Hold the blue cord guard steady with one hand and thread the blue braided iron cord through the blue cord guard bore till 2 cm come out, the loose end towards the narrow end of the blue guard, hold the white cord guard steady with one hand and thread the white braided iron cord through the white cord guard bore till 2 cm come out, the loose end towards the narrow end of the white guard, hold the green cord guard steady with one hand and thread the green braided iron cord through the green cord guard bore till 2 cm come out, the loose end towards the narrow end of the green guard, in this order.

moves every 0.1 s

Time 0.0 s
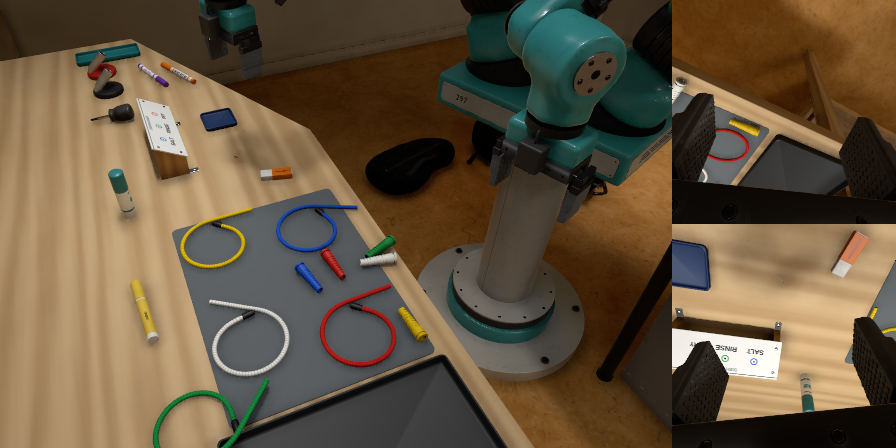C543 R452617484500600499568500427094 L563620394500600500567500426094

R500500500500500500460 L500500500500500500460
R503503498500501500460 L496502500500498500460
R508506494500501500460 L490505501500494500460
R515512489500502500460 L480510502500489500460
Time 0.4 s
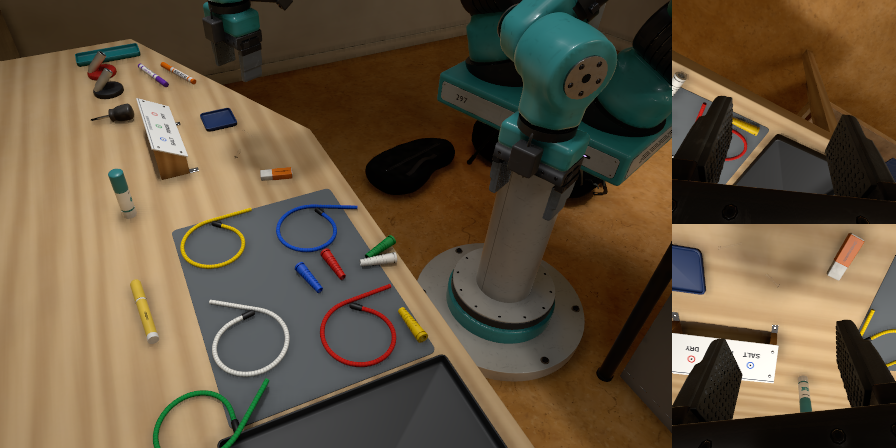C543 R454618483500600499567500426072 L561621395500600500571500429071

R523517483500504500460 L470514503501484500460
R529523478500506500460 L461518504501479501467
R533526475500506500467 L455521504501476501500
R535528474500506500500 L453522505501475500500
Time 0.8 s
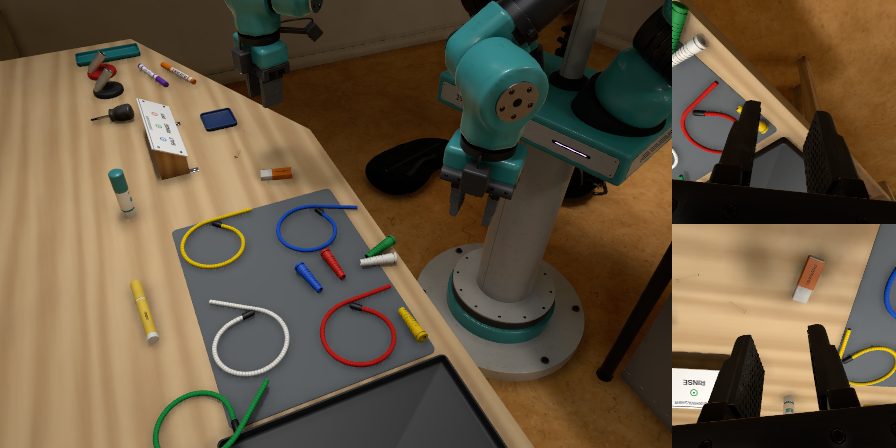C543 R468629472500600500561500420031 L542630397500600501591501458030

R536528474500507500500 L452523505501474500500
R536528474500507500500 L452523505501474501500
R536528473500507500500 L452523505501474501500
R535526475500506500500 L452522505501474500500
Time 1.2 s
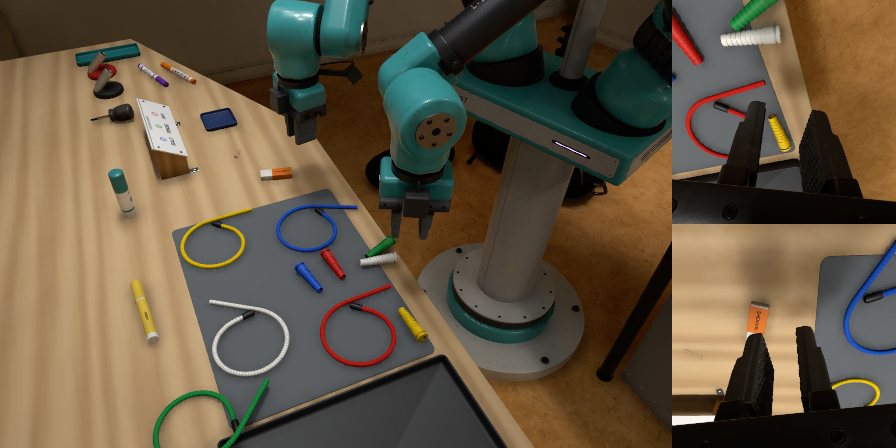C543 R484642460499600500552501414021 L521640399499600503600501497029

R531524477500505499500 L452522505501474500500
R524519482500504499500 L452523505501474501500
R517513487499503500500 L452523504501474501500
R509507494499502500500 L455521504501476500500
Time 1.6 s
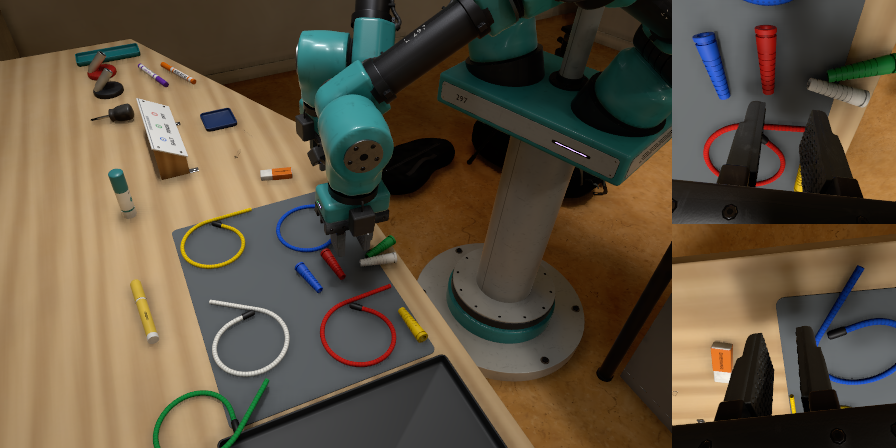C543 R494649453500600500546500411021 L500650402498600504593501537029

R504503497 L459519504501478500500
L468515503501483500500
L478510502501489500500
L488506501500494500500
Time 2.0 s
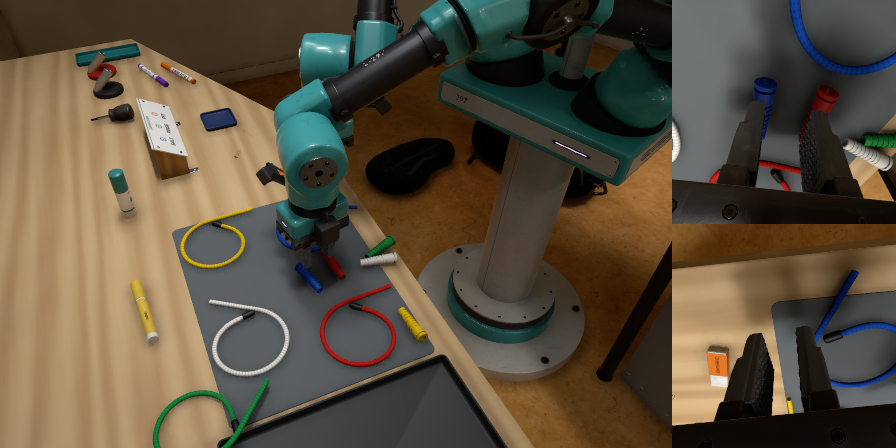C543 R494650452500600500546500411021 L488656403497600505582500557029

hold
L499500500500500501500
hold
L500500500500500500497
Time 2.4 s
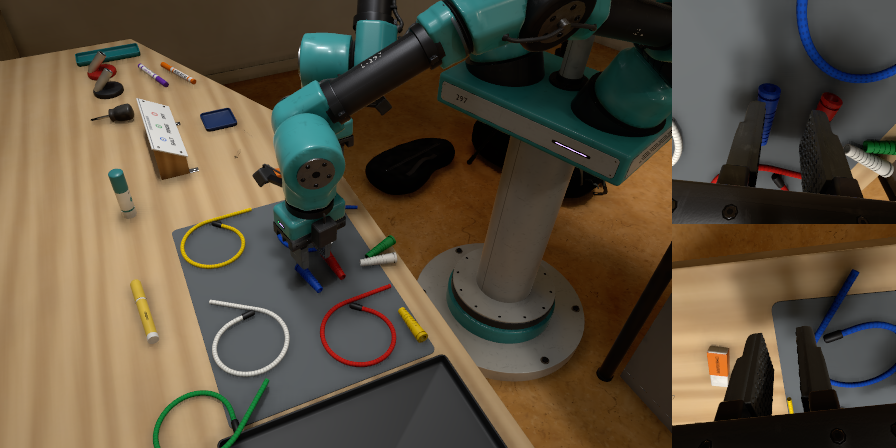C543 R494650452500600500546500411021 L487657403497600504582500558028

L500501496500500500496
L499504489
L498510487
L498517490
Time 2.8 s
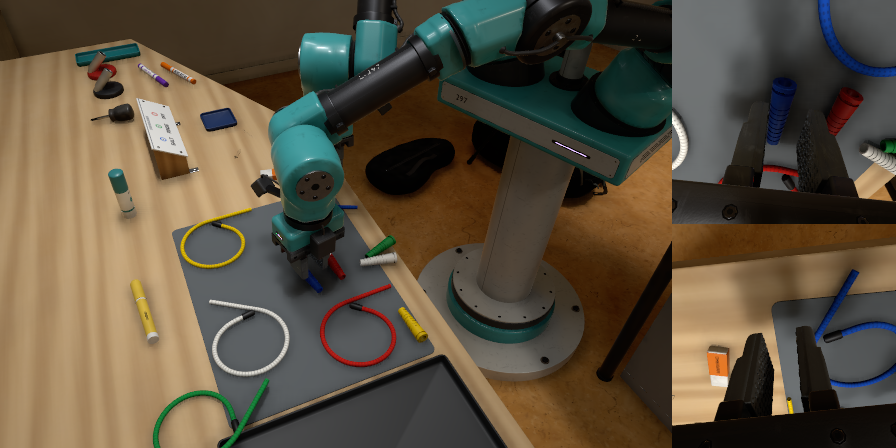C543 R494650452500600500546500411021 L486660399497600505582500558025

L499518493
L500517497
L500512500
L500508500
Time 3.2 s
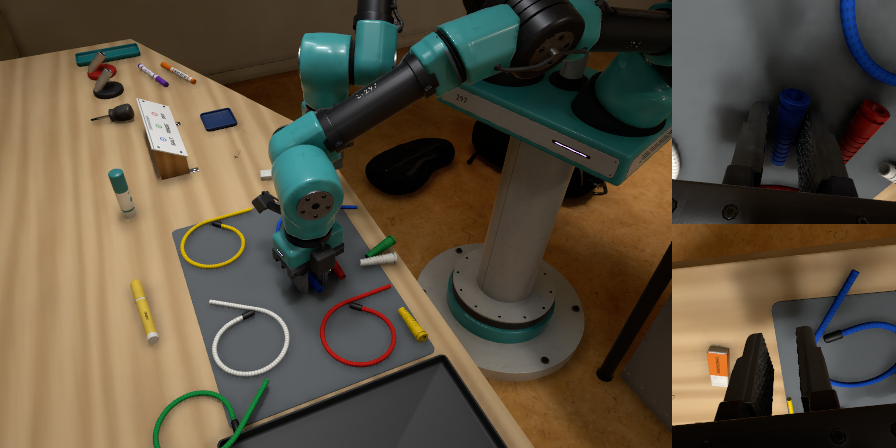C543 R494650453500600500546500411021 L486665398497600504582500558025

L500506500
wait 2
L500502500
L500500500500500500497
L500499500
hold
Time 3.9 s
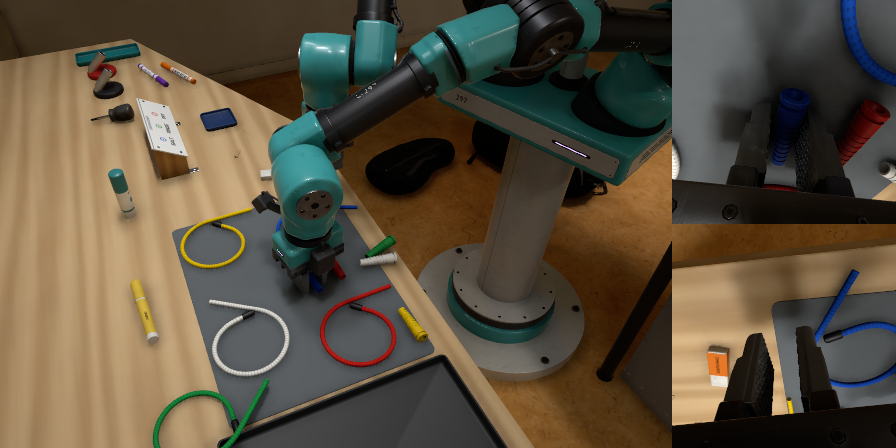C543 R494650452500600500546500411021 L486665398497600504582500558022

L500499500500500500497
hold
L500500500500500500497
hold
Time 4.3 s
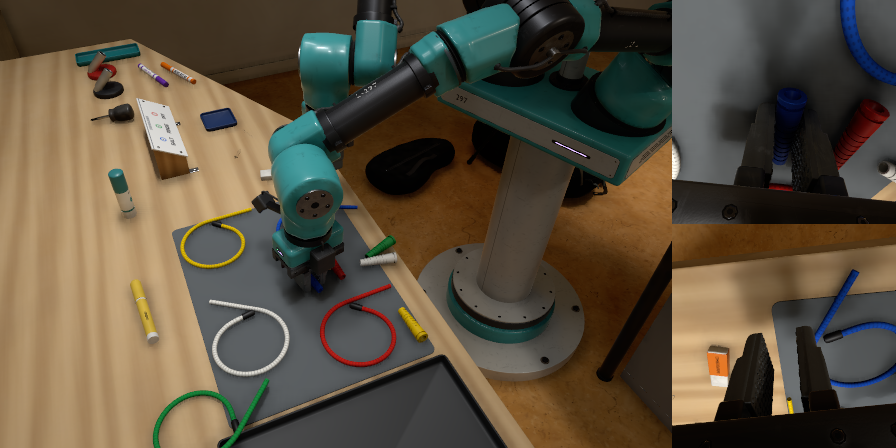C543 R494650452500600500546500411021 L486665398497600504582500558016

L500500500500500500497
hold
hold
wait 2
L500494500
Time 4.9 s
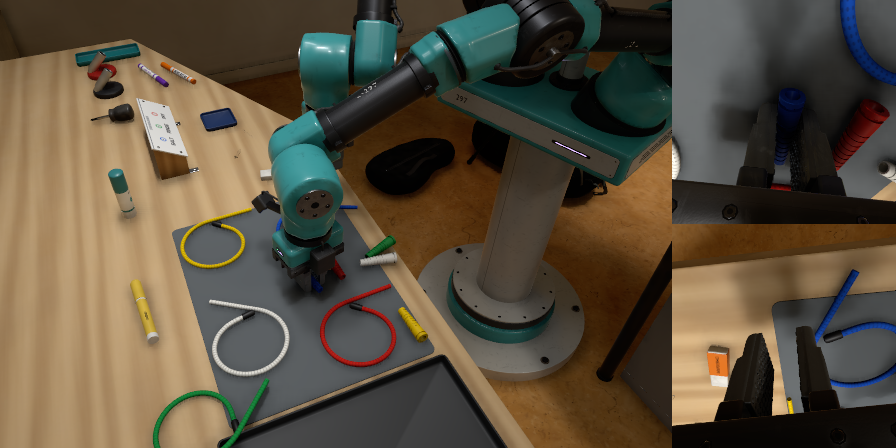C543 R494650452500600500546500411021 L486665398497600504582500558014

L500488500500501500500
L500482499499504500500
L501479498497509500500
L503479496494519498500
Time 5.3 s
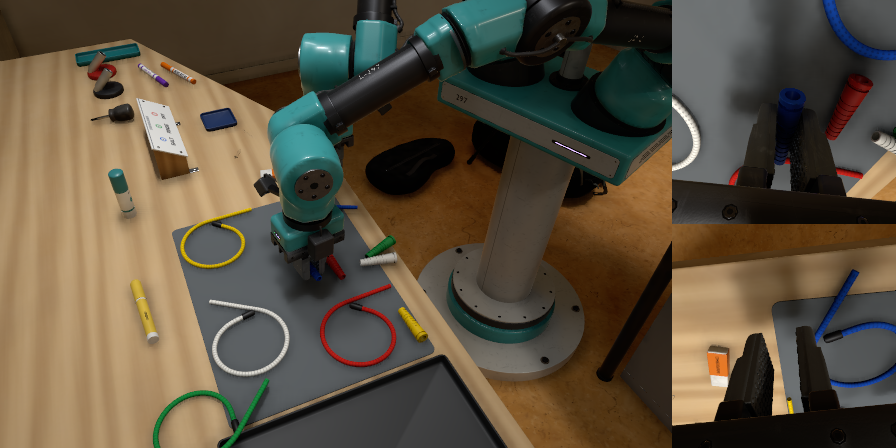C543 R494650452500600500546500411021 L487657397498600501588502548014

L505483494492527496500
L505487492491533495500
L505490491490538493500
L506491491490540491500
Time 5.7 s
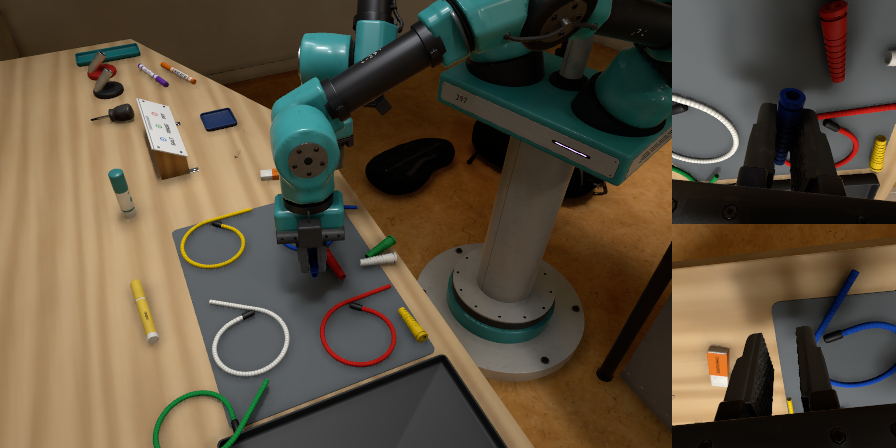C543 R494650452500600500546500411021 L489651394504599486600496497014

L506491492490540489500
L506492491491539487500
R499500501 L506492491491538486500
R495498504 L506491491492538484500
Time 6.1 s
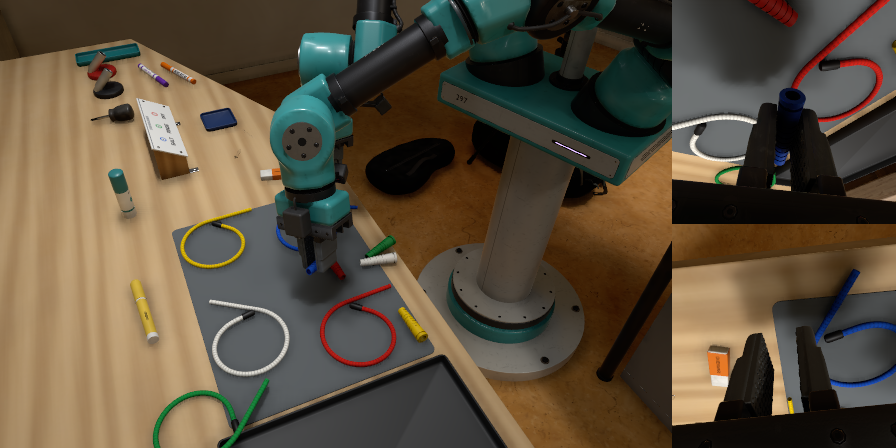C543 R494650453500600500546500411021 L492647390510594468578473443014

R489495509 L506490492493537482500
R479491516 L506491491494536481500
R470488522 L506491491494536479500
R463486528 L506491491494535477500
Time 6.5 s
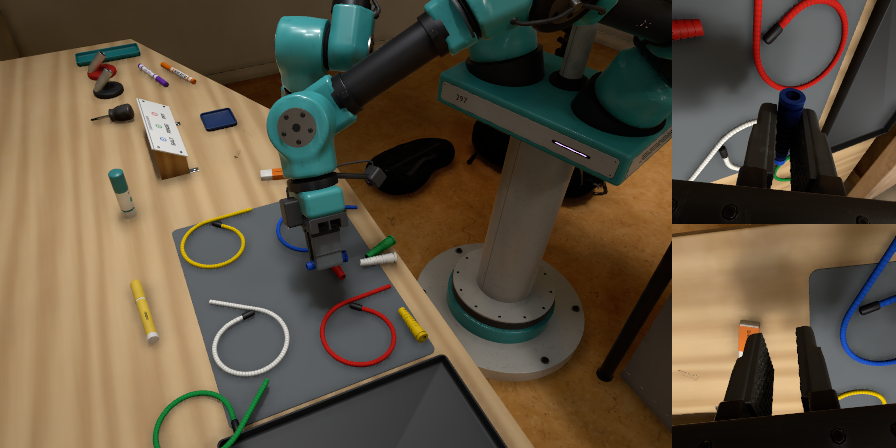C543 R483645461500600500546500411021 L494643386516586452525450417014

R460484531 L506491492495534476500
R457482533 L508491494496533474500
R458483532 L511490496496532473500
R459484530 L516490501497530472500
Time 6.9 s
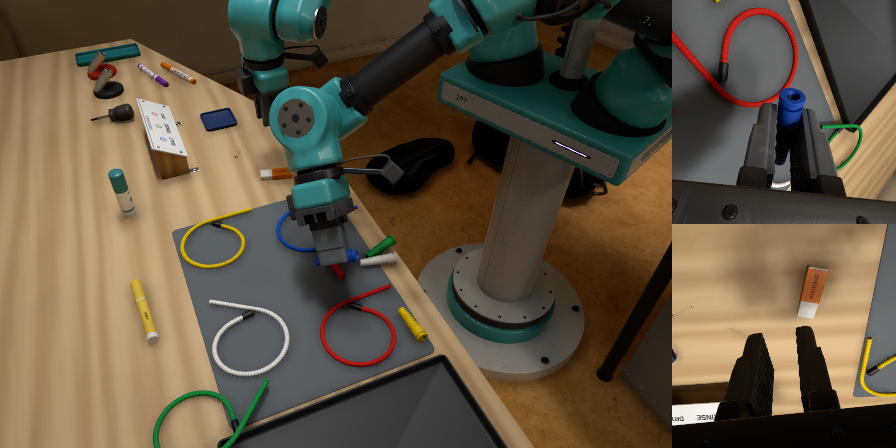C543 R465638475500600499546499411021 L498639383520575438462447424014

R461485528 L522490507497529470500
R472491518 L526490511498528469500
R485498504 L529490513498527467500
R502507485 L529490514499525466500
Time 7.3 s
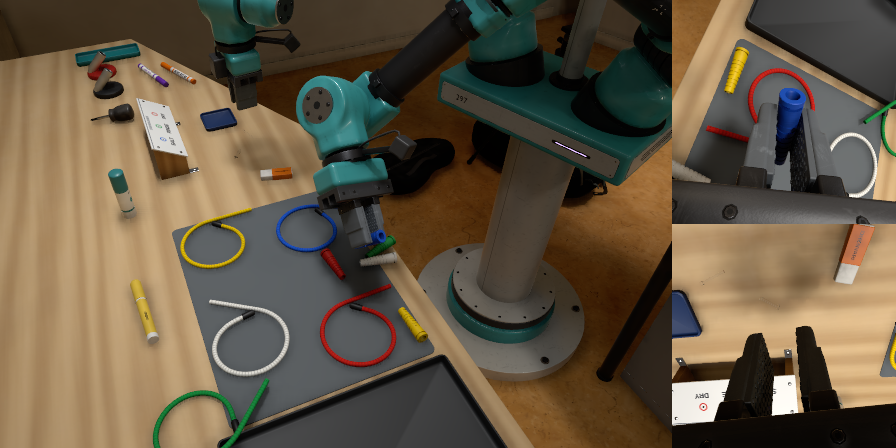C543 R455635481500600500546499411021 L510634388525561425415476453014

R515513470 L530490516499523465500
R523518461 L531490515499521464500
R527521458 L530490515500520463500
R529521457 L530490514501518463500
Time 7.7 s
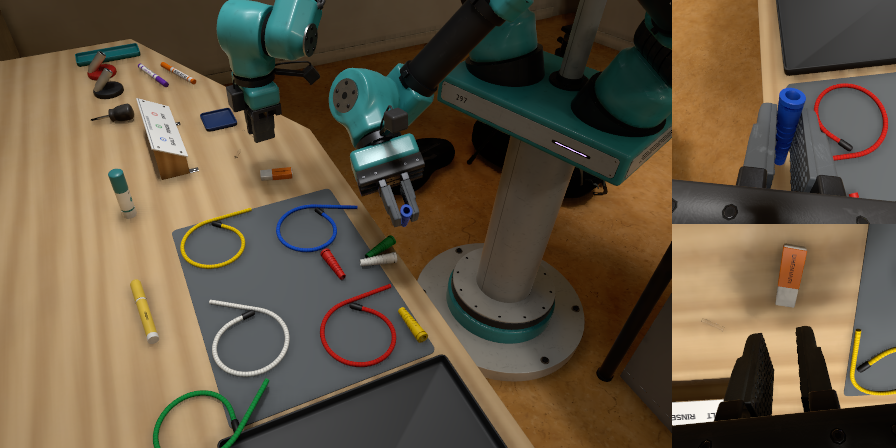C543 R463642466500600500546500411021 L522630394528547416404521480014

R529520457 L530490515501517462500
R527520458500500500500 L530490515501515461500
R526519460 L530489515501513460500
R522516467 L530489515501511459500
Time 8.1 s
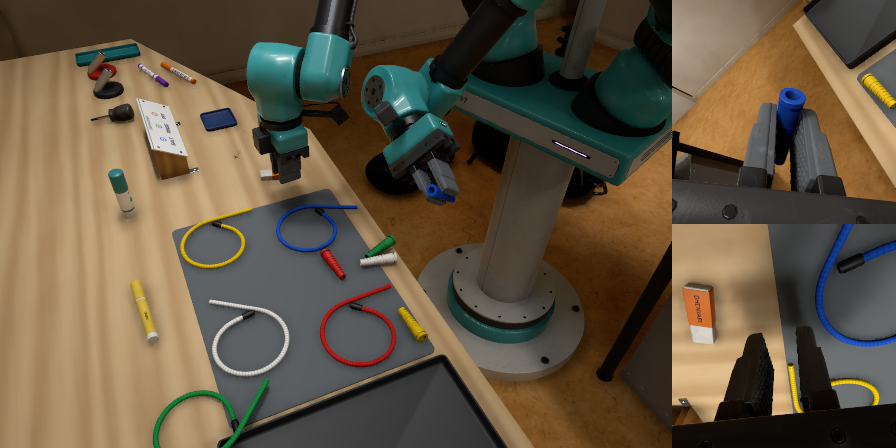C543 R477652445500600500546500411021 L537625402530528409437578503014

R515511477 L529490515501509460500
R509506487 L527490514501507462500
R504503494 L524491513501505466500
L517494510501503475500
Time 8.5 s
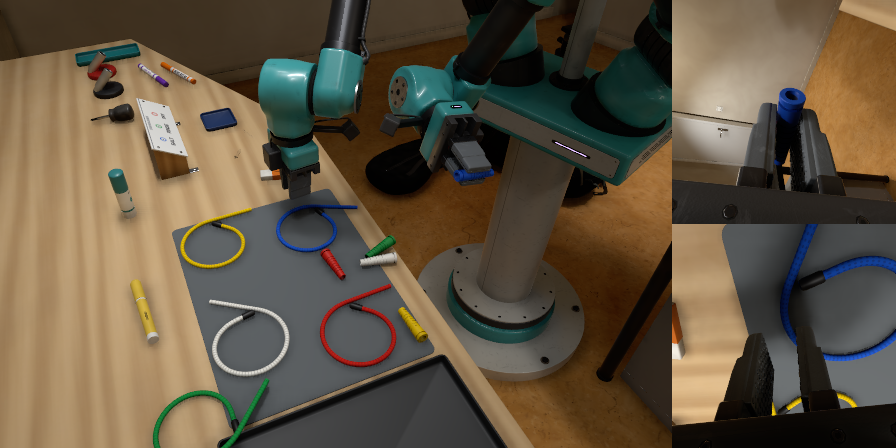C543 R480654440500600500546500411021 L547621407531513406482598508014

L511496506501501484500
L506498502500500492500
hold
R500500500
hold
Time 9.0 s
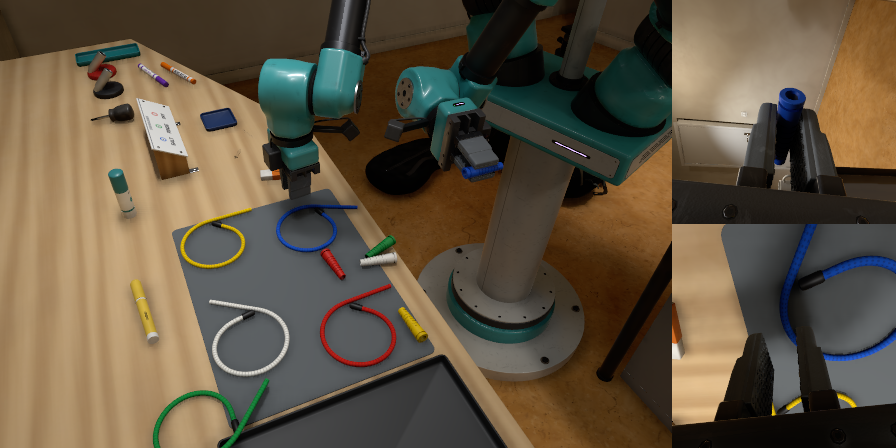C543 R480654440500600500546500411021 L550620409532508406498600508014

R500501500
R500508499
R501517499
R501524498500501500500
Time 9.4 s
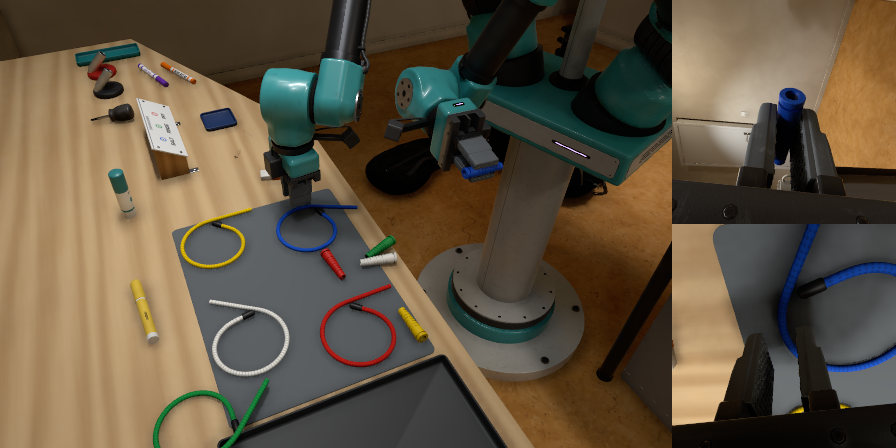C543 R480659440500600500546500411021 L550620409532508406497600508014

R500525498
R500520499
R500513500
R500506500
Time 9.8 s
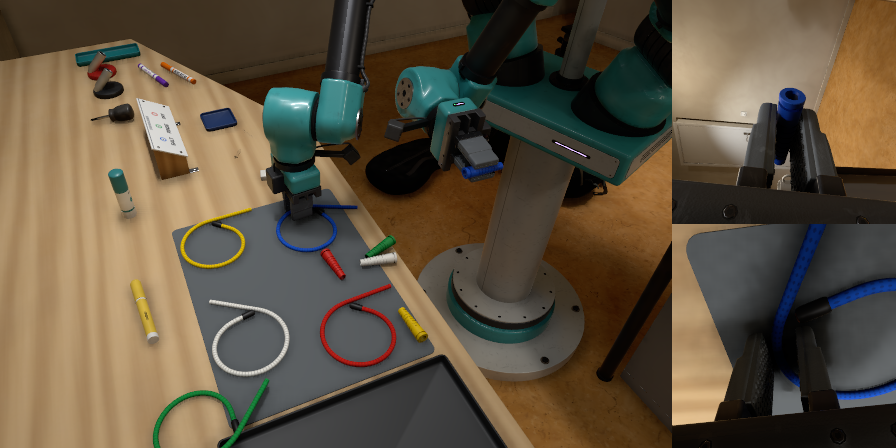C543 R480666439500600500546500411021 L550620409532508406497600508014

R500505500500500500479
hold
hold
R500505501
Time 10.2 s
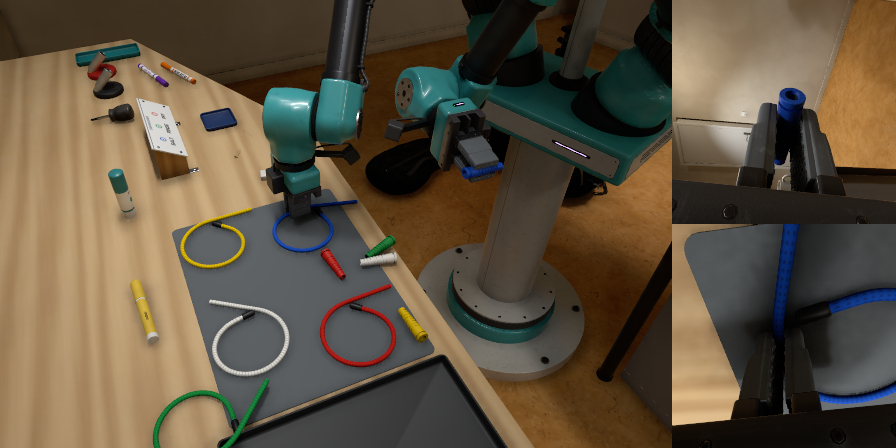C543 R480666439500600499546499411007 L550620409532508406497600508014

hold
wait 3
R500500500
R501494499
R502483497
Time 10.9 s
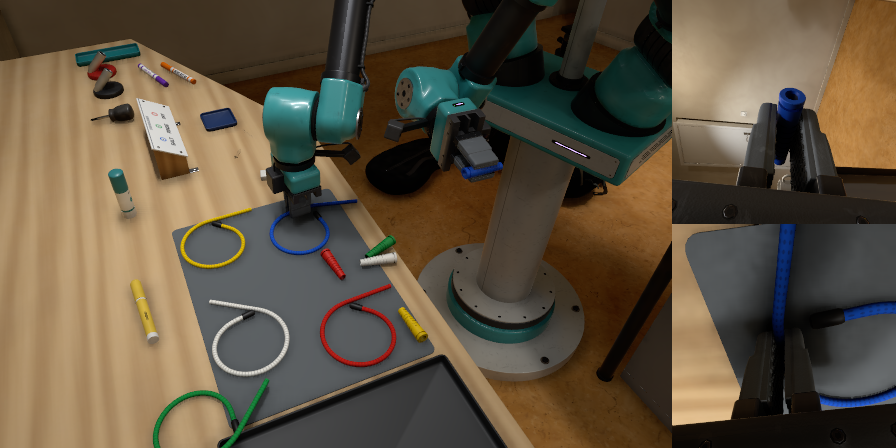C543 R480665439500600500546500411007 L550620409532508406497600508014

R503472495
R504464493 L499500500
R505459491 L496499498
R503458490500500499500 L489497494
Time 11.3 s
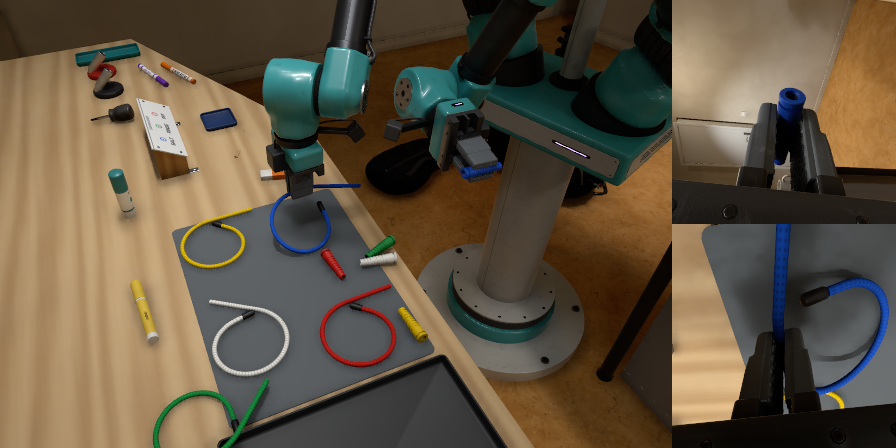C543 R482652436500600500546500411007 L550620409532508406497600508014

R501459489500500497500 L481495490
R495465489498500494500 L470492485
R487473489497500491500 L463491482
R479481490496500487500 L461493488
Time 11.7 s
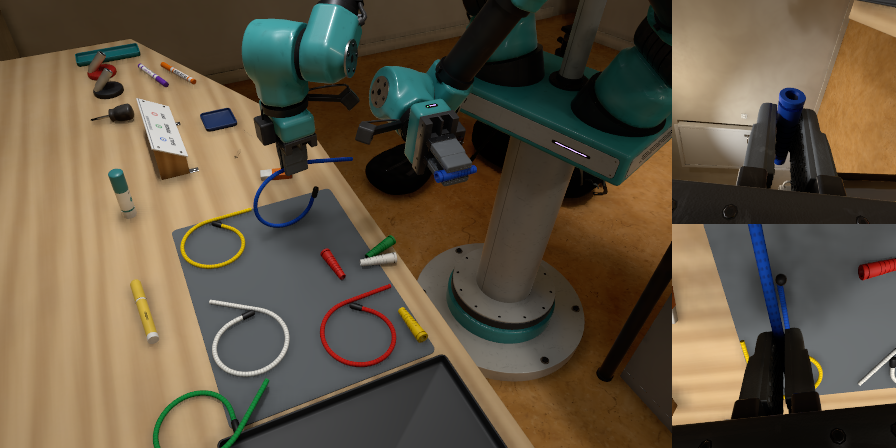C543 R480635431508600497545494411007 L537617402532509406497600508014

R475486491495499485500 L463496500
R479491494495499486500 L467502516
R487494497496500489500 L473508529
R495496500497500494500 L475511539
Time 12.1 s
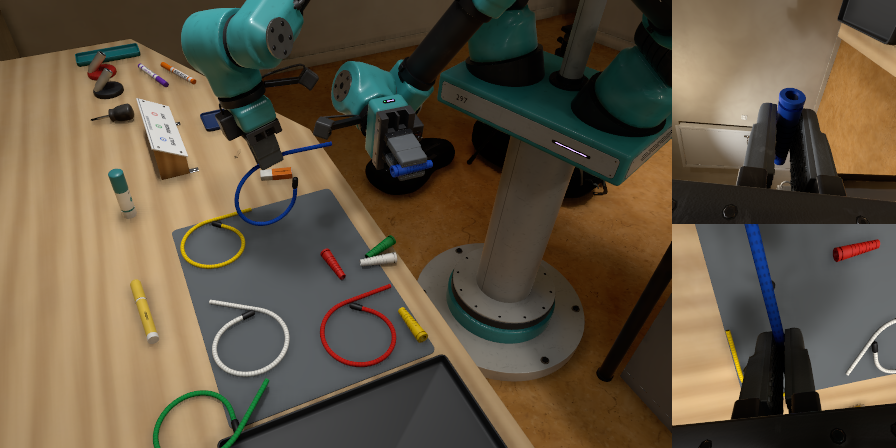C543 R471630428528596490543479412007 L523617408532508406497600508014

R501499501499500497500 L477513544
R503499500 L479514546
R502501500 L479514546
L481513542
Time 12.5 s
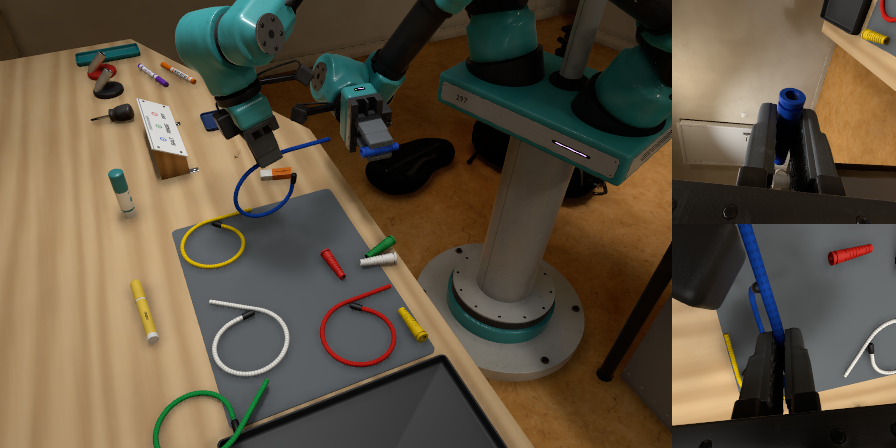C543 R472630429530595489542477413007 L513623428532508406497600508014

R500500501 L483512537
L488508526
L491505518
L496503508
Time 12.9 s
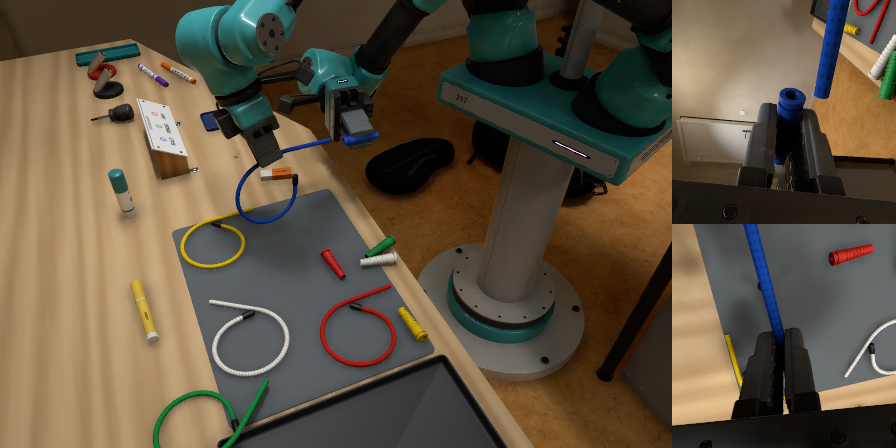C543 R472630429530595490542477413007 L508627441532508406497600508014

hold
hold
hold
hold
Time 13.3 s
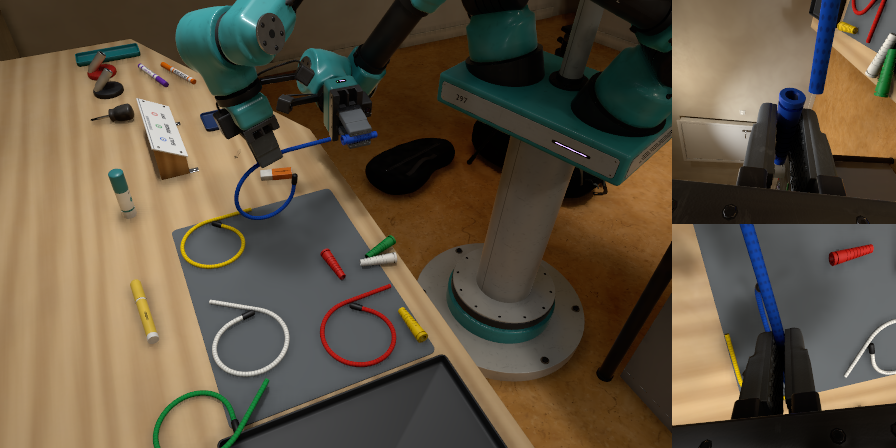C543 R472630429530595490542477413007 L507628441532508406497600508014

hold
hold
hold
hold
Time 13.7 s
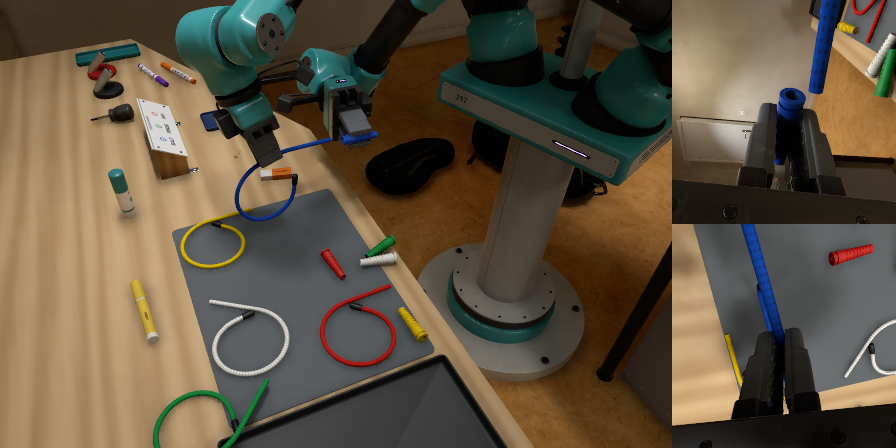C543 R472630429530595490542477413007 L507628441532508406497600508014

hold
L498501502501498501500
L496501504502496503500
L495502506503494504500
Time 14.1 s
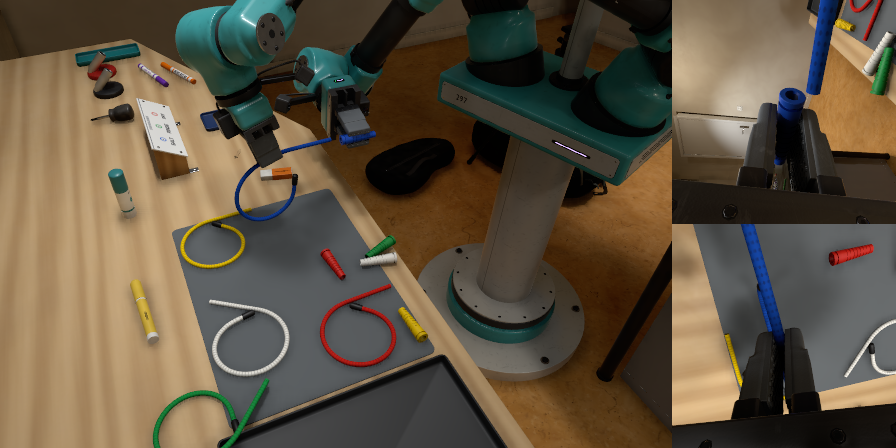C543 R472630429530595490542477412007 L507628442534510407495599509014

L495503507504492504500
L494504507503491505500
L494503507503491505500
L494503506502493503500
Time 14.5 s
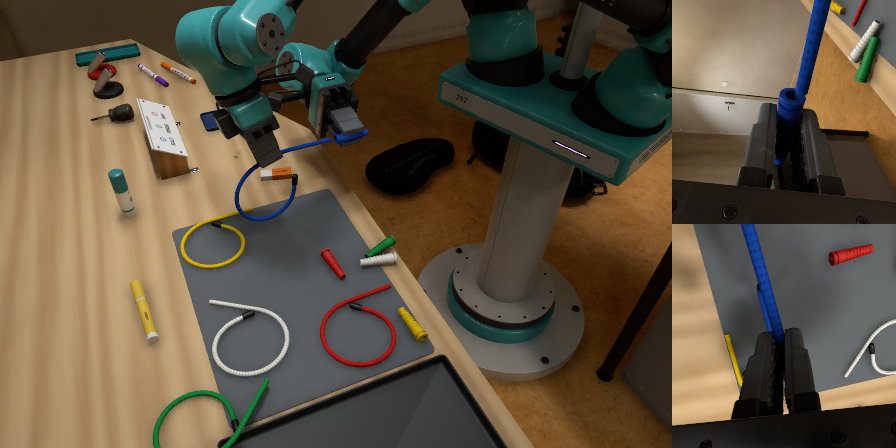C543 R472630429530595490542477413007 L504629445545518413486598513014

L496502505501495502500
hold
L499500501
hold
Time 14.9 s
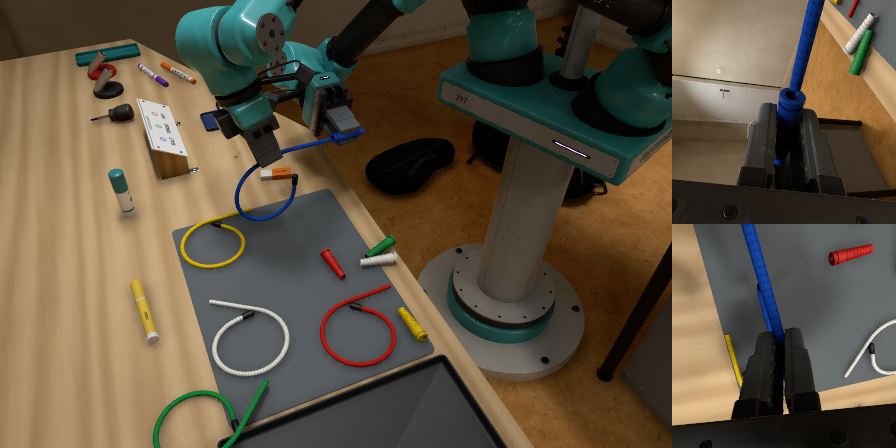C543 R472630429530595490542477413007 L503630446549520415484598513014

L500500500
R501500500
hold
R501500501
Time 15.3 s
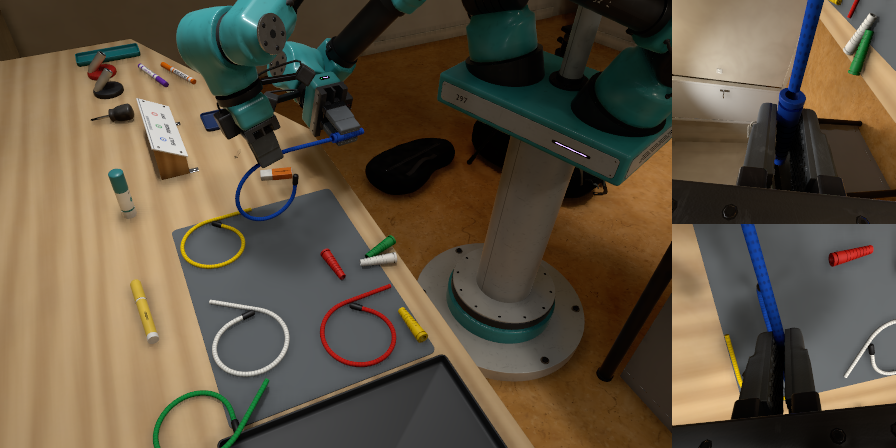C543 R472630429530595490542477413007 L503630446549520415484598513014

R502500502
R503500502
R504500502
R504500503
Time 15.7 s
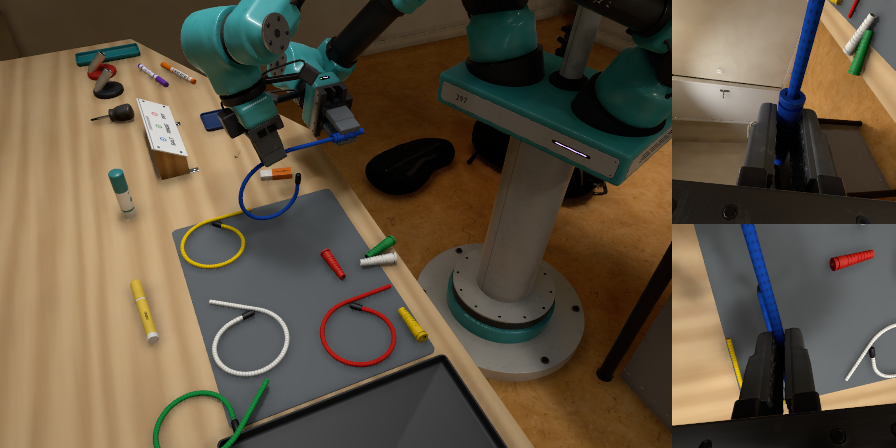C543 R473630430530595490542477413007 L503630446549520415484598513014

R504500503
R503500502
R502500501
hold
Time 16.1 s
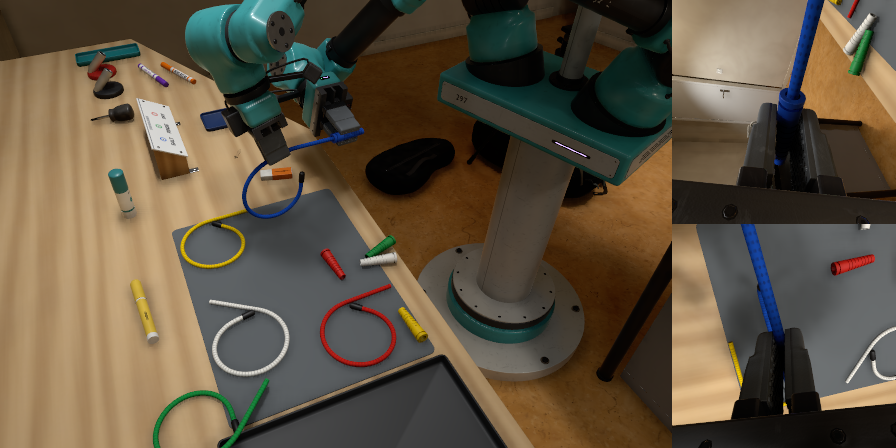C543 R474630431530595489542477413007 L503630446549520415484598513014

hold
hold
R503501502
R506501504
R510500505
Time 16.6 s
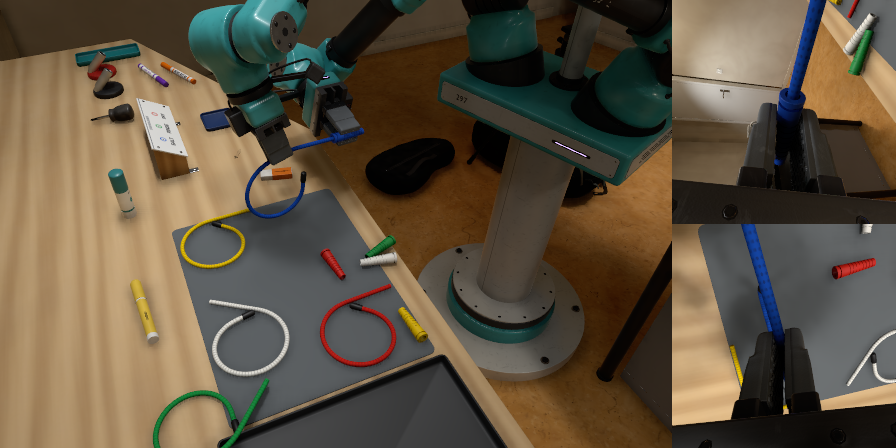C543 R476630431530595490542477413007 L503630446549520415484598513014

R511500506
R512501507
R512502508
R512500508
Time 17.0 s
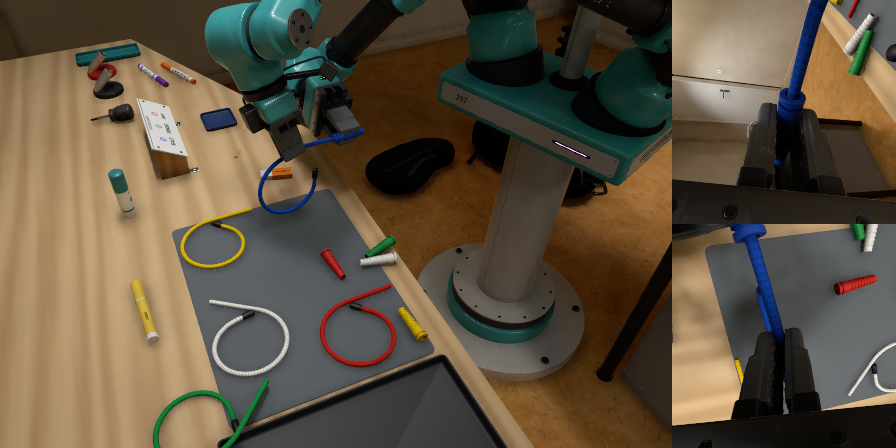C543 R481631434530595489542477413007 L503630446549520415484598513014

R512501507
R512501507
R512501507
R513501507
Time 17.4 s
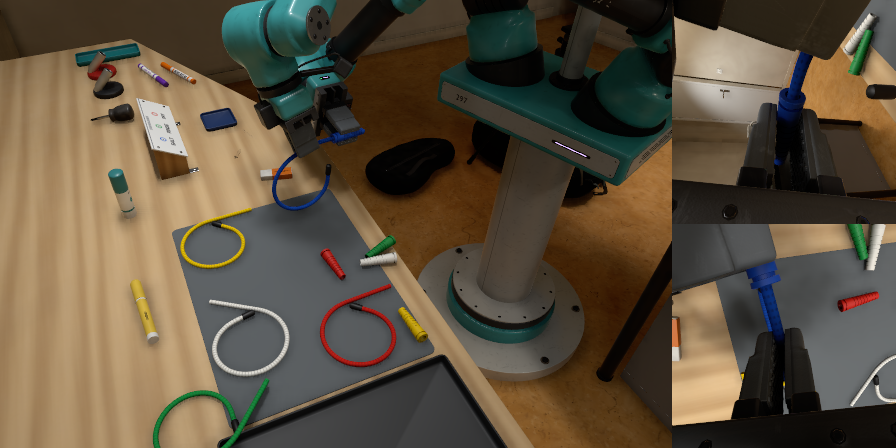C543 R486631437530595489542477413007 L503630446549520415484598513014

R512500507
R510501506
R507501505
R504500503
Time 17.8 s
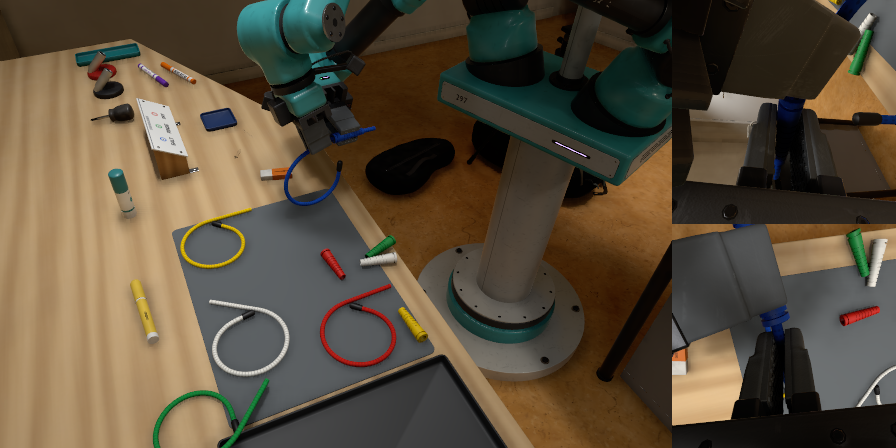C543 R491631440530595489542477413007 L503630446549520415484598513014

hold
hold
hold
hold
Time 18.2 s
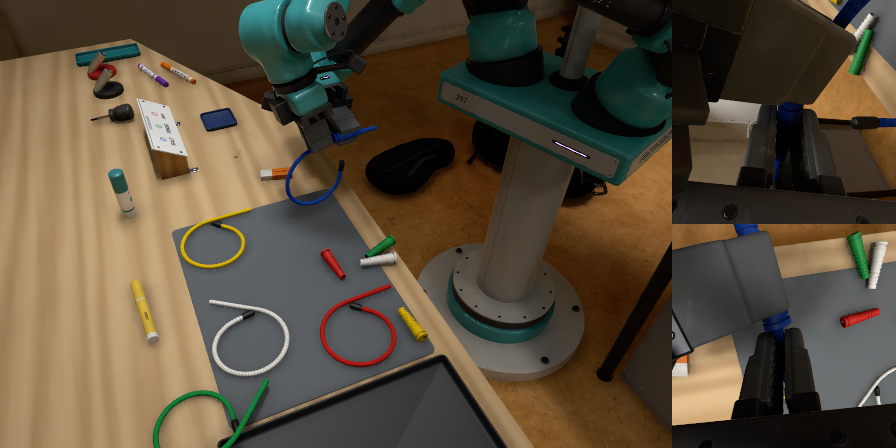C543 R491631440530595489542477413007 L503630447549520415484598513014

L500500500500500500512
hold
hold
hold
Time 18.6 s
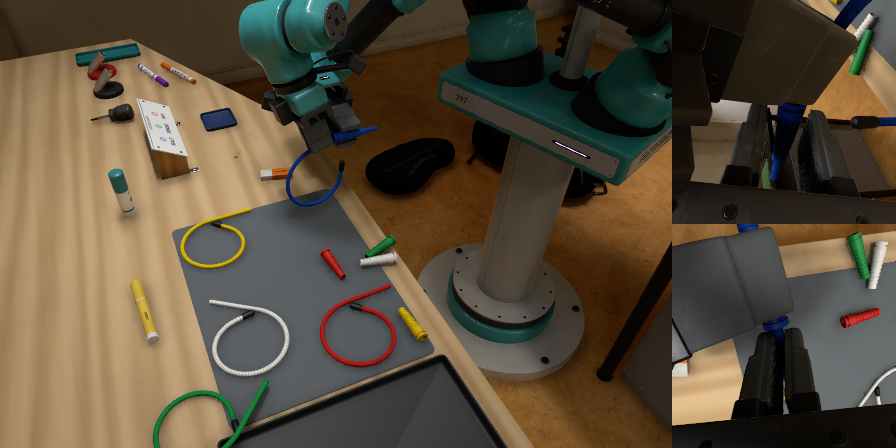C543 R491631440530595489542477413007 L503630447549520415484598513026

L499499502
L498499506
R498498500500501500500 L497498511500500500490
R491494501501504500500 L496497516
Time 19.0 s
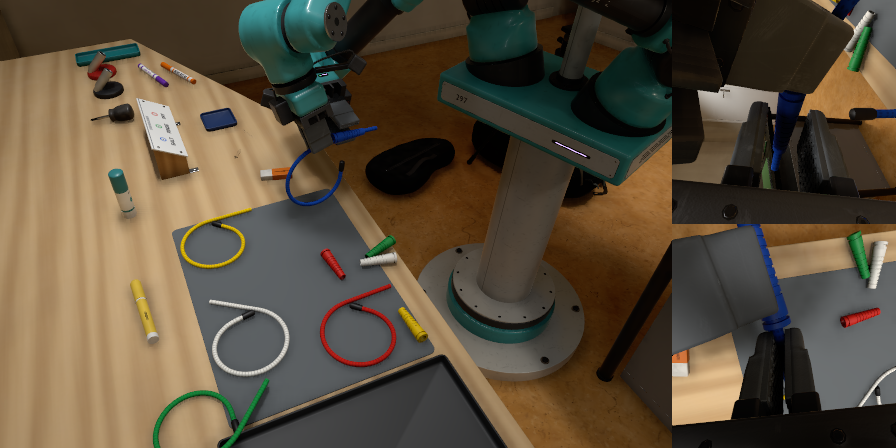C543 R491631440530595489542477412007 L502629449549520415484598513021

R482487503503508501500 L496497517
R472480505505513502500 L497498513
R463474506506518502500 L498499507500499501500
R457474507507520502500 L498500499500499504500
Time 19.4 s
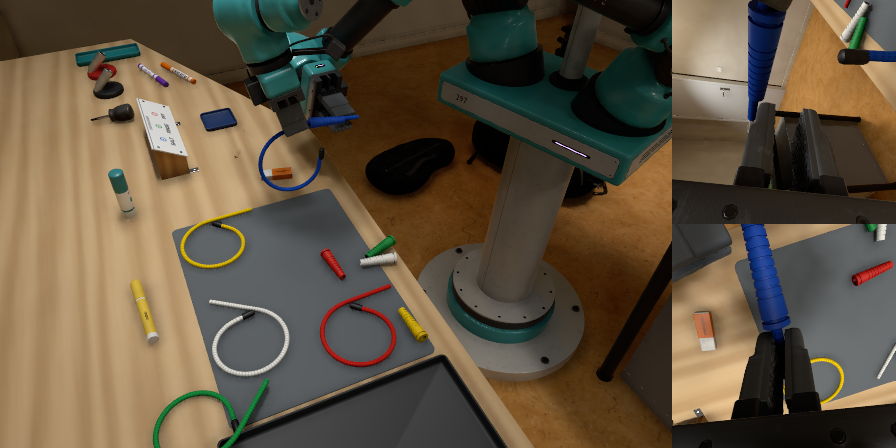C543 R479623442526596490524483404007 L501628455549520415484598513016

R456480508507521503500 L496503490501499509500
R455494508507521503500 L494507480502498517500
R454508508506521503500 L492511470502496525500
R455522507506521503500 L490514463502493532500
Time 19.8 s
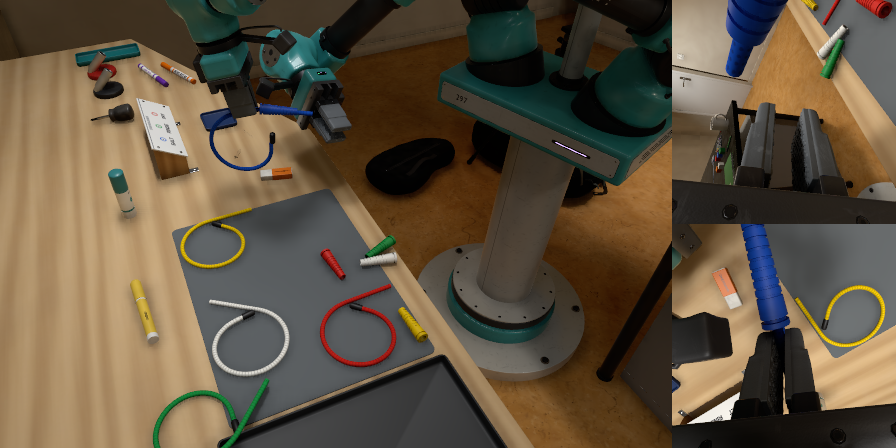C543 R459619446520598493493494400007 L498631446545534418459590515016

R458529508505520504500 L488515459503490535500
R464533509504518503500 L487515457505489535500
R475533511503513503500 L487516458506487535500
R488534513502508502500 L487515458507485534500
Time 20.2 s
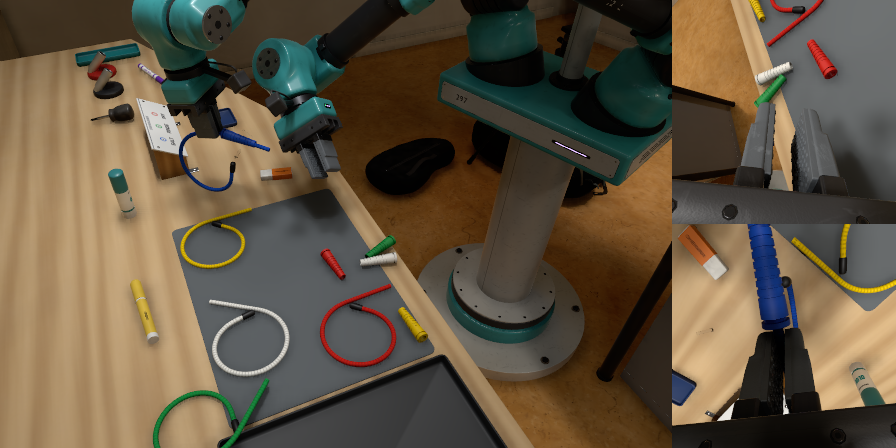C543 R444633451515599495467500406007 L493638428534561428417556508016

R499534515 L487514459508484533500
R504534516 L486515459508482532500
R505533515500500500500 L486515459510480531500
R505531514 L486514459512480529500
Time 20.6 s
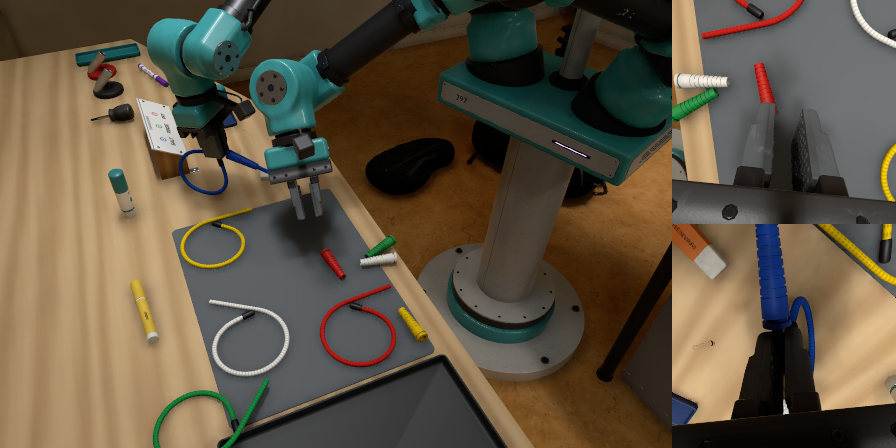C543 R444648457513599495464500407007 L487645410517582445402511486016

R505530511 L486513459513479528500
R503527508 L486514459514477527500
R502524506 L487513460515477525500
R501519504 L487512463515478522500
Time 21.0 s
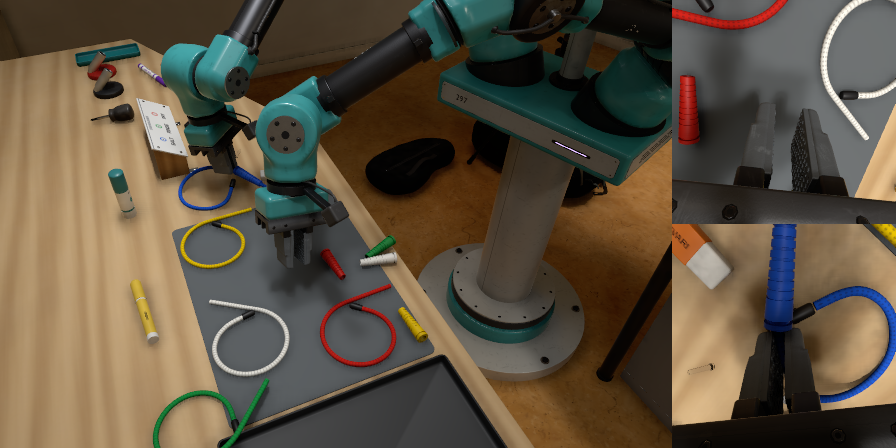C543 R446658461514599495464500407007 L481650394499593464412482457016

R501514501 L488510467514481518500
R501510501 L491508476511486513500
R500505501500500500513 L495504486507491508500
hold
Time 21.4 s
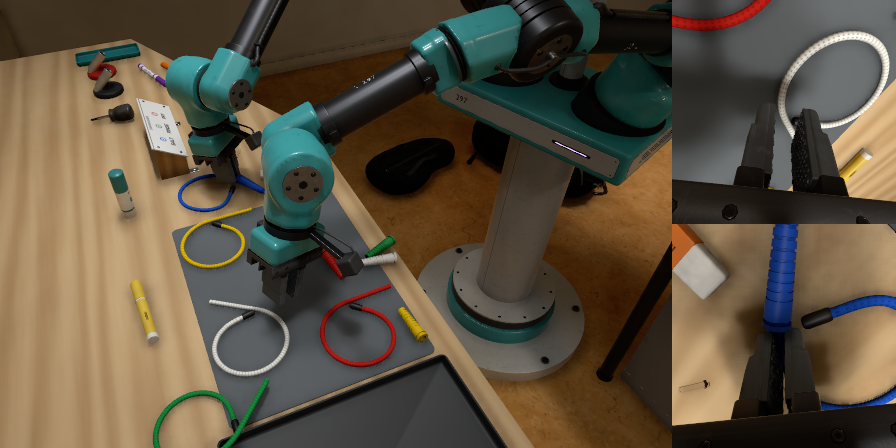C543 R446664462514599495464500407009 L477654381483596480433474430016

L499501499501500501500
hold
hold
hold
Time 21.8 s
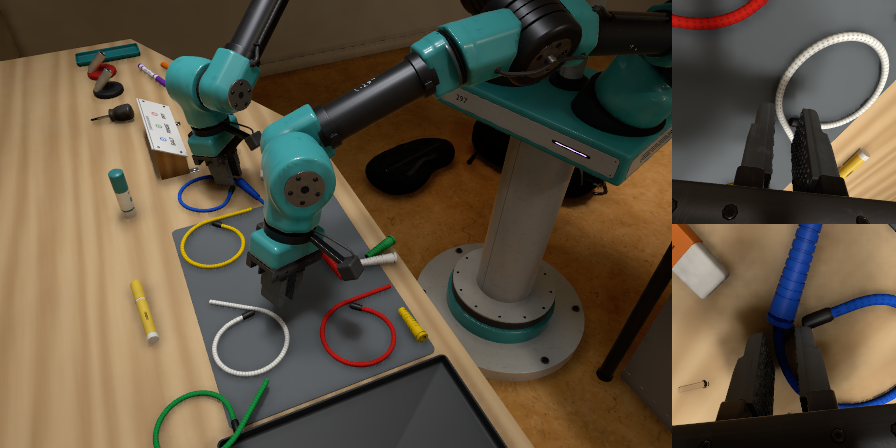C543 R446664462514599495464500407020 L476654381482596481433474430016

R500493500 L499504499501499499500
R501485500500500500510 L498510499502498498500
R507477500500499500500 L497517498502498497500
R515473500500497501500 L496520497502499498500
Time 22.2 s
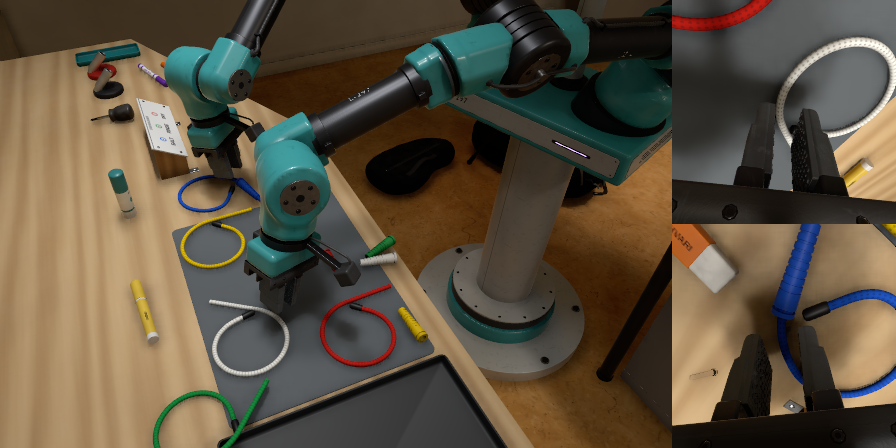C543 R447658462514599495465500406028 L476658380485597483434477428016

R530478499500493502500 L497519498
R544487500500490502500 L498514498
R552492500500489502500 L499510499
R554494500500488502500 L499506499
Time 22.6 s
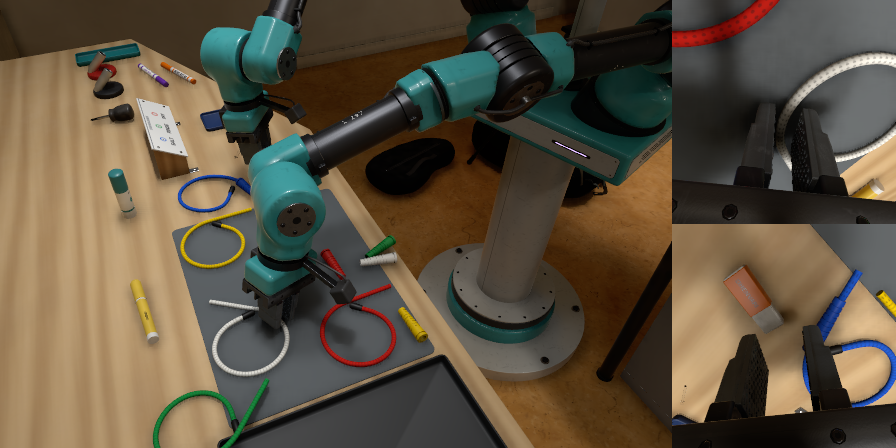C543 R462652462511599496476499403030 L475664379485598484434478428016

R557495500500488502500
R557495500500488502500
R556495500501488501500 L499502500500500500500
R556495500501488501500
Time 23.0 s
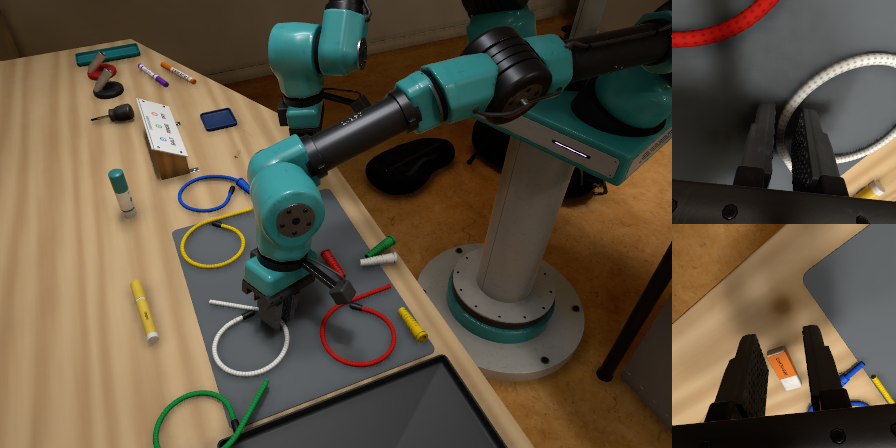C543 R490649461508600499496499400030 L475665379486598484434479428017

R556495500501488502500
R552494500500488502500
R541496500500491501500
R527498500500494500500
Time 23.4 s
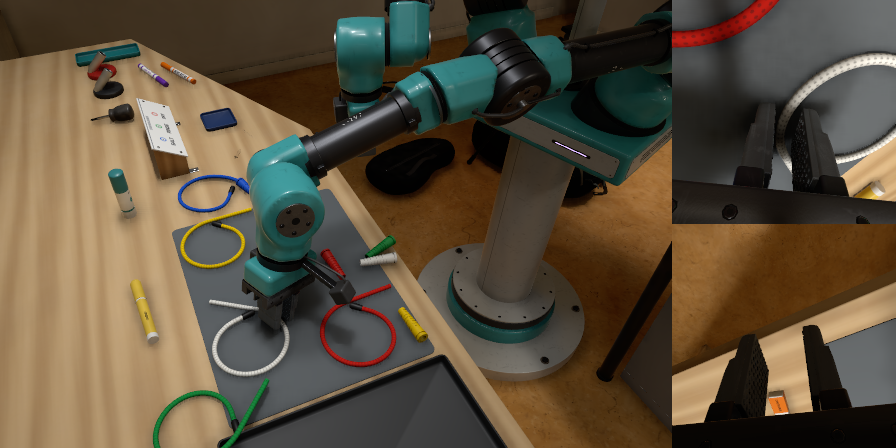C543 R510647461505600500512499401030 L475665379486598484434479428017

R514499500
hold
hold
hold
hold
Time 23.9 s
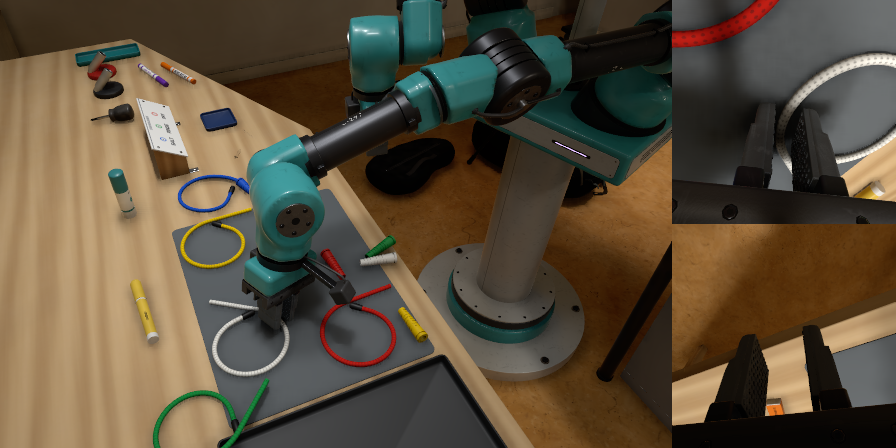C543 R515646461506600500516500401030 L475665379486598484434479428017

L499502500500500500496
hold
L500502500
hold
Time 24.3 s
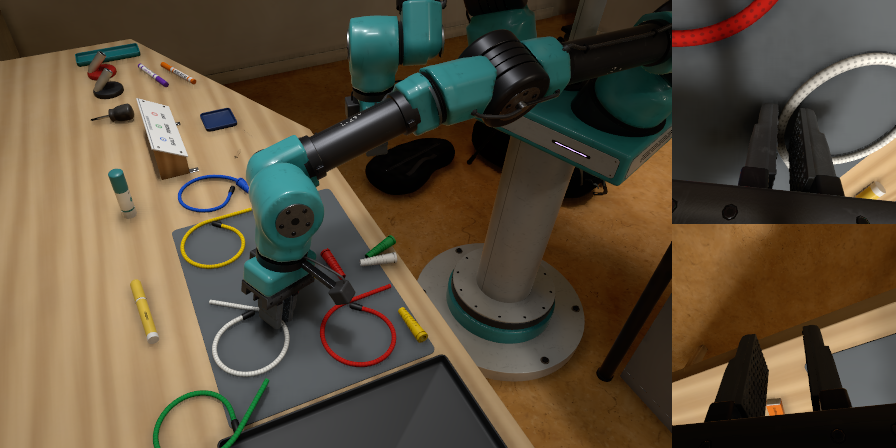C543 R515646461506600500515500401030 L475665379486598484434479428013

L500501501
L502501505502500499500
L505501510504500497500
L507501515505500495500
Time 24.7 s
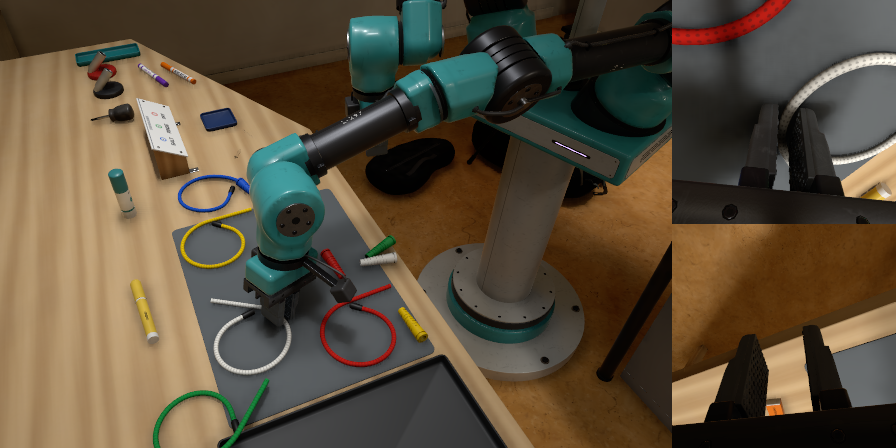C543 R515646461506600500515500401030 L476665381488598487434482427013

L507501517506500495500
L508502518507500495500
L508502517507500494500
L508503515506500495500
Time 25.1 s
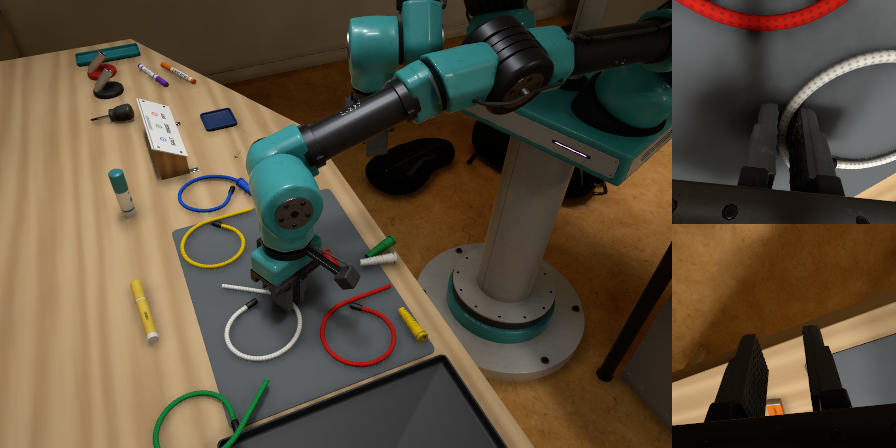C543 R515646461506600500515500401030 L479665388496600496433494426013

L506503512504500496500
L504504508503500497500
hold
hold
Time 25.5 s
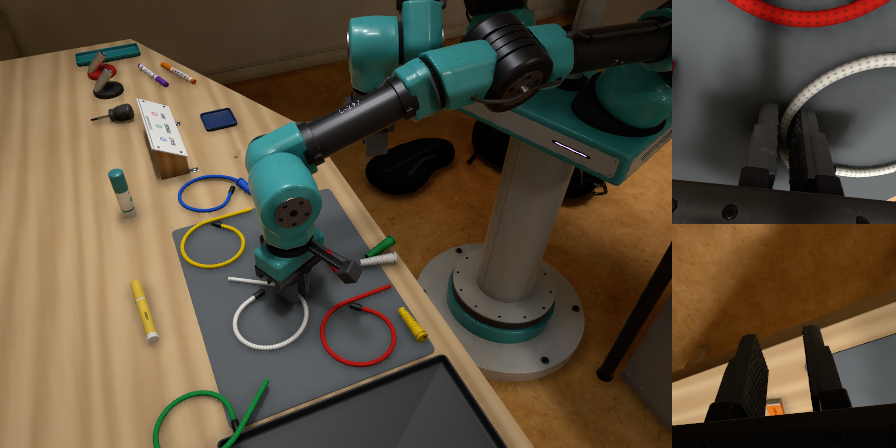C543 R515646461506600500515500401030 L481666392500600500433500426013

hold
L500501500500500500487
hold
hold
hold
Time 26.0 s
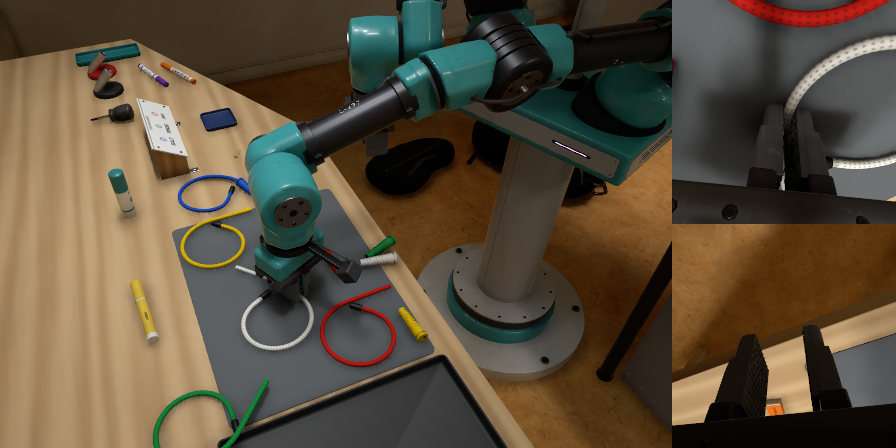C543 R515646461506600500515500401030 L481666392500600500433500426006

hold
hold
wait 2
L502497501
R500500499 L504490502
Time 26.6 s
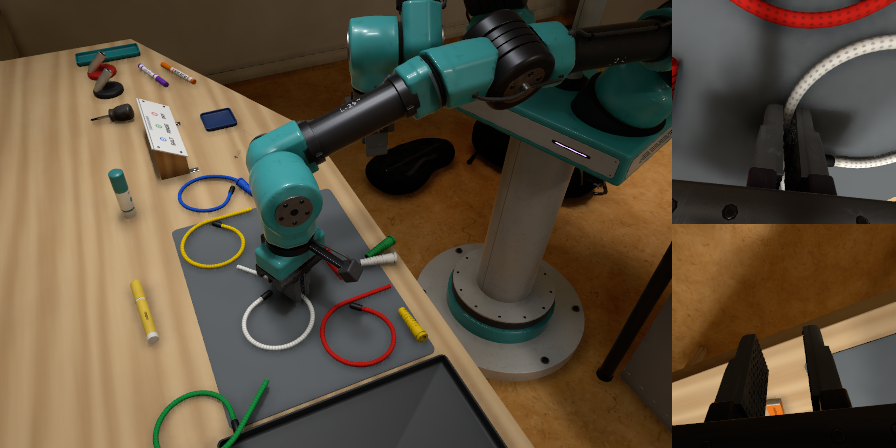C543 R515646461506600500515500401030 L481665392500600500433500426006

R497500495 L505480502
R492499489 L506472502
R487498479 L507465501
R485499469 L507459500
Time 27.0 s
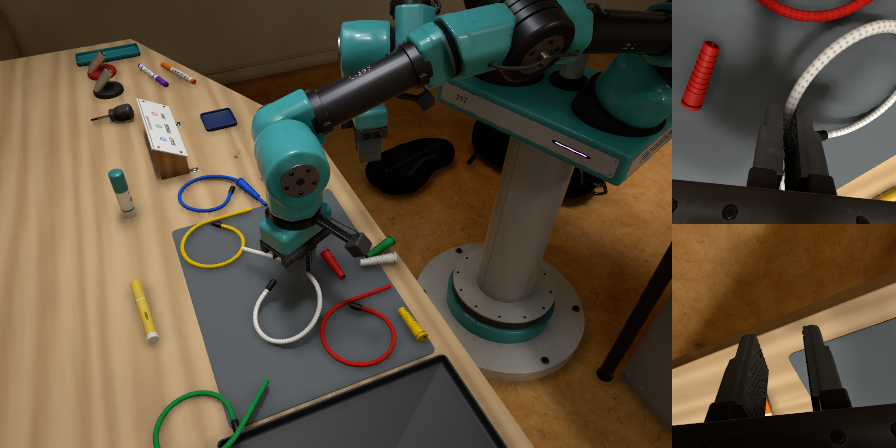C543 R511646454506600500516500401030 L484651393500600500433500426006

R488501461 L508456498501499500500
R494503456 L508457496501497501500
R503506452 L512460491502492503500
R511509451 L518463488504486504500
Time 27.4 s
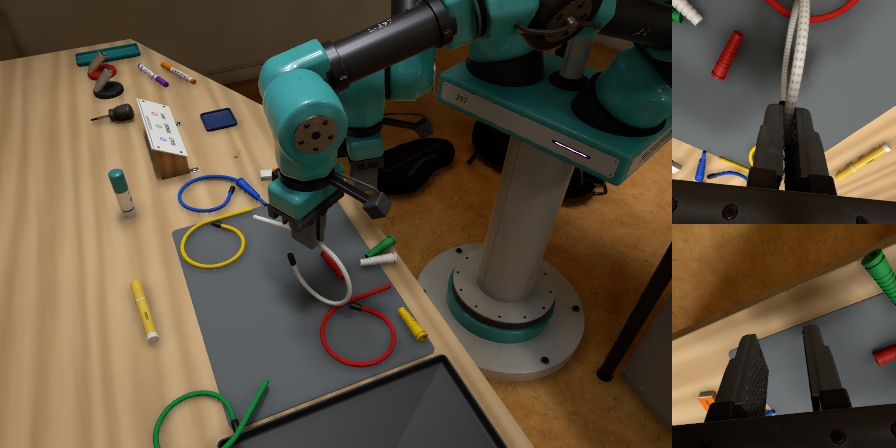C543 R510648434506600501515500401030 L489633390496600502440500420006

R516510450 L524467483506481506500
R517511451 L528471480507477508500
R516510455 L530474479509475508500
R513508462500500500500 L530474479510475507500
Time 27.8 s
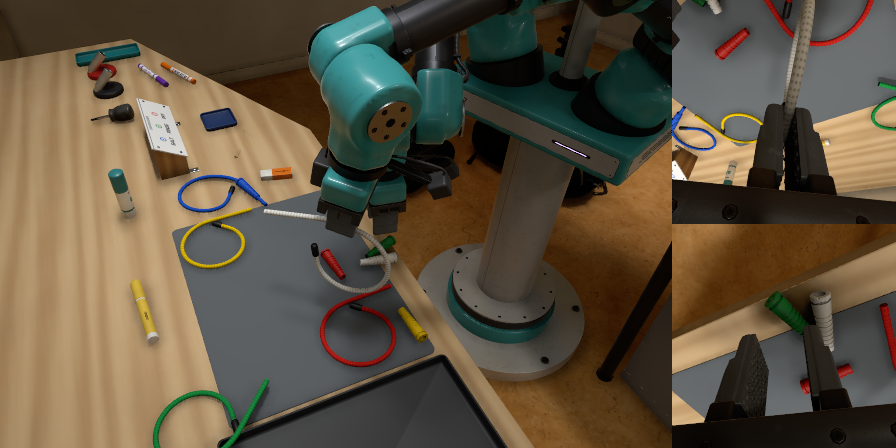C543 R517652414506600501515500401030 L501621381483598510471505404006

R510506472 L528476480510477506500
R507504482 L524478483509481505500
R503502491 L518484488507486504500
L511490492505491502500
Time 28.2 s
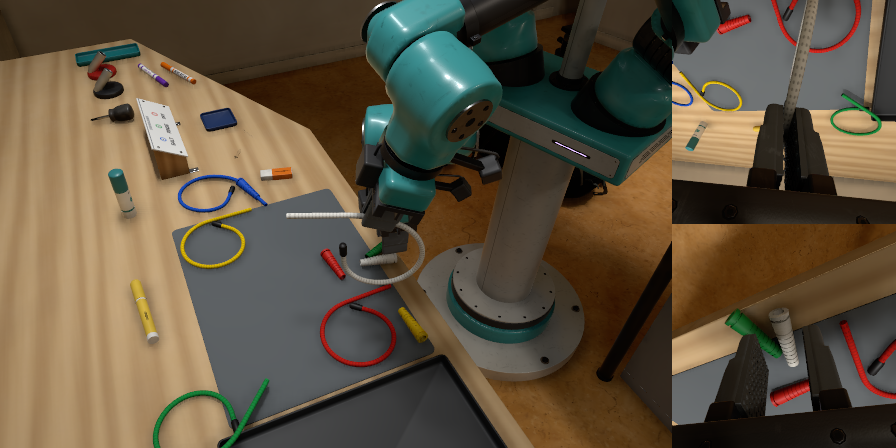C543 R519654407506600501515500401030 L510612375473595516496516401006

L506495496503495501500
hold
R500500500
hold
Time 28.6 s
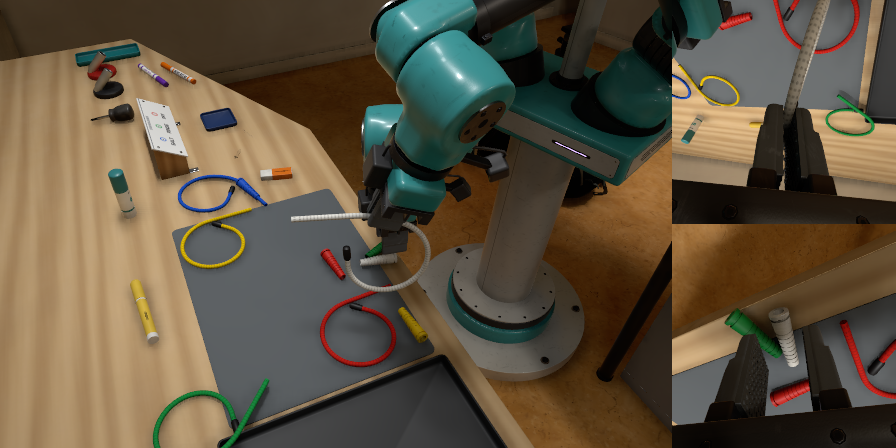C543 R519654407506600501516500401030 L511611374472594517499518402006

hold
hold
hold
hold
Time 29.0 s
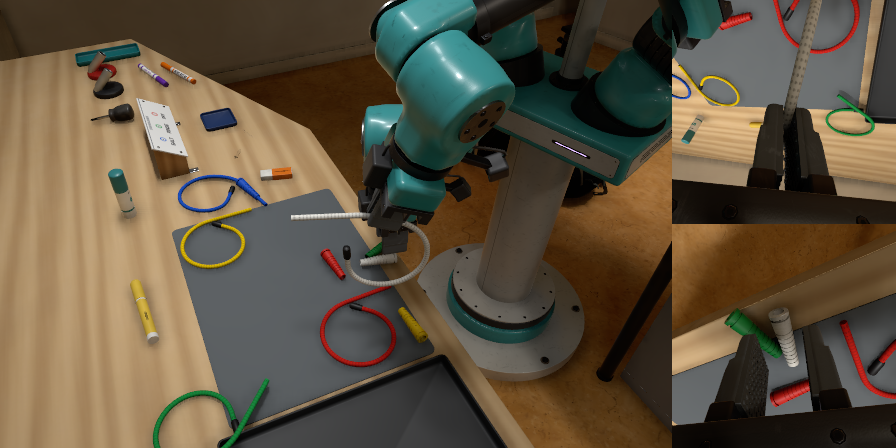C543 R519654407506600501516500401030 L511611374472594517499517402006

hold
hold
hold
hold
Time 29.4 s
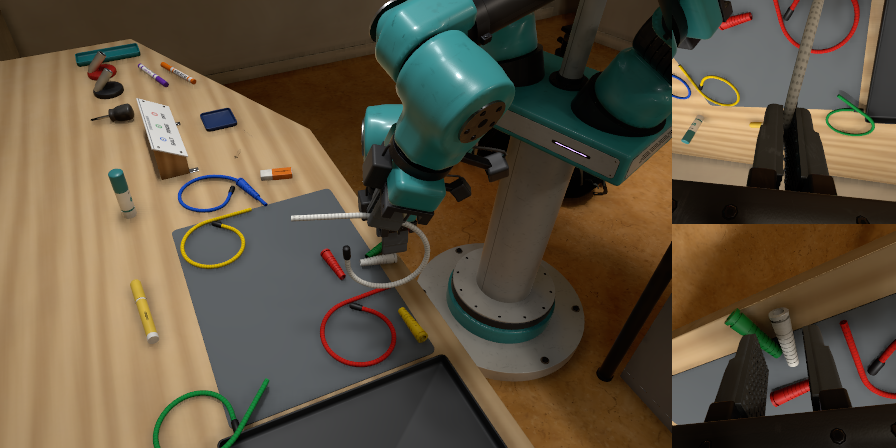C543 R519654407506600501516500401030 L511611374472594517499517402006

R504505501500498500497
R508511502500497500496
R510515502500496500500
R510517502500496500497
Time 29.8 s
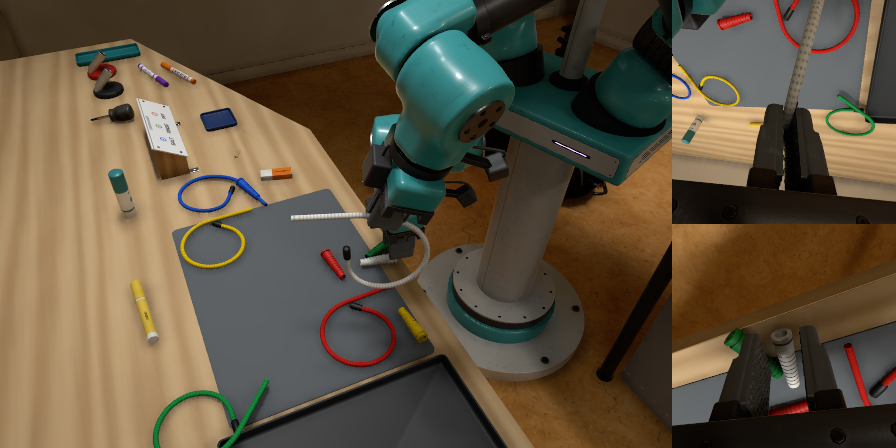C543 R523659408506600501520500402023 L511611374472594517499517402006

R506517502 L500500499
R501514501
R500511500
R500508500
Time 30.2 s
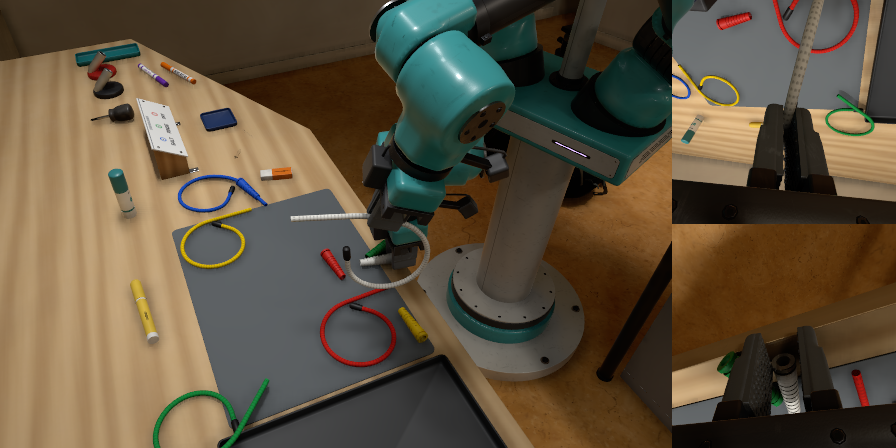C543 R524665408506600501521500402023 L511611374472594517499517402006

R500504500
hold
hold
R500500500500500500497
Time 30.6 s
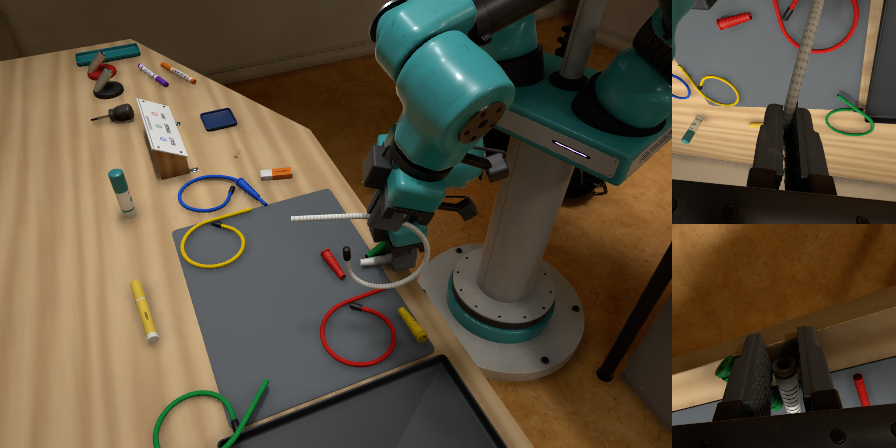C543 R524666408506600501521500402023 L511611374472594517499517402006

R500500500500500500496
hold
R500500500500500500497
hold
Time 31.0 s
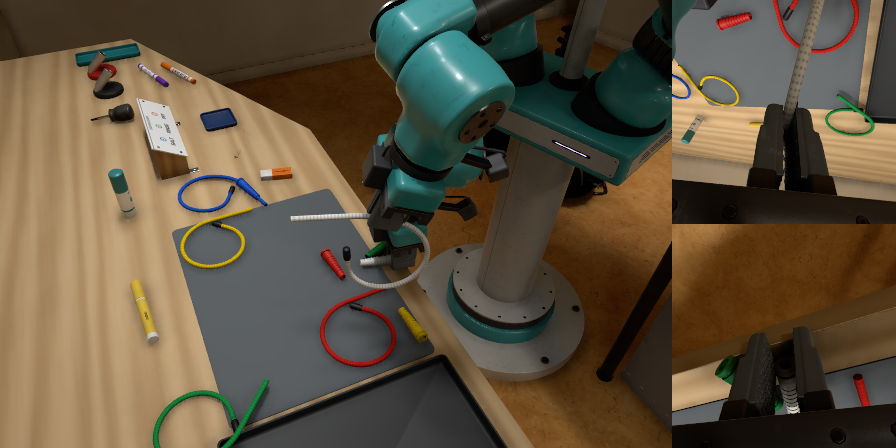C543 R524666408506600501521500402017 L511611374472594517499517402006

hold
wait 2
R500499498
R500498495
R499498493
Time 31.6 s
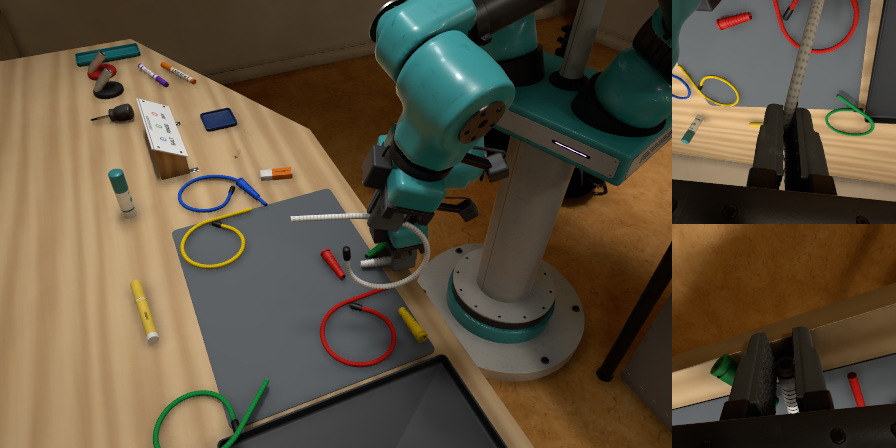C543 R524665407506600501521500402016 L511611374472594517499517402006

R497498491
R497499491
R498500492
R498501495
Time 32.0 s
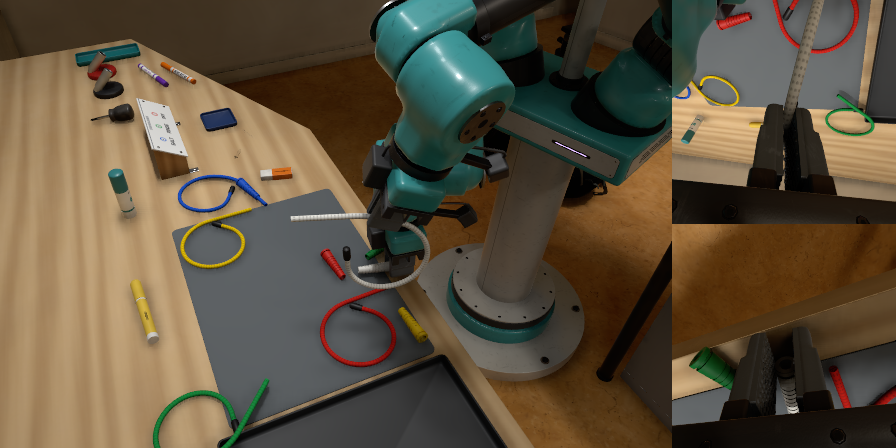C543 R523665403506600501521500402016 L511611374472594517499517402006

R499501497500500500509
hold
R500501500
hold
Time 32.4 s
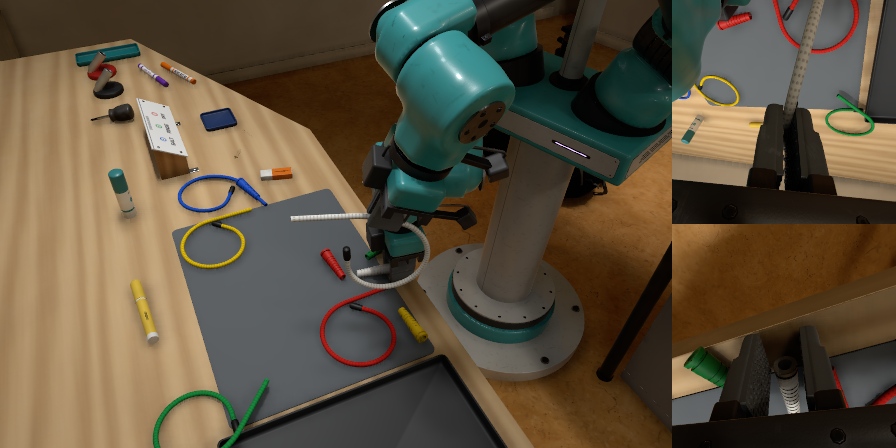C543 R522665402506600501521500402025 L511611374472594517499517402006

R500500500
hold
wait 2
R496500499
R491500498500501500500
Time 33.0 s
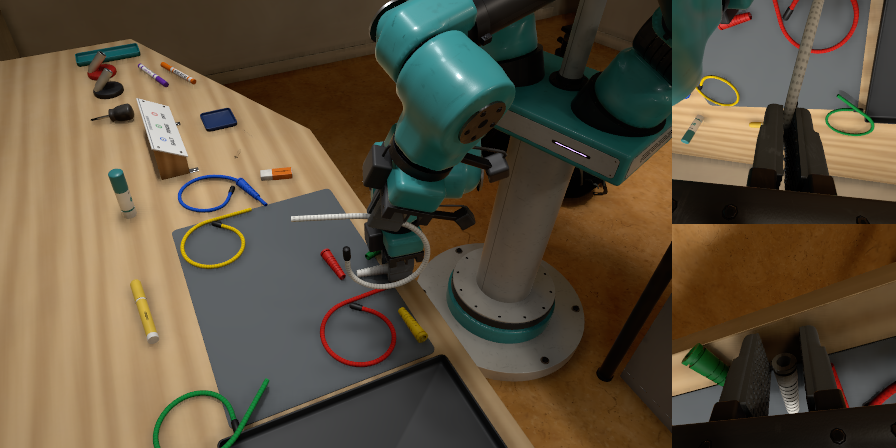C543 R521665402506600501521500402025 L511611374472594517499517402006

R487500498500502500500
R486500497500503500500
R486500497500503500500
R487501497500502500500
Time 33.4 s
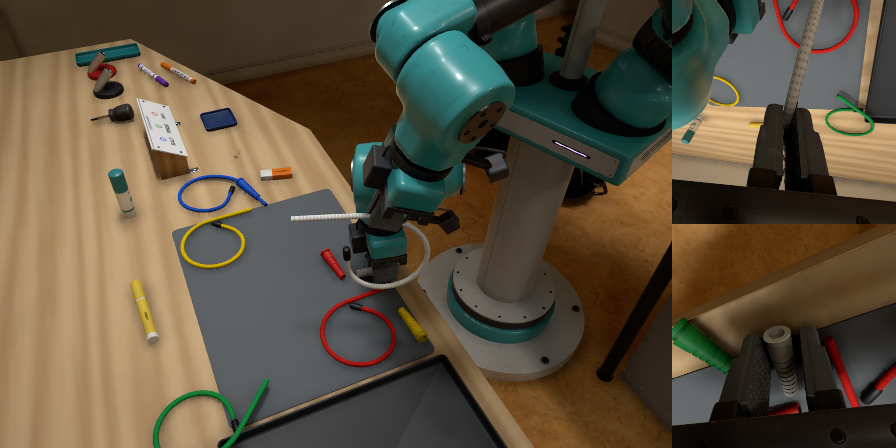C543 R515665401506600501517500401025 L511611374472594517499517402006

R492502498
R497504499
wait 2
R500501500
R500499500500501500497
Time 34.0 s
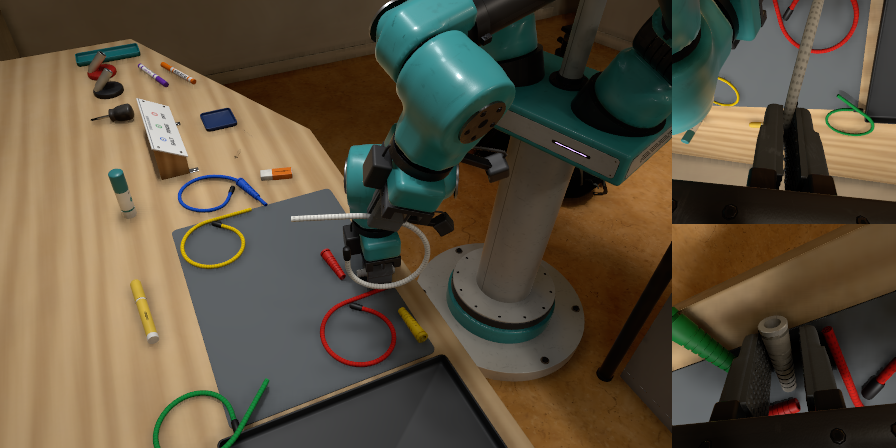C543 R514666401506600501517500401025 L511611374472594517499517402006

hold
hold
R501500500500500500497
hold
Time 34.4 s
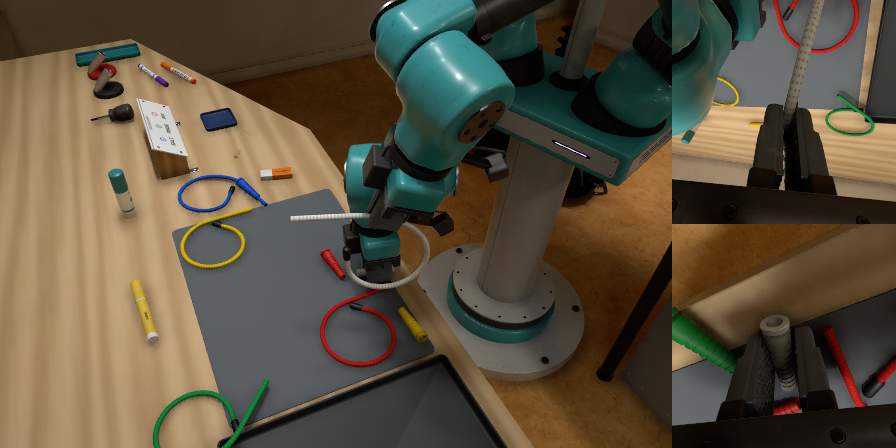C543 R514665401506600501516500401019 L511611374472594517499517402006

R500500500500499500497
hold
R500500500500500500500
hold
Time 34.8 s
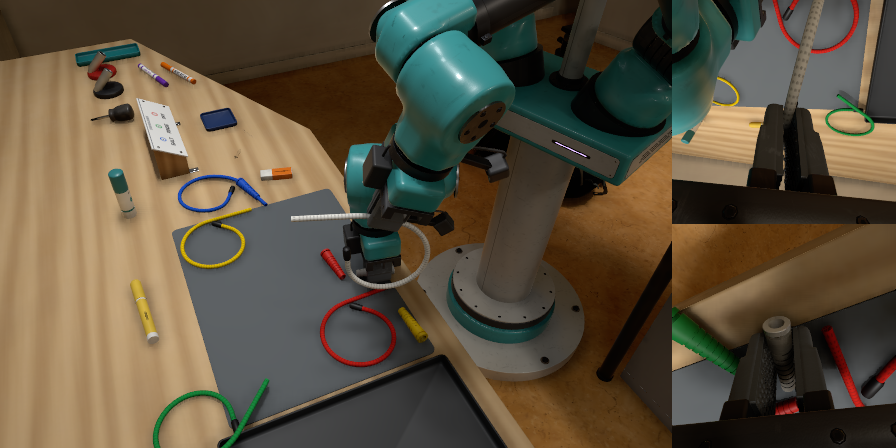C543 R514665401506600501517500401017 L511611374472594517499517402006

R500500500500500500497
R500500500500500500496
hold
hold
R500495500
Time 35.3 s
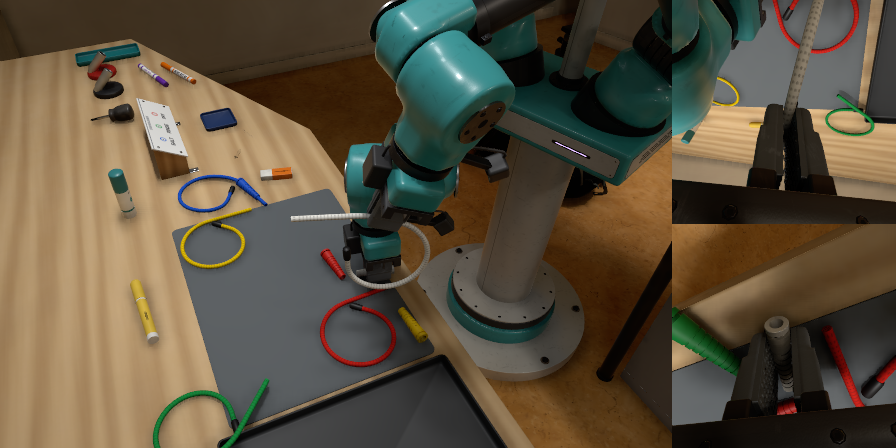C543 R514665401506600501517500401014 L511611374472594517499517402006

R499488500500500500496
R495480500497500500509 L502501501
R490474499493501500500 L505502501
R481471497487501499500 L513505504
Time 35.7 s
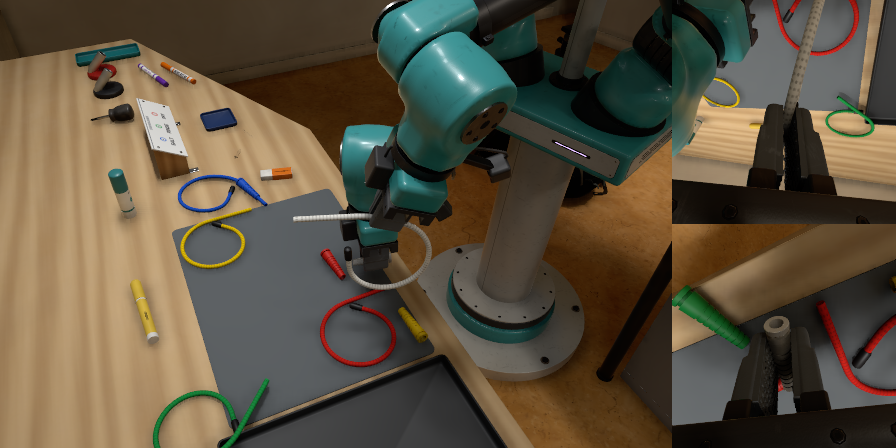C543 R512657401506600496516495401014 L512612374472594517499517402006

R472472495481501498500 L519509508
R464473495476502497500 L518514516
R461474495474502497500 L511518525500501501500
R459474494472502497500 L499521535
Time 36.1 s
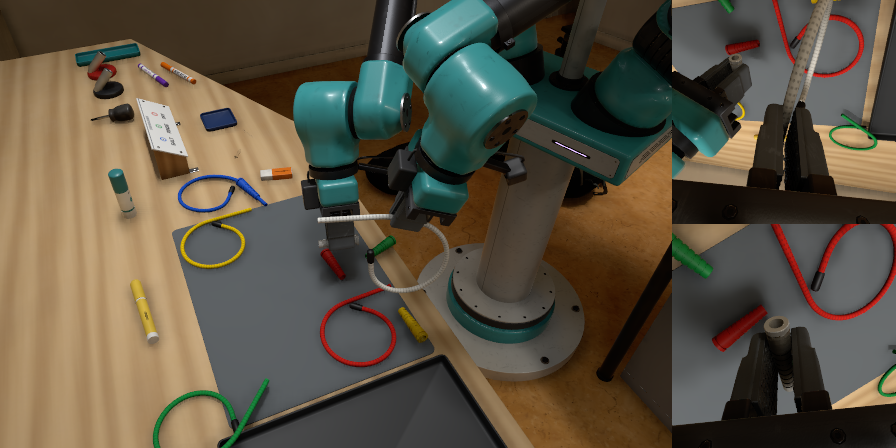C543 R497645398508592463513462408015 L519618381471594517498517402006

R459473494472502497500 L488522541
R459473495472502497500 L482520540
R461474495473501497500 L482517534
R466477495477501497500 L484513525
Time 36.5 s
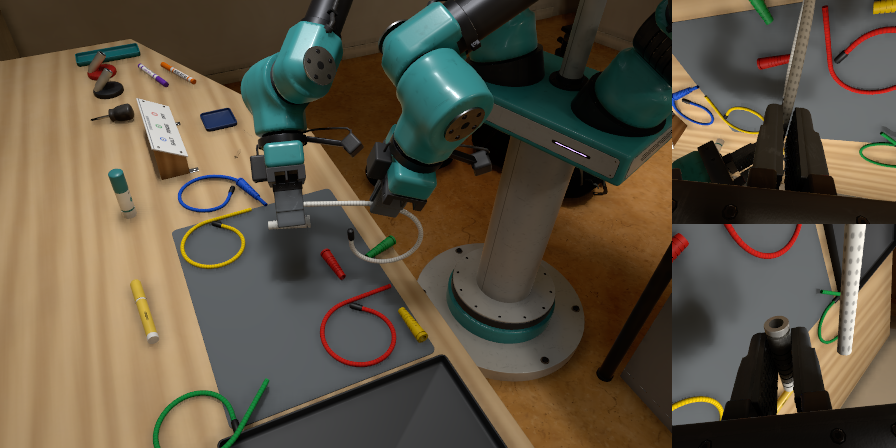C543 R479634396509569429509428431015 L512627398471594517498517402006

R473480496481501498500 L486509516
R483487498487500498500 L490504507
R490494499493500499500 L493501502
R496498499497500500500 L497499499
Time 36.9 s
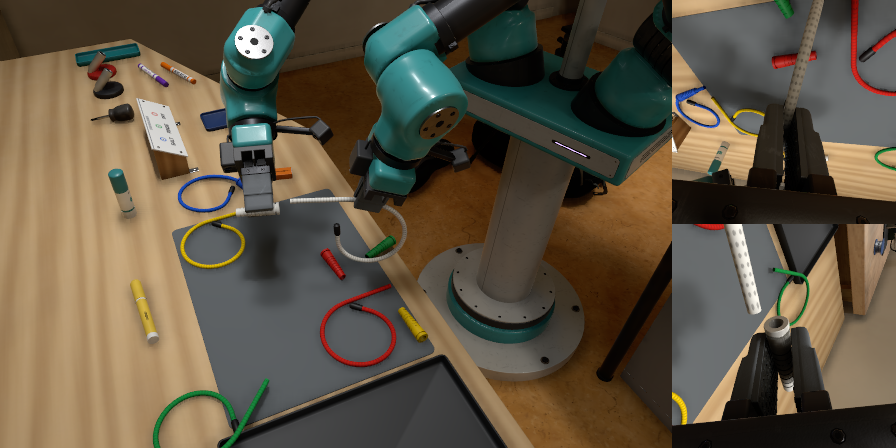C543 R471628396510554417506416446015 L508629402471594517498517402006

L499500500
hold
hold
L500500500
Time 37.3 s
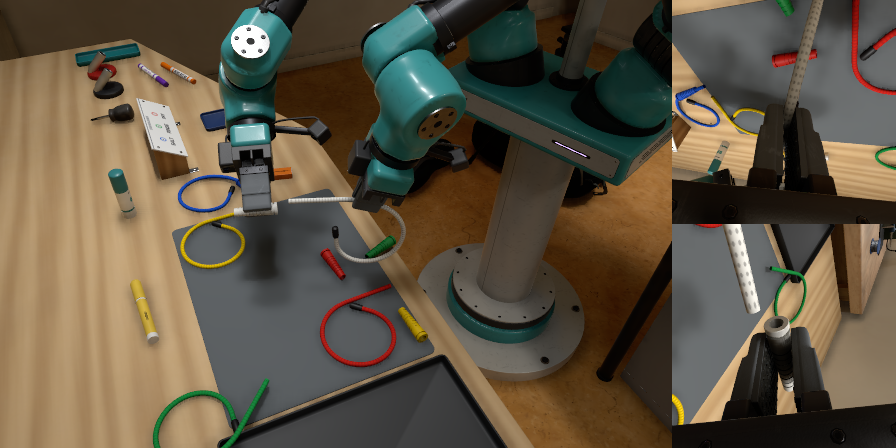C543 R470627395510553416506415447015 L507629402471594517498517402006

hold
hold
hold
hold
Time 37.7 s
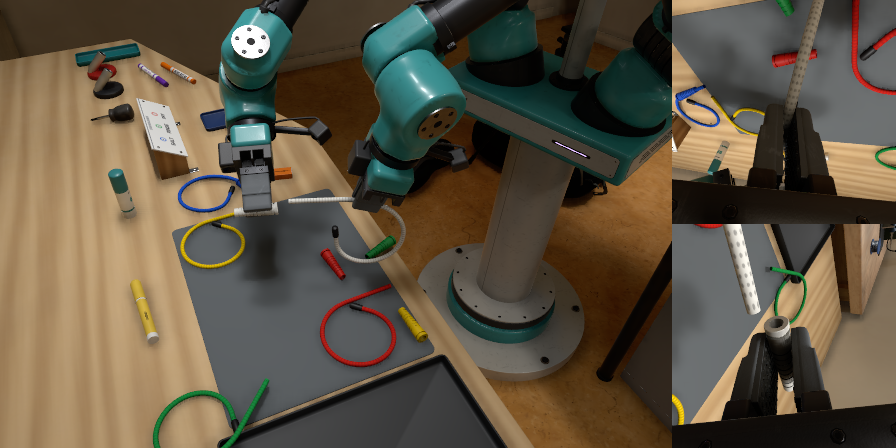C543 R470628395510553416506415447015 L507629402471594517498517402006

R503500504500503500500
R505500509500505500500
R505500510500506500500
R504500509500506500500
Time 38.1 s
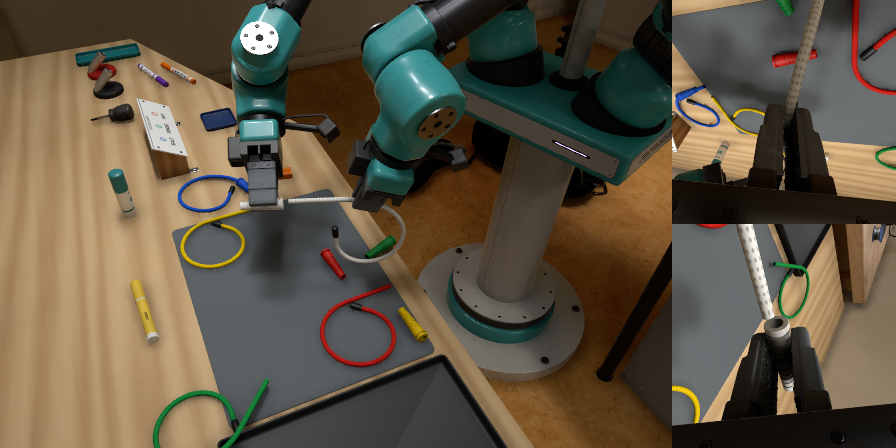C543 R472628399503553415502415447015 L507629402471594517498517402006

R503500506
hold
hold
hold
L499500500
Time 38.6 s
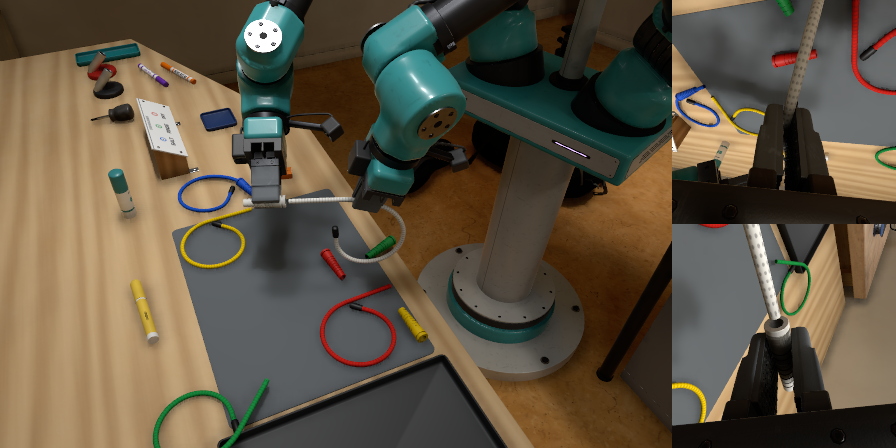C543 R472628400502553415502415447015 L507629402471594517498517402006

L497500500
L496500500
L496500500
L496500500
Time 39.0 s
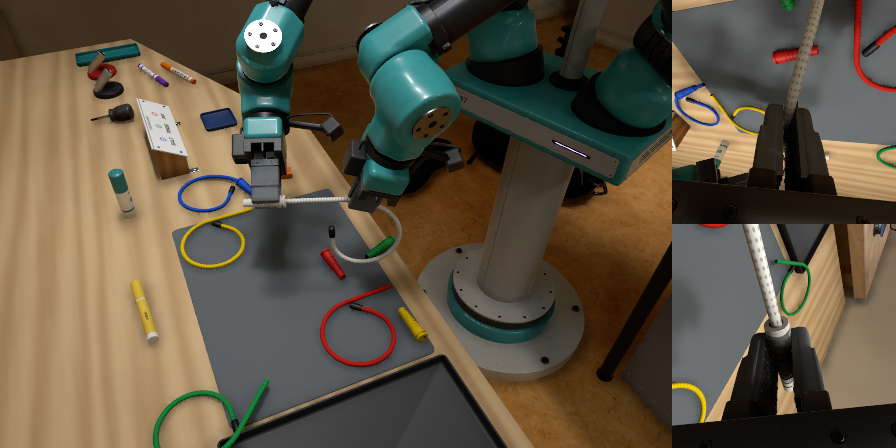C543 R472628400502553415502415447015 L506629402471594517498517402006

L496500500
L496500500
L496500500
hold
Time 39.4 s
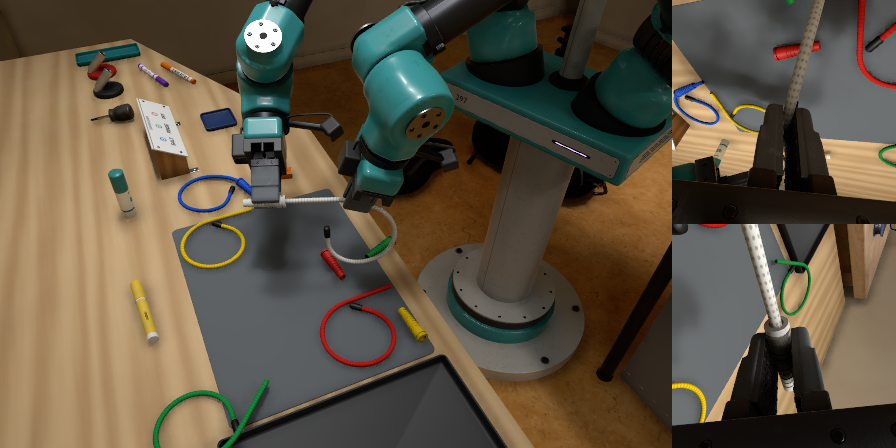C543 R472628400502553415502415447015 L504629402471594517498517402006

hold
hold
L496500499
L492500499
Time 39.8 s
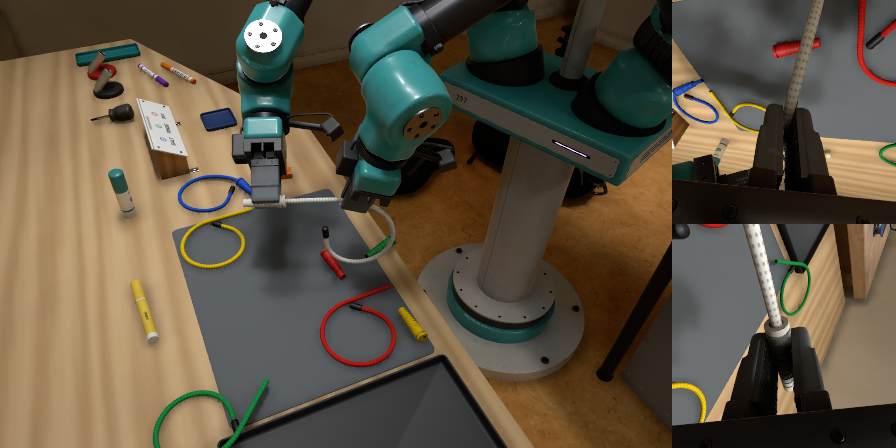C543 R472628400502553415502415447015 L503629402471594517498517402006

L489500500
L486500500
L485500499
L486500499
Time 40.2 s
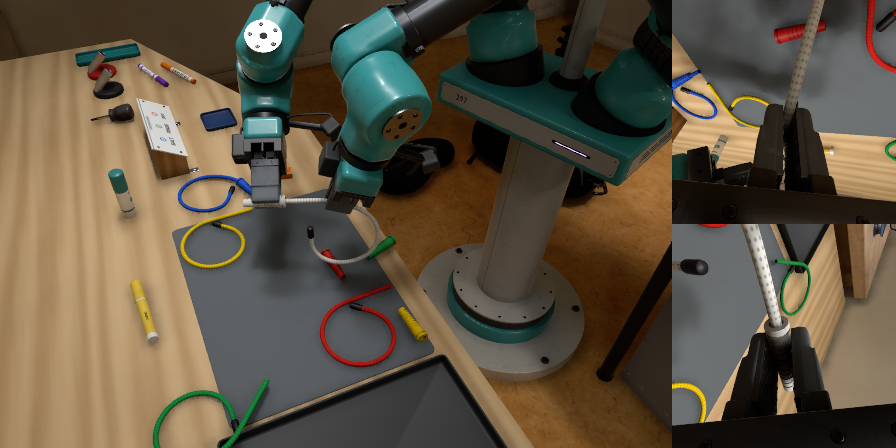C543 R472628400502553415502415447015 L497629402471594517498517402006

L486500499
L485500500
L485501500
L486500499
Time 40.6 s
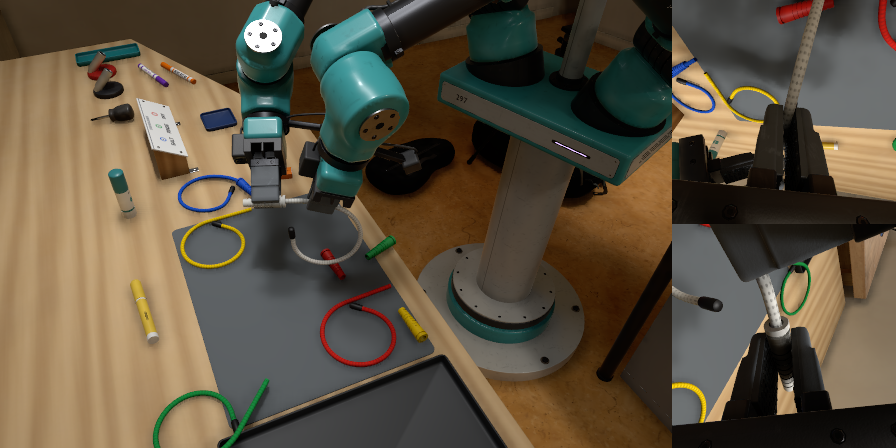C543 R472628400502553415502415447015 L491629402471594517498517402006

L486500499
L486500499
L488501499
L491500499
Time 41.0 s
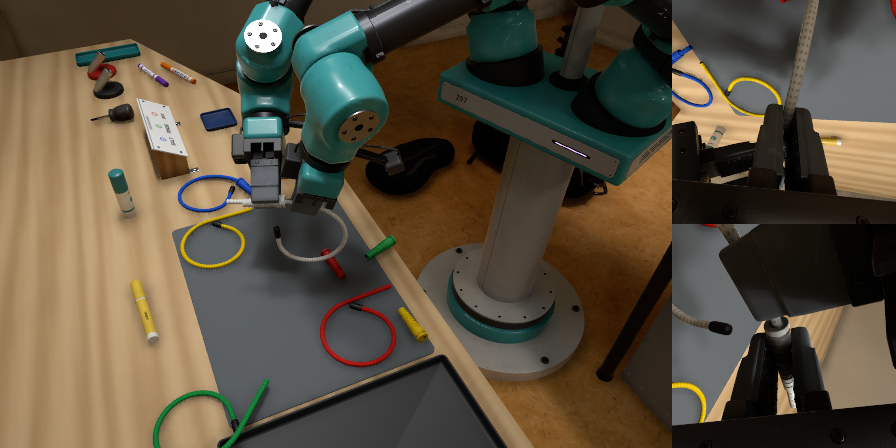C543 R472628400502553415502415447015 L485629401471594517498517402006

L495500500
hold
hold
hold
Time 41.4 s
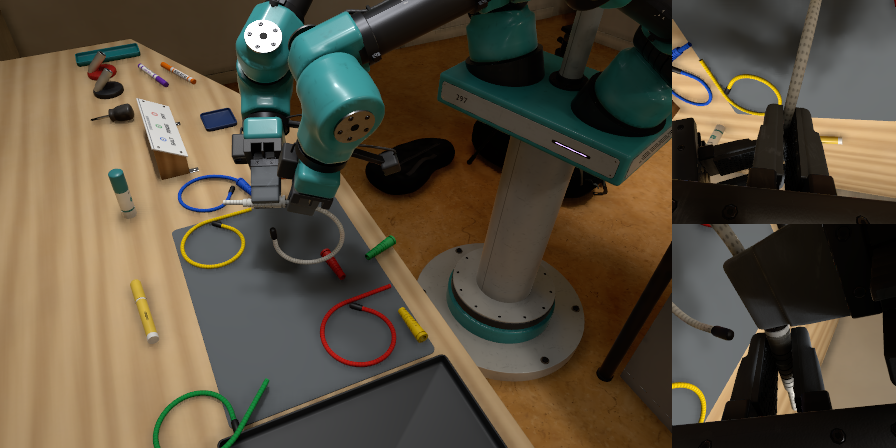C543 R472628400502553415502415447015 L484629401471594517498517402006

hold
hold
hold
hold
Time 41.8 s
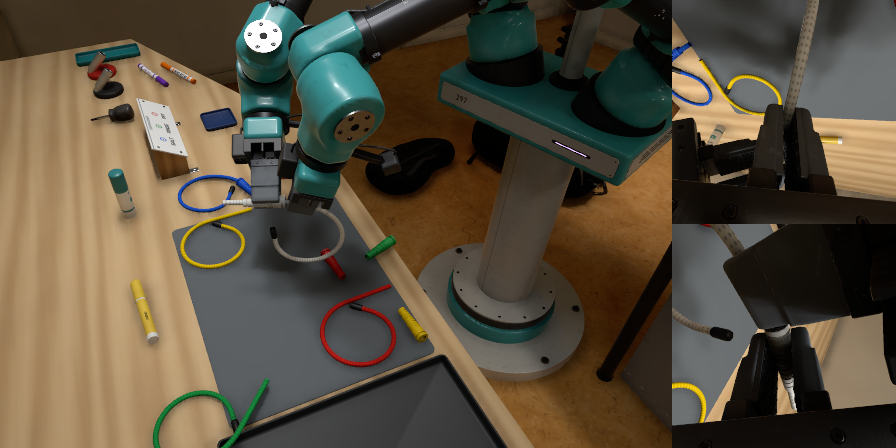C543 R472628400502553415502415447015 L484629401471594517498517402006

hold
hold
hold
R500500500500500499512
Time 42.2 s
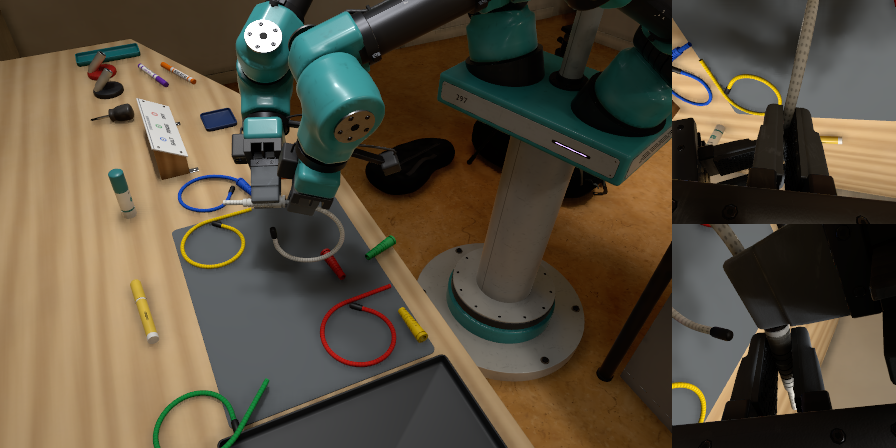C543 R472628400502553415502415447015 L484629401471594517498517402006

hold
R500500500500500500500
hold
R500499501
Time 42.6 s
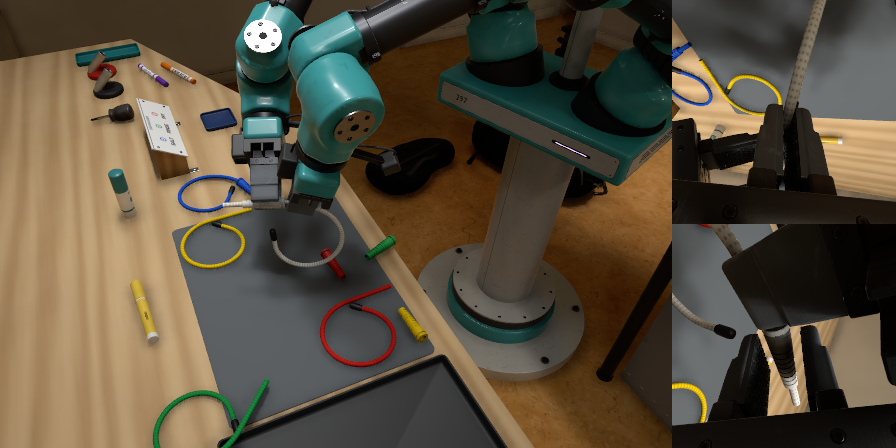C543 R472628400502553415501415447027 L484629401471594517498517402006

R498496505
R495493512501500501500 L500500504499499500500
R490491520503499502500 L501500512499496498500
R484490527507497504503 L503500523498492496500
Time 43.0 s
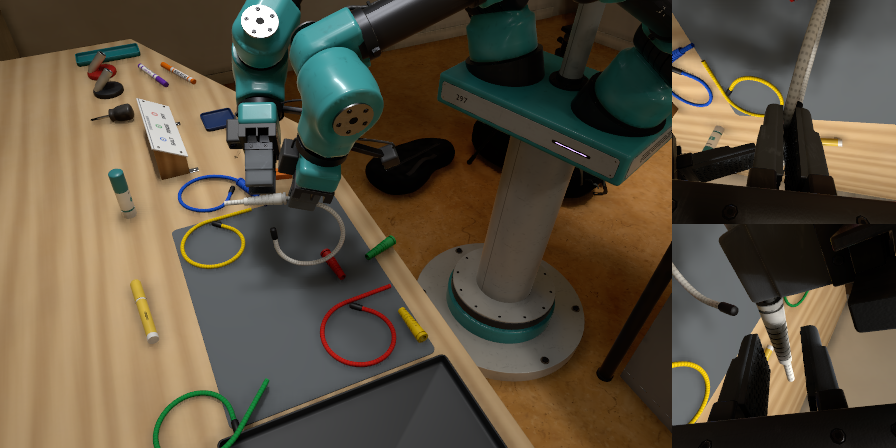C543 R469624406502556417504417444027 L485629405472595515503516401006

R476492533512495507500 L504502535497488494500
R469493537517493509500 L506502545496484492500
R465496541521491511500 L507502550495482491500
R466495544523489512500 L507503551495482492500
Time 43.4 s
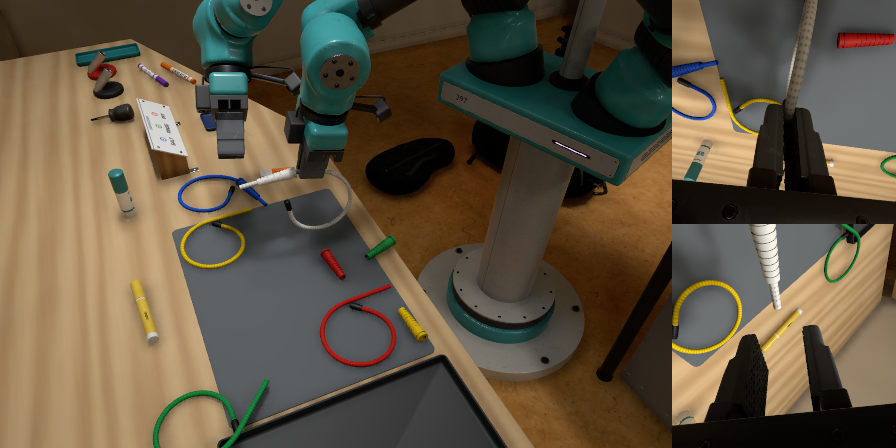C543 R456621423502576435523436426030 L488630425481598502528508404006

R471496547523488510500 L505507549495483494500
R482496549520489508500 L502513541495486495500
R497497552517491507500 L497522532497491497500
R509497554515492505500 L494529524499496499500
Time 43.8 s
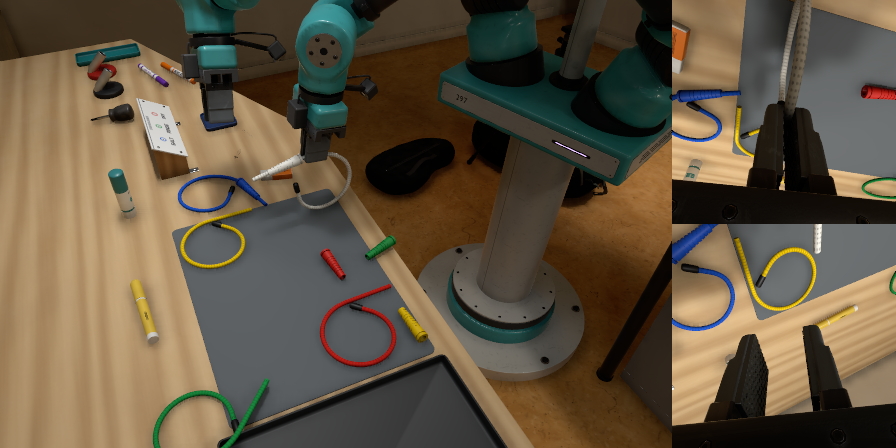C543 R451620445501591459541462417030 L488638442487599494545500410006

R514497556513492504500 L493532519
R516498556513492503500 L493532515
R518497556513492502500 L493532513
R518497555512492502500 L494531511
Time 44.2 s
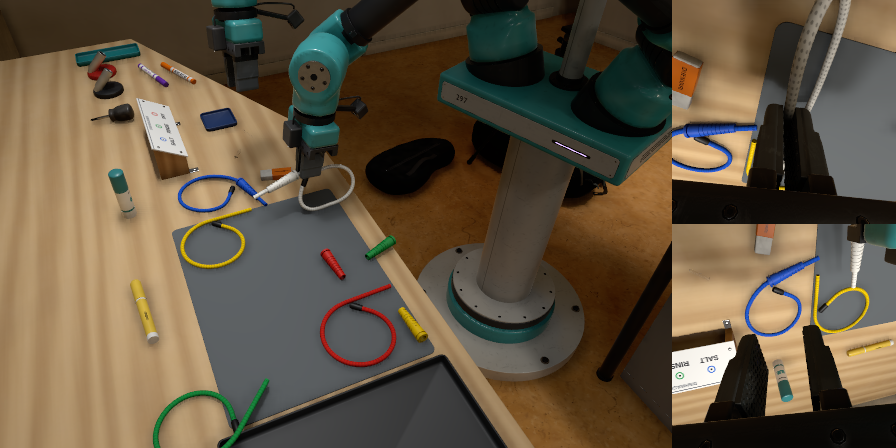C543 R458618470501597477552480417030 L484652448487599494545500411006

R517497556512492502500 L496528509
R517497556513492502500 L497524506500500500500
R517497554512492501500 L498519503
R515498546510493500500 L499516502
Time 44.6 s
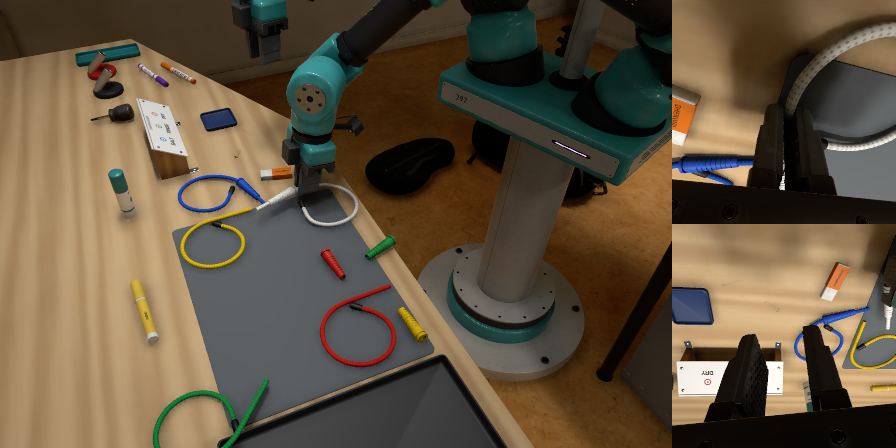C543 R466617494500600494562495422030 L483662451487599494545500411006

R511498534508495500500 L499510501
R507499520505497500500 L500506500500500500513
R503500509 L500503500
R501500502
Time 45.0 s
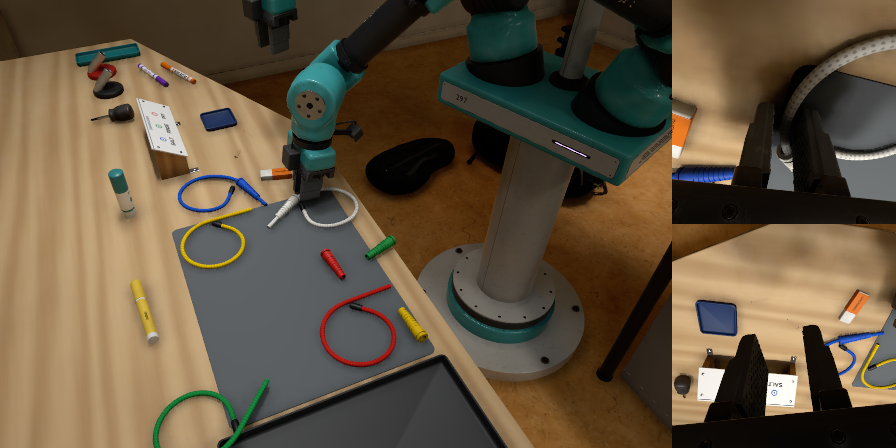C543 R468616501500600500565500424030 L483664451487599494545500411019

R500500500
hold
hold
L500494500
L500488499500500500507
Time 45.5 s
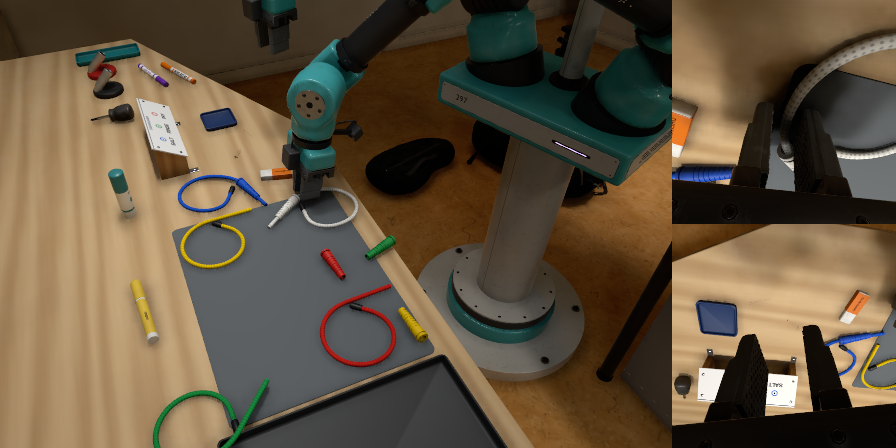C543 R468616501500600500565500424030 L483663451487599494545500411019

L500482496499502500500
L499479490497507500500
L498480479493515500500
L498486467489522499500
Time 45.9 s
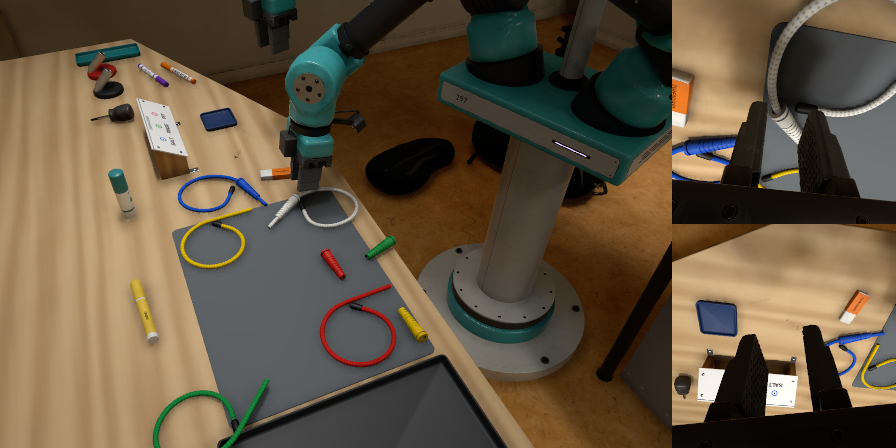C543 R468616501500600500565500424030 L483655446486599490534495406026

L497492455486529497500
L495497447483535496500
L495500444481536494500
L495499444481536492500
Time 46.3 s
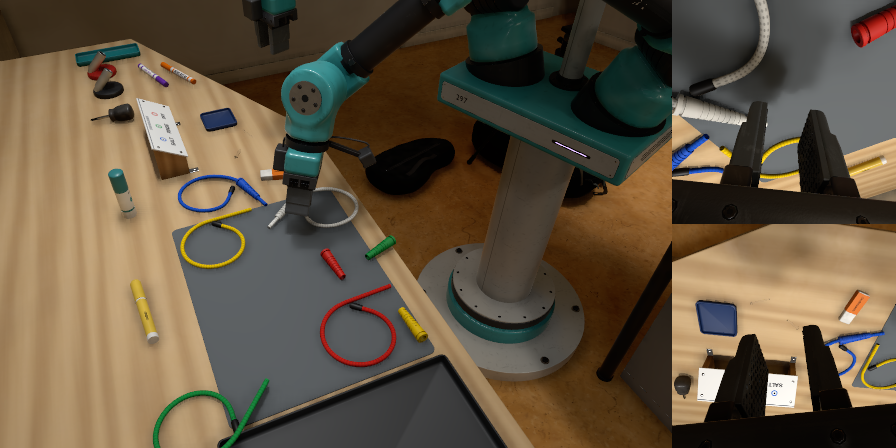C543 R468616501500600500565500424030 L481653427484596476491475404026

L495499443481536491500
L495500444480535489500
L495500444479534487500
L495499444479534486500
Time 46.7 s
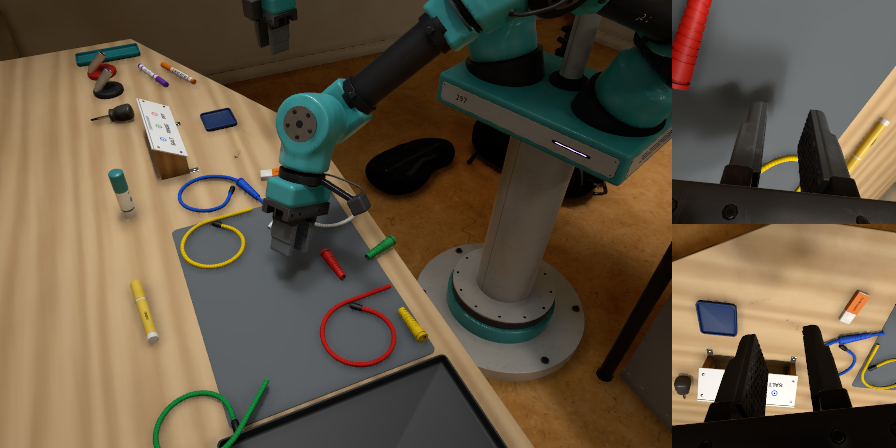C543 R468616501500600500565500424030 L479652402480589458439456434026

L496499444479533484500
L495499444479531483500
L495500444479530481500
L495499444478529480500
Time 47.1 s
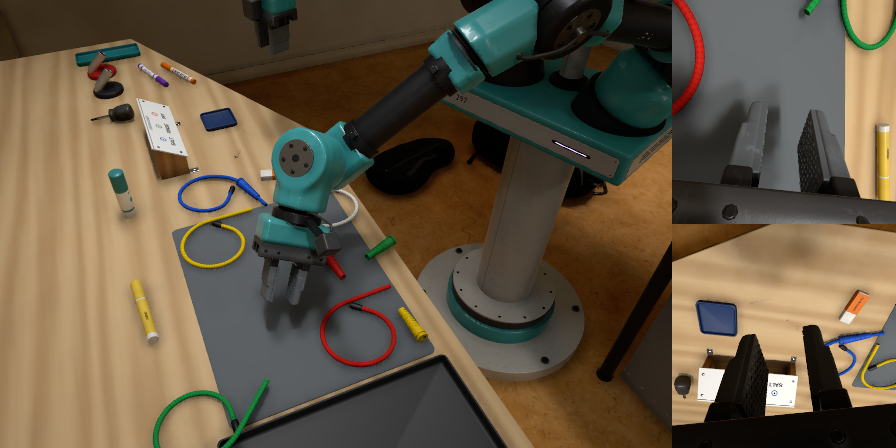C543 R468616501500600500565500424030 L477652377477578442408463486026

L495499449480526481500
L496499455482522482500
L497499468486516487500
L498500479491510491500
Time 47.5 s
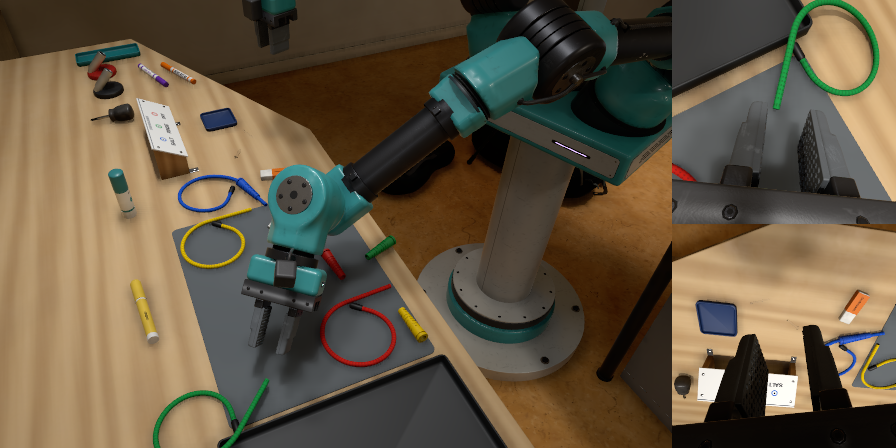C543 R468616501500600500565500424030 L475651355474566430405495530026

L499500490495505495500
L499500497
hold
hold
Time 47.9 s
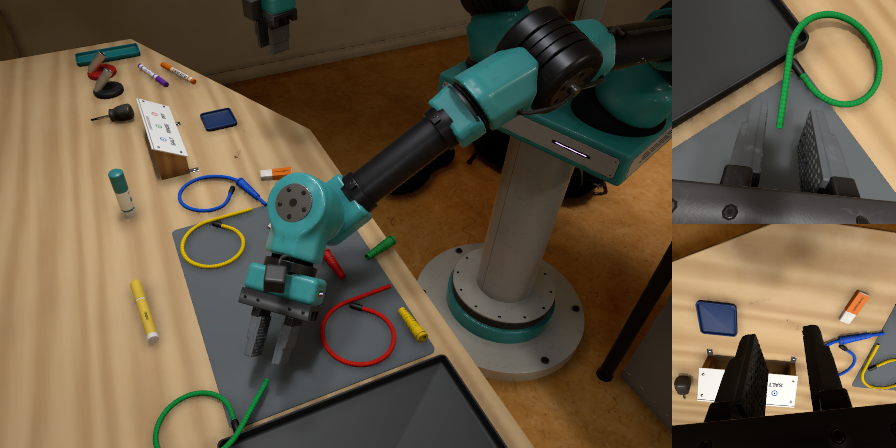C543 R468616501500600500565500424030 L474651353474564428406501535026

L499504497
L498509493
L496514490500501500500
L495514488
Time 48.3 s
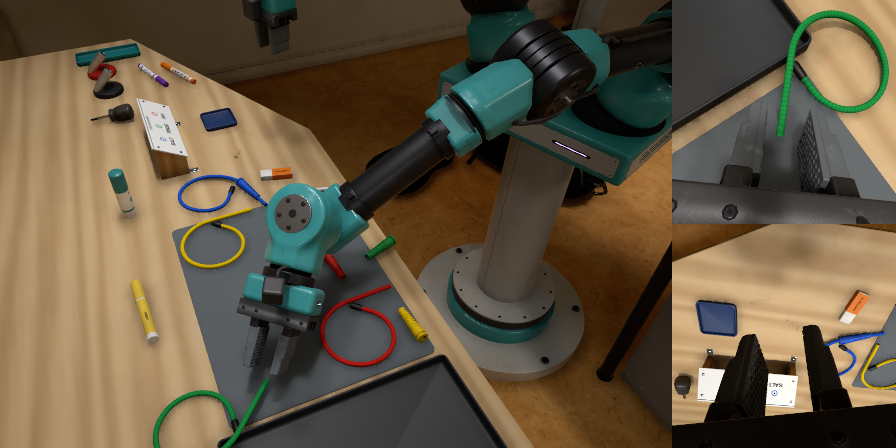C543 R468616501500600500565500424030 L474654351474564428406500535026

L496515489
L497512492
L498508494
L498505496
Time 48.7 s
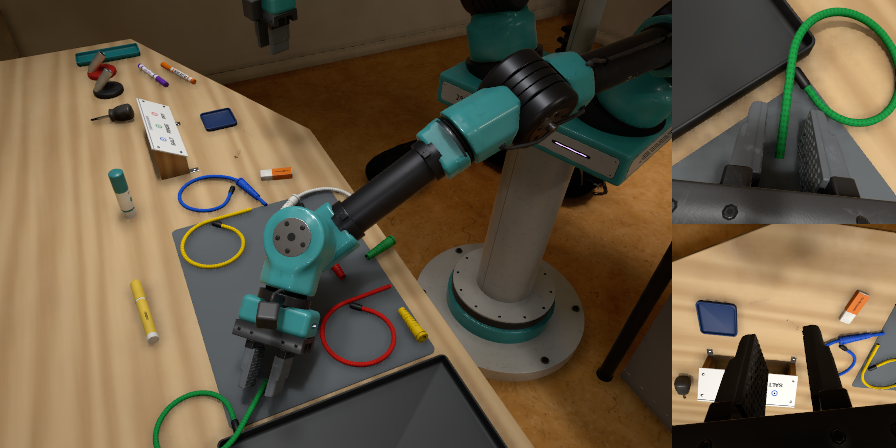C543 R468616501500600500565500424030 L472660346473564428406501535026

L499503498
hold
hold
L500500500500500500474
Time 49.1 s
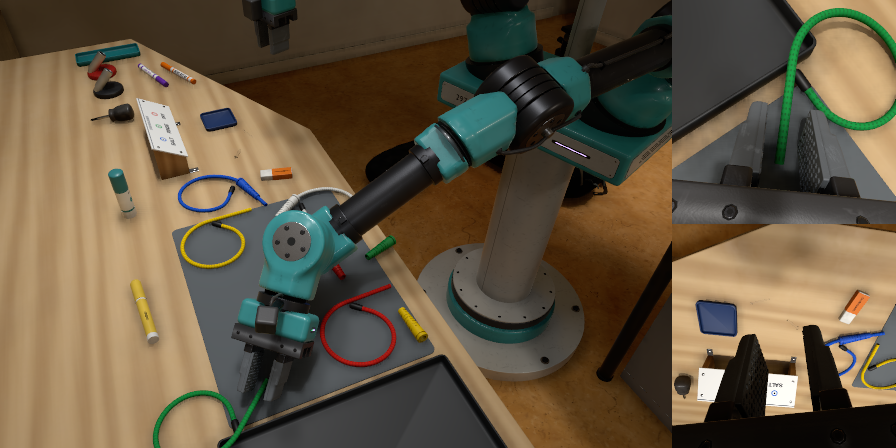C543 R468616501500600500565500424030 L472661346473564428406500535026

hold
hold
hold
hold
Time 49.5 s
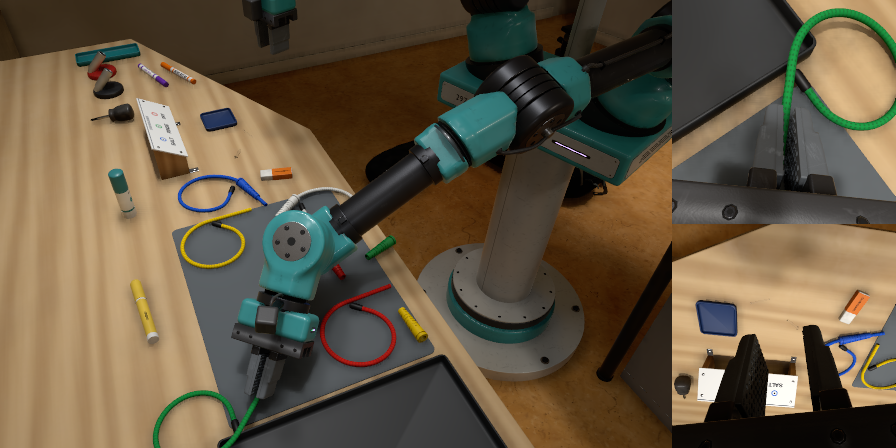C543 R468616501500600500565500424030 L472661346473564428406500535006

hold
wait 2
L501499503
L501498508500499500500
L502496515500497500500
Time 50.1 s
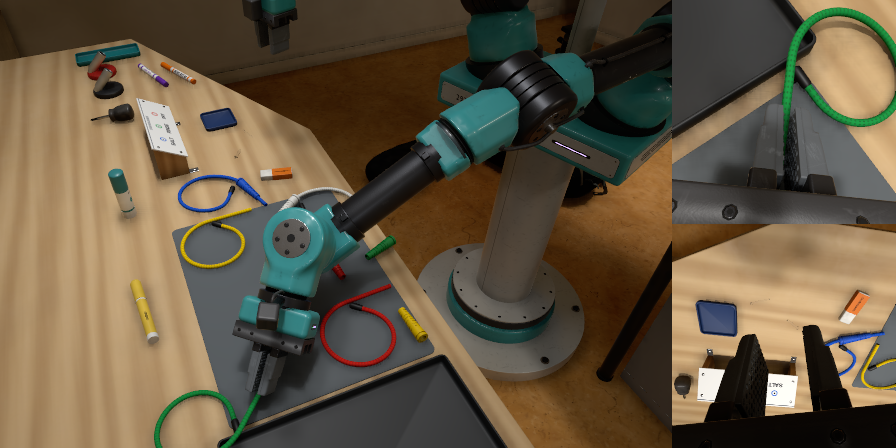C543 R468616501500600500565500424030 L472660347474564428406500535006

L503496522501496500500
L504496528501494500500
L504498532501493500500
L504498534502492500500
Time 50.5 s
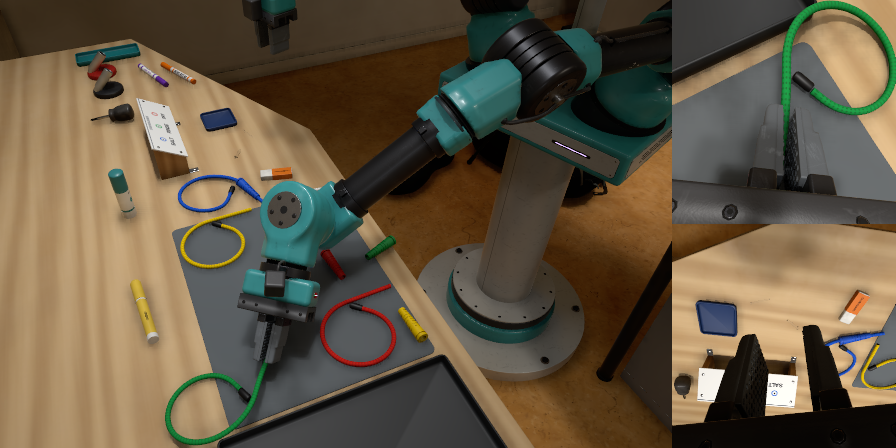C543 R468616501500600500565500424030 L473659357479564427404500528006

L505498535502491499500
L505500536502490499500
L505500538502489499500
L505501539502489499500
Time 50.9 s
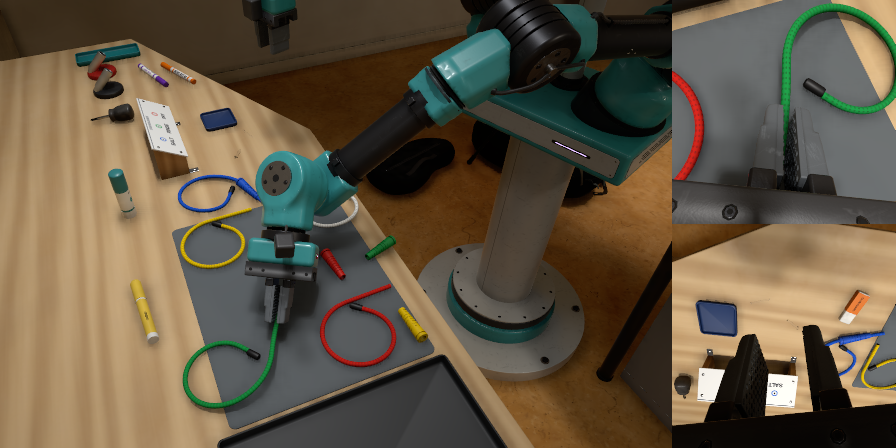C543 R468616501500600500565500424030 L476658375491567426401500512006

L505501539502489500500
L505502538502489500500
L505502537502489499500
L505502537502489499500
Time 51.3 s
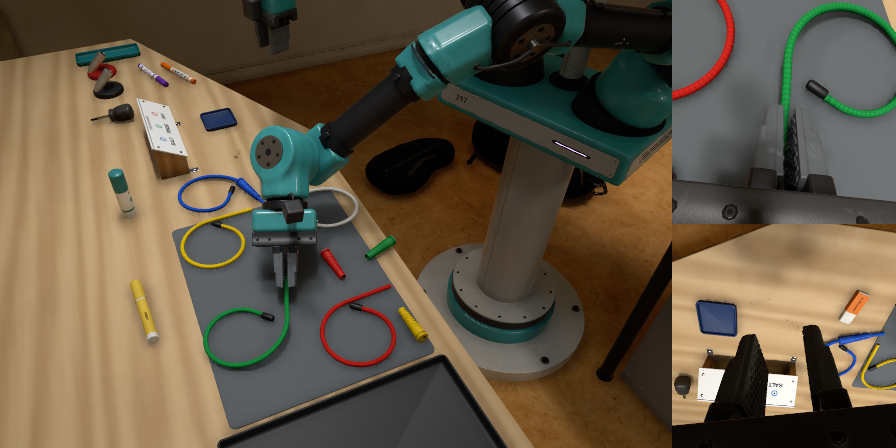C543 R468616501500600500565500424030 L478659391503569427400500496006

L505502537502489500500
L505503536502489500500
L504504533502490500500
L503504527502493500500
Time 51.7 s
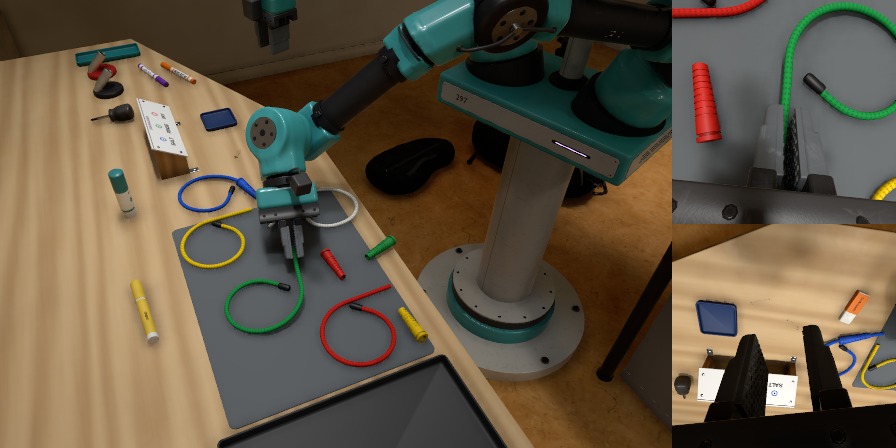C543 R468616501500600500565500424030 L481660407514571430402499480006

L503505521502495500500
L502504515501496500500
L501503509501498500515
L500501504
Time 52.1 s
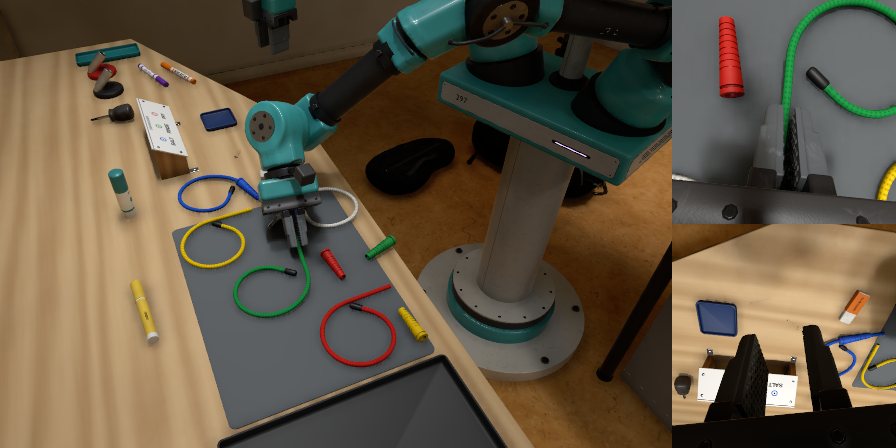C543 R468616501500600500565500424030 L482662414517572433403500475009

L500500501
hold
hold
hold
R504504494 L500495500
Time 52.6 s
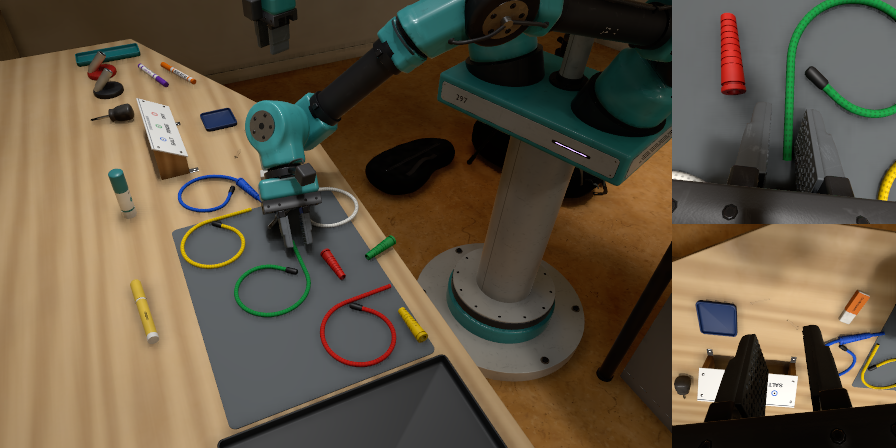C543 R468616501500600500565500424030 L482662414517572433403500475021

R510508487501500500500 L500490499
R517514479 L500486497503501499500
R523518471501500499500 L501485493508503499500
R527523464 L503488487515506499500
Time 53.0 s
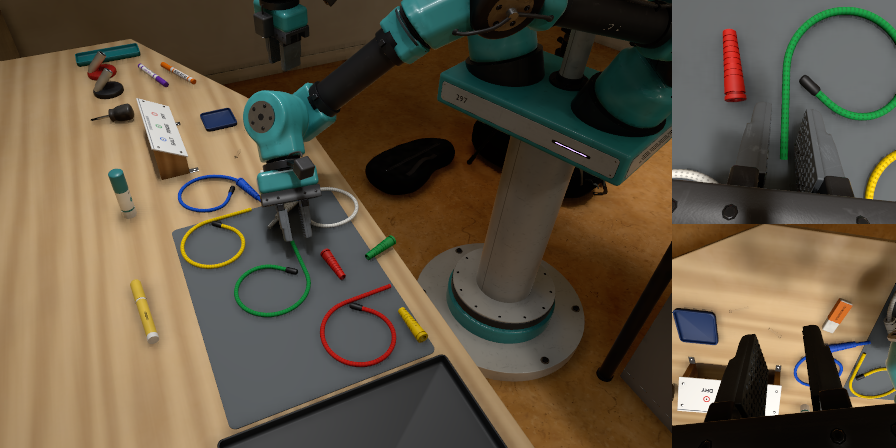C543 R475622492501600501565500424030 L482656413517576437403502477021

R530525460501500499500 L504493481520509499500
R531526460 L505497477524512500500
R531525460500500499500 L505500476527513501500
R531525460500500499500 L505500476527514502500
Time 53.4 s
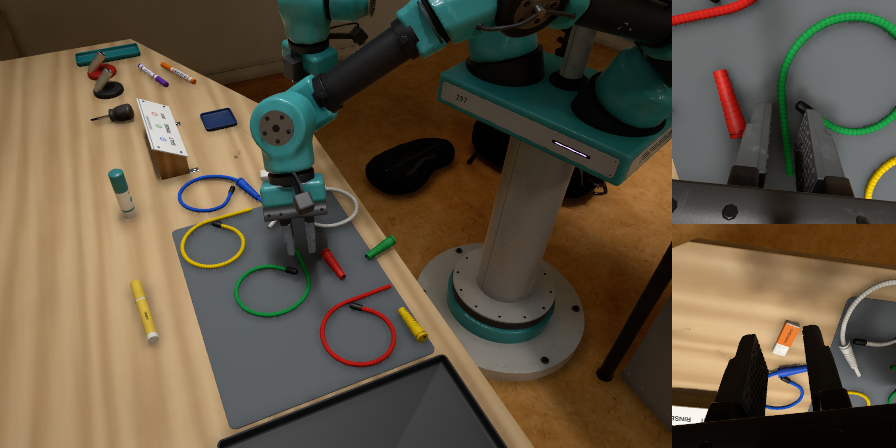C543 R489634474502600502565500424030 L484655403509593465400508495021

R530525461501500499500 L504500477525515503500
R529524462 L504499479521513504500
R525521467500500499500 L503499485516509503500
R518515476500500499500 L502499491510506502500
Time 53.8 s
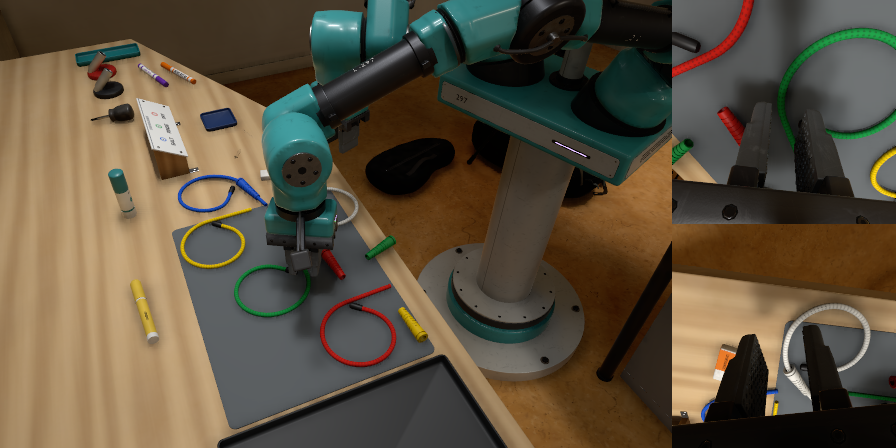C543 R501644458503600504565501424030 L486654394501600495401502515021

R512510485 L500501496505503501500
R506504493 L500500498502501501500
hold
hold
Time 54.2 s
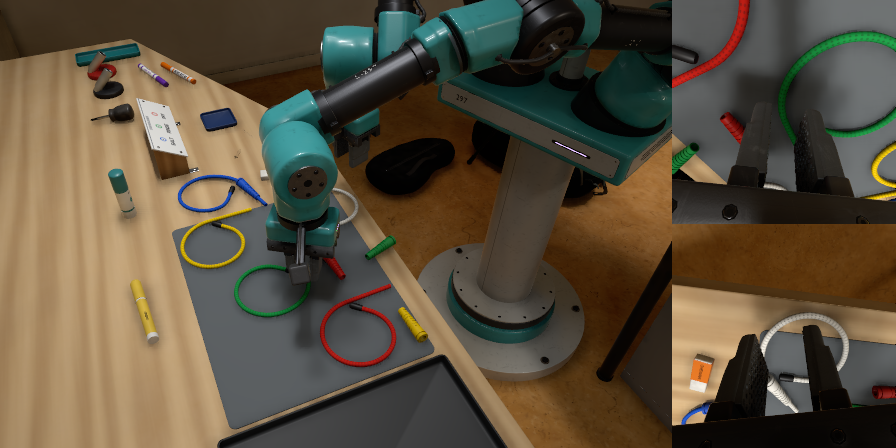C543 R505647454504600504565500424030 L486654393500600500402500519021

hold
R500500500 L500507500
L500515500
L500522499
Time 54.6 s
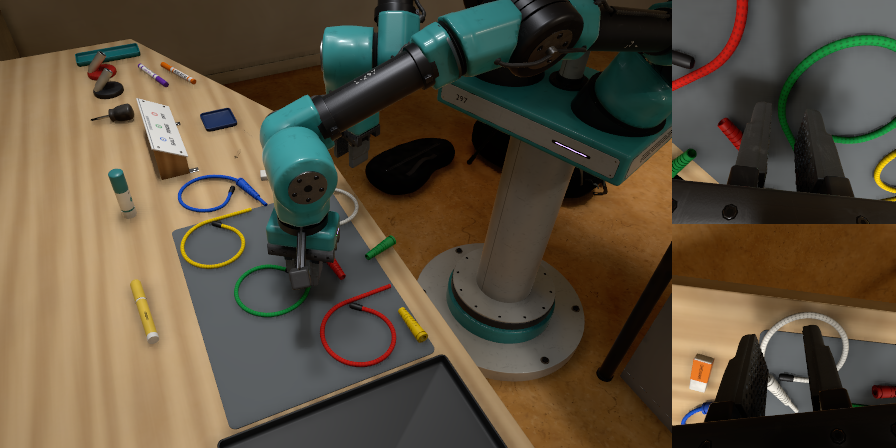C543 R504647454504600504565500424030 L486658393500600500402500519021

L500523500
L500519500
L500511500
L500506500
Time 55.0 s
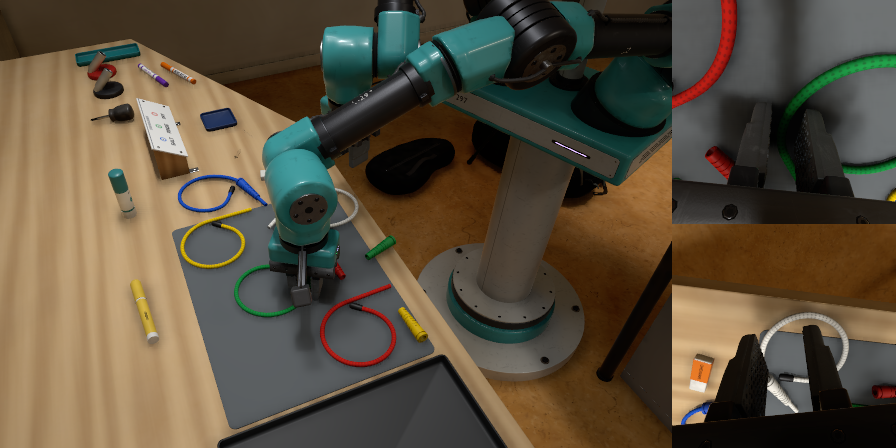C543 R504647454504600504565500424030 L486665393500600500402500519021

hold
L500501500500500500479
hold
hold
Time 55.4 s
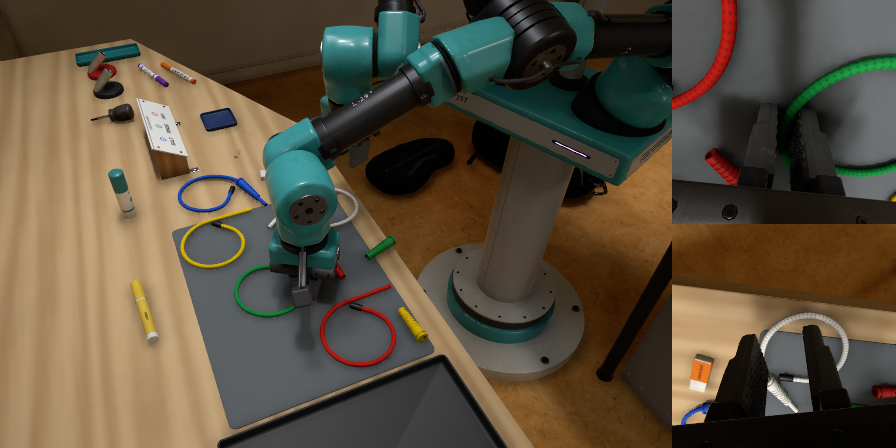C543 R505647454504600504565500424030 L486666393500600500402500518010

hold
hold
hold
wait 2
L499496501
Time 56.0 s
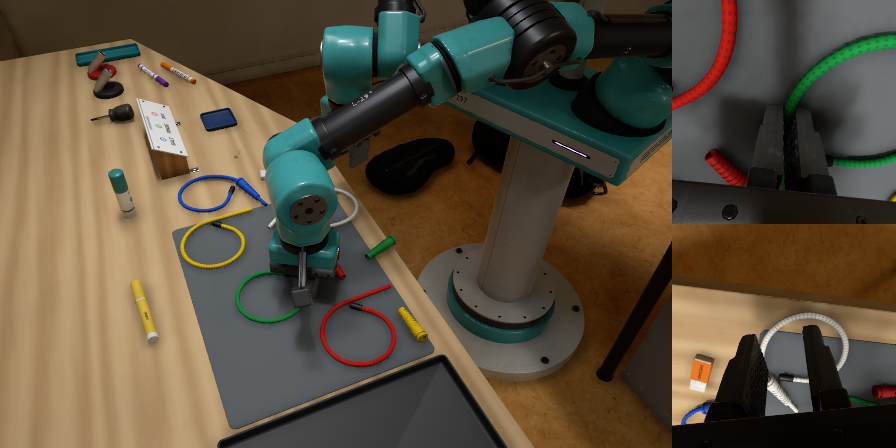C543 R504647454504600504565500424030 L486666393500600500402500519006

L498489501
R501500498 L497477501
R502501493 L497469503
R506503484 L499460507
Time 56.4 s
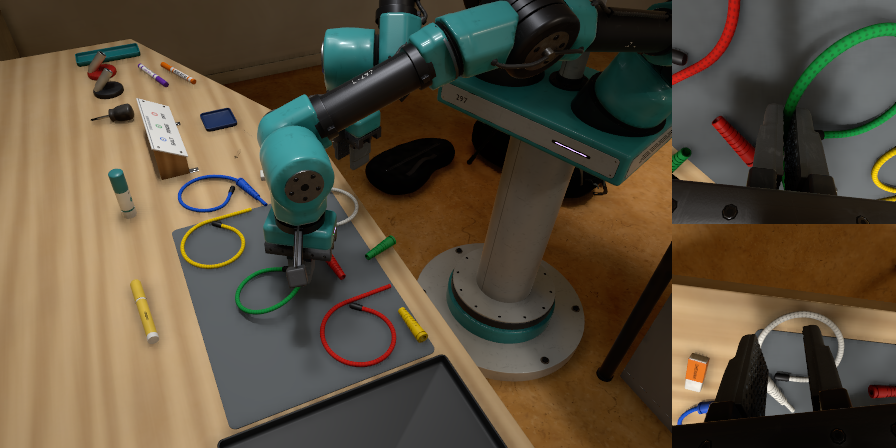C543 R505647451504600504565500424030 L485655394500600500402500519006

R511506473 L502457509
R515508461 L505456509500497500500
R518509453 L507460508501494500500
R520510450 L510468503502487502500
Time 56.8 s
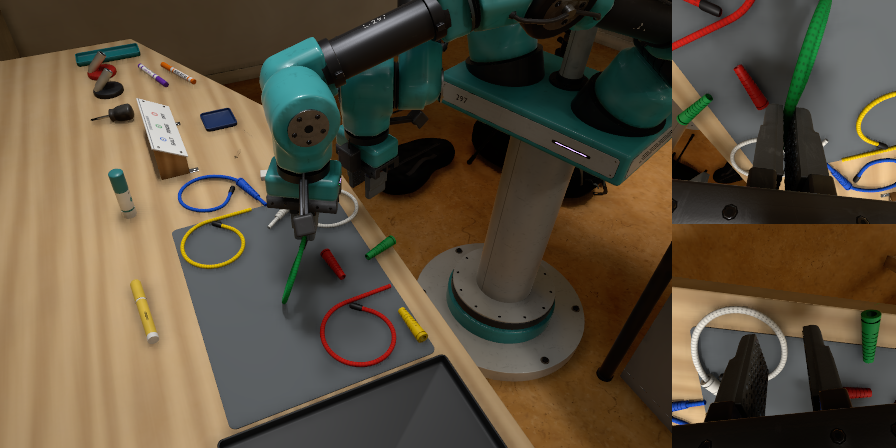C543 R512650433504600504565500424030 L487636398499600500401499511006

R519510452 L512478498503480503500
R516508460 L513486493504474504500
R512506469 L514491489505470505500
R508504481 L515492487506468505500
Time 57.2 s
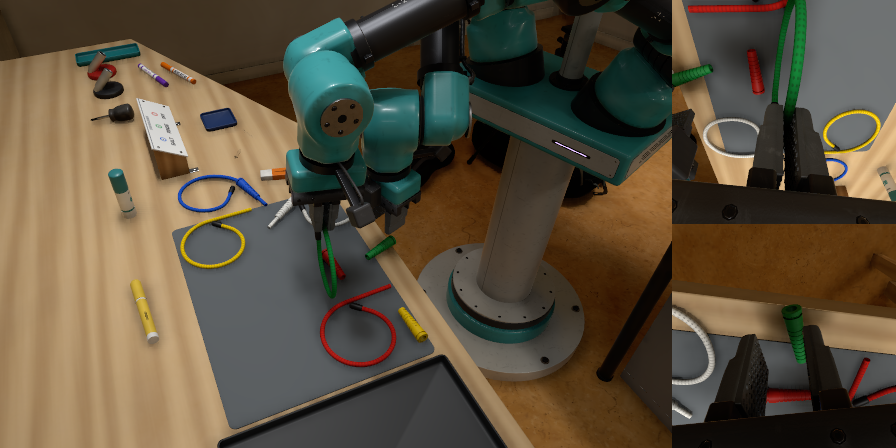C543 R518654417504600504565500424030 L493631394491599505405493470006

R503502491 L515492487507468504500
R501500497 L515493487507469503500
L516493487508468503500
R500500500 L516492487509468503500
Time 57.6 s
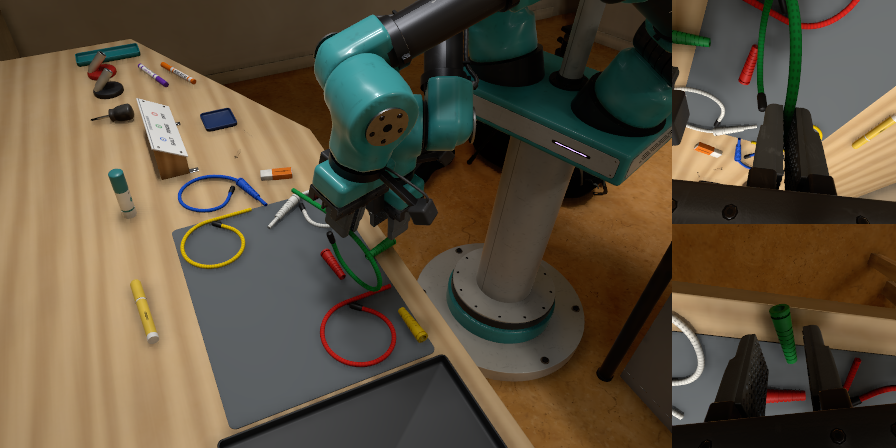C543 R519654416504600504565500424030 L500627388482598509431494428006

L515492487510469503500
L515492488510469503500
L515492487510470502500
L514493488511472501500
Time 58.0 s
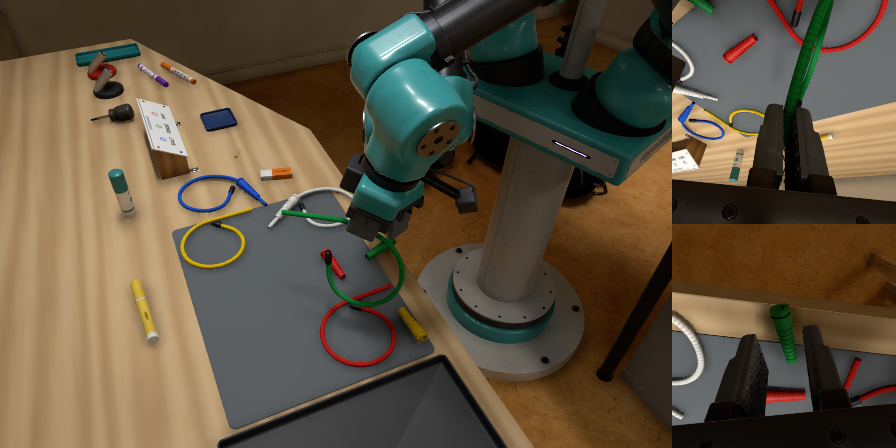C543 R519654416504600504565500424030 L506624383473595514472506404006

L512494489510475501500
L509496493508482501500
L506497495505488501500
L503498497502494500500
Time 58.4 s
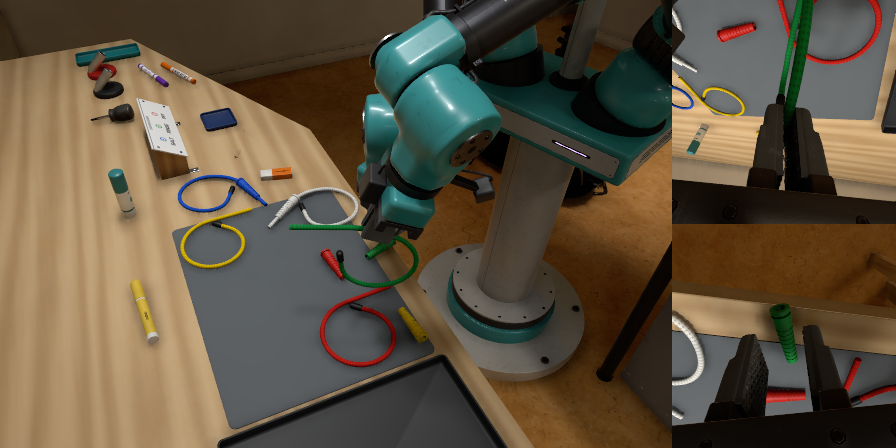C543 R519654416504600504565500424030 L510622379468593516496516401006

L501500500501499500500
hold
L500500500
hold
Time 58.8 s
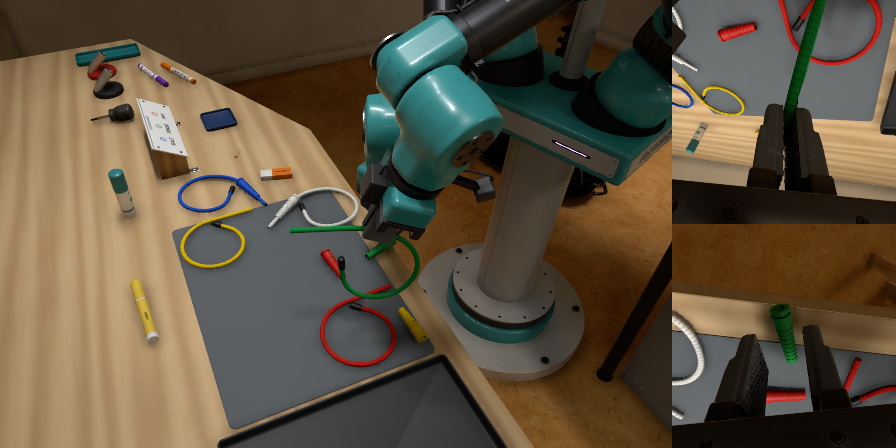C543 R519654416504600504565500424030 L510622379468593517496516401006

hold
hold
hold
R498506498500500500497
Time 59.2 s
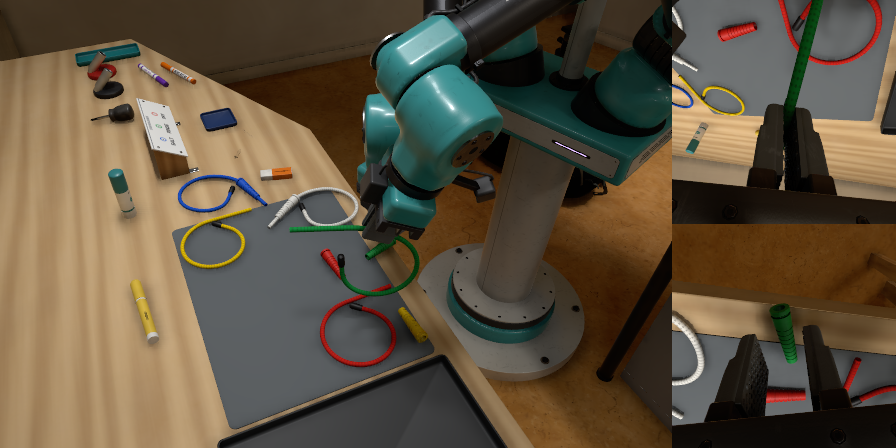C543 R519654416504600504565500424029 L510622379468593517496516401006

R496512496499500501500
R494517495498499502497
R494520495498499502500
R495520496
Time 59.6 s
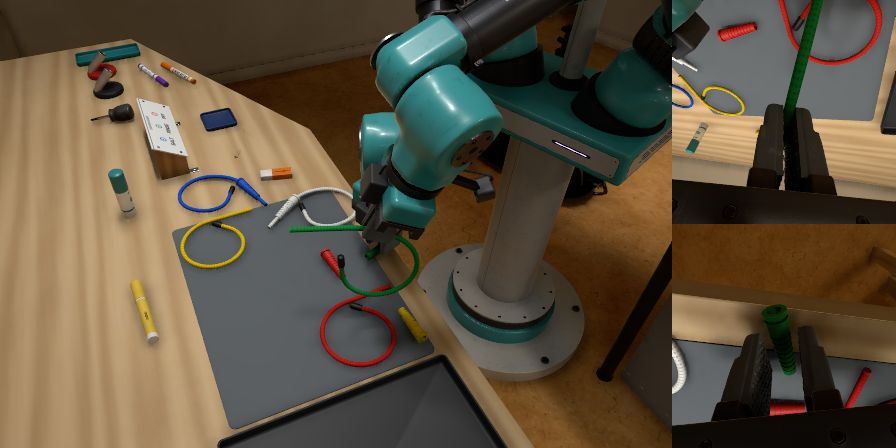C543 R517661414502600502566500425024 L510622379468593517496516401006

R498515497499500501500
R499510499
R500506500
hold
R500502500
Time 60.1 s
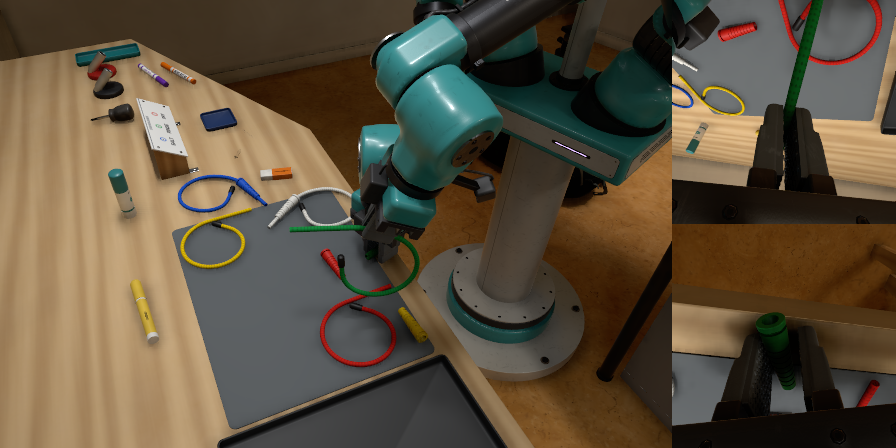C543 R516666413501600501566500425024 L510622379468593517496516401006

hold
hold
R500500500
R500499500500500500497
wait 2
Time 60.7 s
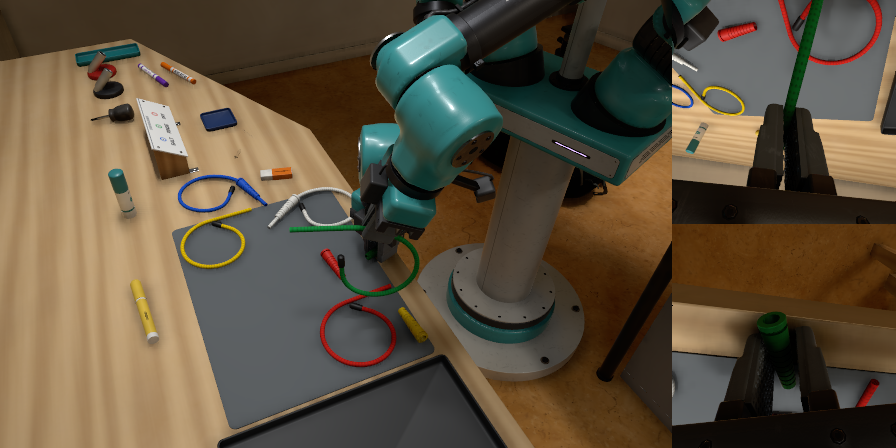C543 R516666413501600501566500425021 L510622379468593517496516401006

R500500500500500500497
hold
R500500500500500500497
hold
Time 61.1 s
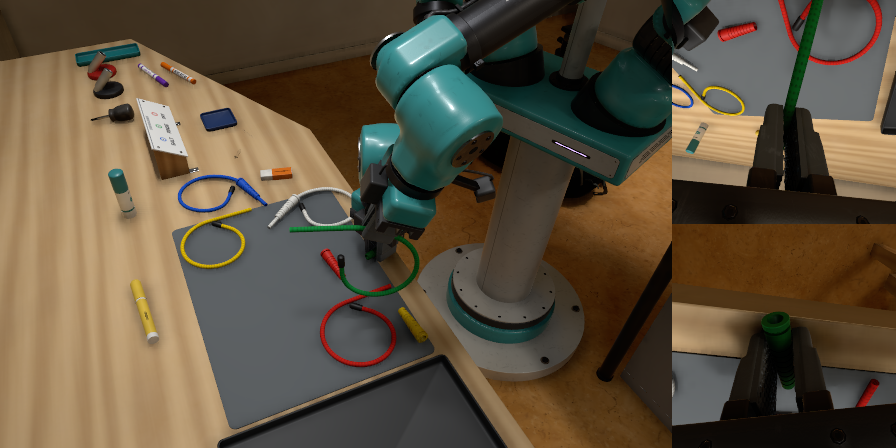C543 R516666413501600501566500425016 L510622379468593517496516401006

hold
hold
hold
R500494500 L507499502
R500487500 L516497506
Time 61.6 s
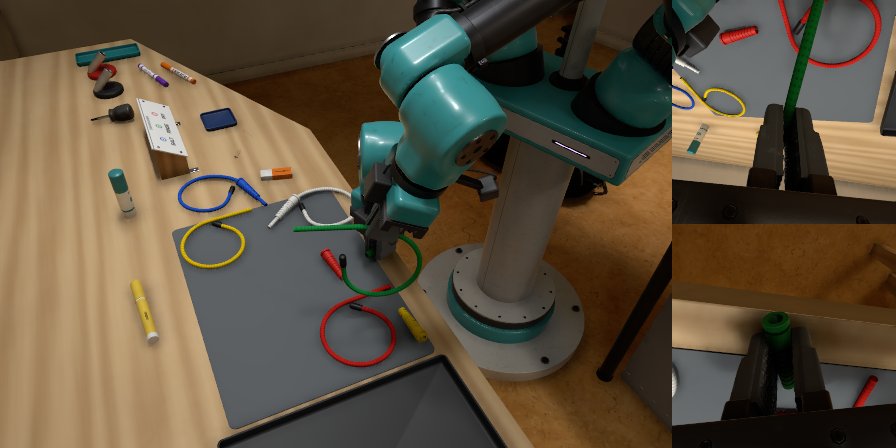C543 R516664413501600501566500425015 L512622380468593517496516401006

R496480498497502500500 L528493509
R491475496494504499500 L538492513
R482472492488507497500 L545491516
R475473488483510496500 L544493518
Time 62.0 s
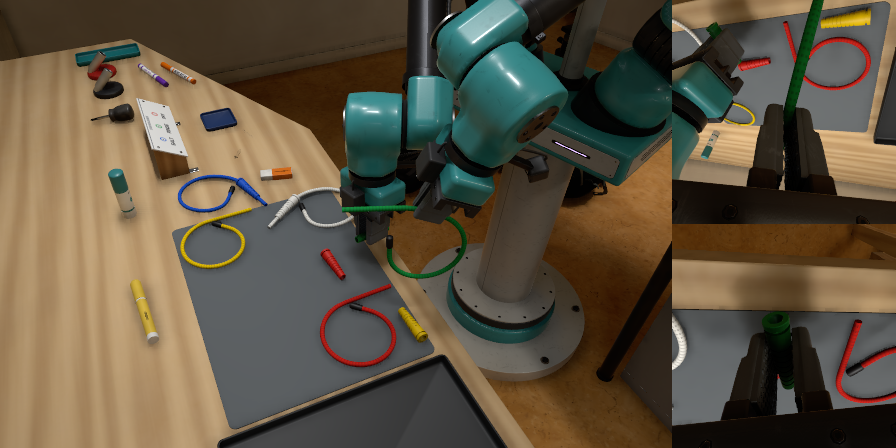C543 R510653410503599487559487420015 L529619386467593516496516401006

R468474486478513495500 L530497519
R465476484475515493500 L510505519
R462476484474515491500 L487513521
R463474484474514489500 L470518521
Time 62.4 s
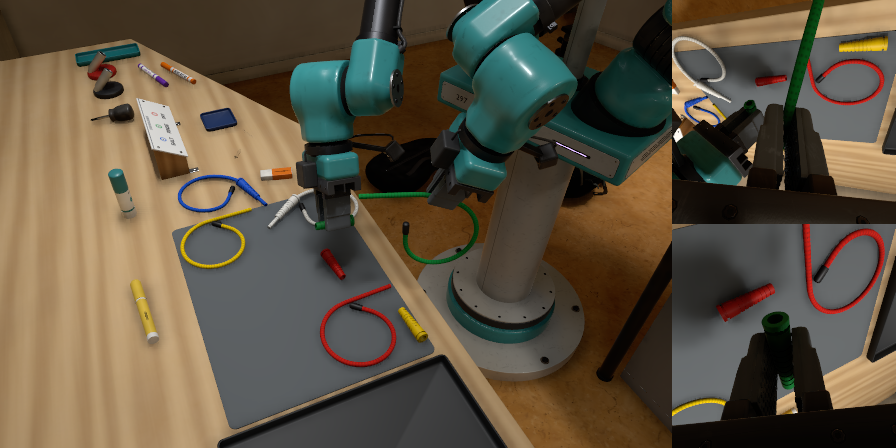C543 R495642404507587451538452421015 L530622395468593517496516401006

R464475484475513488500 L462520520
R466476485477511488500 L464518516
R467477486478510488500 L469514512
R470479488480508488500 L476510508
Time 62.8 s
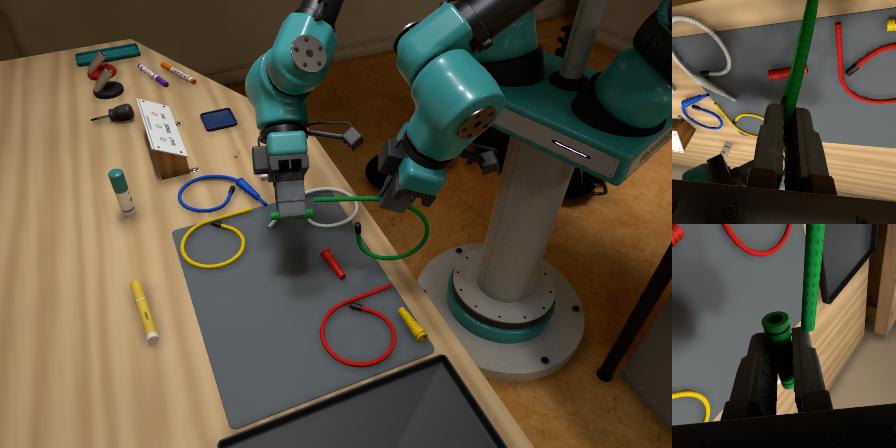C543 R480631398509564424514423438015 L516629402468593517496516401006

R478484491485505491500 L484505504
R487490495490503494500 L491501500
R495495497
R497499499498500499500 L499500500
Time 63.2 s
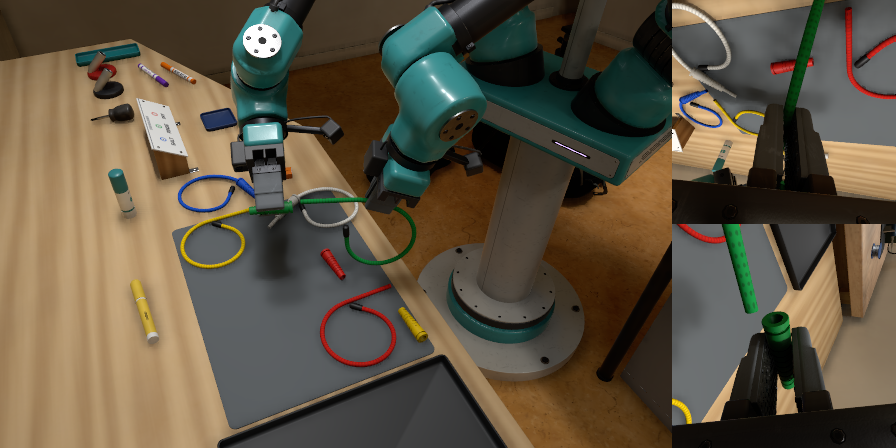C543 R474628396510553416506415447015 L512630402468593517496516401006

hold
hold
hold
hold
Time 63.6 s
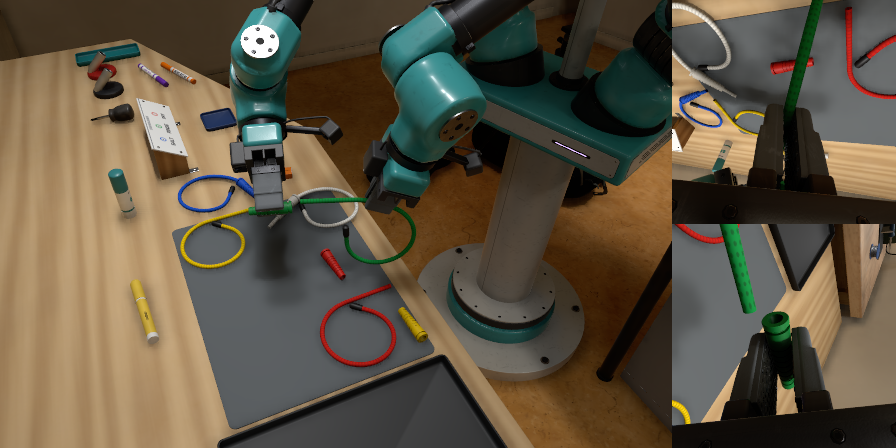C543 R474628396510553416506415447015 L512630402468593517496516401006

R502500504500503500500
R503501509500506500500
R504502511500507500500
R503503510500506500500
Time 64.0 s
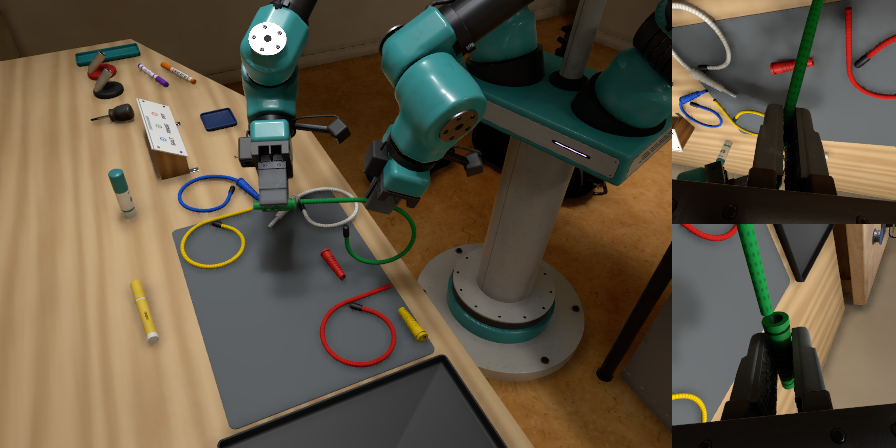C543 R476628399503553415502415447015 L512630402468593517496516401006

R502500506
R501501502501501500500
hold
R500500499
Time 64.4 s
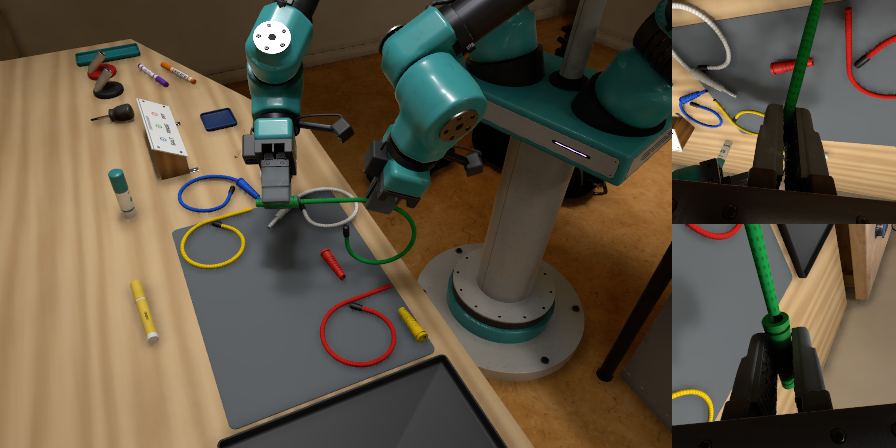C543 R476628400501553415501415447015 L512630402468593517496516401006

hold
hold
L499500500
L498500500
L497500500
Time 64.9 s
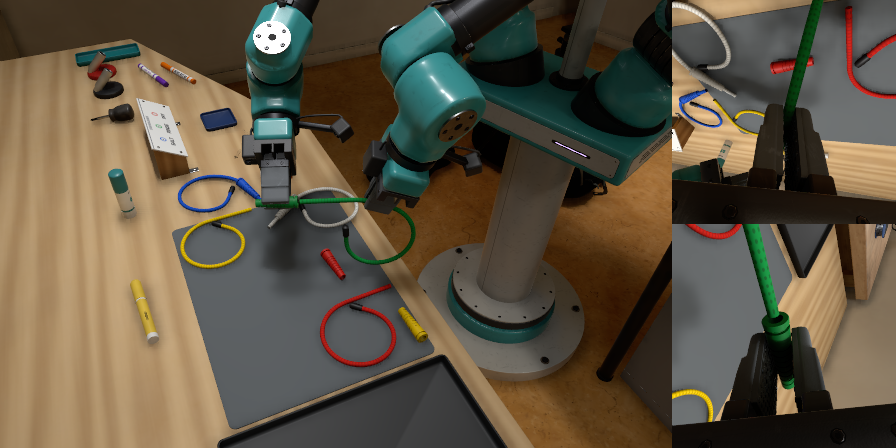C543 R476628400501553415501415447015 L512630402468593517496516401006

L497500500
L496500500
L495500500
L495500500
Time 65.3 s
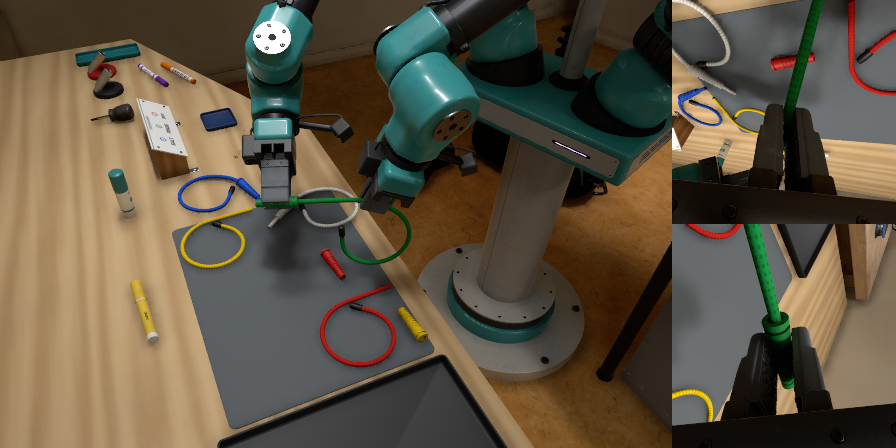C543 R476628400501553415501415447015 L510630402468593517496516401006

L496500500
hold
hold
hold
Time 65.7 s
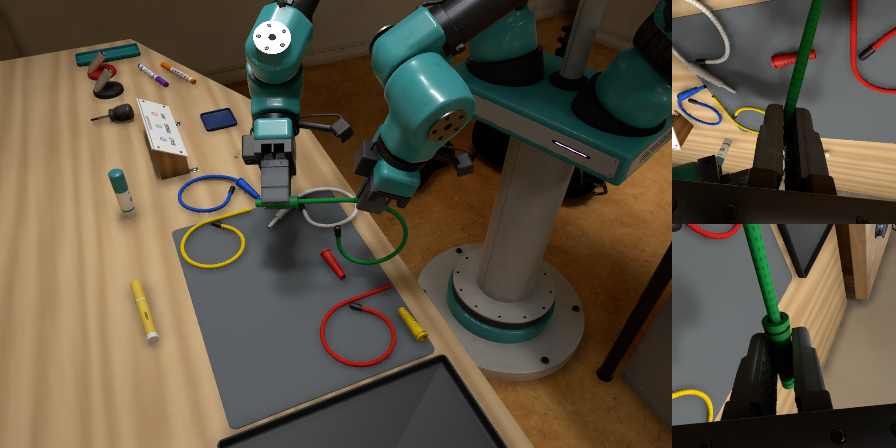C543 R476628400501553415501415447015 L509630402468593517496516401006

L496500500
L492500500
L489500500
L487500499
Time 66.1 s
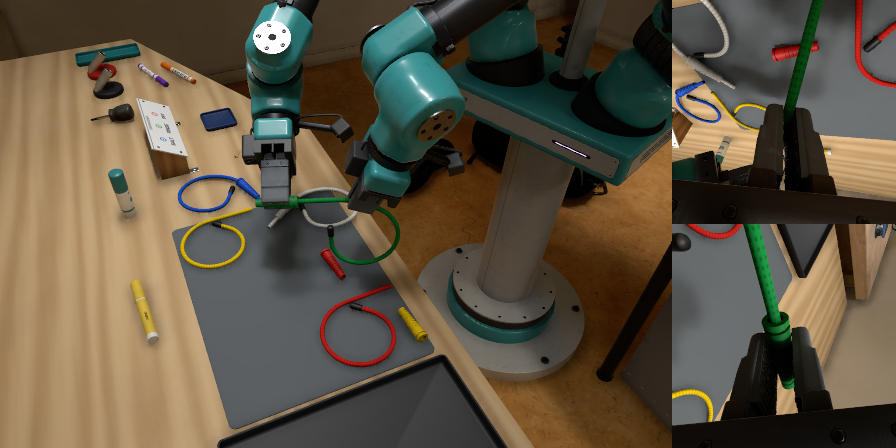C543 R476628400501553415501415447015 L505630402468593517496516401006

L486501499
L486500499
L486500499
L485501499
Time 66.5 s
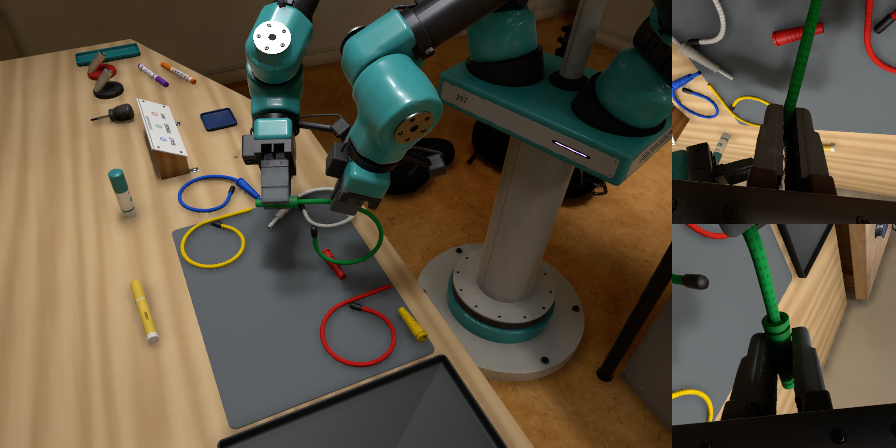C543 R476628400501553415501415447015 L499630402468593517496516401006

L486500499
L486500500
L485500499
L486500499
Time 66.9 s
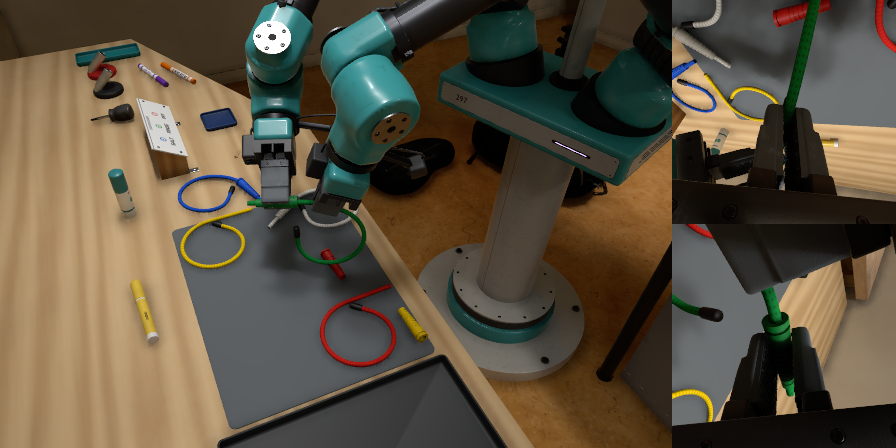C543 R476628400501553415501415447015 L492630401468593517496516401006

L488500500
L491500500
hold
L499500500
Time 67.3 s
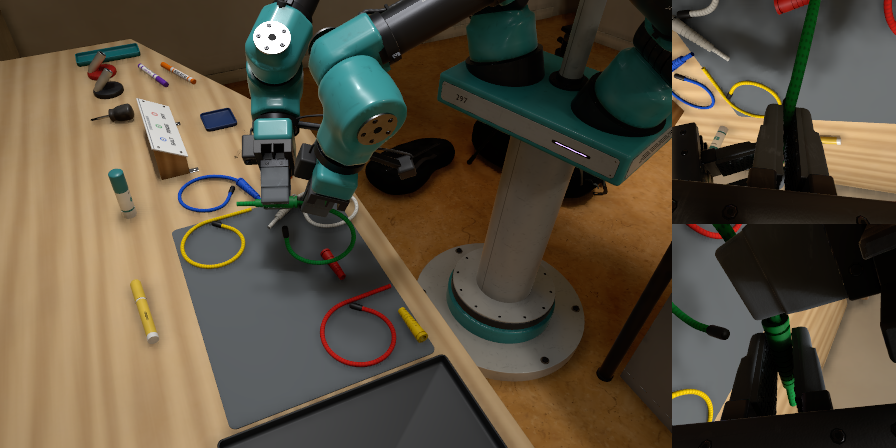C543 R476628400501553415501415447015 L489630401468593517496516401006

hold
hold
hold
hold
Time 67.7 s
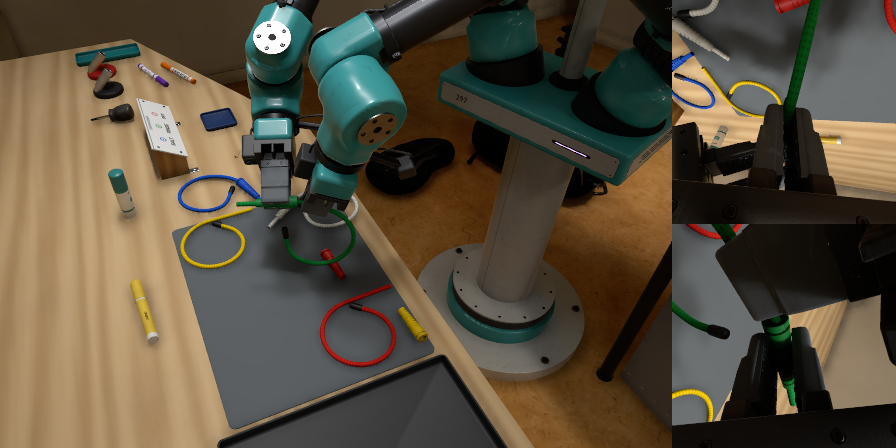C543 R476628400501553415501415447015 L489630402468593517496516401006

hold
hold
R500500500500500500512
hold
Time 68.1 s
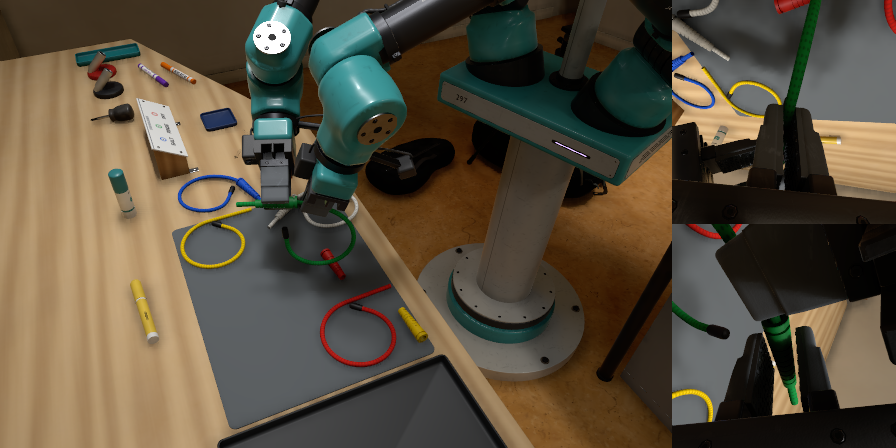C543 R476628400501553415501415447025 L489630402468593517496516401006

hold
hold
hold
R499498503
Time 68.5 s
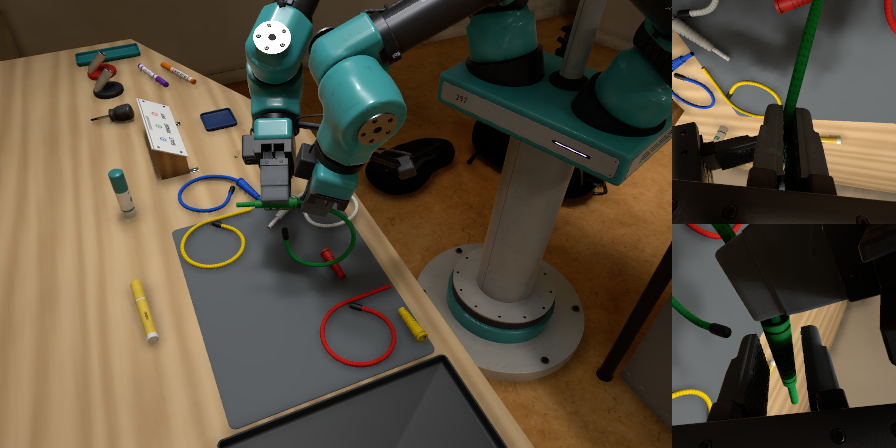C543 R476628400501553415501415447027 L489630401468593517496516401006

R498496506
R496493512 L498500499499501499500
R493489519502500500500 L496500497497503498500
R489484526507500500500 L492501495494508496500
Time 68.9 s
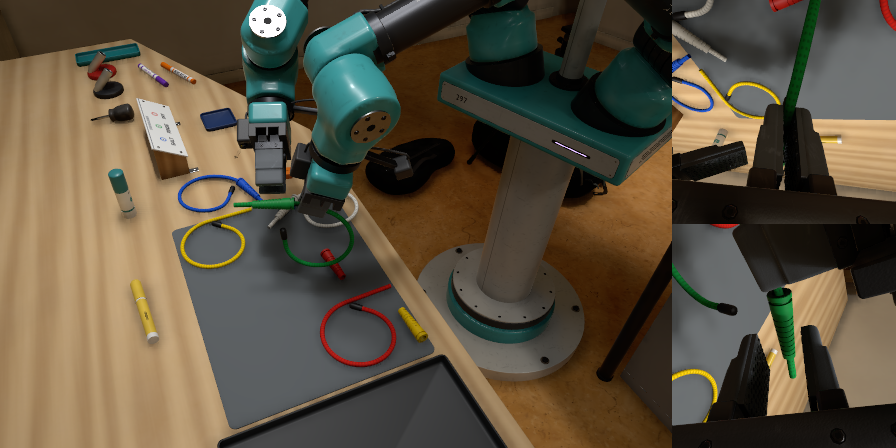C543 R473624407501555417501417445027 L488630401470594515493513401006

R487481532511500500500 L489503492491513494500
R485480536515500500500 L485506492490514493500
R484479539519500501500 L484510493491512494500
R485480535519501501500 L484517496494509495500
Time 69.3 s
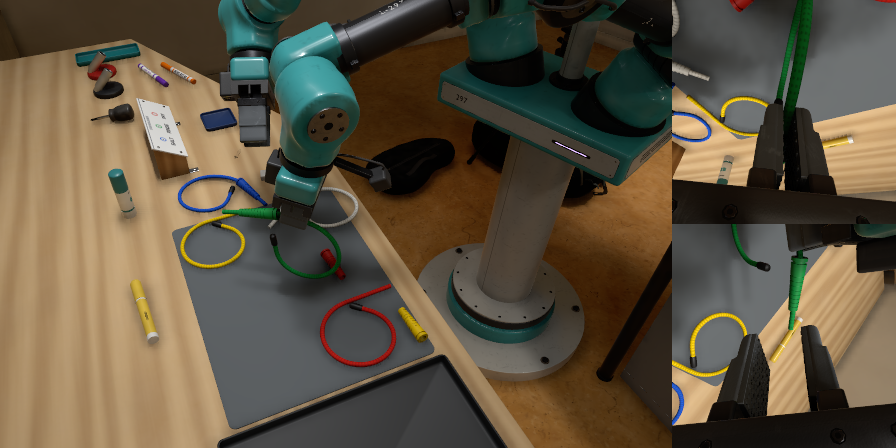C543 R468616421501571429501429429027 L482633398481598507476503403006

R487482529516501501500 L483524500497505497500
R490488522512500500500 L484531503498502499500
R495494512506500500500 L488532504
R498498504 L492532507
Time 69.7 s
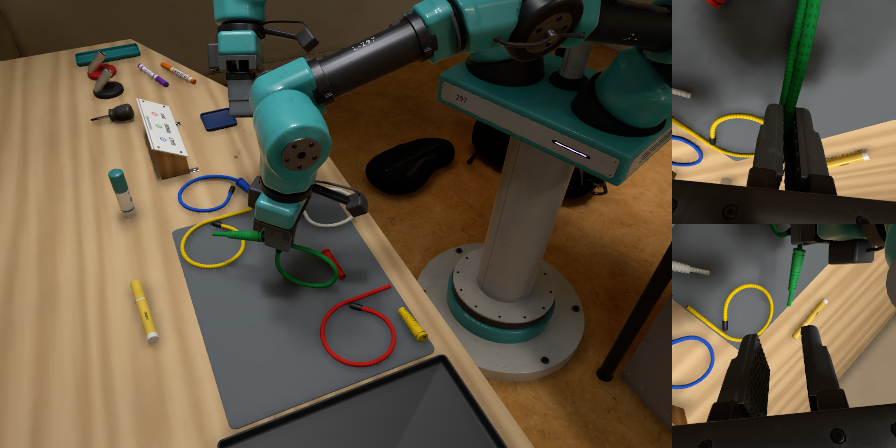C543 R463610431501582442501442418027 L476645399484599505471500404006

R500500500501500500500 L497530509
R500500500 L500529509
L502526507
L502524505
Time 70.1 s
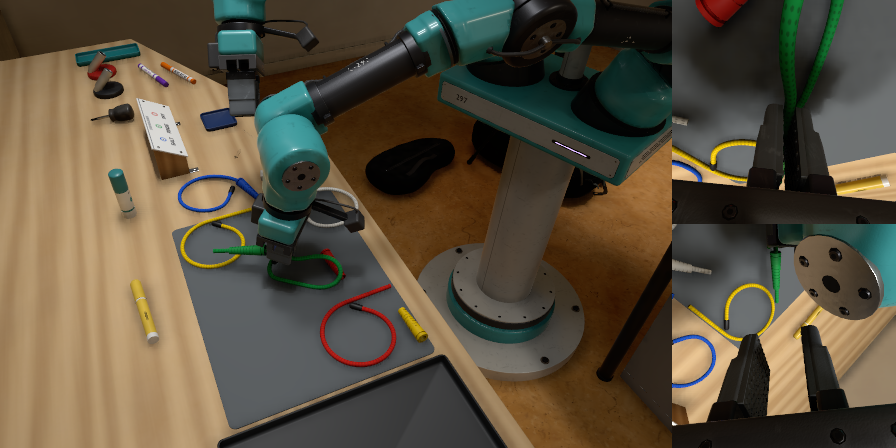C543 R464610431501582443501443418027 L476657403484599505471500404006

L501523503
L501517502
L501510501
L500505500500500500513
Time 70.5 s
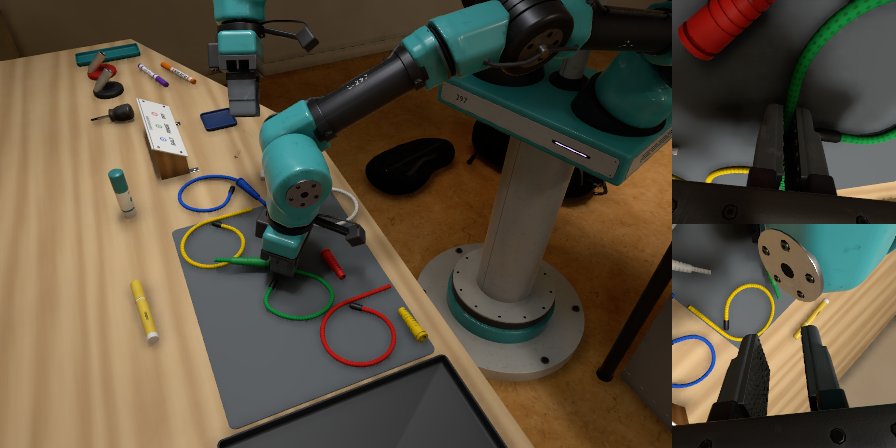C543 R464610431501582443501443418027 L476664403484599505471500404006

hold
hold
hold
hold
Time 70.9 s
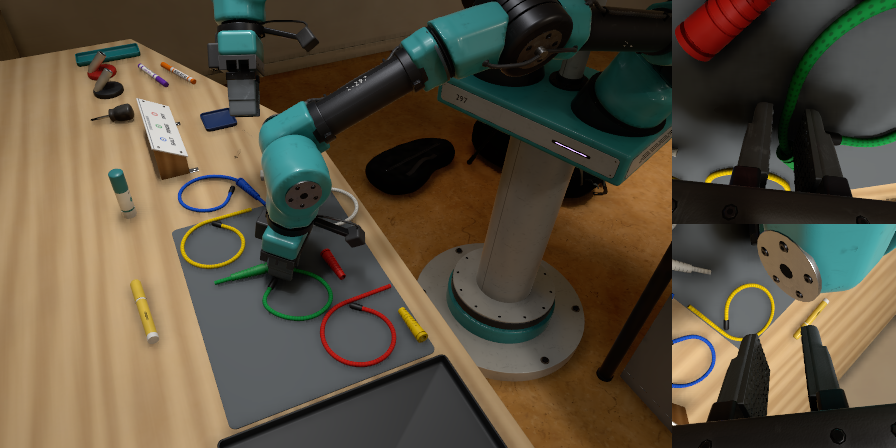C543 R463610431501582443501443418027 L476664403484599505471500404019

hold
hold
L500493500
L501485500
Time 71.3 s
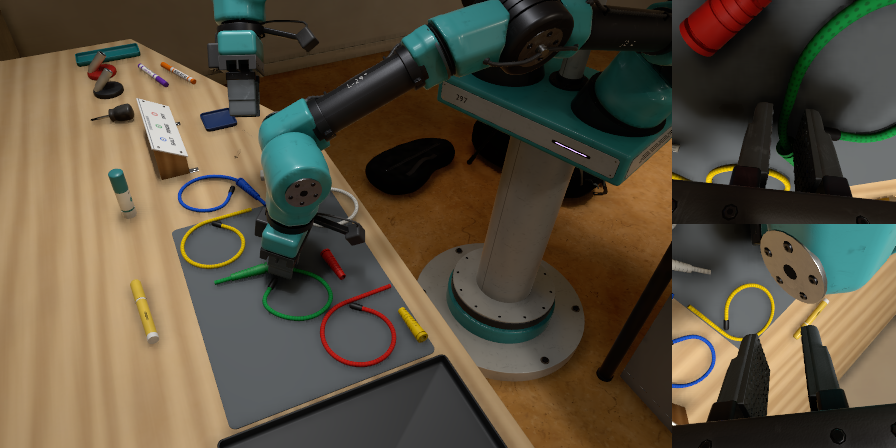C543 R463610431501582443501443418027 L476662403484599505471500404019

L503473499
L507465498
L516458494
L524457490
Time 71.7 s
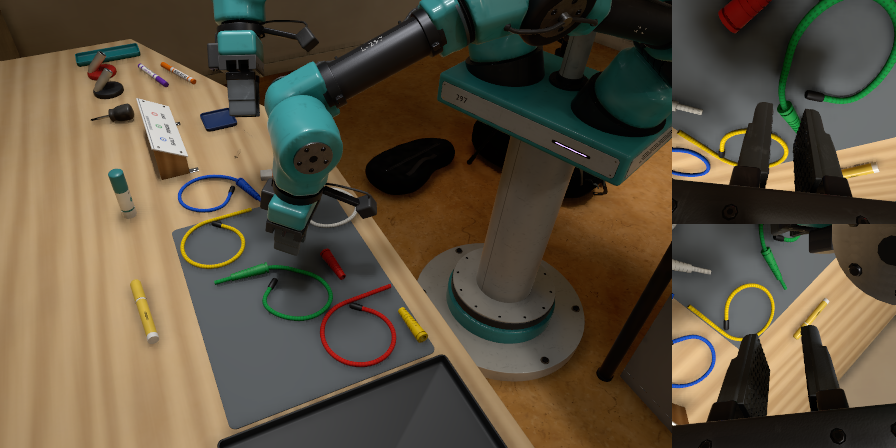C543 R463610431501582443501443418027 L481646401484599505471500404019

L529457486
L530461487
L525469490
L515480494
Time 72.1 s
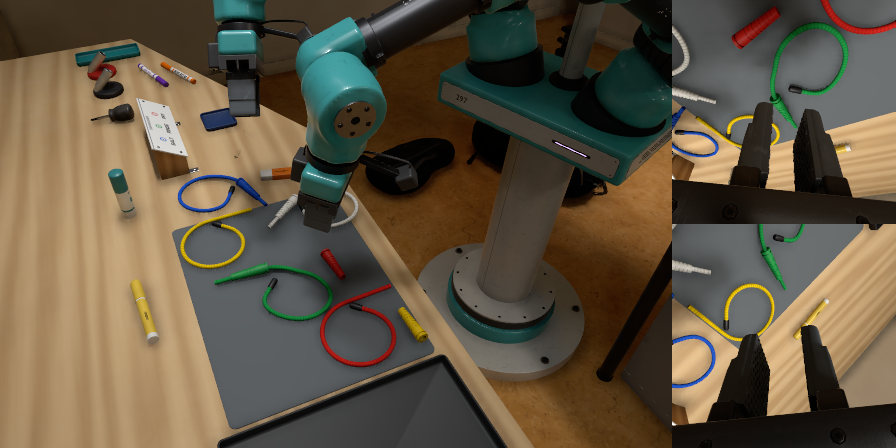C543 R463610431501582443501443418027 L492631396483599505472500404019

L507491497
hold
hold
hold
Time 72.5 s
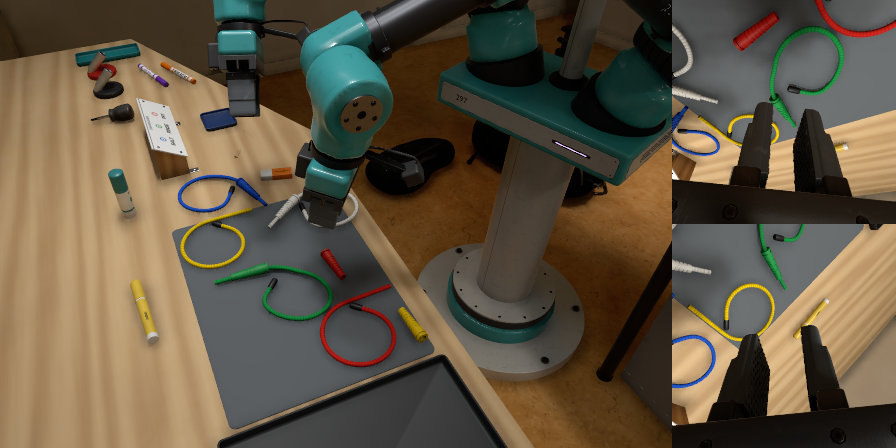C543 R463610431501582443501443418027 L493629396484599505471500404019

hold
hold
hold
hold
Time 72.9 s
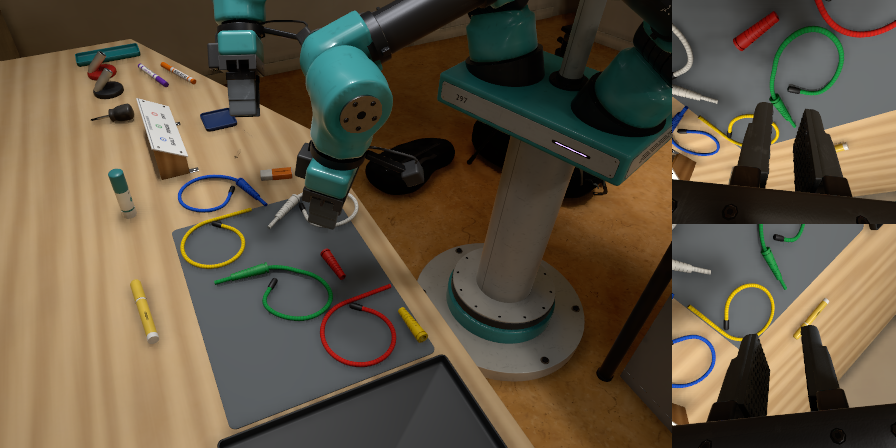C543 R463610431501582443501443418027 L493629396484599505471500404019

done
